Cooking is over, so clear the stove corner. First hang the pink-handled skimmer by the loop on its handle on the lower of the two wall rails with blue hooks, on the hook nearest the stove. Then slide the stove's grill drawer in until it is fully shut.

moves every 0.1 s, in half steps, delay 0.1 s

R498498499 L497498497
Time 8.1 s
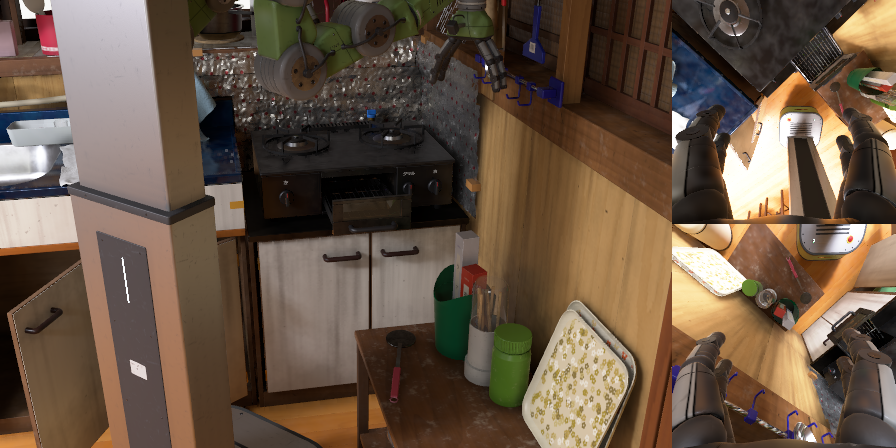C524 R568588649500600500419500559126t518426647i518574647m482574647r482426647e509553607 L471581742500600500581500441126t518574647i518426647m482426647r482574647e426542683

E499491
E498473
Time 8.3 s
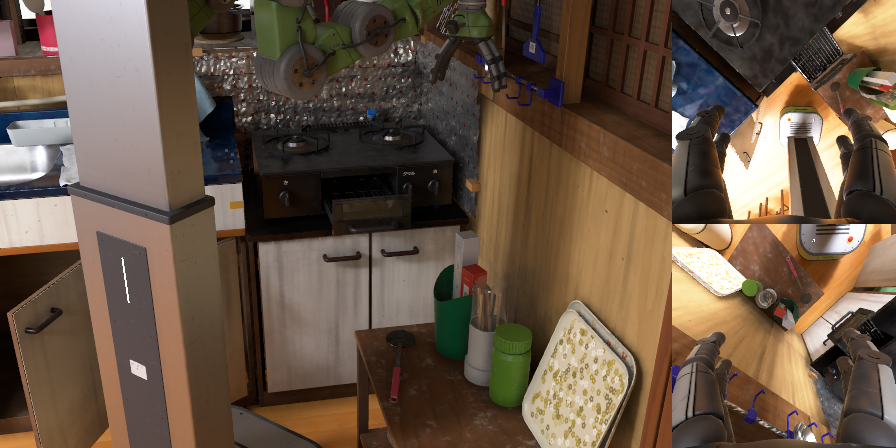C524 R568588649500600500419500559126t518426647i518574647m482574647r482426647e509553607 L471581742500600500581500441126t518574647i518426647m482426647r482574647e426542683

E497456
E498454
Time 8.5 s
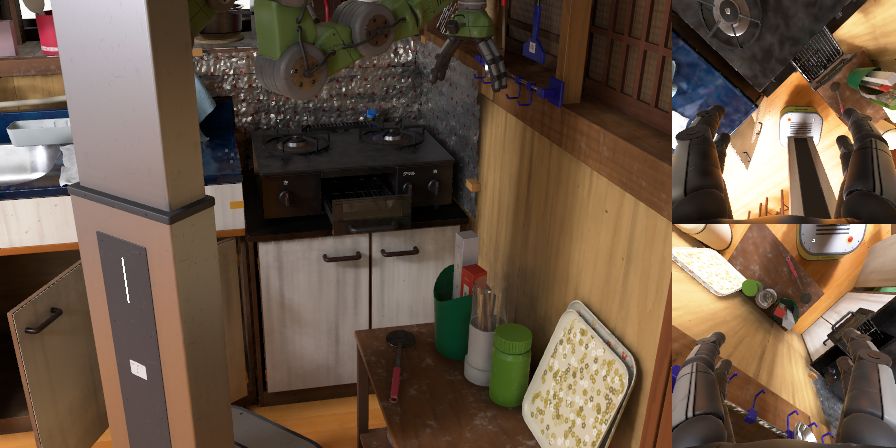C524 R568588649500600500419500559126t518426647i518574647m482574647r482426647e509553607 L471581742500600500581500441126t518574647i518426647m482426647r482574647e426542683

hold
hold
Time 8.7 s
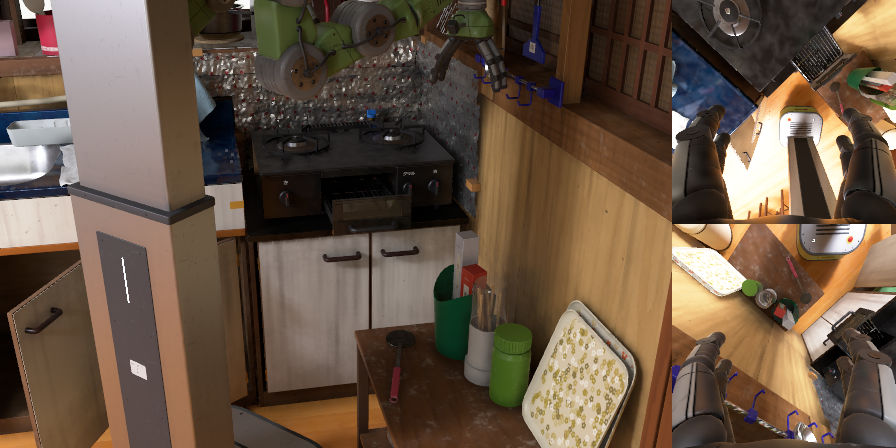C524 R568588649500600500419500559126t518426647i518574647m482574647r482426647e509553607 L471581742500600500581500441126t518574647i518426647m482426647r482574647e426542683

hold
hold
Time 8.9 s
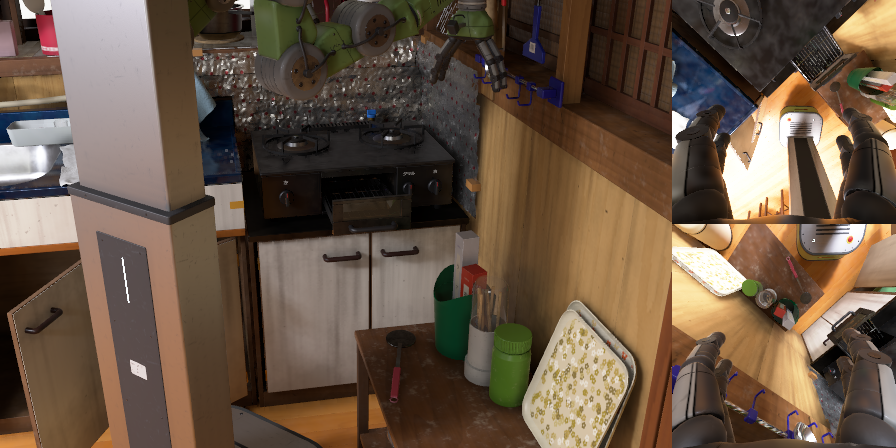C524 R568588649500600500419500559126t518426647i518574647m482574647r482426647e509553607 L471581742500600500581500441126t518574647i518426647m482426647r482574647e426542683

hold
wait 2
R490518494500498500500t500504500i500496500m500496500r500504500 L490500505500498500500
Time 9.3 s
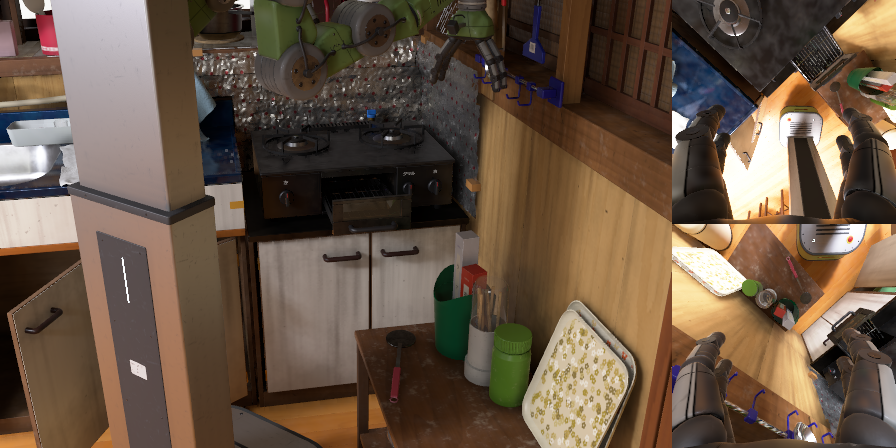C524 R568588649500600500419500559126t518426647i518574647m482574647r482426647e509553607 L471581742500600500581500441126t518574647i518426647m482426647r482574647e426542683

R481542489500494500500t500510500i500490500m500490500r500510500 L480500512500496500500
R473564485500490500500t500512500i500489500m500489500r500511500 L470498517500492500500
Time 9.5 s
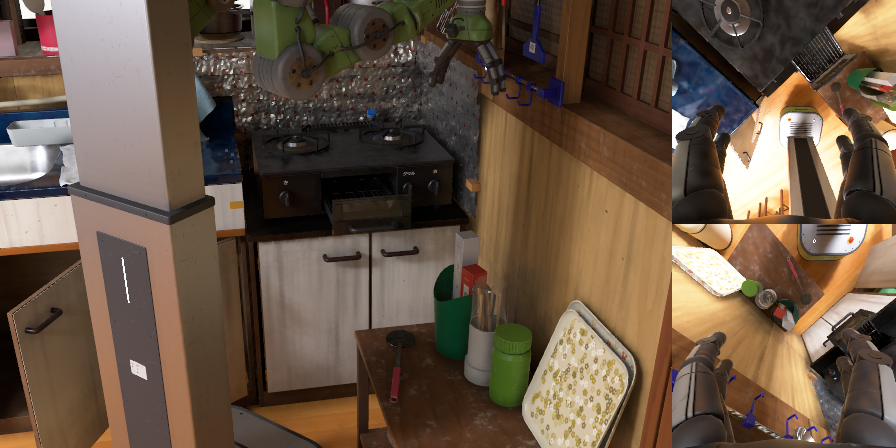C524 R567592648500600500418500558126t518429647i518571647m482571647r482429647e508555606 L470581743500600500582500442126t518574647i518426647m482426647r482574647e426542684

R469578481500488500500t500510500i500489500m500489500r500511500 L465498520500490500500
R463588479500488500500t500507500i500489500m500489500r500511500 L465498520501492498500
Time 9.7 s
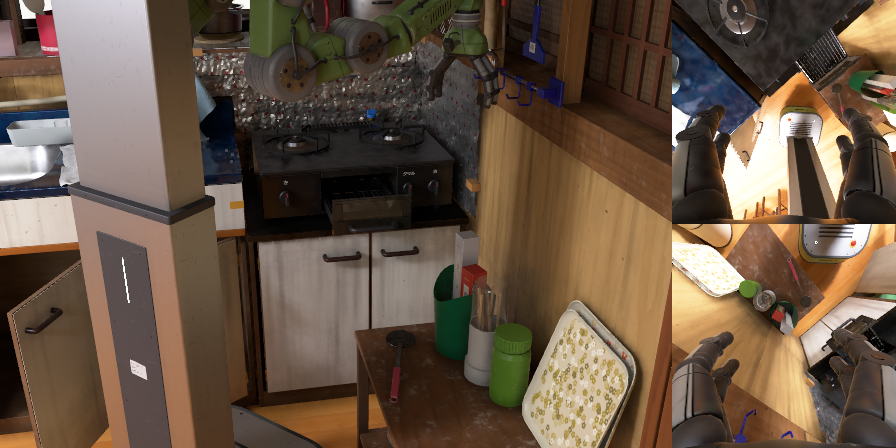C524 R564599646500600500416500554110t518437647i518563647m482563647r482437647e506561605 L466581745500600500583500445126t518574647i518426647m482426647r482574647e425542684

R463592479500488500500t500505500i500489500m500489500r500511500e461568475 L467498517501492498500e492500506
R464594477500488500500t500505500i500489500m500489500r500511500e479532487 L476500513500494500500e494504510
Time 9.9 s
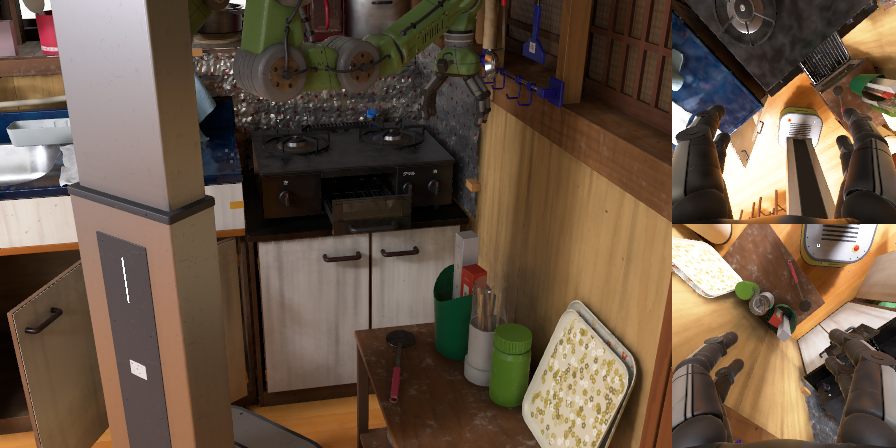C524 R560609644500600500413500550099t518442647i518557647m482557647r482443647e502569602 L463581748500600500585500447126t518574647i518426647m482426647r482574647e423542685

R464596477500486500500t500506500i500489500m500489500r500511500 L482500509500496500500
R463596479501486498500t500507500i500489500m500489500r500511500 L492498503
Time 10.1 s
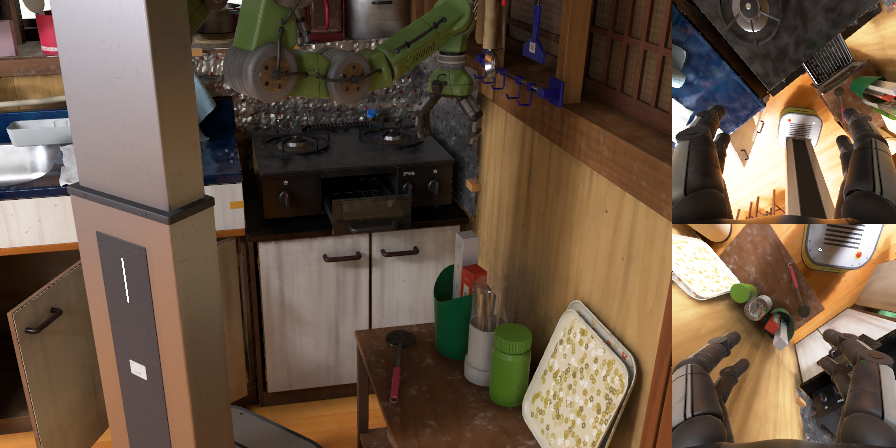C524 R557619642499600499411500546090t518445647i518550647m482550647r482450647e497574599 L461581749500600500586500449126t518574647i518426647m482426647r482574647e422542686

R461596478501488498500t500508500i500489500m500489500r500511500
R464594477501488498500t500509500i500489500m500489500r500511500
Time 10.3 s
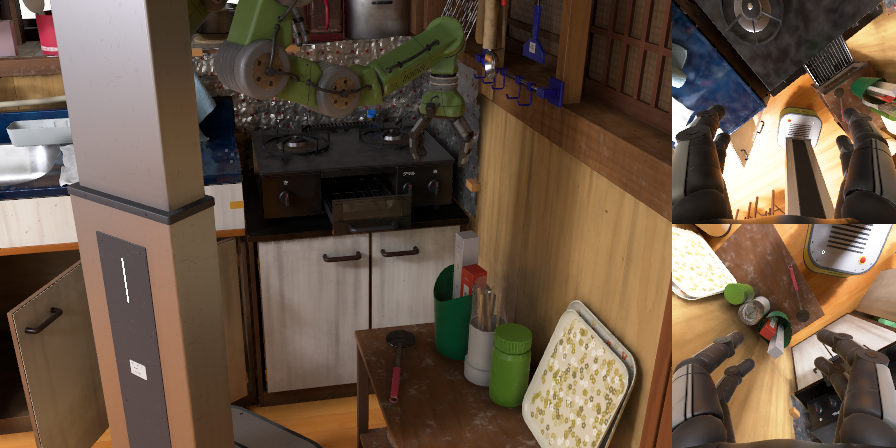C524 R553630640500600500409500541078t518449647i518543647m482543647r482457647e492579595 L460581750500600500586500450126t518574647i518426647m482426647r482574647e422542686

R464594477500486500500t500509500i500488500m500488500r500512500
R464594477500486500500t500509500i500489500m500489500r500511500
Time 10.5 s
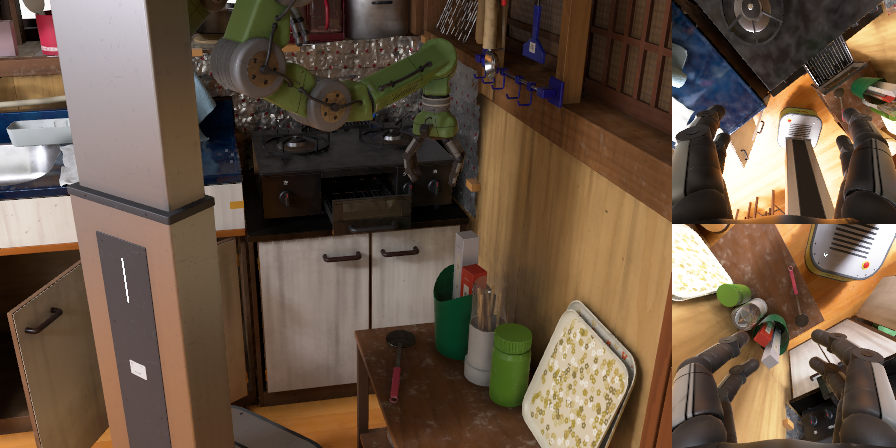C524 R549641637500600500407500537066t518455647i518537647m482537647r482463647e488585592 L460581750500600500586500450126t518574647i518426647m482426647r482574647e422542686

R464594477501488498500t500509500i500494500m500494500r500506500
R464594477501488498500t500512500i500496500m500496500r500504500
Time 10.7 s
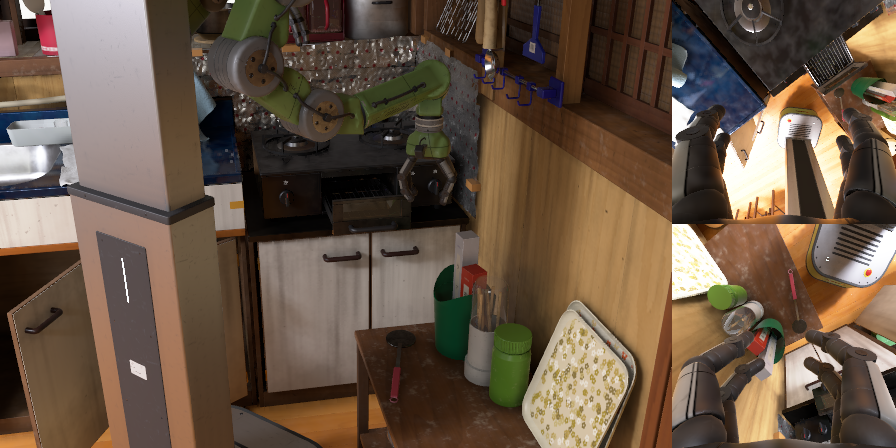C524 R545651635500600500405500532054t518460647i518530647m482530647r482469647e484589590 L460581750500600500586500450126t518574647i518426647m482426647r482574647e422542686

R464594477501486498500t500503499i500494498m500494498r500506498
R464594477500486500500t500513497i500479494m500479494r500521494
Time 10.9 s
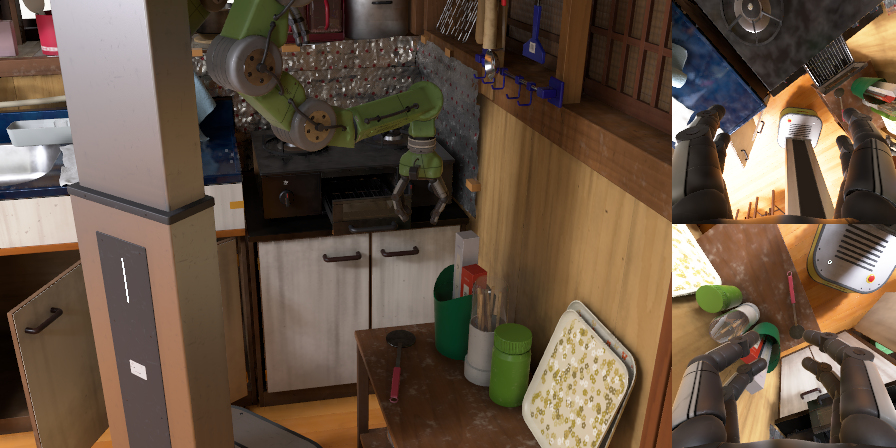C524 R542662633500600500404500527046t518467647i518529647m482529647r482471647e481592587 L460581750500600500586500450126t518574647i518426647m482426647r482574647e422542686

R464594477500486500500t500504500i500500499m500500499r500500499
R466588479501488498500t500509498i500493498m500493498r500507498 L498498499
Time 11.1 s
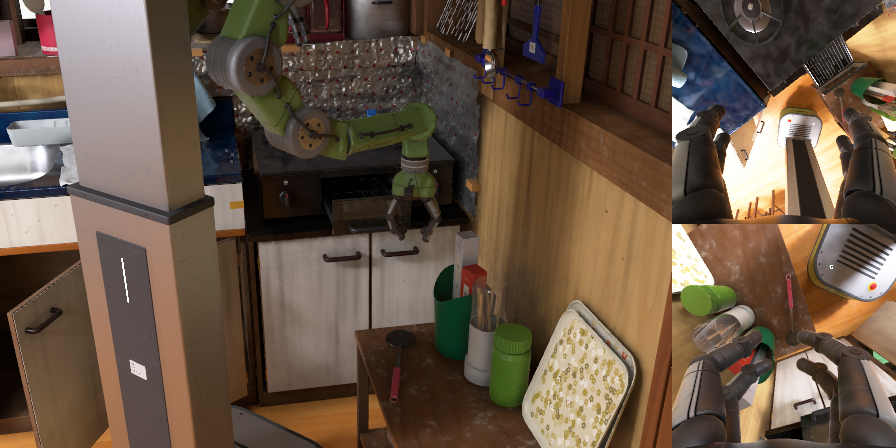C524 R538672631500600499402500522030t518472645i518518644m482518644r482482644e478595585 L460581749500600500586500450126t518574647i518426647m482426647r482574647e422542686

R469580481501490498500t500499501i500511503m500511503r500489503
R476564485501492498500t500498501i500507502m500507502r500493502
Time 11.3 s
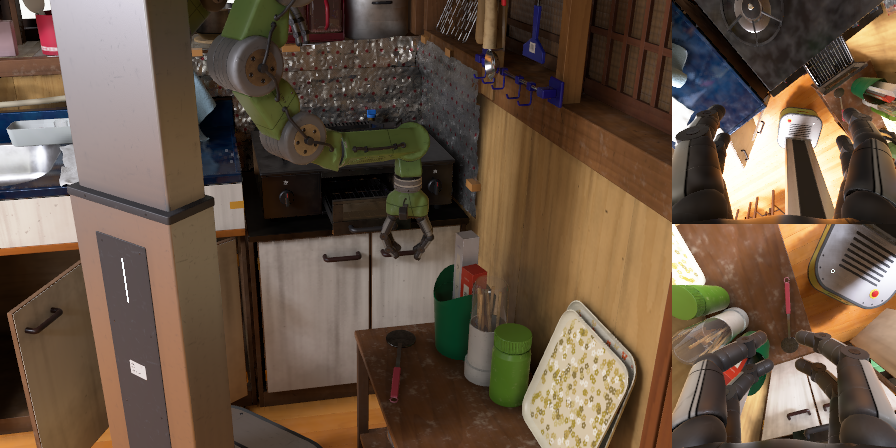C524 R534682628500600499402500518029t518475645i518520644m482520644r482480644e476598583 L460581750500600500586500450126t518574647i518426647m482426647r482574647e422542686

R483546489501492498500
R488524492
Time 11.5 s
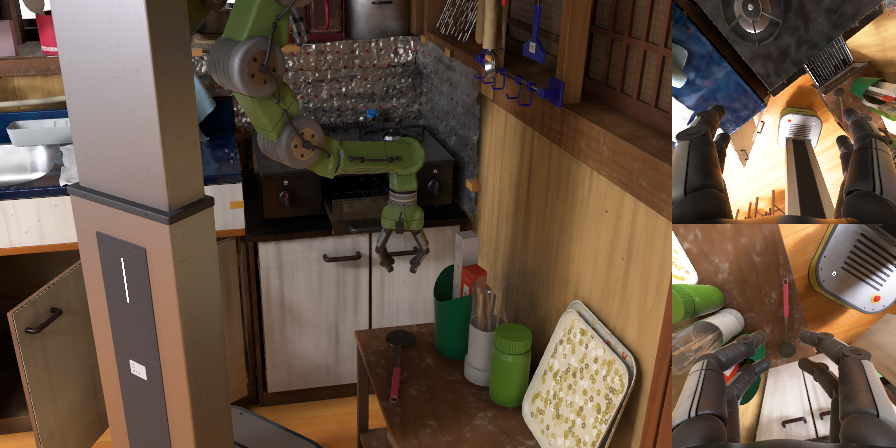C524 R532689627500600500401500515037t518473646i518526646m482526646r482474646e475599583 L460581750500600500586500450126t518574647i518426647m482426647r482574647e422542687

hold
hold
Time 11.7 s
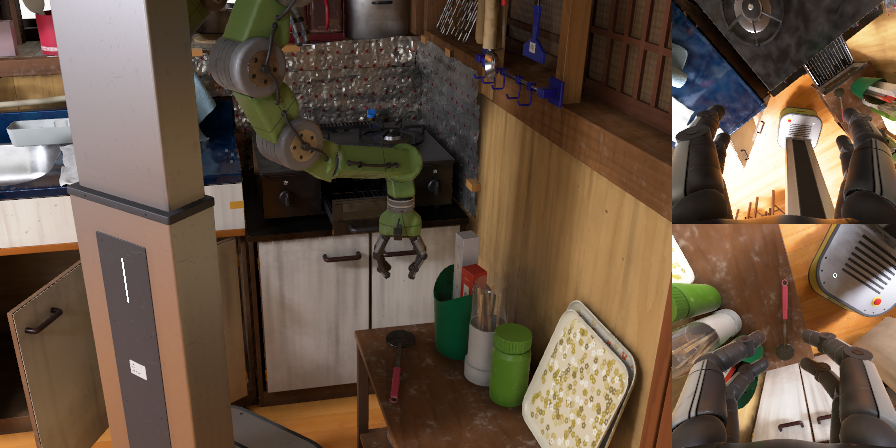C524 R531691627500600500401500513039t518472647i518527647m482527647r482473647e474600582 L460581750500600500586500450126t518574647i518426647m482426647r482574647e422542687

hold
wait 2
R500498497 L495498496
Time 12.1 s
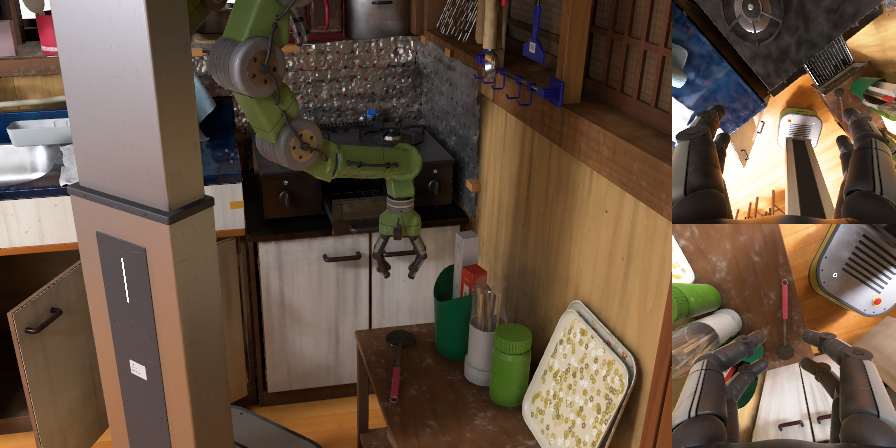C524 R531691627500600500401500513039t518472647i518527647m482527647r482473647e474600582 L460581750500600500586500450126t518574647i518426647m482426647r482574647e422542687

hold
L498498496
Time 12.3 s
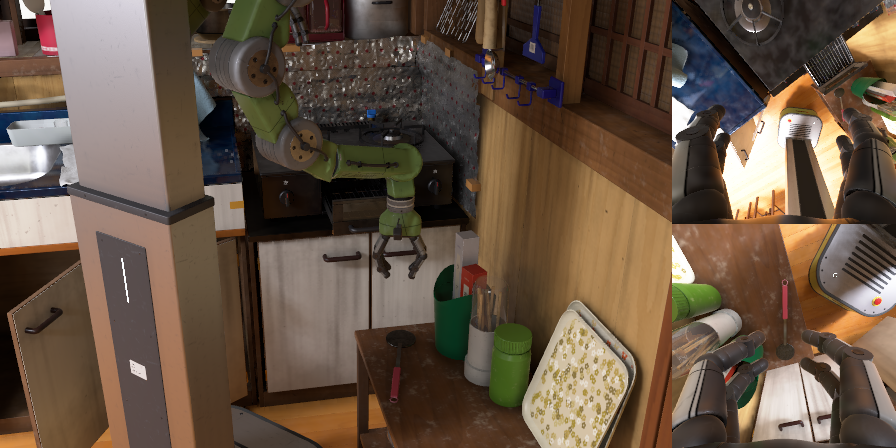C524 R531690626500600500401500513039t518472647i518527647m482527647r482473647e474600582 L460581749500600500586500450126t518574647i518426647m482426647r482574647e422542686

hold
hold
hold
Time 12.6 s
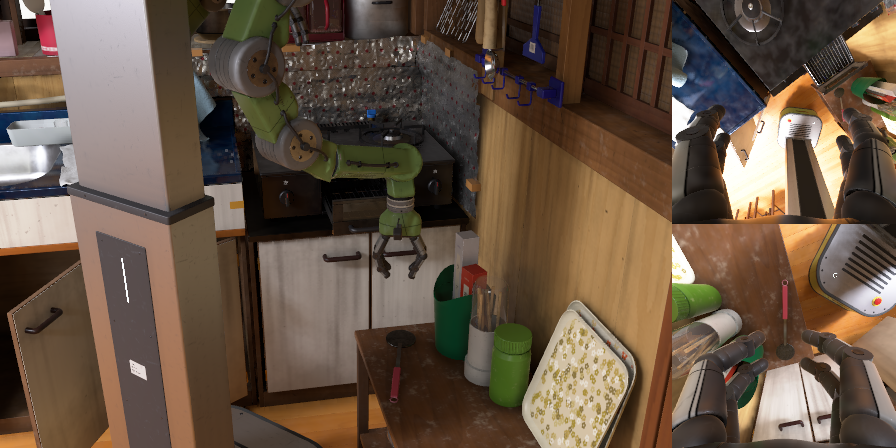C524 R531690626500600500401500513039t518472647i518527647m482527647r482473647e474600582 L460581749500600500586500450126t518574647i518426647m482426647r482574647e422542686

R498504499 L498504499
R498514499e498526499 L498514499e503516503
R498526499e498540499 L497526497e503528503
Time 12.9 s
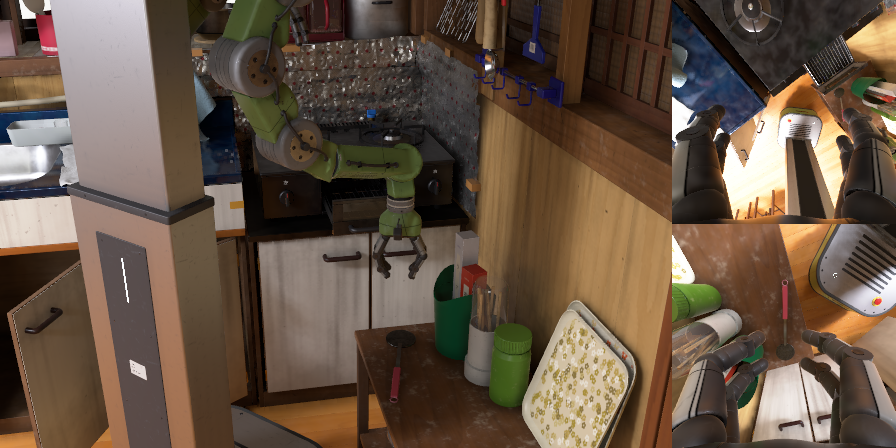C524 R531691626500600500401500513039t518472647i518527647m482527647r482473647e474600582 L460581749500600500586500450126t518574647i518426647m482426647r482574647e422542686

R500536500e500544500 L497534497e502536501
R500542500e503546503 L498542499e503544503
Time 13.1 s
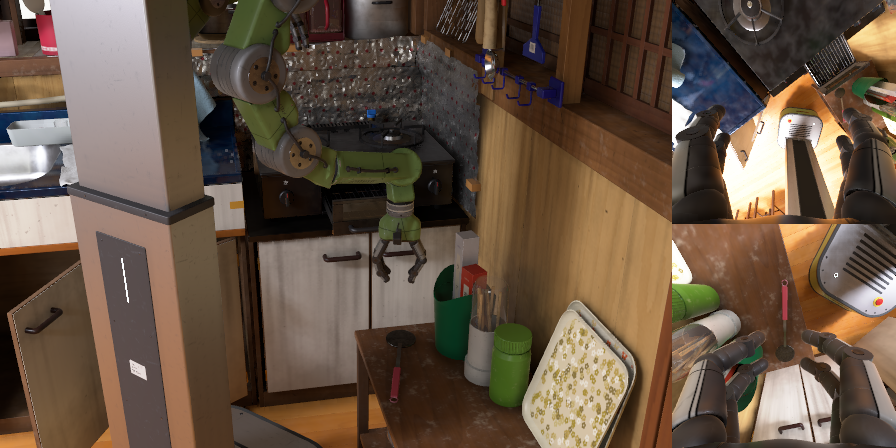C524 R531694626500600500401500513039t518472647i518527647m482527647r482473647e474604582 L460584749500600500586500450126t518574647i518426647m482426647r482574647e422546686

R498552499e503550503 L498552499e503552503
R498558499e505550504 L500560497e502556501
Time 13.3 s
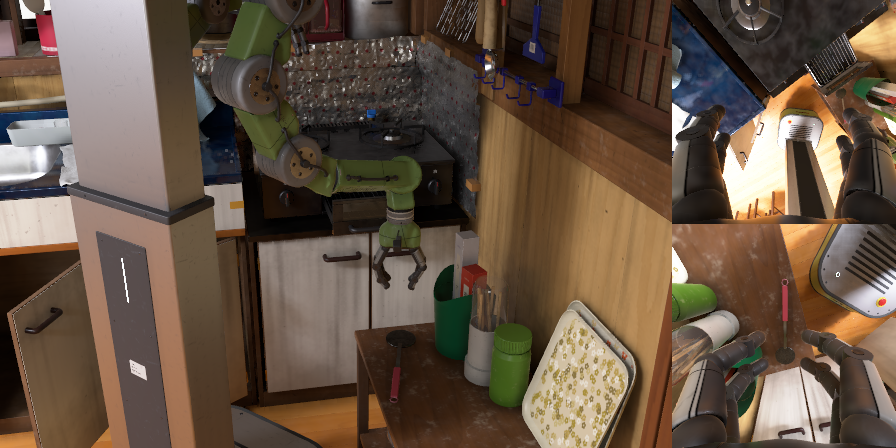C524 R531699626500600500401500513039t518472647i518527647m482527647r482473647e474609582 L460589749500600500586500450126t518574647i518426647m482426647r482574647e422550686

R498556499e505548504 L500554497e502552501
R501546498e502546501 L498546499e502548501
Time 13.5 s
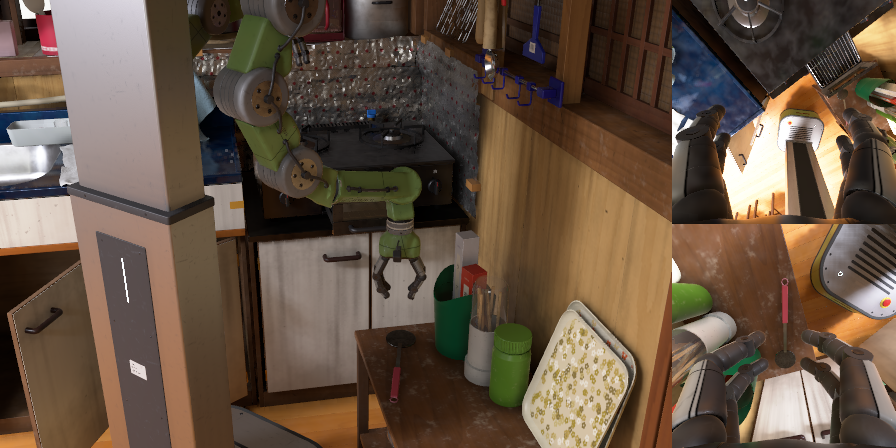C524 R531705626500600500401500513039t518472647i518527647m482527647r482473647e474615582 L460596749500600500586500450126t518574647i518426647m482426647r482574647e422556686

R501540498e502546501 L498540499e503544503
R498544499e502546501 L497544497e502546501
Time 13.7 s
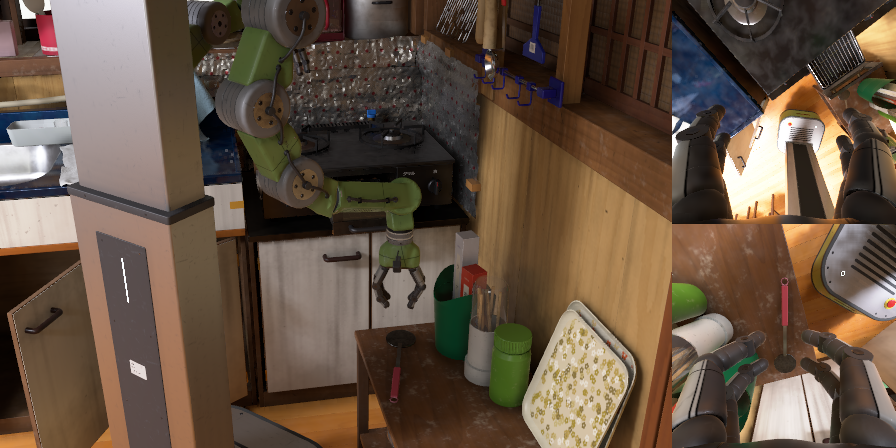C524 R531711626500600500401500513039t518472647i518527647m482527647r482473647e474620582 L460601749500600500586500450126t518574647i518426647m482426647r482574647e422562686

R498546499e502546501 L498544496e502546501
R498542499e502546501 L498542499e503544503
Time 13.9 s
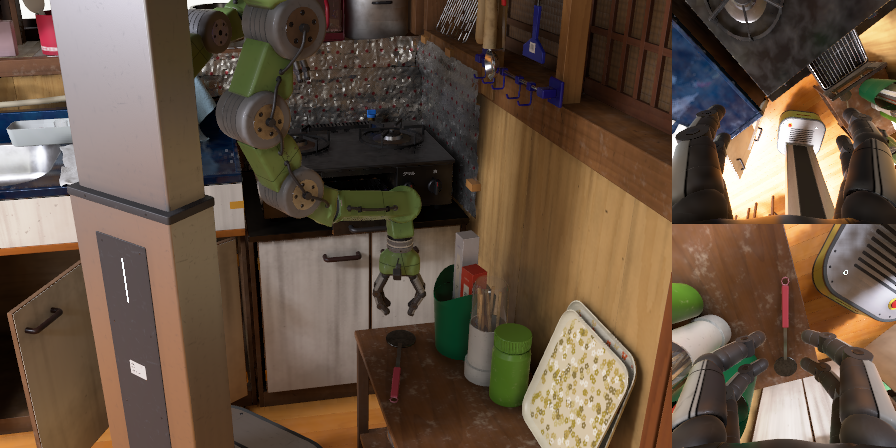C524 R531716626500600500401500513039t518472647i518527647m482527647r482473647e474625582 L460606749500600500586500450126t518574647i518426647m482426647r482574647e422567686

R500544500e502546501 L498544499e503544503
R500542500e502546501 L498542499e503544503
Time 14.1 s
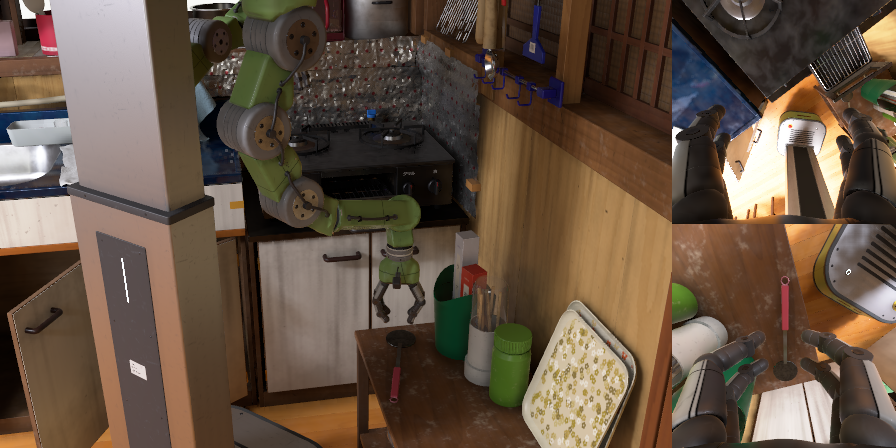C524 R531721626500600500401500513039t518472647i518527647m482527647r482473647e474630582 L460611749500600500586500450126t518574647i518426647m482426647r482574647e422572686

R498542499e502546501 L500542497e503544503
R498544499e502544501 L500544497e502544501
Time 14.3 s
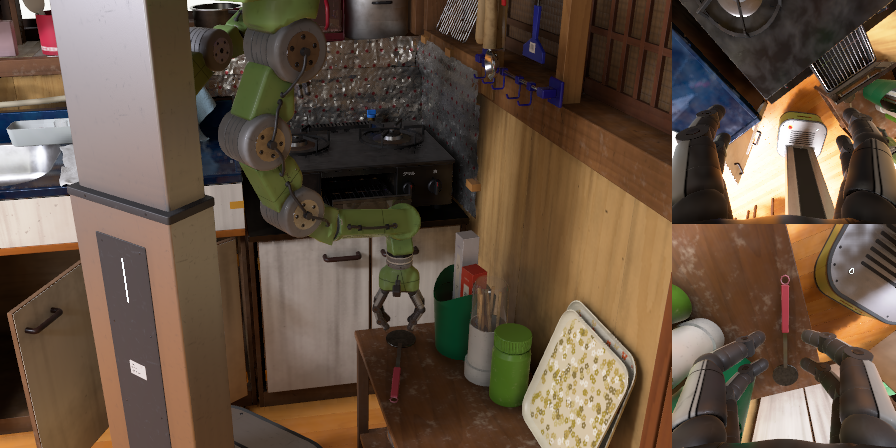C524 R531726626500600500401500513039t518472647i518527647m482527647r482473647e474635582 L460616749500600500586500450126t518574647i518426647m482426647r482574647e422577686

R498544499e502544501 L498542499e502544501
R498542499e502544501 L498540499e503542503
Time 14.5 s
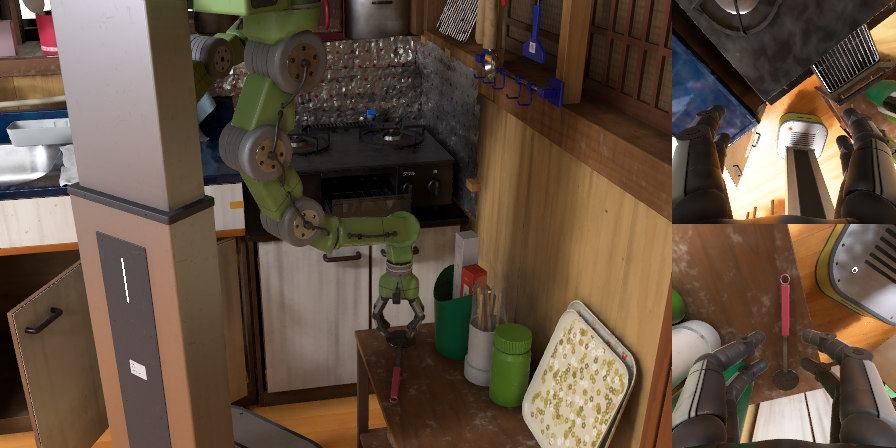C524 R531731626500600500401500513039t518472647i518527647m482527647r482473647e474640582 L460621749500600500586500450126t518574647i518426647m482426647r482574647e422582686

R498540499e502542501 L498538499e502542501
R498534499e500540500 L497534497e502538501
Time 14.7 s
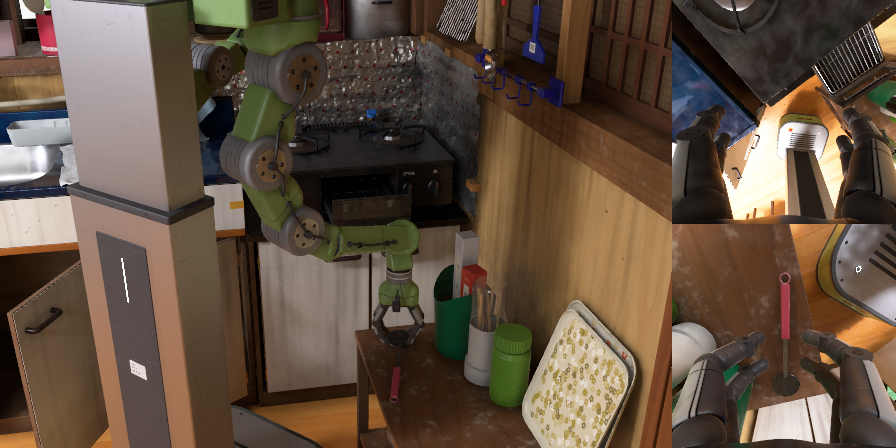C524 R531735626500600500401500513039t518472647i518527647m482527647r482473647e474645582 L460625749500600500586500450126t518574647i518426647m482426647r482574647e422586686

R500524500e498536499 L497526497e503530503
R501514498e498524499 L498514499
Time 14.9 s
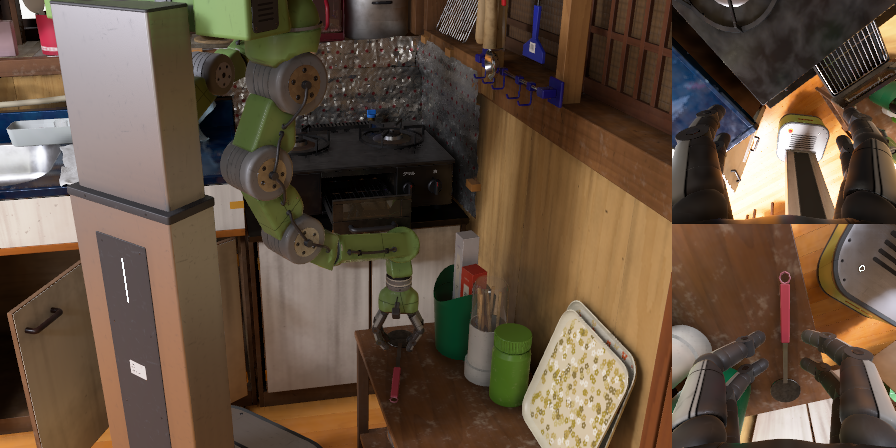C524 R531739626500600500401500513039t518472647i518527647m482527647r482473647e474649582 L460629749500600500586500450126t518574647i518426647m482426647r482574647e422591686

Re502508501
R498500499
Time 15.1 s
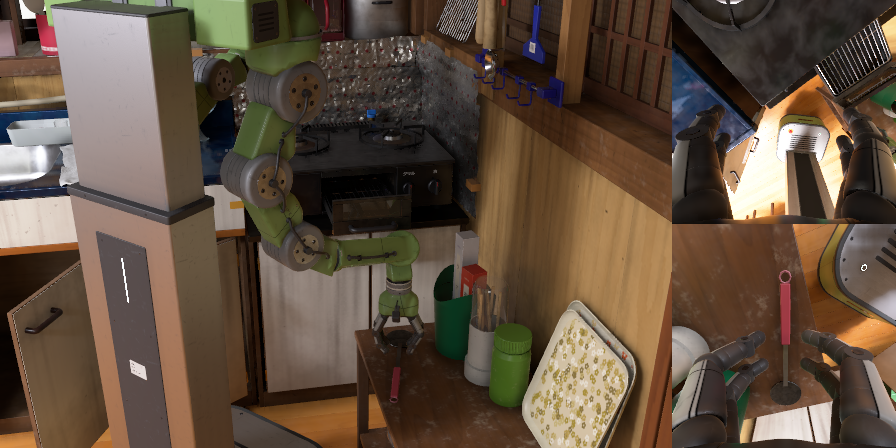C524 R531741626500600500401500513039t518472647i518527647m482527647r482473647e474652582 L460631749500600500586500450126t518574647i518426647m482426647r482574647e422593686

hold
hold
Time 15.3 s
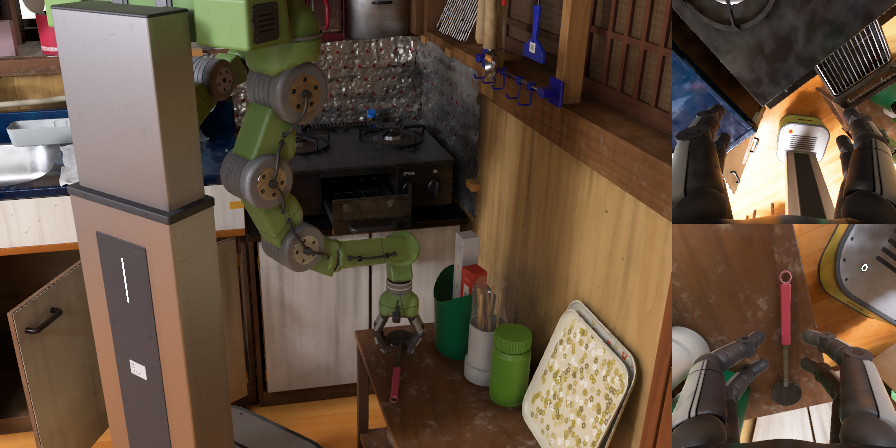C524 R531741626500600500401500513039t518472647i518527647m482527647r482473647e474652582 L460631749500600500586500450126t518574647i518426647m482426647r482574647e422593686

hold
R498516499t500501500i500499500m500499500r500501500
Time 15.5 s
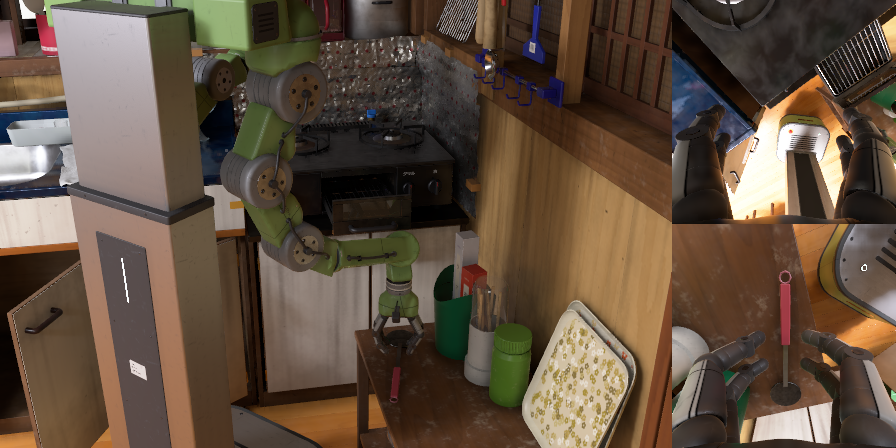C524 R531741626500600500401500513039t518472647i518527647m482527647r482473647e474652582 L460631749500600500586500450126t518574647i518426647m482426647r482574647e422593686

R497534500t500507498i500491498m500491498r500509498
R497548500502502501500t500503500i500498500m500498500r500502500
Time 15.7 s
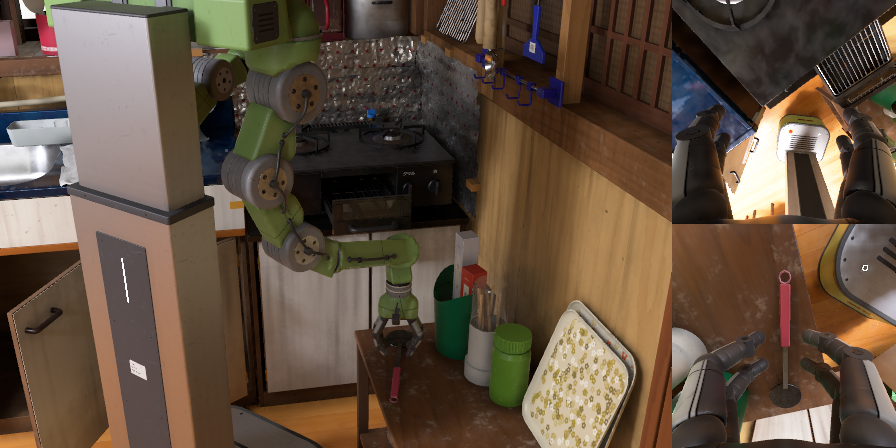C524 R531744626500600500401500513038t518473647i518527647m482527647r482473647e474652582 L460631749500600500586500450126t518574647i518426647m482426647r482574647e422593686

R497558497t500506498i500492498m500492498r500508498
R497560497t500499501i500502501m500502501r500498501
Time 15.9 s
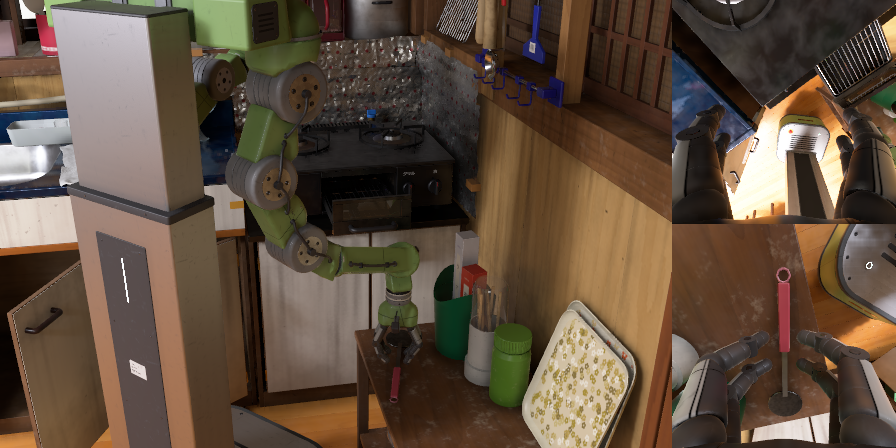C524 R530749626499600500401499514031t518476646i518523646m482523646r482477646e475653583 L460631749500600500586500450126t518574647i518426647m482426647r482574647e422593686

R497554500
R497540500
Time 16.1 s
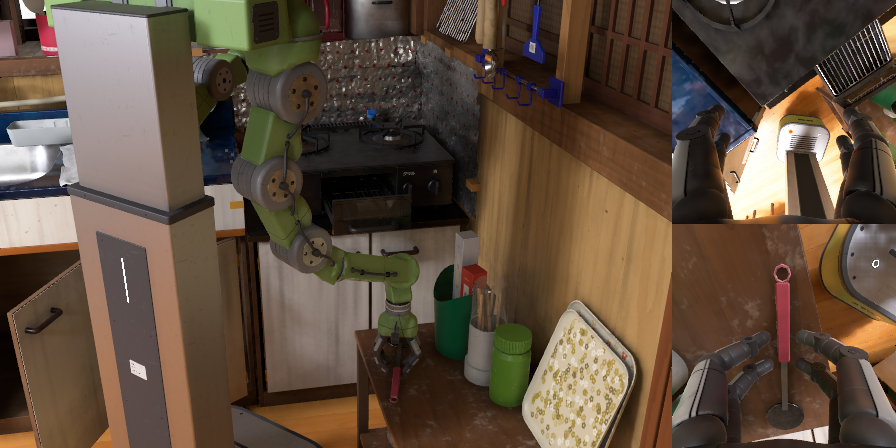C524 R530756626499600500401499514029t518477646i518522646m482522646r482478646e477654585 L460631749500600500586500450126t518574647i518426647m482426647r482574647e422593686

R498528499
R500518497
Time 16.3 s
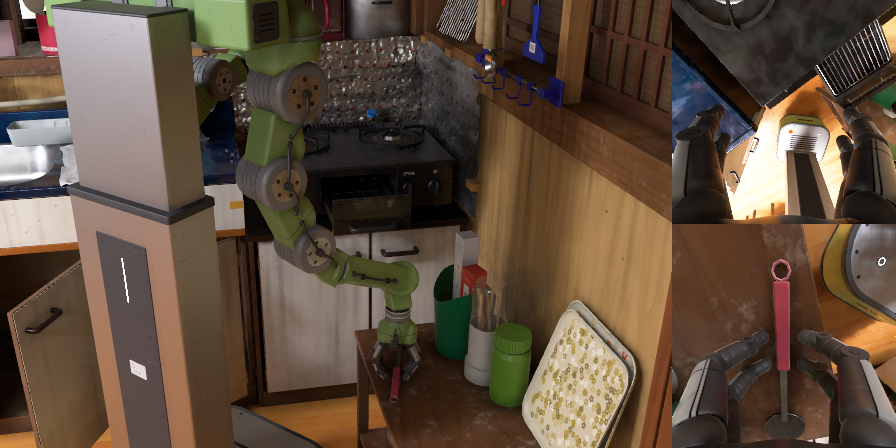C524 R530760627499600500401499514032t518476647i518524647m482524647r482476647e479655586 L460631749500600500586500450126t518574647i518426647m482426647r482574647e422593686

R498510499
hold
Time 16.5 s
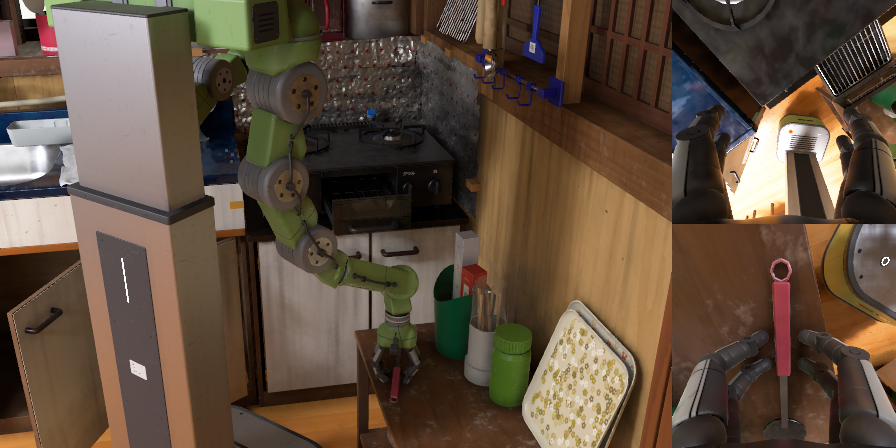C524 R530762626500600500401499514033t518476647i518524647m482524647r482476647e480655587 L460631749500600500586500450126t518574647i518426647m482426647r482574647e422593686

R498502499
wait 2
Rt500505500i500495500m500495500r500505500
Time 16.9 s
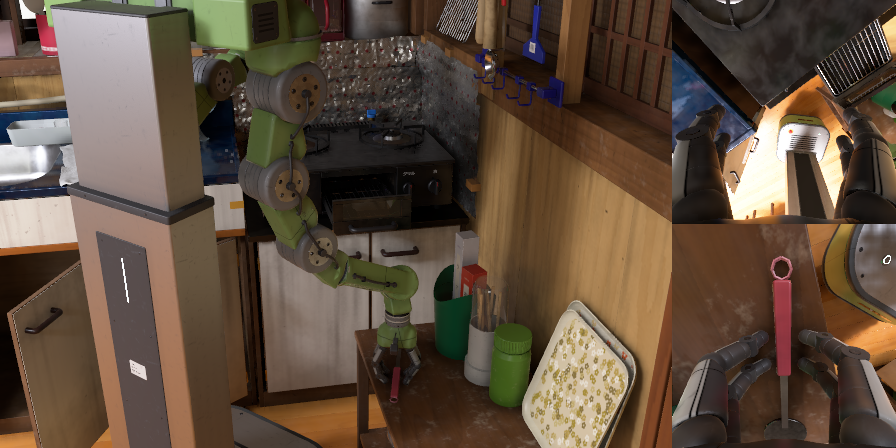C524 R530762627500600500401500514033t518476647i518524646m482524647r482476646e480655587 L460631749500600500586500450126t518574647i518426647m482426647r482574647e422593686

hold
Rt500505500m500495500
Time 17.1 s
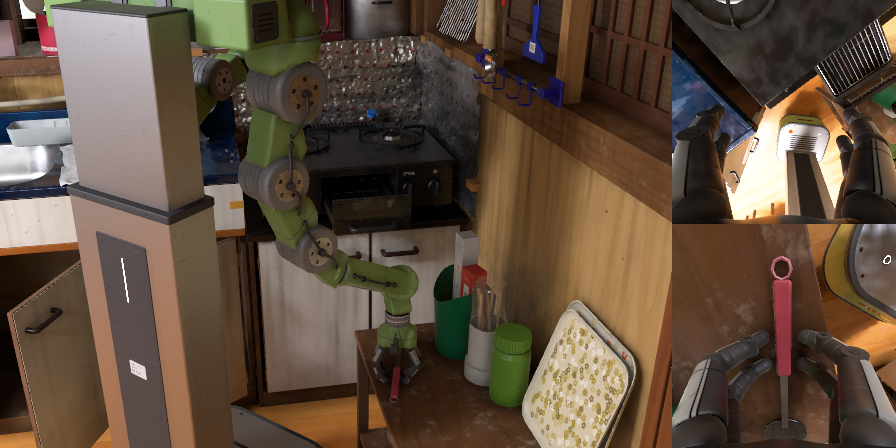C524 R530762627500600500401500514029t518478647i518523647m482522647r482478647e480655587 L460631749500600500586500450126t518574647i518426647m482426647r482574647e422593686

Rt500505500i500495500m500495500r500505500
Rt500505500i500495500m500495500r500505500
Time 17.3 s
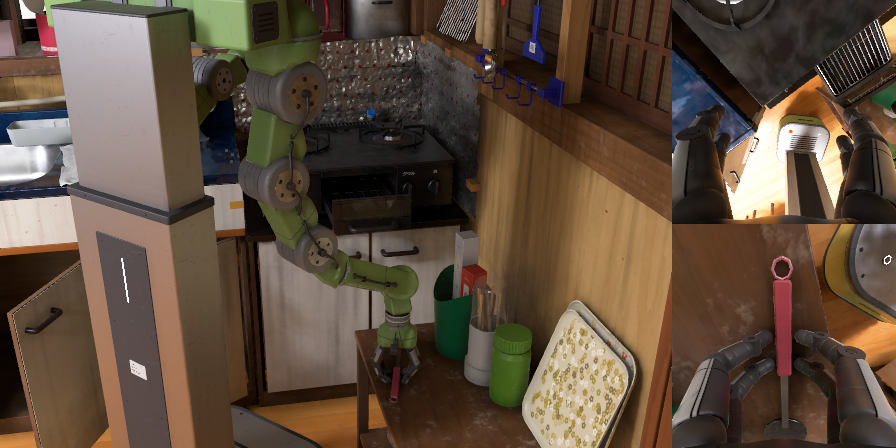C524 R530762627500600500401500514024t518480647i518520646m482519647r482480646e480656587 L460631749500600500586500450126t518574647i518426647m482426647r482574647e422593686

Rt500506500i500495500m500495500r500505500
Rt500506500i500495500m500495500r500505500
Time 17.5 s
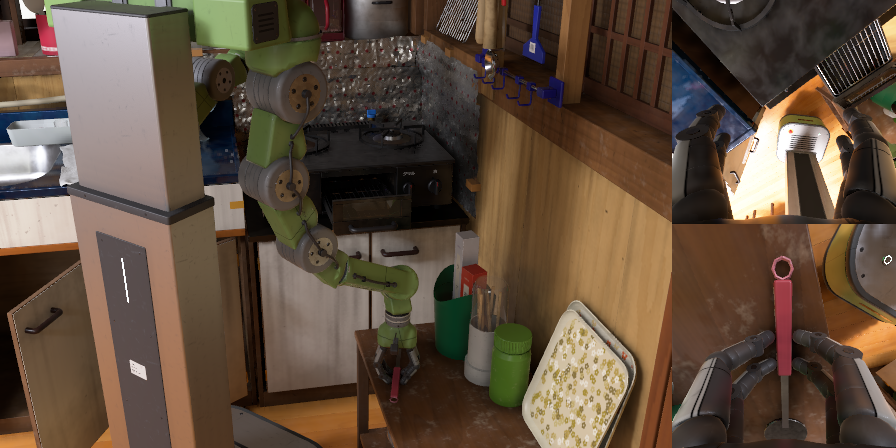C524 R530762627500600500401500514018t518483647i518517647m482517647r482483647e480656587 L460631749500600500586500450126t518574647i518426647m482426647r482574647e422593686

Rt500506500i500498500m500499500r500500499
R497502497t500503498i500495498m500495498r500505498
Rt500507496i500489495m500488495r500511495
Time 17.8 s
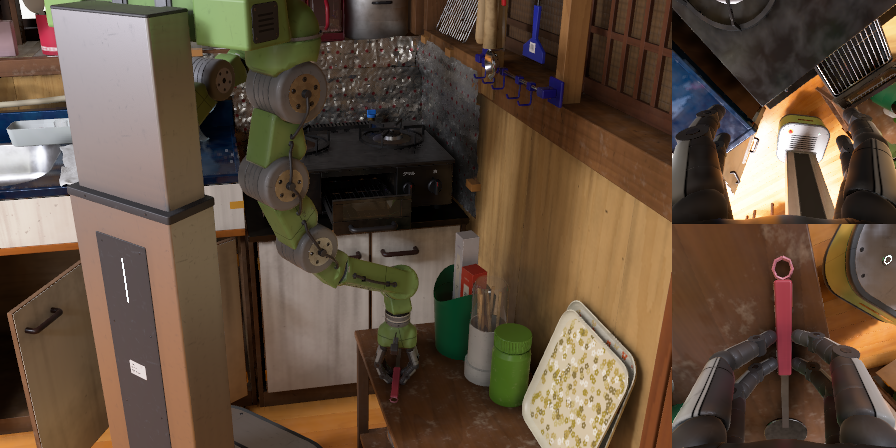C524 R531762627500600500401500514015t518485648i518516647m482516647r482484647e480655587 L460631749500600500586500450126t518574647i518426647m482426647r482574647e422593686

Rt500511494i500482492m500482492r500517493
R498500499
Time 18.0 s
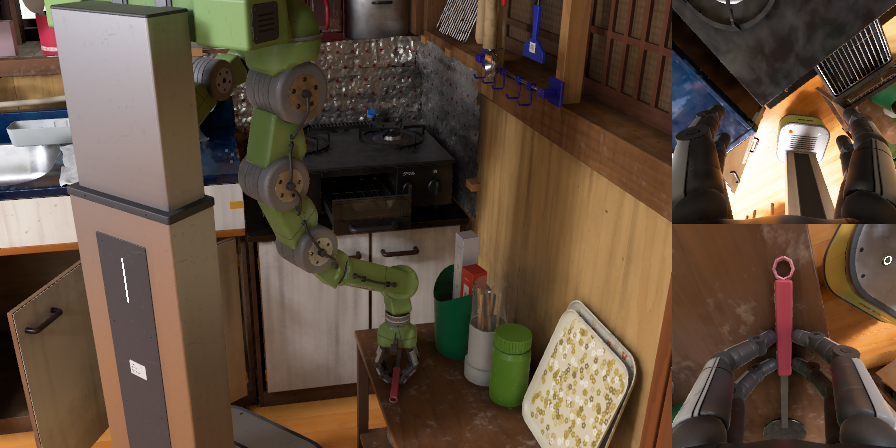C524 R530762626500600500401500514014t518485647i518515646m482515646r482485646e480656587 L460631749500600500586500450126t518574647i518426647m482426647r482574647e422593686

Ri500484494
R498500499
R500502500
hold
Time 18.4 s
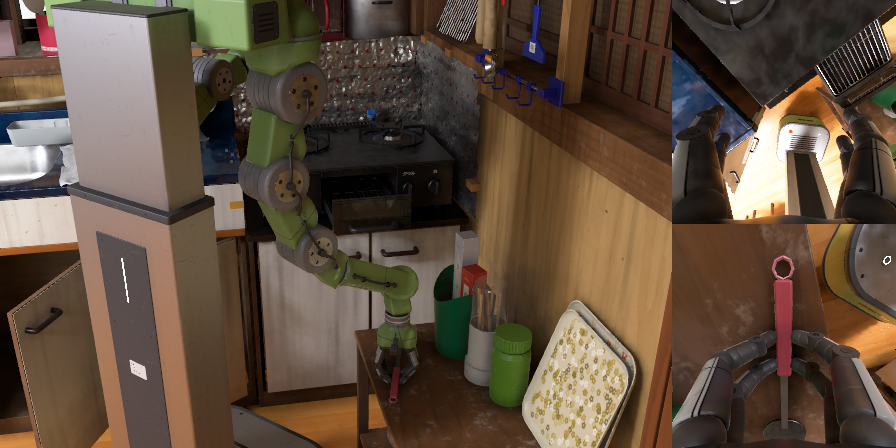C524 R530762626500600500401500514013t518486646i518515646m482514646r482485646e480656587 L460631749500600500586500450126t518574647i518426647m482426647r482574647e422593686

hold
hold
hold
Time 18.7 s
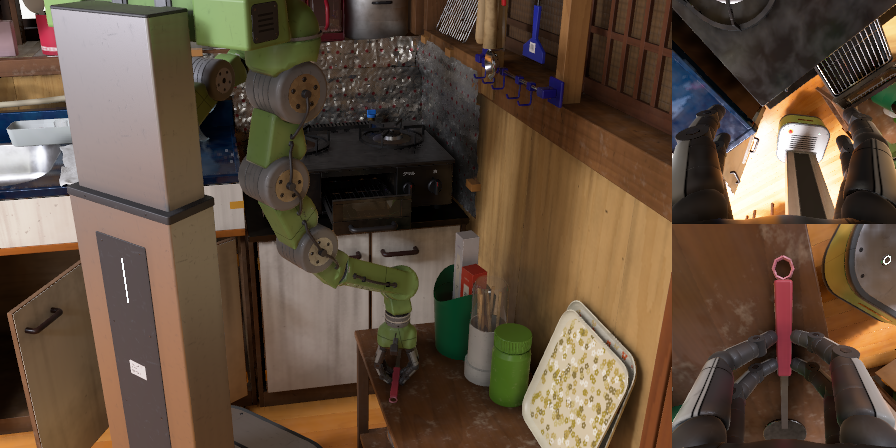C524 R530762626500600500401500514013t519486646i518515646m482514646r482485646e481656587 L460631749500600500586500450126t518574647i518426647m482426647r482574647e422593686

hold
R498482499
R498462499
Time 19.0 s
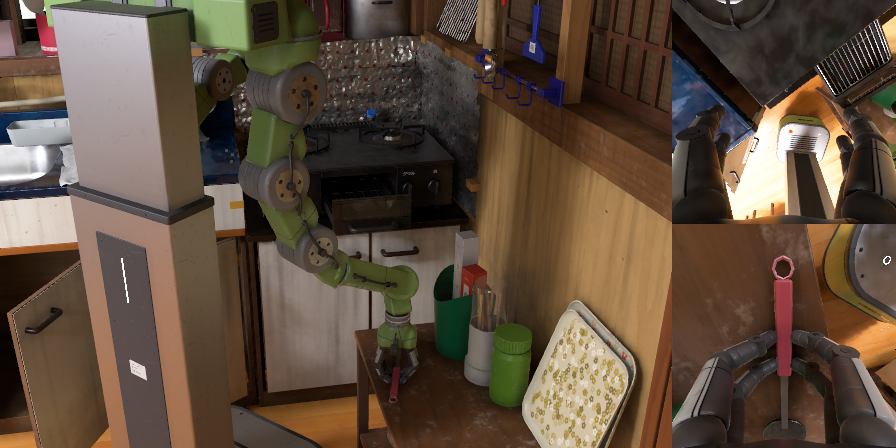C524 R530762626500600500401500514013t519486646i518515646m482514646r482485646e481656587 L460631749500600500586500450126t518574647i518426647m482426647r482574647e422593686

R502438504497496497500
R503420508493490496500
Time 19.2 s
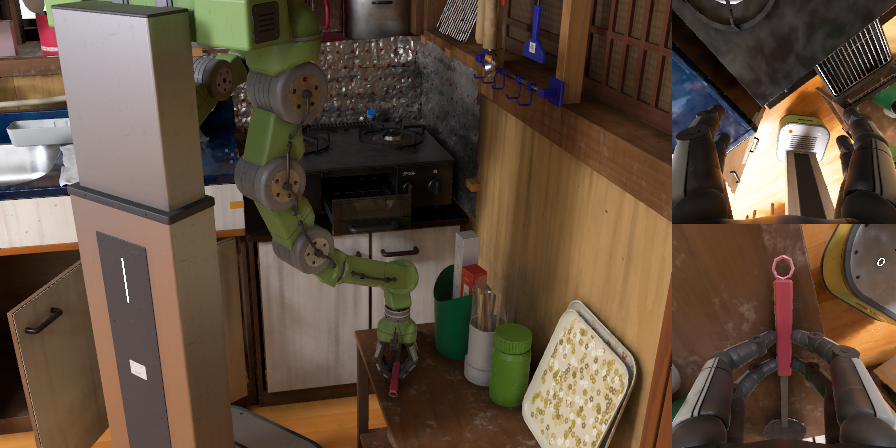C524 R530757626500600500401500514013t518486646i518515646m482514646r482485646e478655586 L460631749500600500586500450126t518574647i518426647m482426647r482574647e422593686

R505412515488482495500
R506412521482474493500
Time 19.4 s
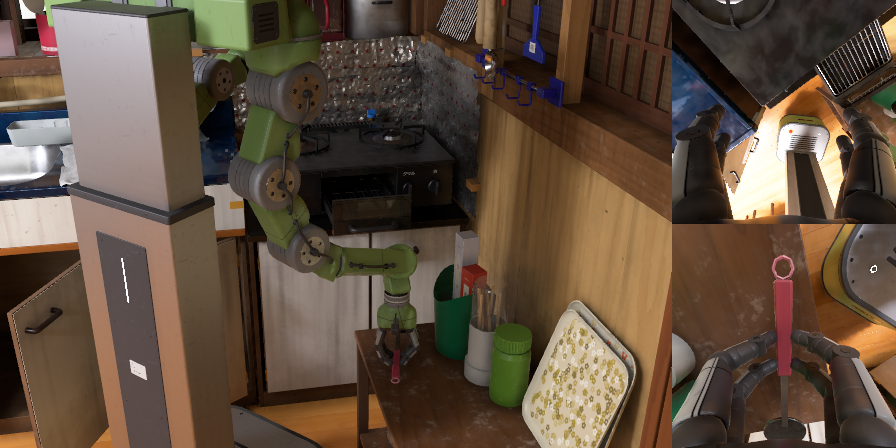C524 R531747627502600497400502509013t518486646i518515646m482514646r482485646e476654584 L460631749500600500586500450126t518574647i518426647m482426647r482574647e422593686

R508416525481470492500
R506418526481470492500
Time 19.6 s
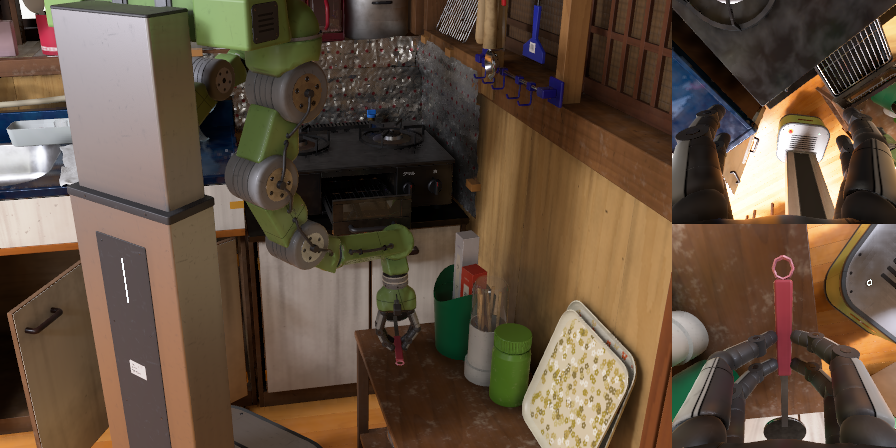C524 R531738630506599490400506498013t518486646i518515646m482514646r482485646e476652584 L460631749500600500586500450126t518574647i518426647m482426647r482574647e422593686

R506420526479468490500
R508420525479468490500
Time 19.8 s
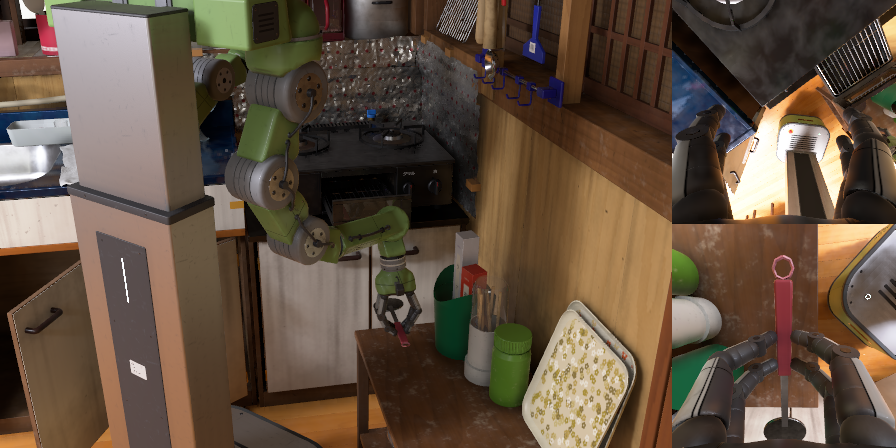C524 R532729632511598484401509486013t518486646i518515646m482514646r482485646e476650585 L460631749500600500586500450126t518574647i518426647m482426647r482574647e422593686

R508420525479470490500
R508420525478470492500
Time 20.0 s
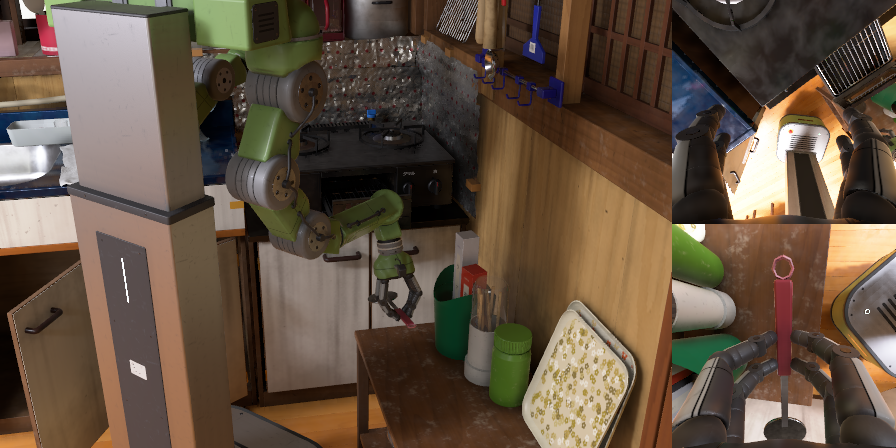C524 R533721635517596479404511474013t518486646i518515646m482514646r482485646e477648586 L460631749500600500586500450126t518574647i518426647m482426647r482574647e422593686

R506420524478468492500
R506420524479468490500
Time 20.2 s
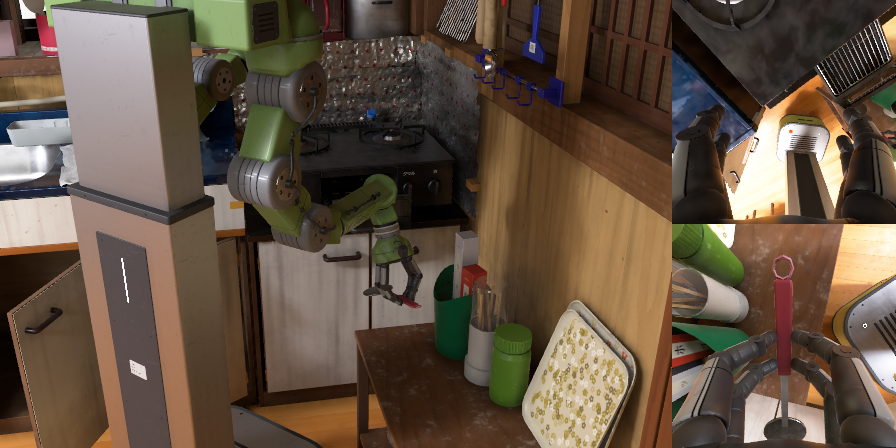C524 R534712637523594473408512462013t518486646i518515646m482514646r482485646e478646589 L460631749500600500586500450126t518574647i518426647m482426647r482574647e422593686

R508420525479470490500
R506420526481470492500
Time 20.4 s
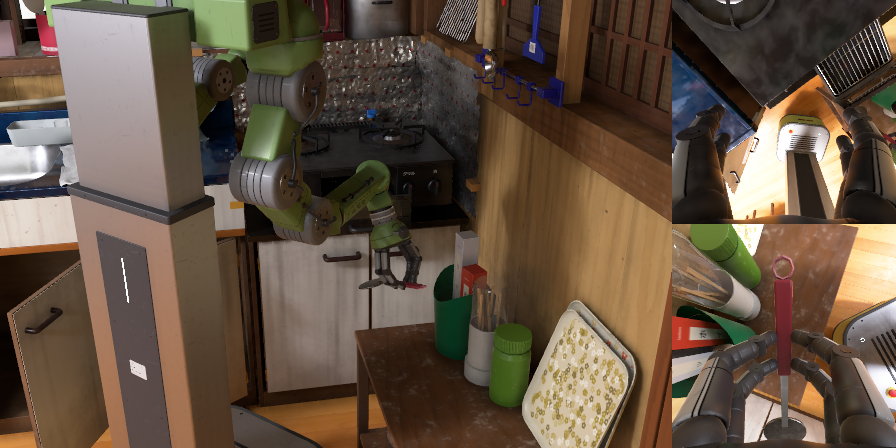C524 R535703640530590470414512450013t518486646i518515646m482514646r482485646e479643591 L460631749500600500586500450126t518574647i518426647m482426647r482574647e422593686

R507418529481468492500
R508416531479468490500
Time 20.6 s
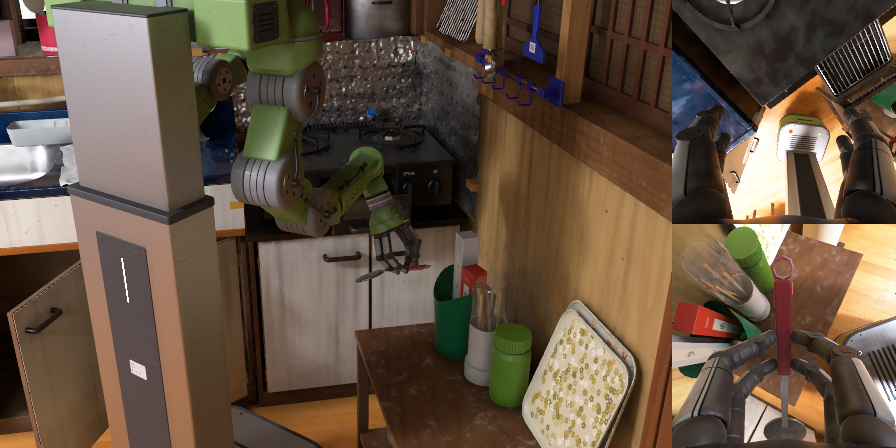C524 R536694643537587467421511440013t518486646i518515646m482514646r482485646e480640593 L460631749500600500586500450126t518574647i518426647m482426647r482574647e422593686

R507414535482468490500
R507412538482468490500
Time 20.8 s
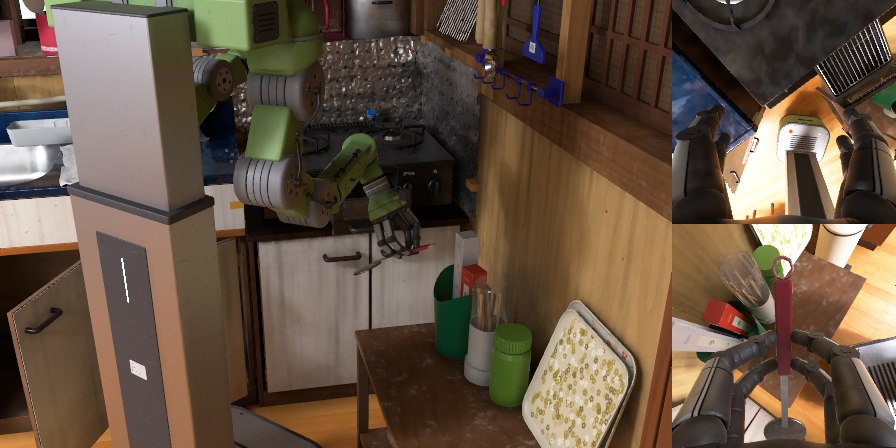C524 R537685647544583466429509430013t518486646i518515646m482514646r482485646e480636596 L460631749500600500586500450126t518574647i518426647m482426647r482574647e422593686

R509410542485468490500
R509406547485468490500
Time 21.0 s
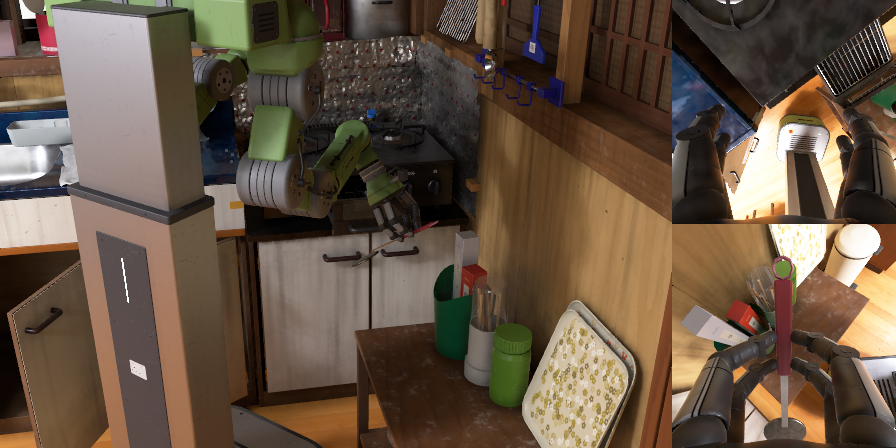C524 R538675651551579467439506421013t518486646i518515646m482514646r482485646e480632599 L460631749500600500586500450126t518574647i518426647m482426647r482574647e422593686

R510408550487468491500
R510408553489470491500e504480538
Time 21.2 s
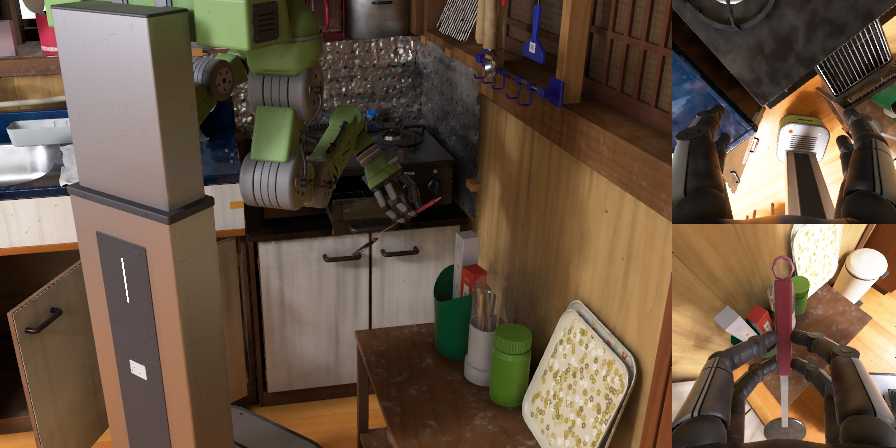C524 R540665657558575469449504414013t518486646i518515646m482514646r482485646e480628602 L460631749500600500586500450126t518574647i518426647m482426647r482574647e422593686

R509410557492472491500e505482541
R511412562495472493500e503476542 L500498497
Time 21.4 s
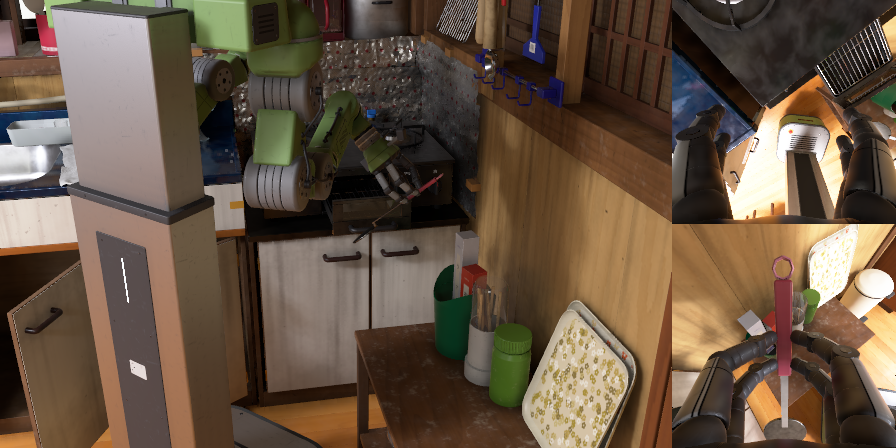C524 R541655663564572473459502409013t518486646i518515646m482514646r482485646e481626606 L460632749500600500586500450126t518574647i518426647m482426647r482574647e422593686

R511414564497472495500e508480546 Le502496501
R510418566497474495500e507480548
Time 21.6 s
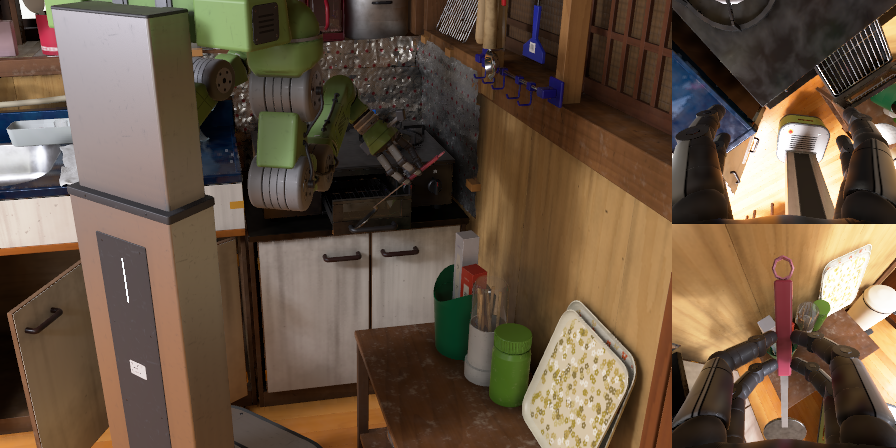C524 R542646670568570479469501405013t518486646i518515646m482514646r482485646e481623610 L460631749500600500586500450126t518574647i518426647m482426647r482574647e422593686

R510416566500476494500e507470548
R512416566501476496500e508464546
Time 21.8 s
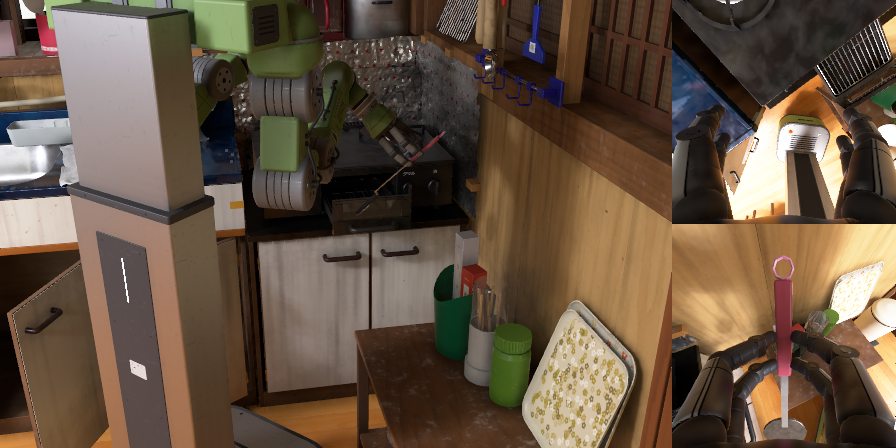C524 R543637678571569484478500402013t518486646i518515646m482514646r482485646e482620616 L460631749500600500586500450126t518574647i518426647m482426647r482574647e422593686

R517420567501474496500e511466546
R524422568500470497500
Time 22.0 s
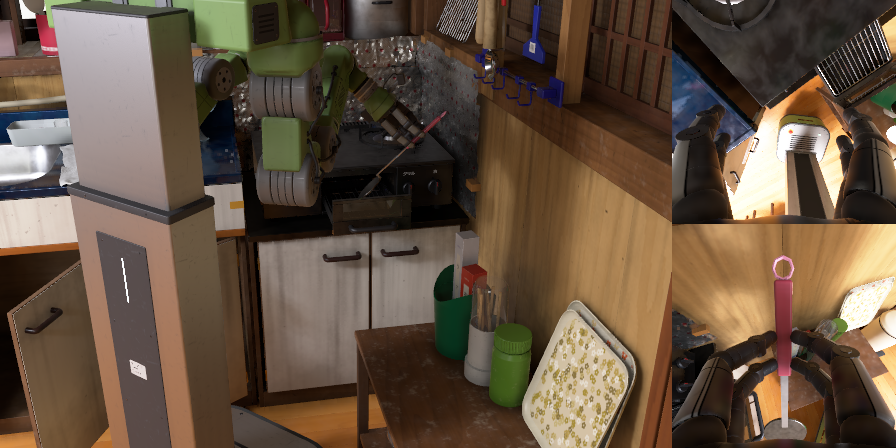C524 R545628686573568491487500401013t518486646i518515646m482514646r482485646e483616621 L460631749500600500586500450126t518574647i518426647m482426647r482574647e422592686

R534424565500468497500
R542428562501468498500
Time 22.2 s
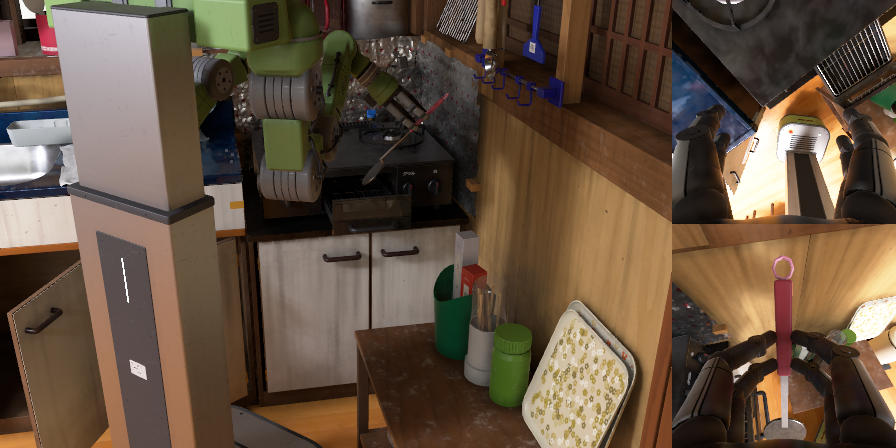C524 R548619694574567498498499400013t518486646i518515646m482514646r482485646e484612626 L460631749500600500586500450126t518574647i518426647m482426647r482574647e422593686

R547440550501470498500
R546454539500472500500
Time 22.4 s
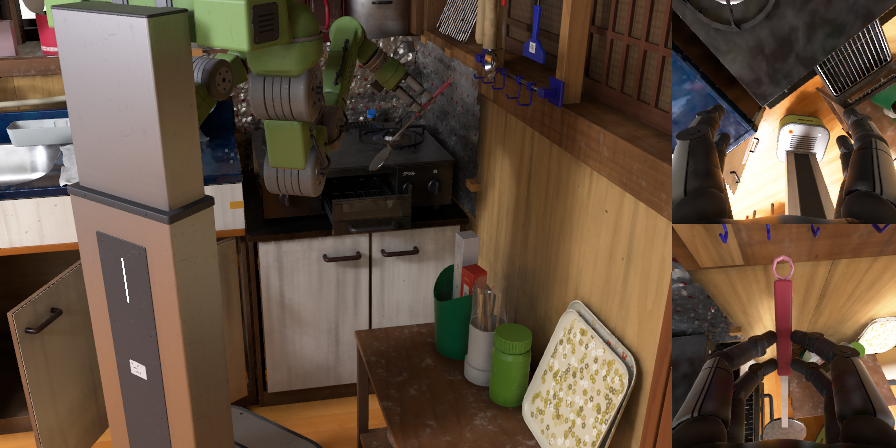C524 R553612701574567506509499400013t518486646i518515646m482514646r482485646e487608631 L460631750500600500586500450126t518574647i518426647m482426647r482574647e422593686

R535470527502480501500
R524482515503488500500
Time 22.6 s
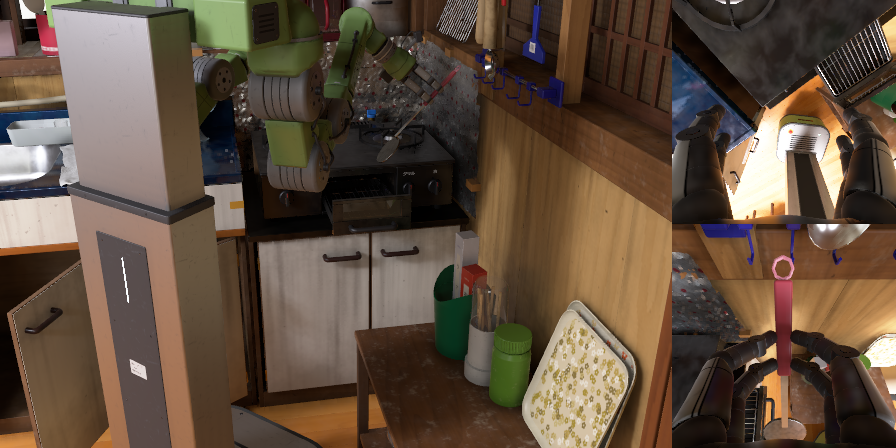C524 R558607705573567512518498402013t518486646i518515646m482514646r482485646e490605633 L460631749500600500586500450126t518574647i518426647m482426647r482574647e422593686

R513492506503492500500
R507496501
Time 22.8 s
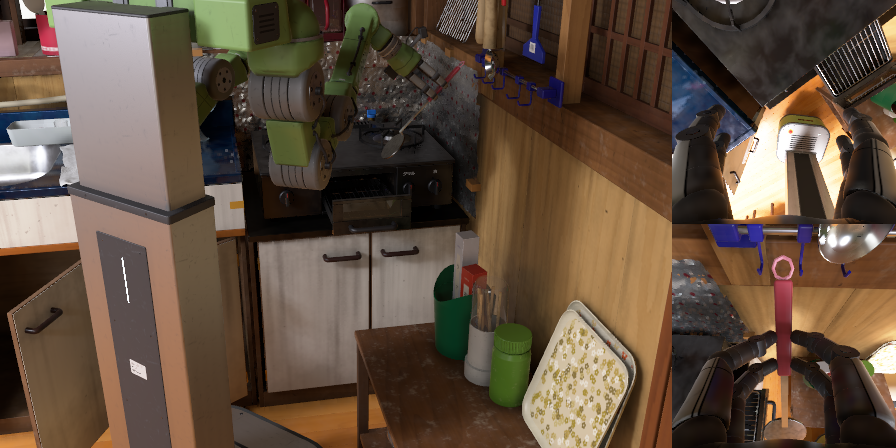C524 R560606707573567515522498402013t518486646i518515646m482514646r482485646e492603634 L460631749500600500586500450126t518574647i518426647m482426647r482574647e422592686

hold
R500498497500498500500
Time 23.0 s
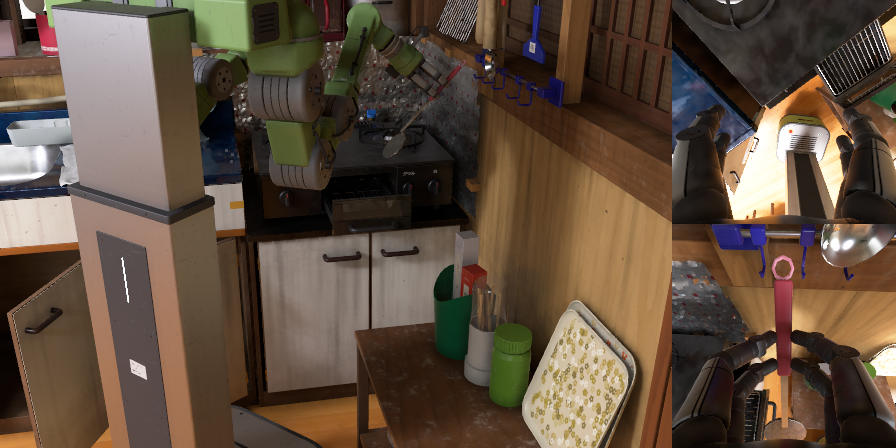C524 R560606707573567516523499403013t518486646i518515646m482514646r482485646e492603634 L460631749500600500586500450126t518574647i518426647m482426647r482574647e422592686

hold
Rt500510496i500483493r500516494
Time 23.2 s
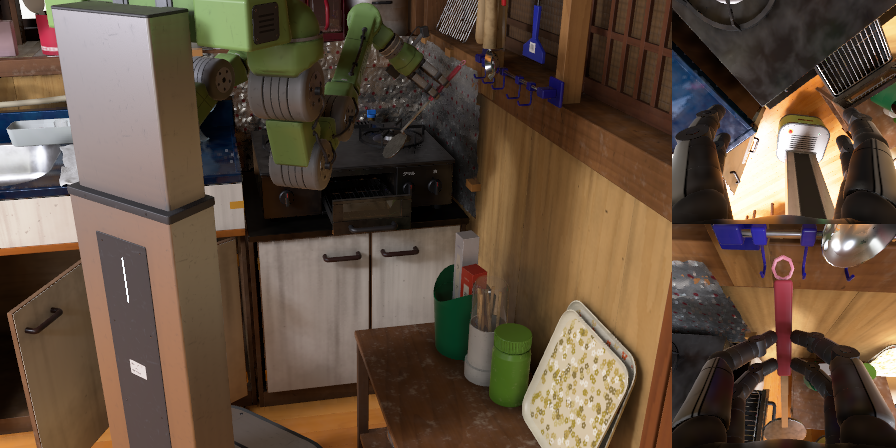C524 R560606707573567517524499403013t518486646i518515646m482514646r482485646e492604634 L460631749500600500586500450126t518574647i518426647m482426647r482574647e422592686

hold
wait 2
R506504508
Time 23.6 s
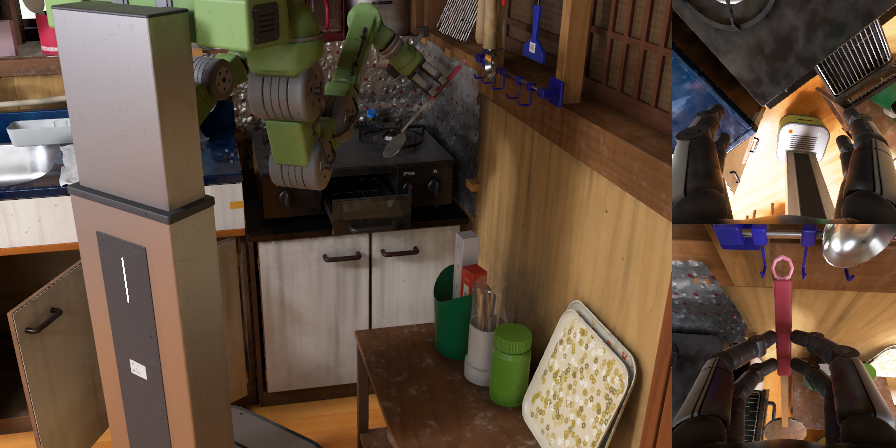C524 R560606707573567517524499403013t518486646i518515646m482514646r482485646e492604634 L460631749500600500586500450126t518574647i518426647m482426647r482574647e422592686

R513510519
R518516526
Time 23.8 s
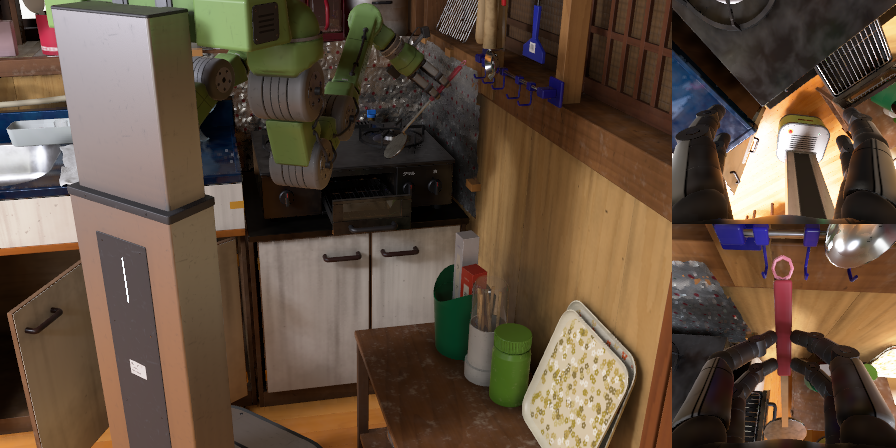C524 R561607709573567517524499403013t518486646i518514646m482514646r482485646e493603635 L460631749500600500586500450126t518574647i518426647m482426647r482574647e422592686

R518518528
R519520527
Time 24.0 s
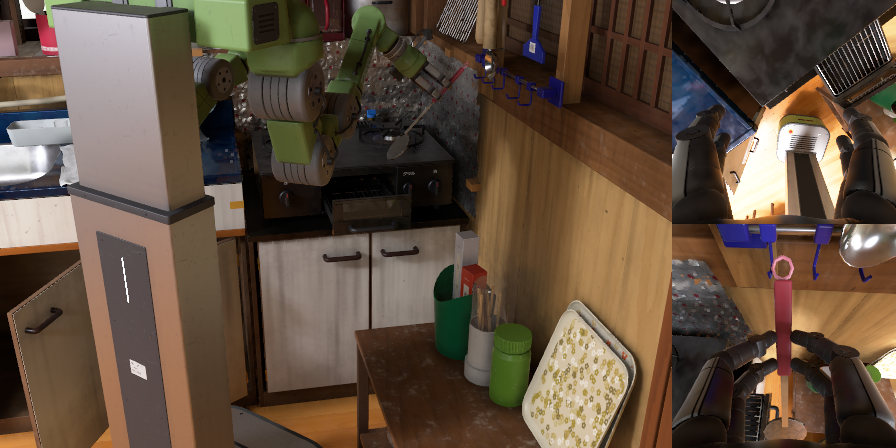C524 R563609712572567516523498403013t518486646i518514646m482514646r482485646e494603637 L460631749500600500586500450126t518574647i518426647m482426647r482574647e422592686

R520520523500498500500
R520518514
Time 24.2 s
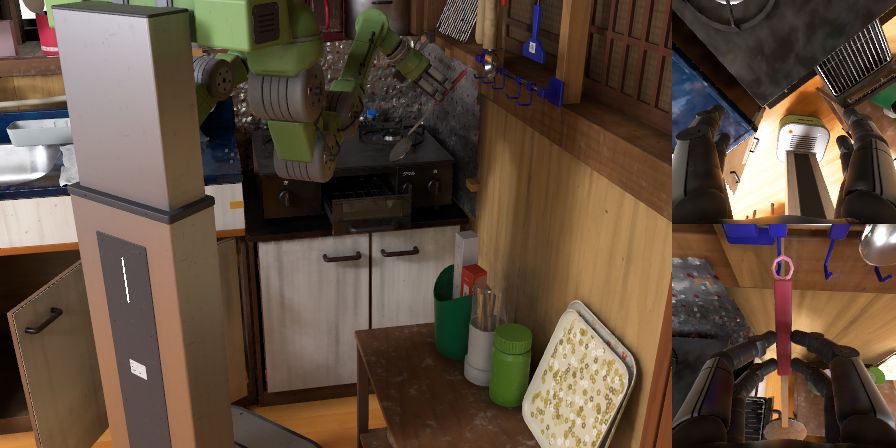C524 R566611715572567516523498403013t518486646i518514646m482514646r482485646e495602639 L460631750500600500586500450126t518574647i518426647m482426647r482574647e422592686

R516514506
R514514502
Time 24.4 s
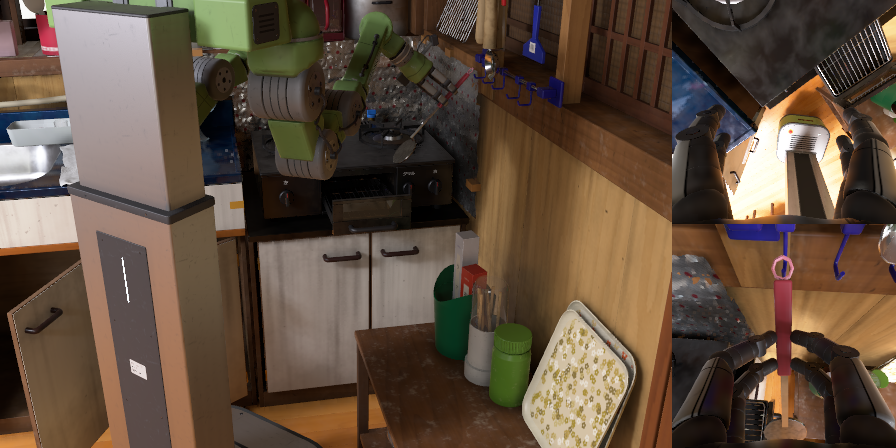C524 R568613717572567516524498403013t518486646i518514646m482514646r482485646e496602640 L460631749500600500586500450126t518574647i518426647m482426647r482574647e422592686

R514512499
R511510499
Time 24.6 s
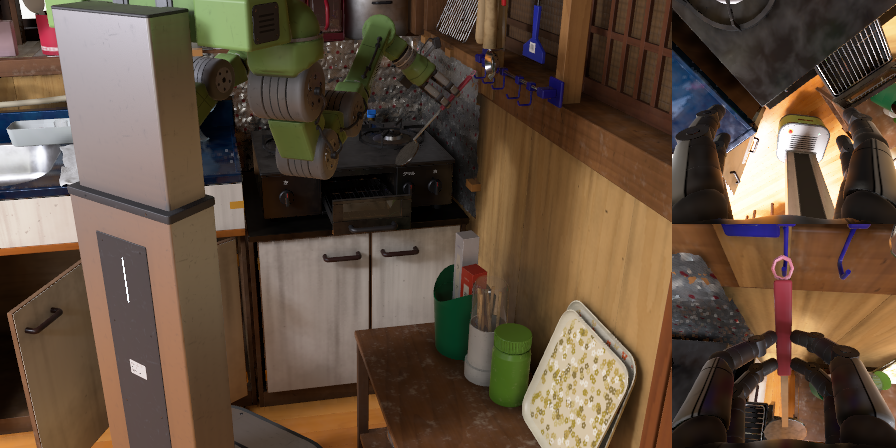C524 R569615717572567516524498403013t518486646i518514646m482514646r482485646e497603641 L460631749500600500586500450126t518574647i518426647m482426647r482574647e422592686

R511510499
R511512499501500496500
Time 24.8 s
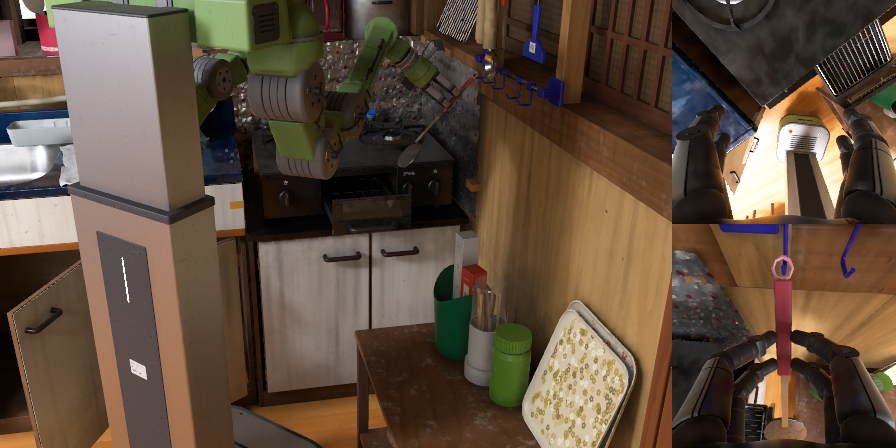C524 R571616717572567517524498403013t518486646i518514646m482514646r482485646e498603641 L460631749500600500586500450126t518574647i518426647m482426647r482574647e422592686

R513514500503500490500
R516516500504500483500
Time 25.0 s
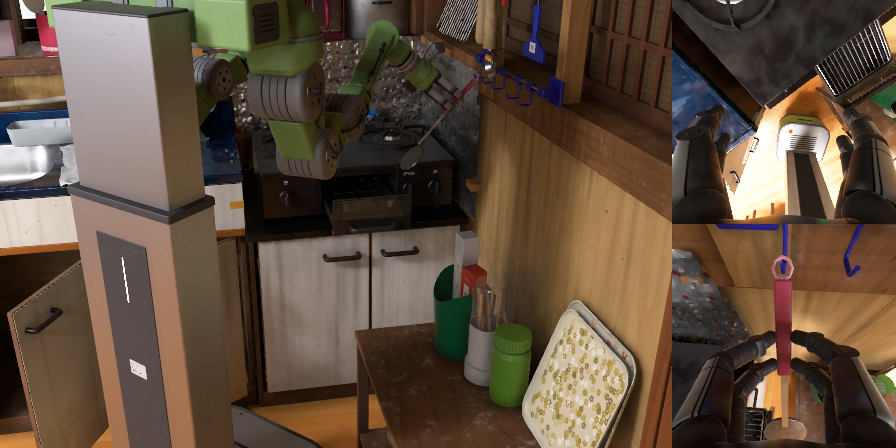C524 R572618718574565517524498403013t518486646i518514646m482514646r482485646e498604641 L460631749500600500586500450126t518574647i518426647m482426647r482574647e422592686

R521518500506500474500
R524518502507500467500
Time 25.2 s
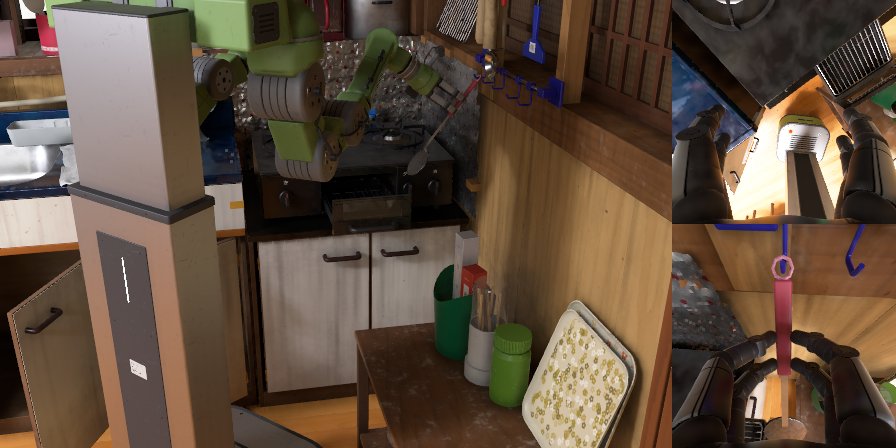C524 R574619718579559518524498403013t518486646i518514646m482514646r482485646e498608640 L460631749500600500586500450126t518574647i518426647m482426647r482574647e422592686

R526520504509500465500
R526518504509500465500
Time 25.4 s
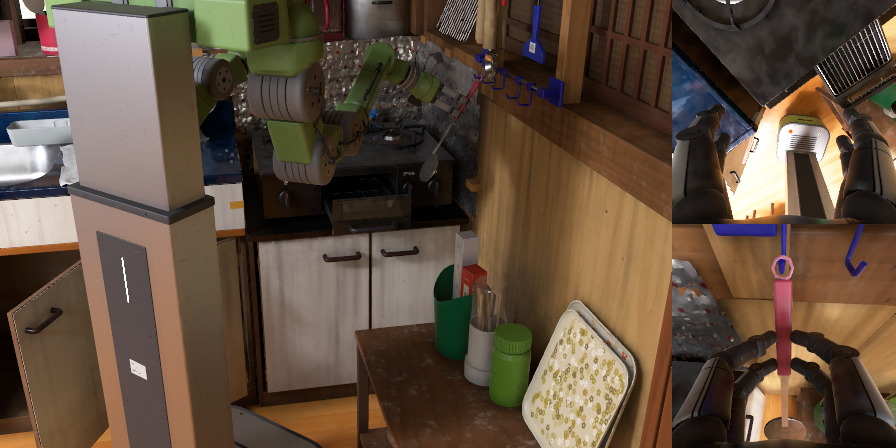C524 R578621719585548519523498403013t518486646i518514646m482514646r482485646e497613638 L460631749500600500586500450126t518574647i518426647m482426647r482574647e422592686

R526518504508500462500
R526516504508500462500
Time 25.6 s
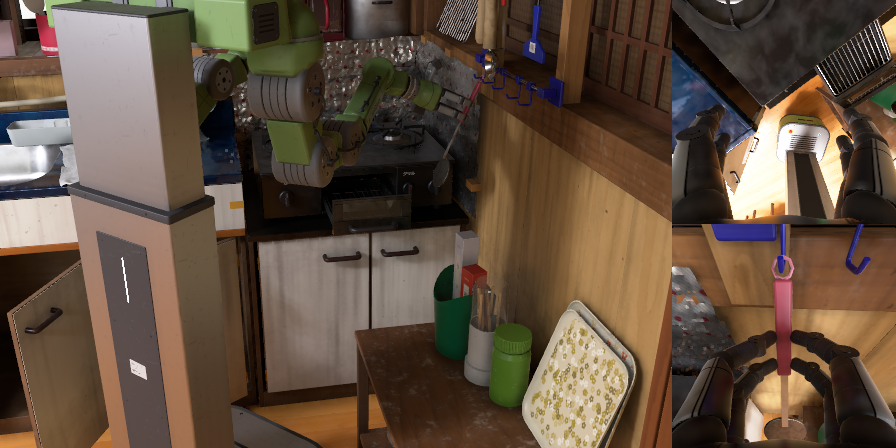C524 R581623719591536520523498403013t518486646i518514646m482514646r482485646e496618637 L460631749500600500586500450126t518574647i518426647m482426647r482574647e422592686

R524514502508500462500
R523514504509500465500
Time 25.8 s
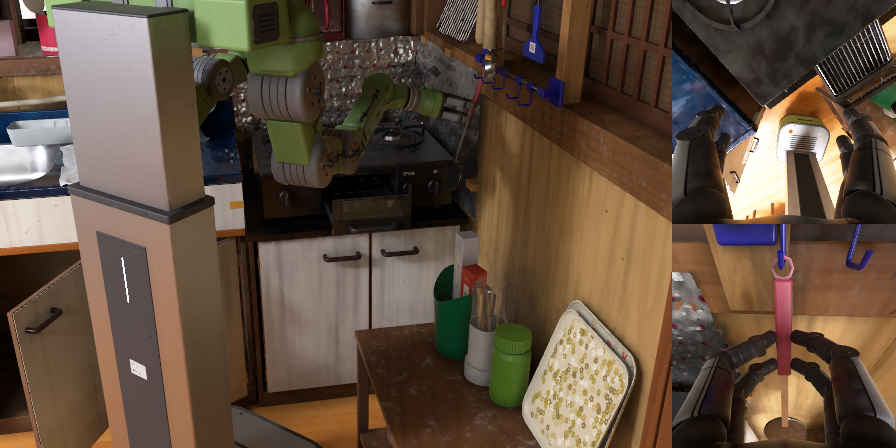C524 R584624720595522521522498403013t518486646i518514646m482514646r482485646e496622636 L460631749500600500586500450126t518574647i518426647m482426647r482574647e422592686

R521514503508498470500
R517512501505498475500
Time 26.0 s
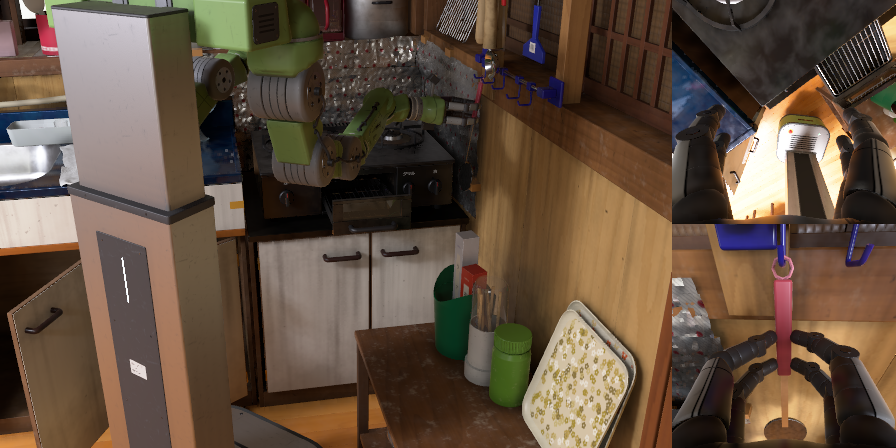C524 R586625721597509522522498402013t519486646i518515646m482514646r482485646e496626636 L460631749500600500586500450126t518574647i518426647m482426647r482574647e422592686

R511510499503500484500
R506508500501500493500
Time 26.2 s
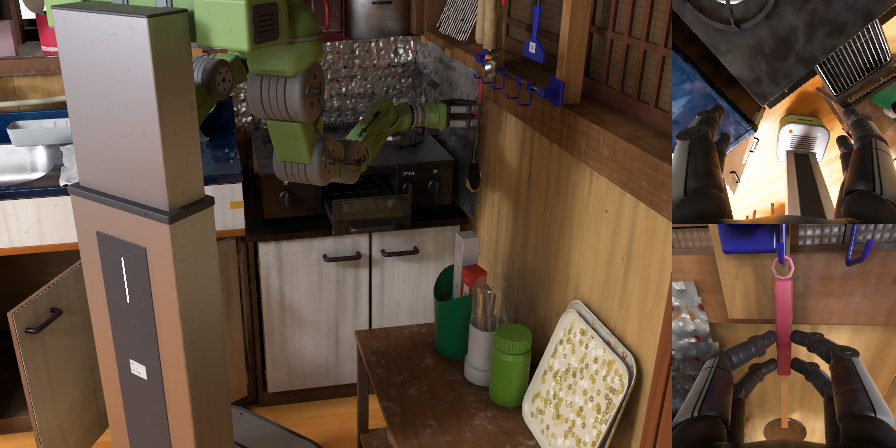C524 R588625721597501522523498403013t519486646i518515646m482514646r482485646e497628636 L460631749500600500586500450126t518574647i518426647m482426647r482574647e422592686

hold
hold
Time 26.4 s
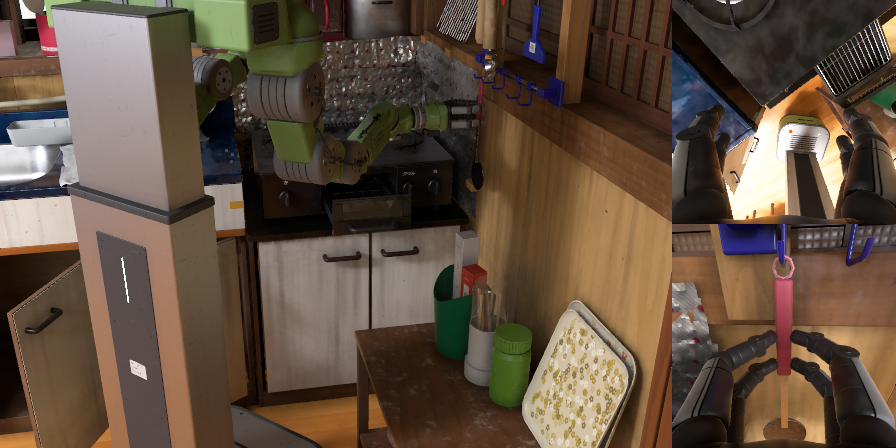C524 R589625721597498523523498403013t519486646i518515646m482514646r482485646e497628636 L460631749500600500586500450126t518574647i518426647m482426647r482574647e422592686

R500498497500500500500
hold
hold
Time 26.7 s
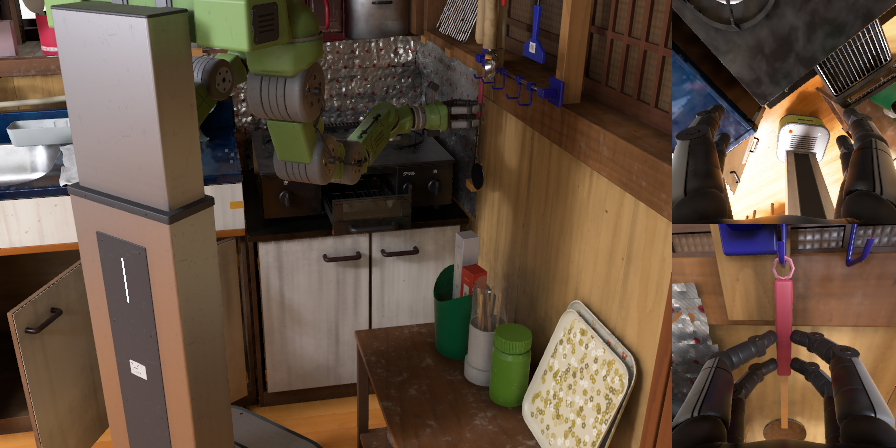C524 R589625721597498523523498403013t519486646i518515646m482514646r482485646e497628636 L460631749500600500586500450126t518574647i518426647m482426647r482574647e422592686

hold
hold
hold
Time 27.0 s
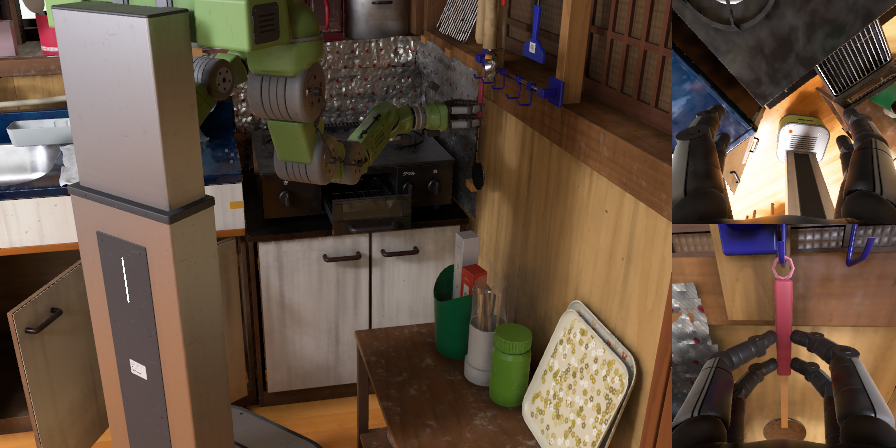C524 R589625721597498523523498403013t519486646i518515646m482514646r482485646e497628636 L460631749500600500586500450126t518574647i518426647m482426647r482574647e422592686

R500498497
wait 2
Rt500507498i500487495m500488496r500512496
Rt500502500i500496499m500496499r500504499
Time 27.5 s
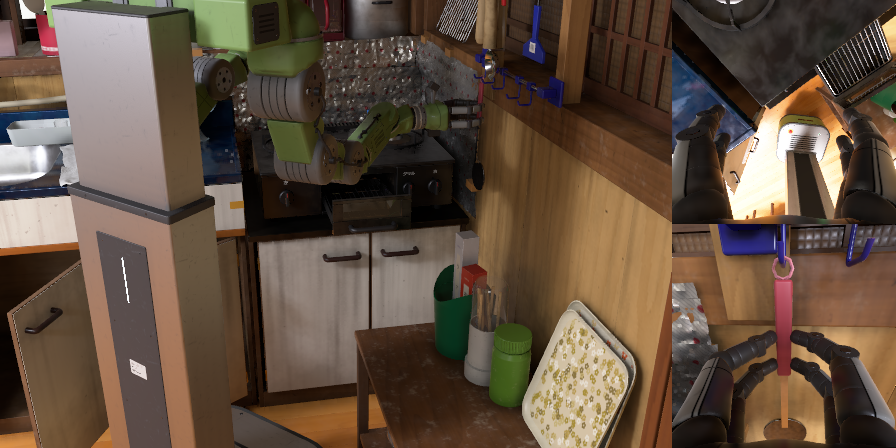C524 R589625721597498523523498403013t519486646i518514646m482514646r482485646e497628636 L460631749500600500586500450126t518574647i518426647m482426647r482574647e422592686

Rt500499500i500501500m500501500r500499500
Ri500501500m500501500
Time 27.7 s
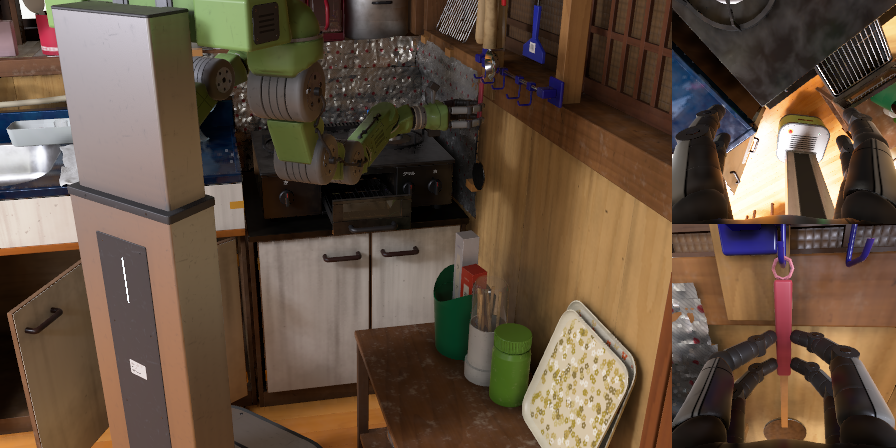C524 R589625721597498523523498403014t519485647i518515646m482514646r482485647e497628636 L460631749500600500586500450126t518574647i518426647m482426647r482574647e422592686

Rt500499499i500502499m500502499r500499499
Rt500498500i500502500m500502500r500498500
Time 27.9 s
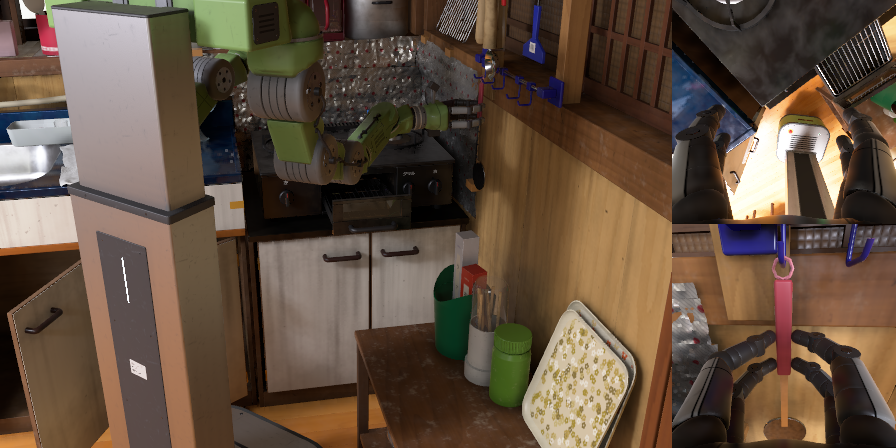C524 R589625721597498523523498403016t519484647i518516646m482516647r482483647e497628636 L460631749500600500586500450126t518574647i518426647m482426647r482574647e422592686

Rt500494500i500506500m500506500r500494500
Rt500492500i500508500m500508500r500492500
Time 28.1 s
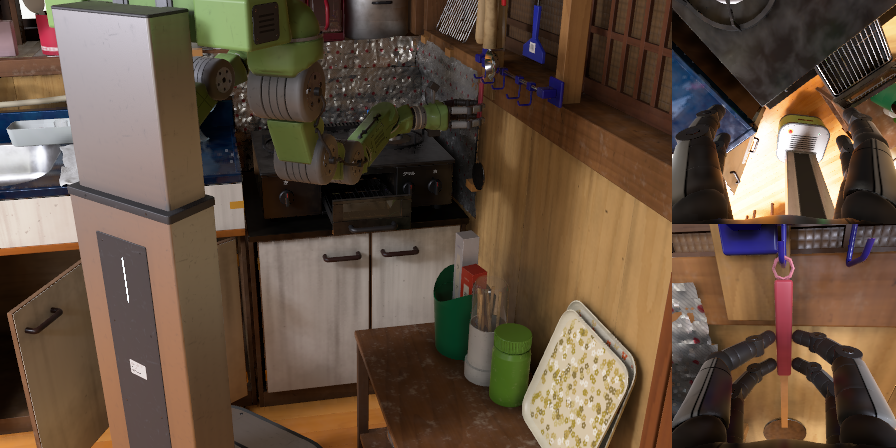C524 R589625721597498523523498403018t519483646i518517646m482517646r482483646e497628636 L460631749500600500586500450126t518574647i518426647m482426647r482574647e422592686

Ri500507500m500507500
Rr500496500
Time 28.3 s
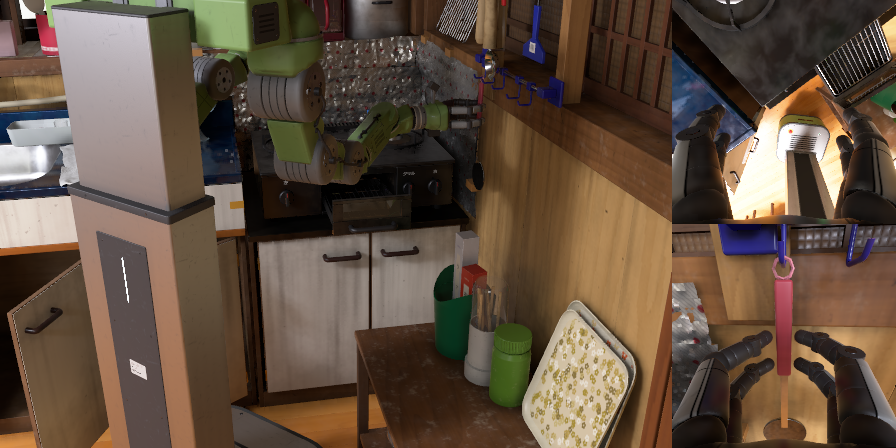C524 R589625721597498523523498403027t519479646i518521646m482521646r482479646e497628636 L460631749500600500586500450126t518574647i518426647m482426647r482574647e422592686

hold
hold
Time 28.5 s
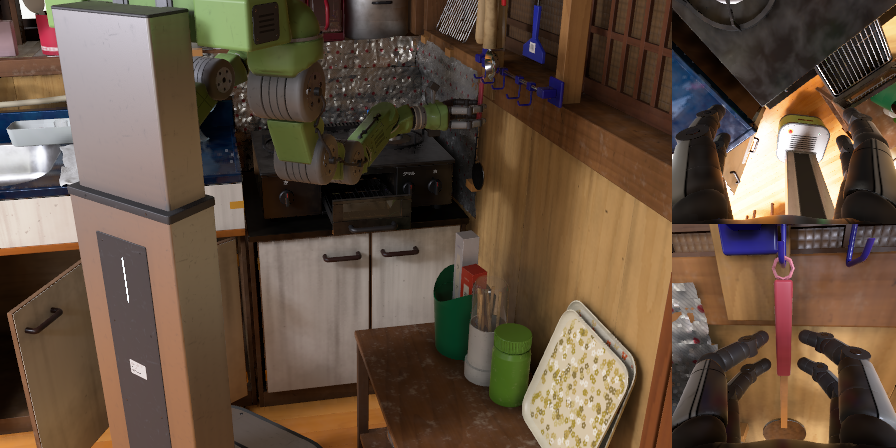C524 R589625721597498523523498403034t519475646i518525646m482524646r482475646e497628636 L460631749500600500586500450126t518574647i518426647m482426647r482574647e422592686

R477502493t500502500i500498500m500498500r500502500
R452506491t500504500i500496500m500496500r500504500
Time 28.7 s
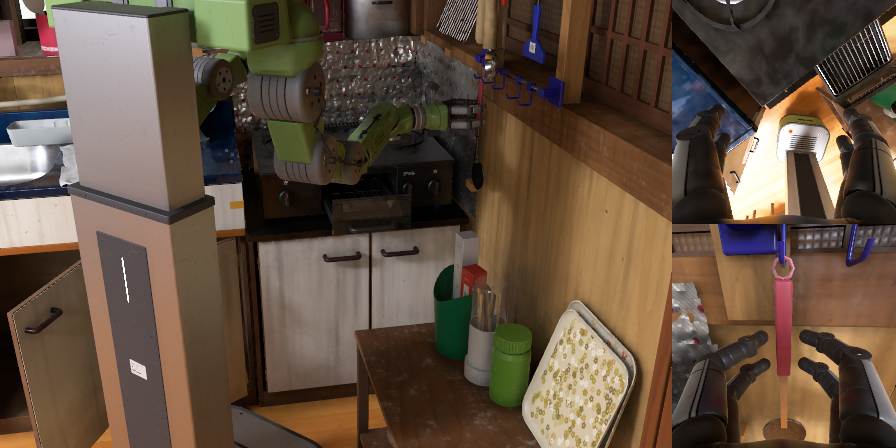C524 R588625721597498523523498403034t519475646i518525646m482525646r482475646e497628636 L460631749500600500586500450126t518574647i518426647m482426647r482574647e422592686

R434506485499500502500m500496500
R423506482500500506500t500504500i500496500m500496500r500504500
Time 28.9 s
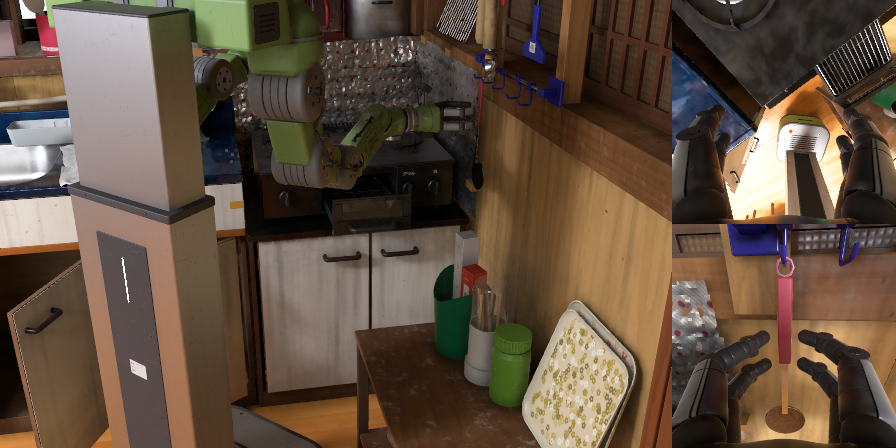C524 R582626720597499523523498403029t519478646i518523646m482522646r482477646e494630634 L460631749500600500586500450126t518574647i518426647m482426647r482574647e422592686

R416516473501496514500t500504500i500496500m500496500r500504500
R416528466503492521500t500504500i500496500m500496500r500504500
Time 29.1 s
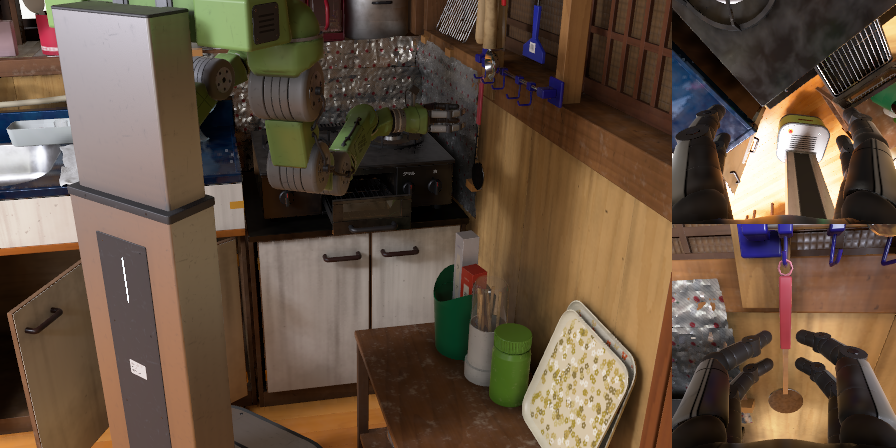C524 R573627718597502524524499403025t519480646i518521646m482520646r482479646e490633631 L460631749500600500586500450126t518574647i518426647m482426647r482574647e422592686

R429536460505490528500t500504500i500496500m500496500r500504500
R441540458504488532500t500504500i500496500m500496500r500504500
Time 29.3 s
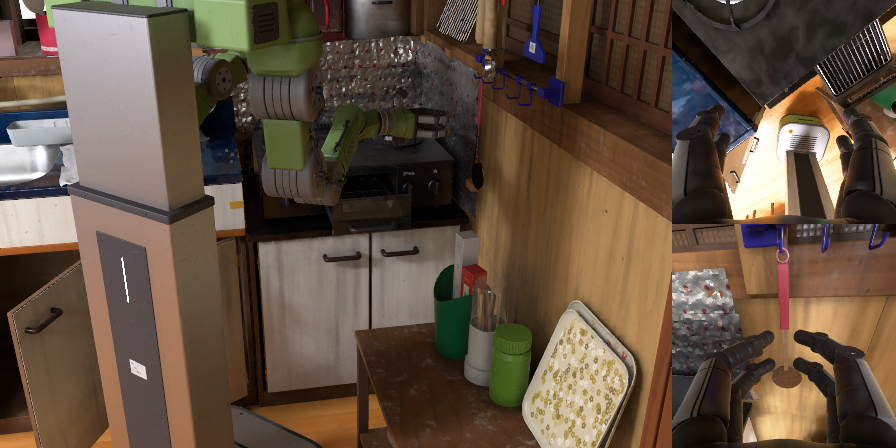C524 R564631714596510528528502404020t519483646i518518646m482518646r482482646e485636625 L460631749500600500586500450126t518574647i518426647m482426647r482574647e422592686

R446542459504488535500t500504500i500496500m500496500r500504500
R447542460504488535500t500504500i500496500m500496500r500504500
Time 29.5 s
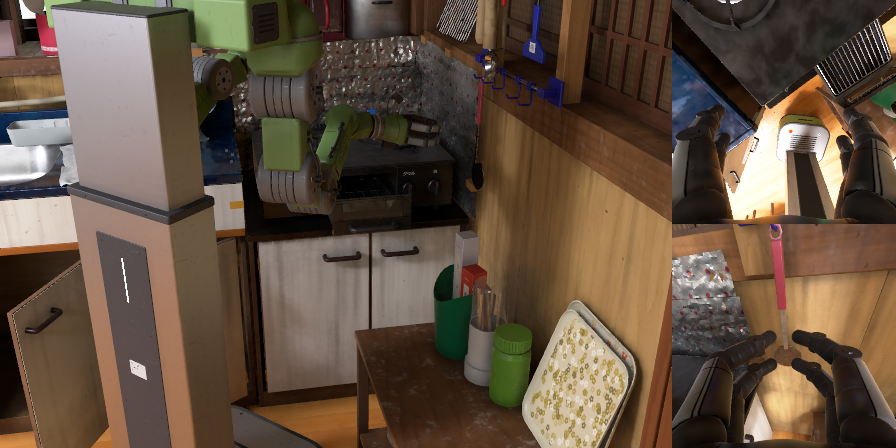C524 R558636710592522533532507405015t519485646i518516646m482516646r482484646e483639618 L460631749500600500586500450126t518574647i518426647m482426647r482574647e422592686

R447542460504488535500t500504500i500496500m500496500r500504500
R446542459504488535500t500504500i500496500m500496500r500504500
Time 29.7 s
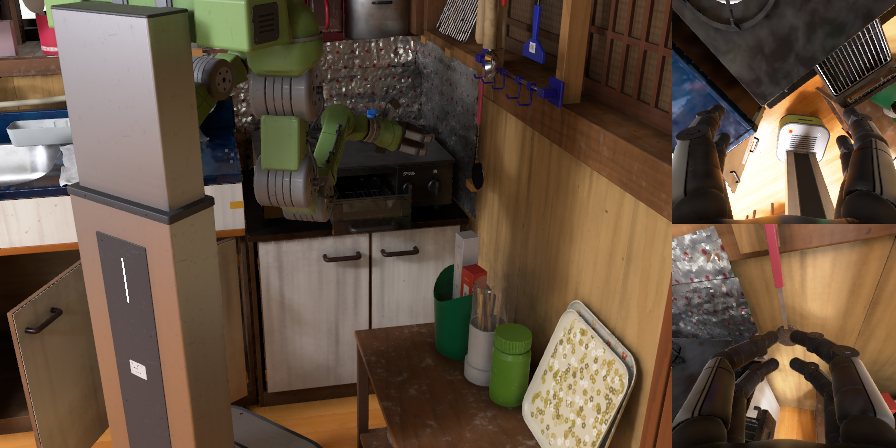C524 R552641706587533537535513407010t519488646i518514646m482513646r482486646e481640611 L460631749500600500586500450126t518574647i518426647m482426647r482574647e422592686

R446542459504486535500t500504500i500496500m500496500r500504500
R448544459504486535500t500504500i500496500m500496500r500504500
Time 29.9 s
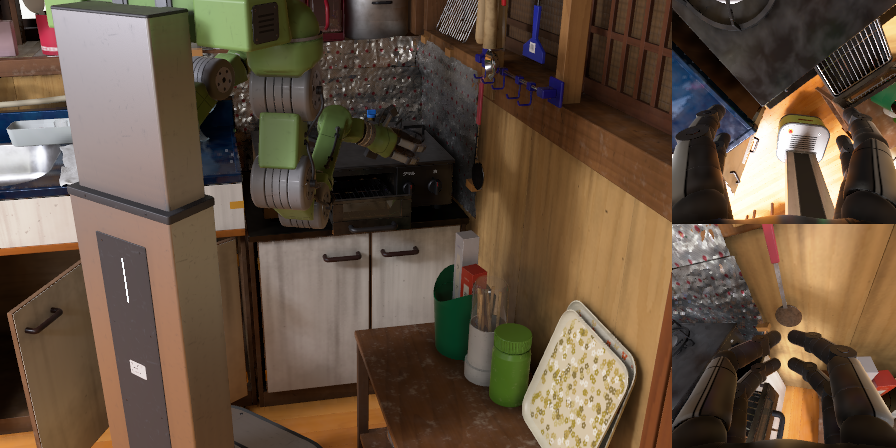C524 R546646702580543542537519409005t519490646i518512646m482511646r482489646e479641605 L460631749500600500586500450126t518574647i518426647m482426647r482574647e422592686

R450548460504488535500t500504500i500496500m500496500r500504500
R452552461504488535500t500504500i500496500m500495500r500504500
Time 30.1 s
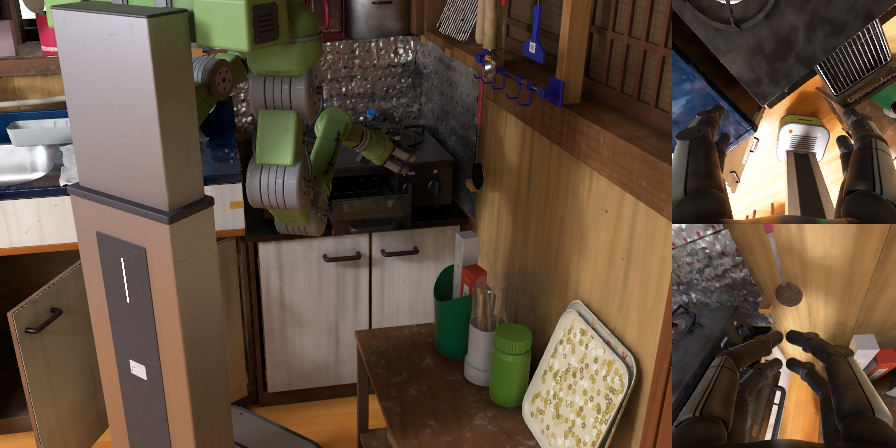C524 R540651698572552547539526412001t519493646i518509646m482509646r482491646e478642598 L460631749500600500586500450126t518574647i518426647m482426647r482574647e422592686

R455562464504486535500i500496500r500505500
R458572466504486532500t500501499i500498499m500498499r500502499
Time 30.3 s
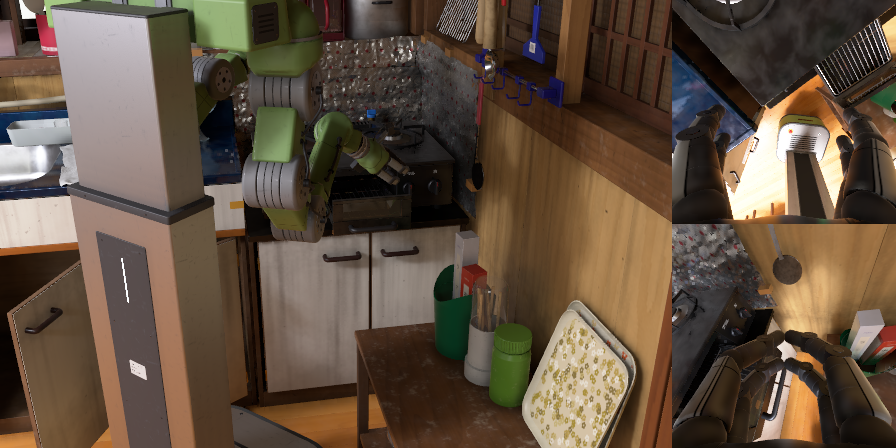C524 R534658694562560551540532414000t519494647i518508647m482507647r482492647e477643592 L460631749500600500586500450126t518574647i518426647m482426647r482574647e422592686

R464584472504488532500t500504498i500494497m500494497r500506497
R471592478504488532500
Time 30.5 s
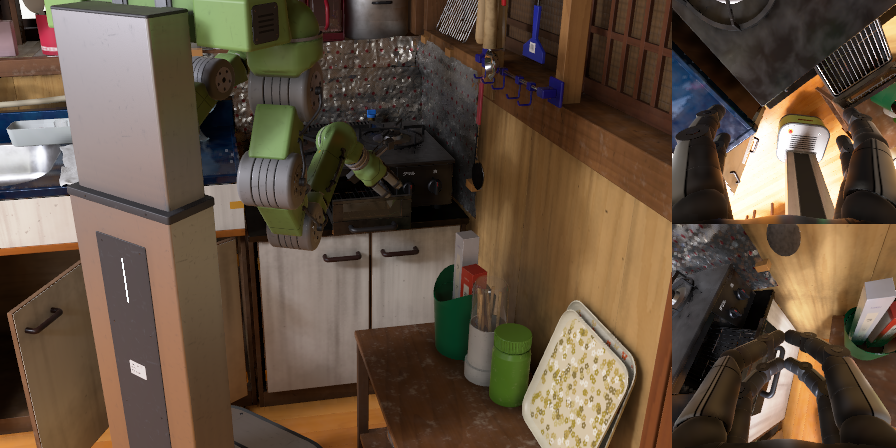C524 R529666691552566555540538417000t519494646i518508647m482507647r482493647e475644586 L460631749500600500586500450126t518574647i518426647m482426647r482574647e422592686

R482598487504490527500i500494498
R492602494503492521500t500504499r500505498
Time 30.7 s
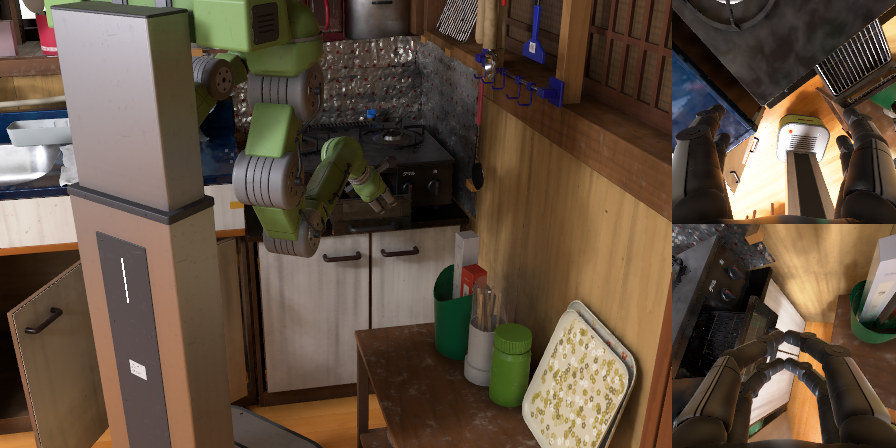C524 R526677689542570558539544419000t519495646i518507646m482506646r482494646e474646582 L460631749500600500586500450126t518574647i518426647m482426647r482574647e422592686

R497604500503492518500m500495498
R500596506503494515500
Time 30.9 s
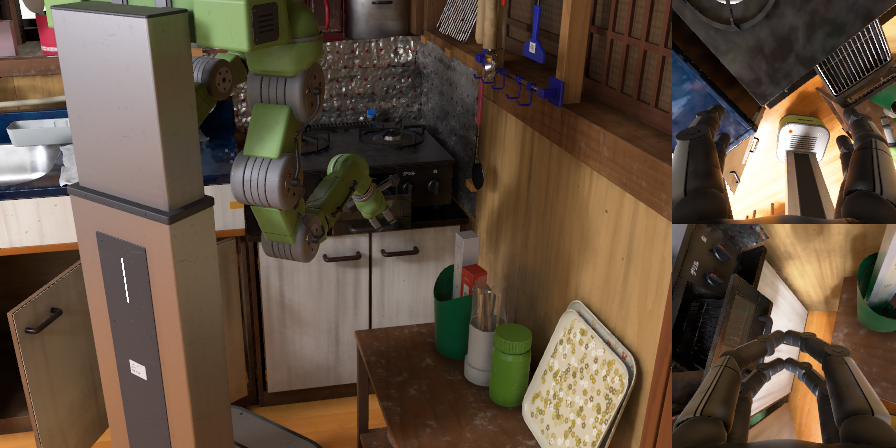C524 R526688689535573559537547420000t519495646i518507646m482506646r482494646e473648581 L460631749500600500586500450126t518574647i518426647m482426647r482574647e422592686

R500570513501496511500
R496542520502496507500t500503498i500495498
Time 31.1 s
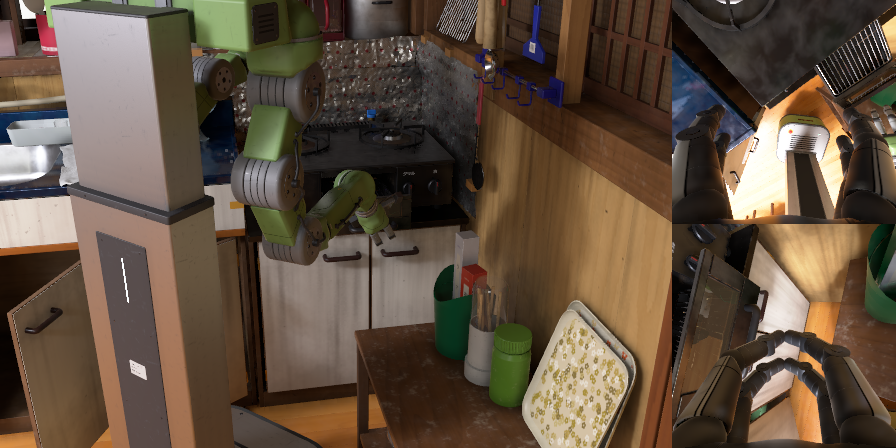C524 R526699690529574560536550421000t519495647i518507647m482506646r482494646e474650582 L460631749500600500586500450126t518574647i518426647m482426647r482574647e422592686

R495528525502498504500
R495524527500498503500r500504498
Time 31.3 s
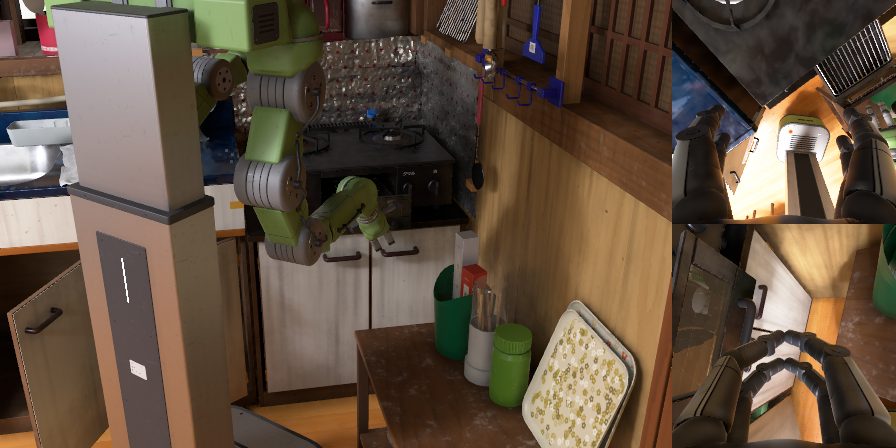C524 R525702692527574561536551422000t519495646i518507647m482506646r482494646e475651584 L460631749500600500586500450126t518574647i518426647m482426647r482574647e422592686

R496514533500498503500
R496506536t500503499
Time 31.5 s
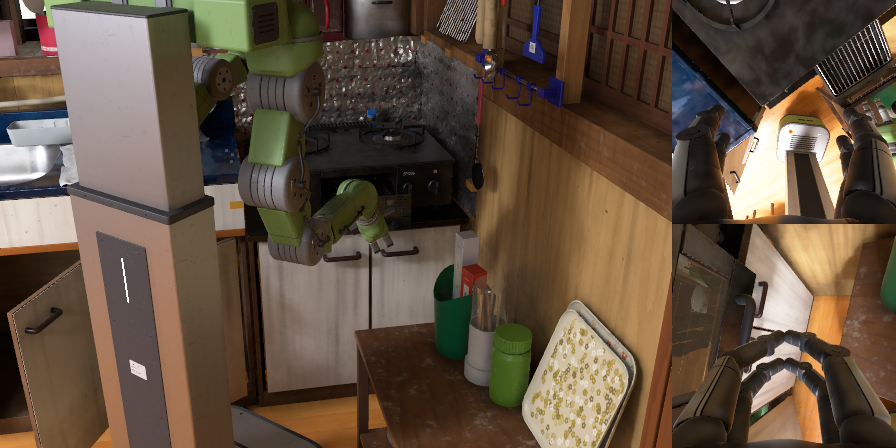C524 R524705696526575561536551422000t519495646i518507647m482506646r482494646e476652587 L460631749500600500586500450126t518574647i518426647m482426647r482574647e422592686

R494502535m500496498
R493500536
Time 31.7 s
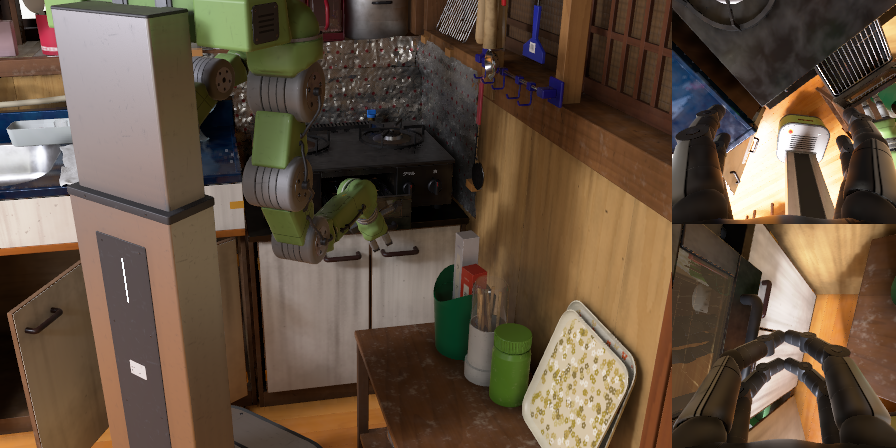C524 R524706700525575561536552422000t519495646i518507647m482506646r482493646e477653590 L460631749500600500586500450126t518574647i518426647m482426647r482574647e422592686

R492498543i500496498
R490496555
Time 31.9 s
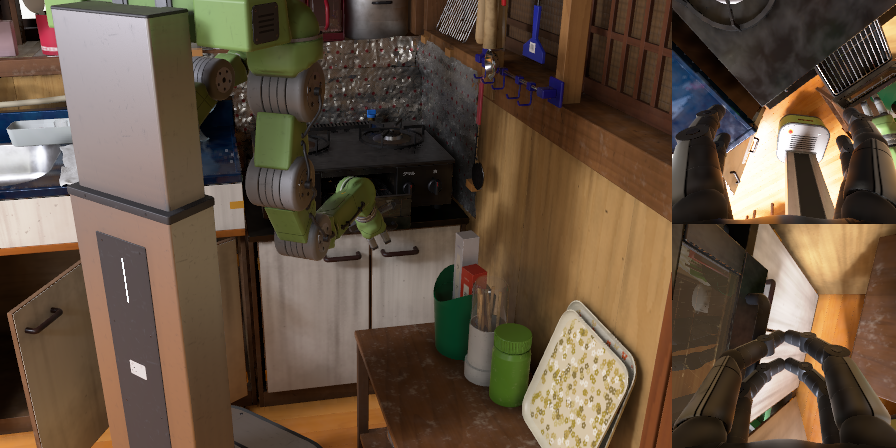C524 R523706704525575561536551422000t519495646i518507647m482507646r482494646e478653593 L460631749500600500586500450126t518574647i518426647m482426647r482574647e422592686

R491498566
R490498573
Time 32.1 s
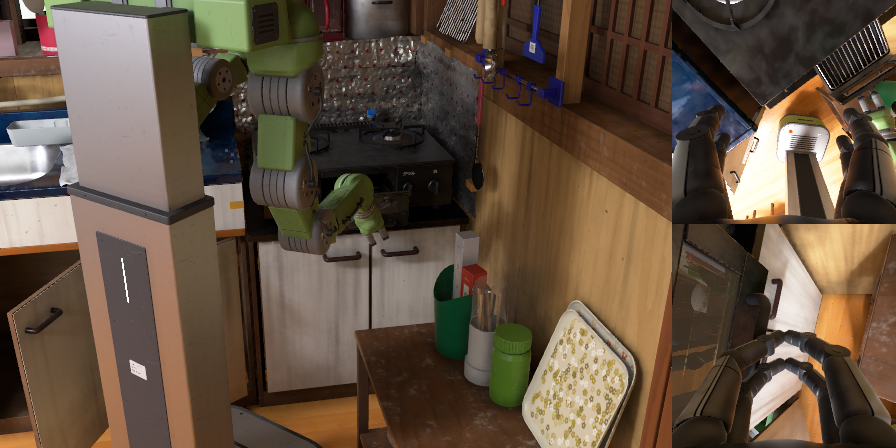C524 R522706711525575561536551422000t519495646i518507646m482507646r482495646e480652598 L460631749500600500586500450126t518574647i518426647m482426647r482574647e422592686

R489496575t500502498r500502499
R487496573
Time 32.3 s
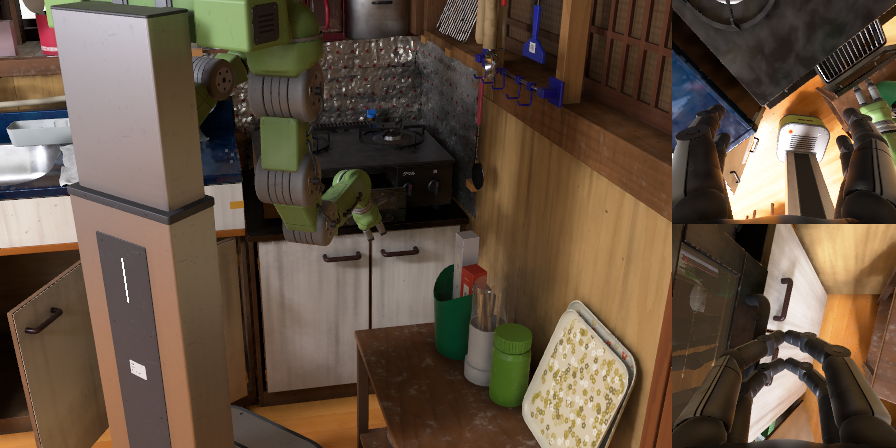C524 R521706719525575561536551422000t519495646i518508646m482507646r482495646e482651605 L460631749500600500586500450126t518574647i518426647m482426647r482574647e422593686

R487496571m500496498
R488496566
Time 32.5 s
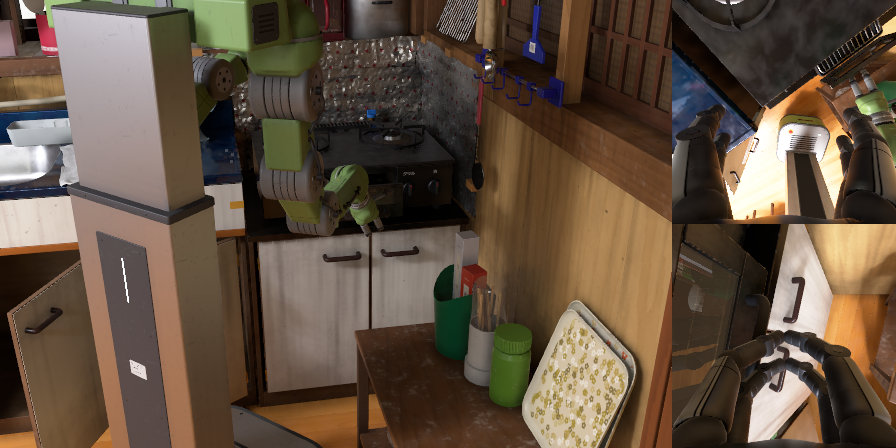C524 R520706727525575561536551422000t519494646i518507646m482507646r482495646e483649613 L460631749500600500586500450126t518574647i518426647m482426647r482574647e422593686

R492496556t500503499
R492496546
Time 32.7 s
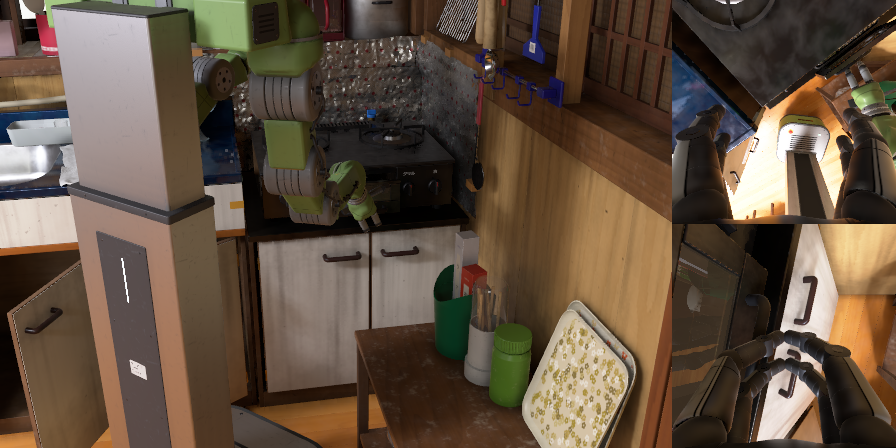C524 R519706734525575561536551422000t519494646i518507646m482507646r482495646e484646620 L460631749500600500586500450126t518574647i518426647m482426647r482574647e422592686

R494498535
R495498522
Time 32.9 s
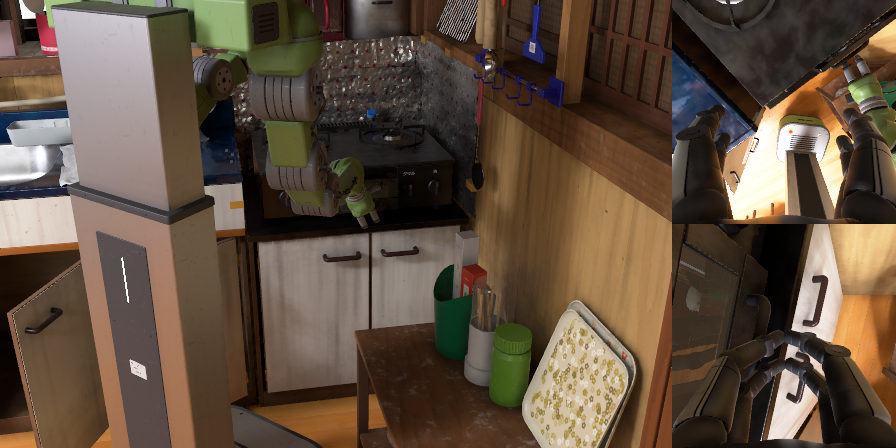C524 R518706739525575561536551422000t519494646i518507646m482507646r482495646e484643626 L460631749500600500586500450126t518574647i518426647m482426647r482574647e422592686

hold
hold
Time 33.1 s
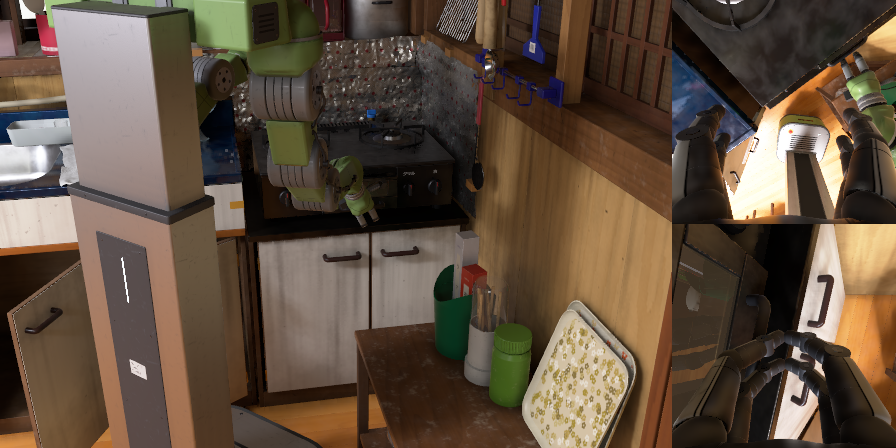C524 R518706741525575561536552422000t519494646i518507646m482507646r482495646e485642629 L460631749500600500586500450126t518574647i518426647m482426647r482574647e422592686

R500498497
Rr500502499
R500498500t500502499
R499498504
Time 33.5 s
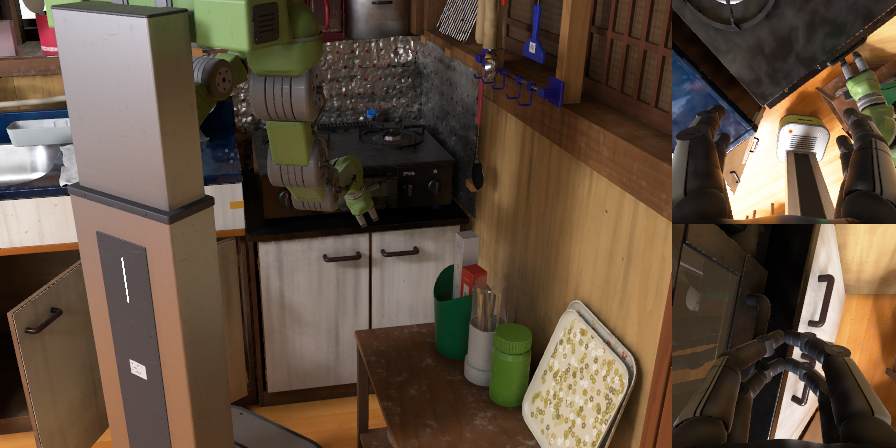C524 R518706741525575561536552422000t519494646i518507646m482507646r482494646e485642629 L460631749500600500586500450126t518574647i518426647m482426647r482574647e422592686

R499498507503500500500
R499498507m500497499
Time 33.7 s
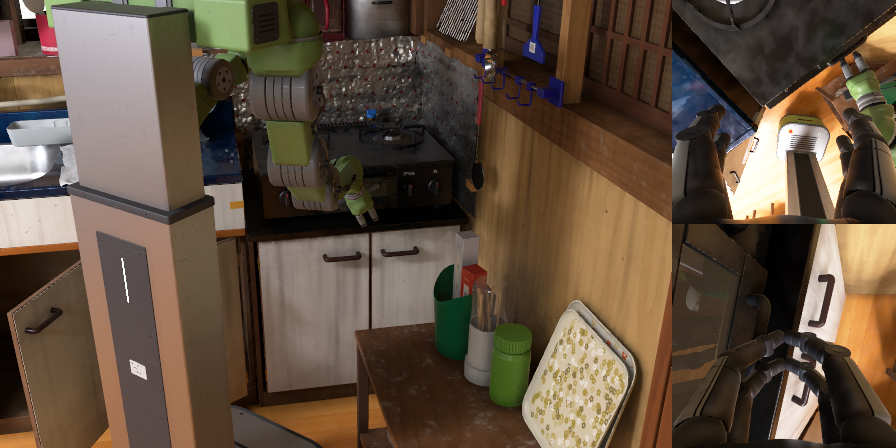C524 R518706742525575561536552422000t519494646i518507646m482507646r482494646e485641630 L460631749500600500586500450126t518574647i518426647m482426647r482574647e422592686

R499498504r500501499
R499498504
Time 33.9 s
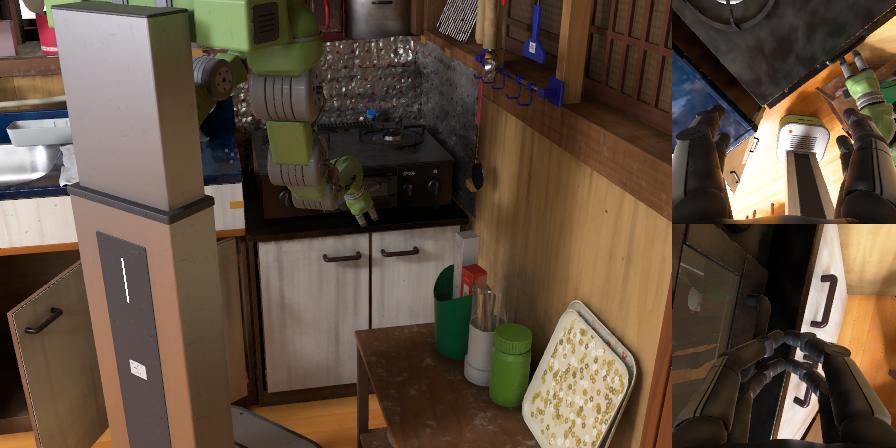C524 R518706743525574562536552423000t519494646i518507646m482507646r482494646e485641630 L460631749500600500586500450126t518574647i518426647m482426647r482574647e422592686

R499498504
R499498504
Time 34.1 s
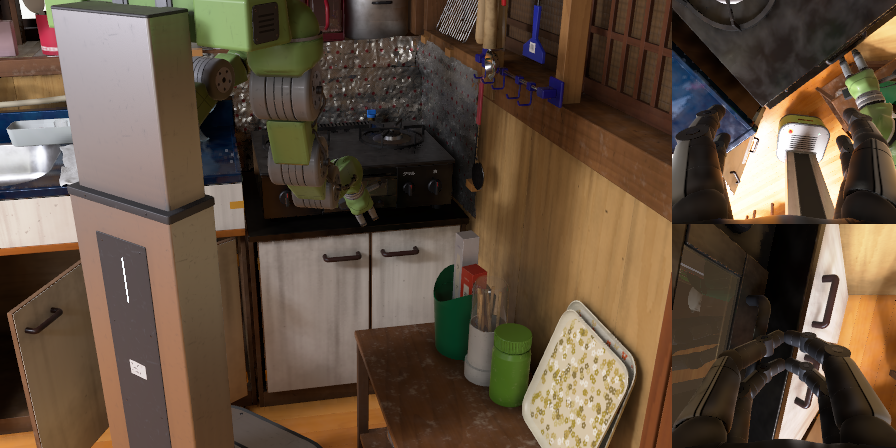C524 R518706743525574562536552423000t519494646i518507646m482507646r482494645e485641631 L460631749500600500586500450126t518574647i518426647m482426647r482574647e422592686

R499498504m500497498
R499498504
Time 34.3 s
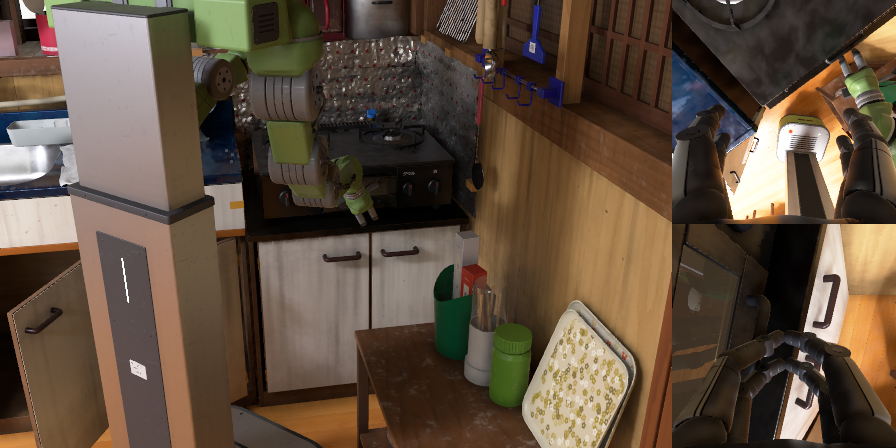C524 R517706744525574562536552423000t519494646i518507646m482507646r482494645e485640631 L460631749500600500586500450126t518574647i518426647m482426647r482574647e422592686

R499498504
R499498507
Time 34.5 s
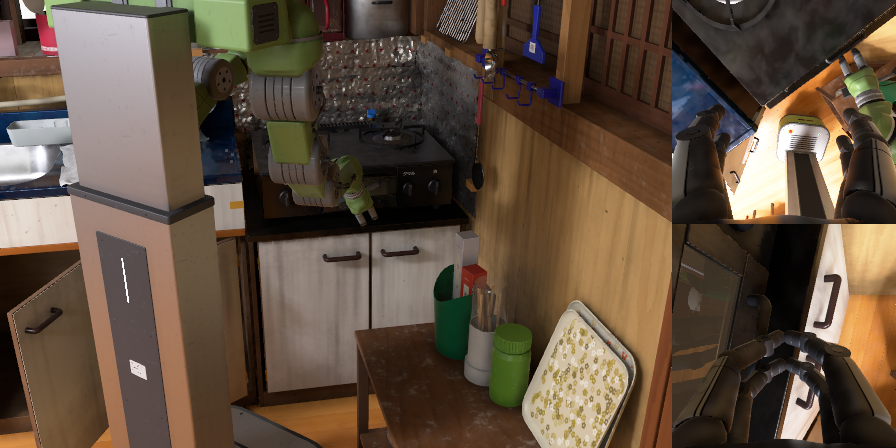C524 R517706744525574562536552423000t519494646i518507646m482508646r482496645e485640632 L460631749500600500586500450126t518574647i518426647m482426647r482574647e422592686

R498498509
R500498500500500500500
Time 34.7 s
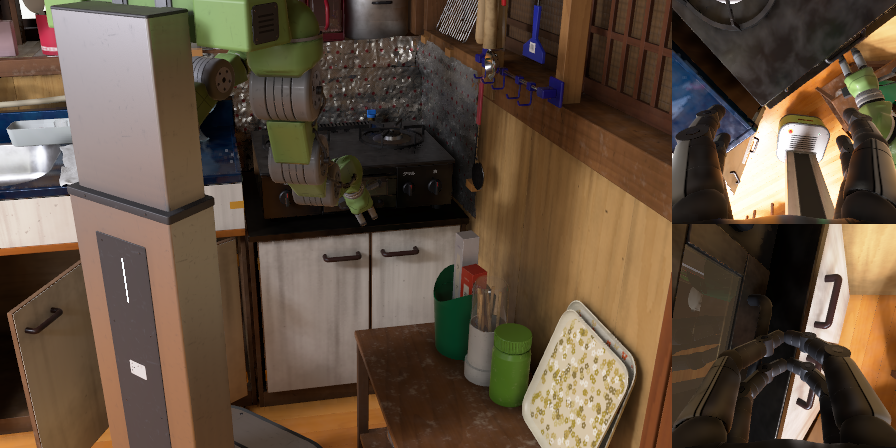C524 R517706744525574562536553423000t519494646i518507646m482509646r482497644e485640632 L460631749500600500586500450126t518574647i518426647m482426647r482574647e422592686

hold
Rr500498500
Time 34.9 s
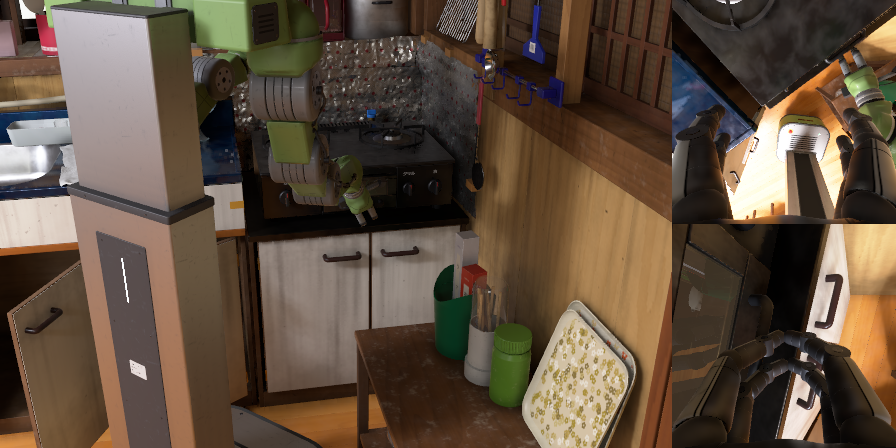C524 R517706744525574563537553423000t519494646i518507646m482510646r482497644e485640632 L460631749500600500586500450126t518574647i518426647m482426647r482574647e422592686

hold
Rm500495498r500497500
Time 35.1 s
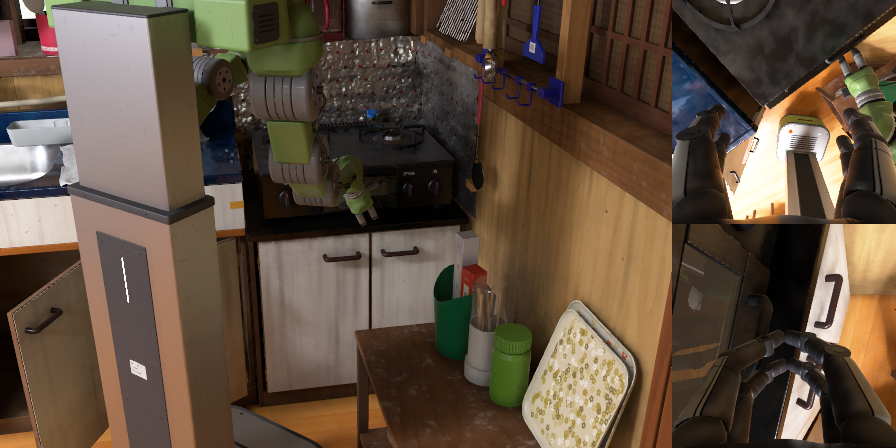C524 R517706744525574563537553423000t519494646i518507646m482509646r482497644e485640632 L460631749500600500586500450126t518574647i518426647m482426647r482574647e422592686

hold
hold
R500498487t500497500i500502500m500501500r500492502
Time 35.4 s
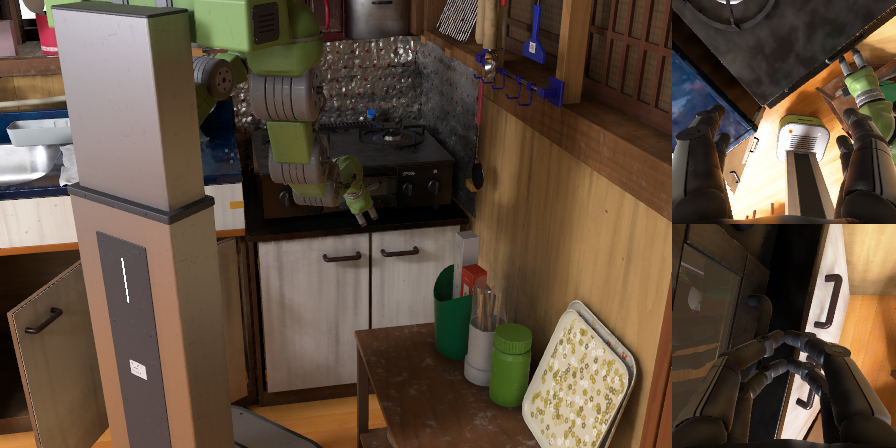C524 R517706744525574562537553423000t519494646i518507646m482509646r482497643e485640632 L460631749500600500586500450126t518574647i518426647m482426647r482574647e422592686

R503496469t500479502i500519502m500519502r500474505
R508492444498502499500t500464502i500537502m500537502r500459504
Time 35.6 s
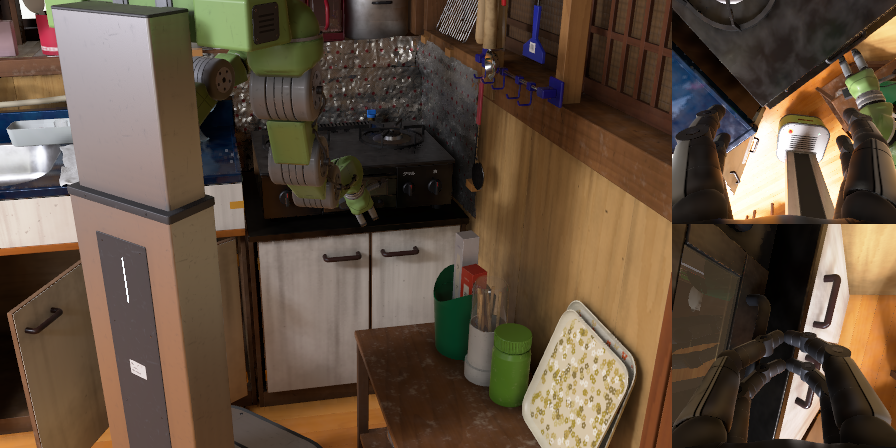C524 R518706743525574563537553423000t519492646i518508646m482509646r482492645e485641631 L460631750500600500586500450126t518574647i518426647m482426647r482574647e422592686

R511484425t500464500i500538500m500539500r500461501
R512472418t500476498m500526498
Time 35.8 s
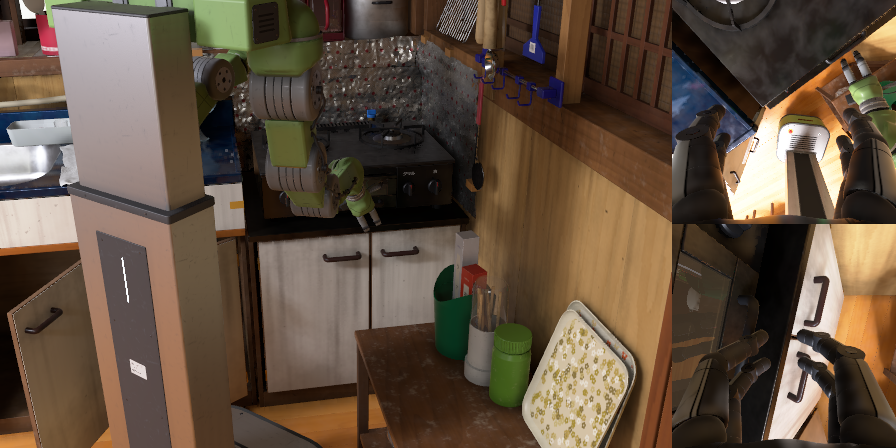C524 R518705736526574562536552423046t519468648i518530649m482532649r482468649e484644625 L459631750500600500586500450126t518574647i518426647m482426647r482574647e422592686

R512458415i500512498m500511498r500489498
R511452425t500497499r500497499
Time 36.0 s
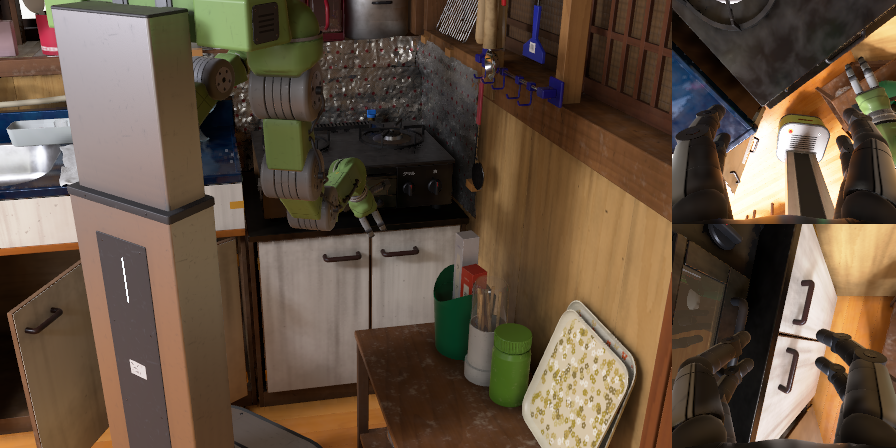C524 R520701727526574562536552423077t519453647i518546647m482548647r482452647e483647616 L460631749500600500586500450126t518574647i518426647m482426647r482574647e422592686

R510454435
R507464448r500501500
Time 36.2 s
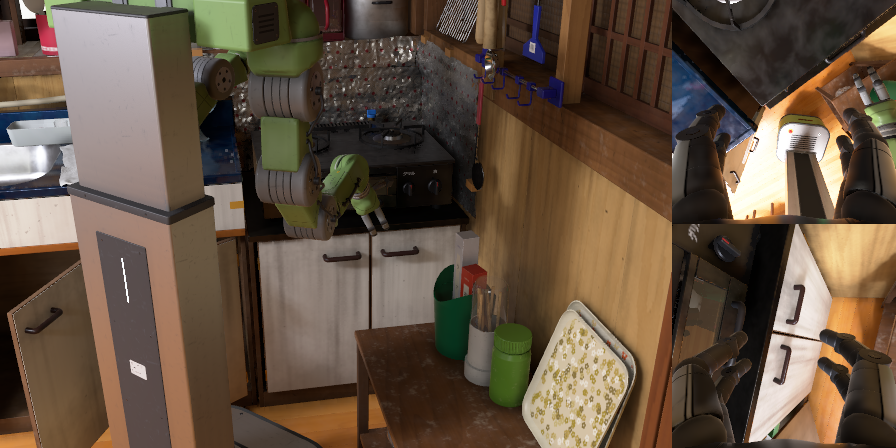C524 R521695719526574562536552423081t519452646i518548647m482549646r482451647e482649608 L460631749500600500586500450126t518574647i518426647m482426647r482574647e422592686

R506474463m500499500
R504484477
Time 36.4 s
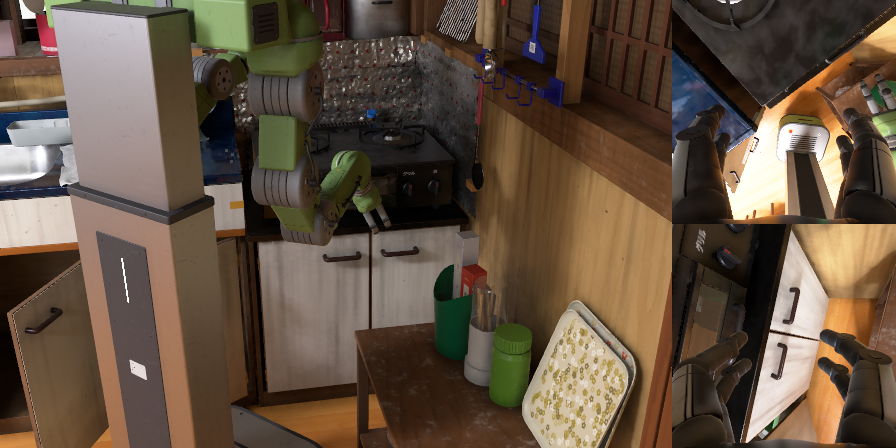C524 R522692714526574562536552423080t519452646i518548647m482549646r482451647e481650603 L460631749500600500586500450126t518574647i518426647m482426647r482574647e422592686

hold
R500498497i500499500m500499500r500501500
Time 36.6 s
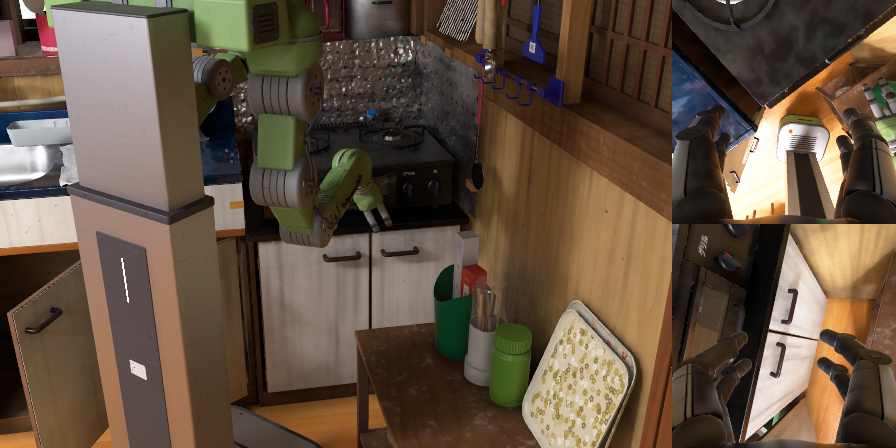C524 R522691712526574562536552423080t519452646i518548647m482549646r482451647e480650601 L460631749500600500586500450126t518574647i518426647m482426647r482574647e422592686

hold
hold
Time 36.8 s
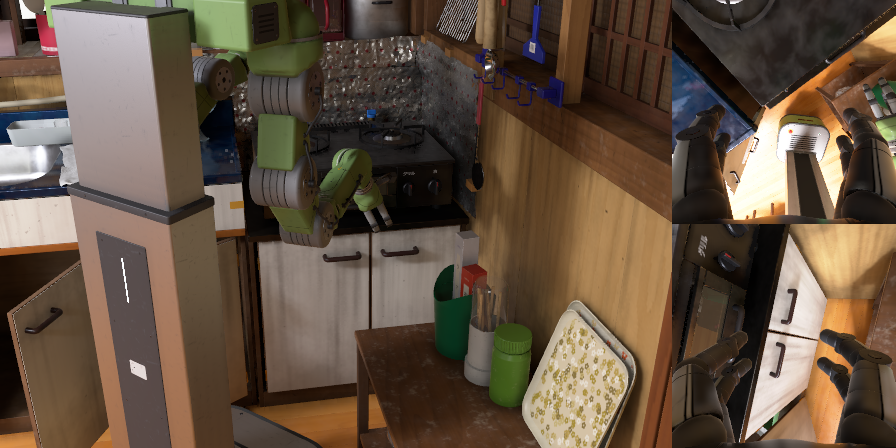C524 R522691712526574562536552423080t519452646i518548647m482548646r482452647e480650601 L460631749500600500586500450126t518574647i518426647m482426647r482574647e422592686

hold
hold
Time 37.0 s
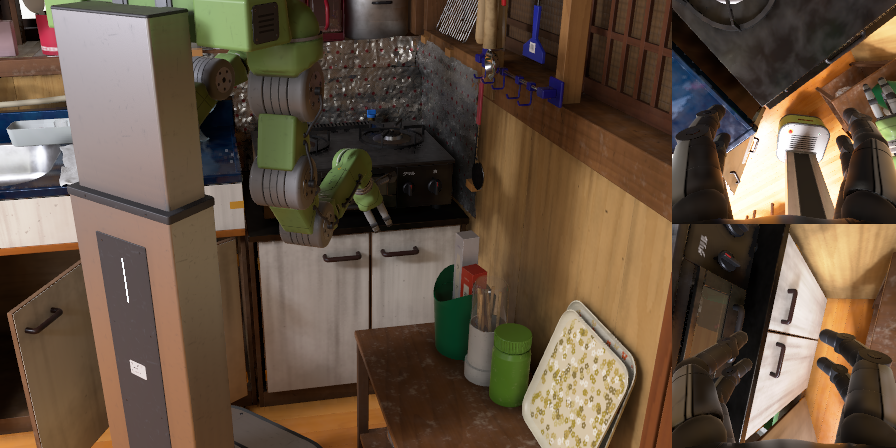C524 R522691712526574562536552423080t519452646i518548647m482548646r482452647e480650601 L460631749500600500586500450126t518574647i518426647m482426647r482574647e422592686

hold
hold
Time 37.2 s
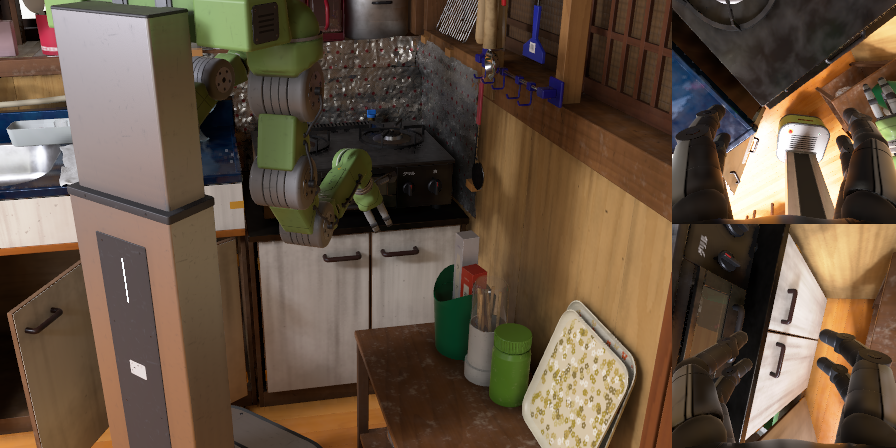C524 R522691712526574562536552423080t519452646i518548647m482548646r482452647e480650601 L460631749500600500586500450126t518574647i518426647m482426647r482574647e422592686

hold
hold
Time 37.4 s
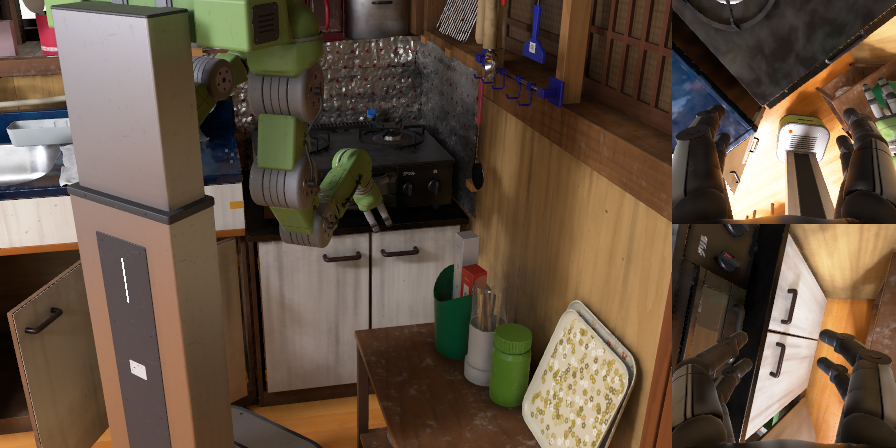C524 R522691712526574562536552423080t519452646i518548647m482548646r482452647e480650601 L460631749500600500586500450126t518574647i518426647m482426647r482574647e422592686

done
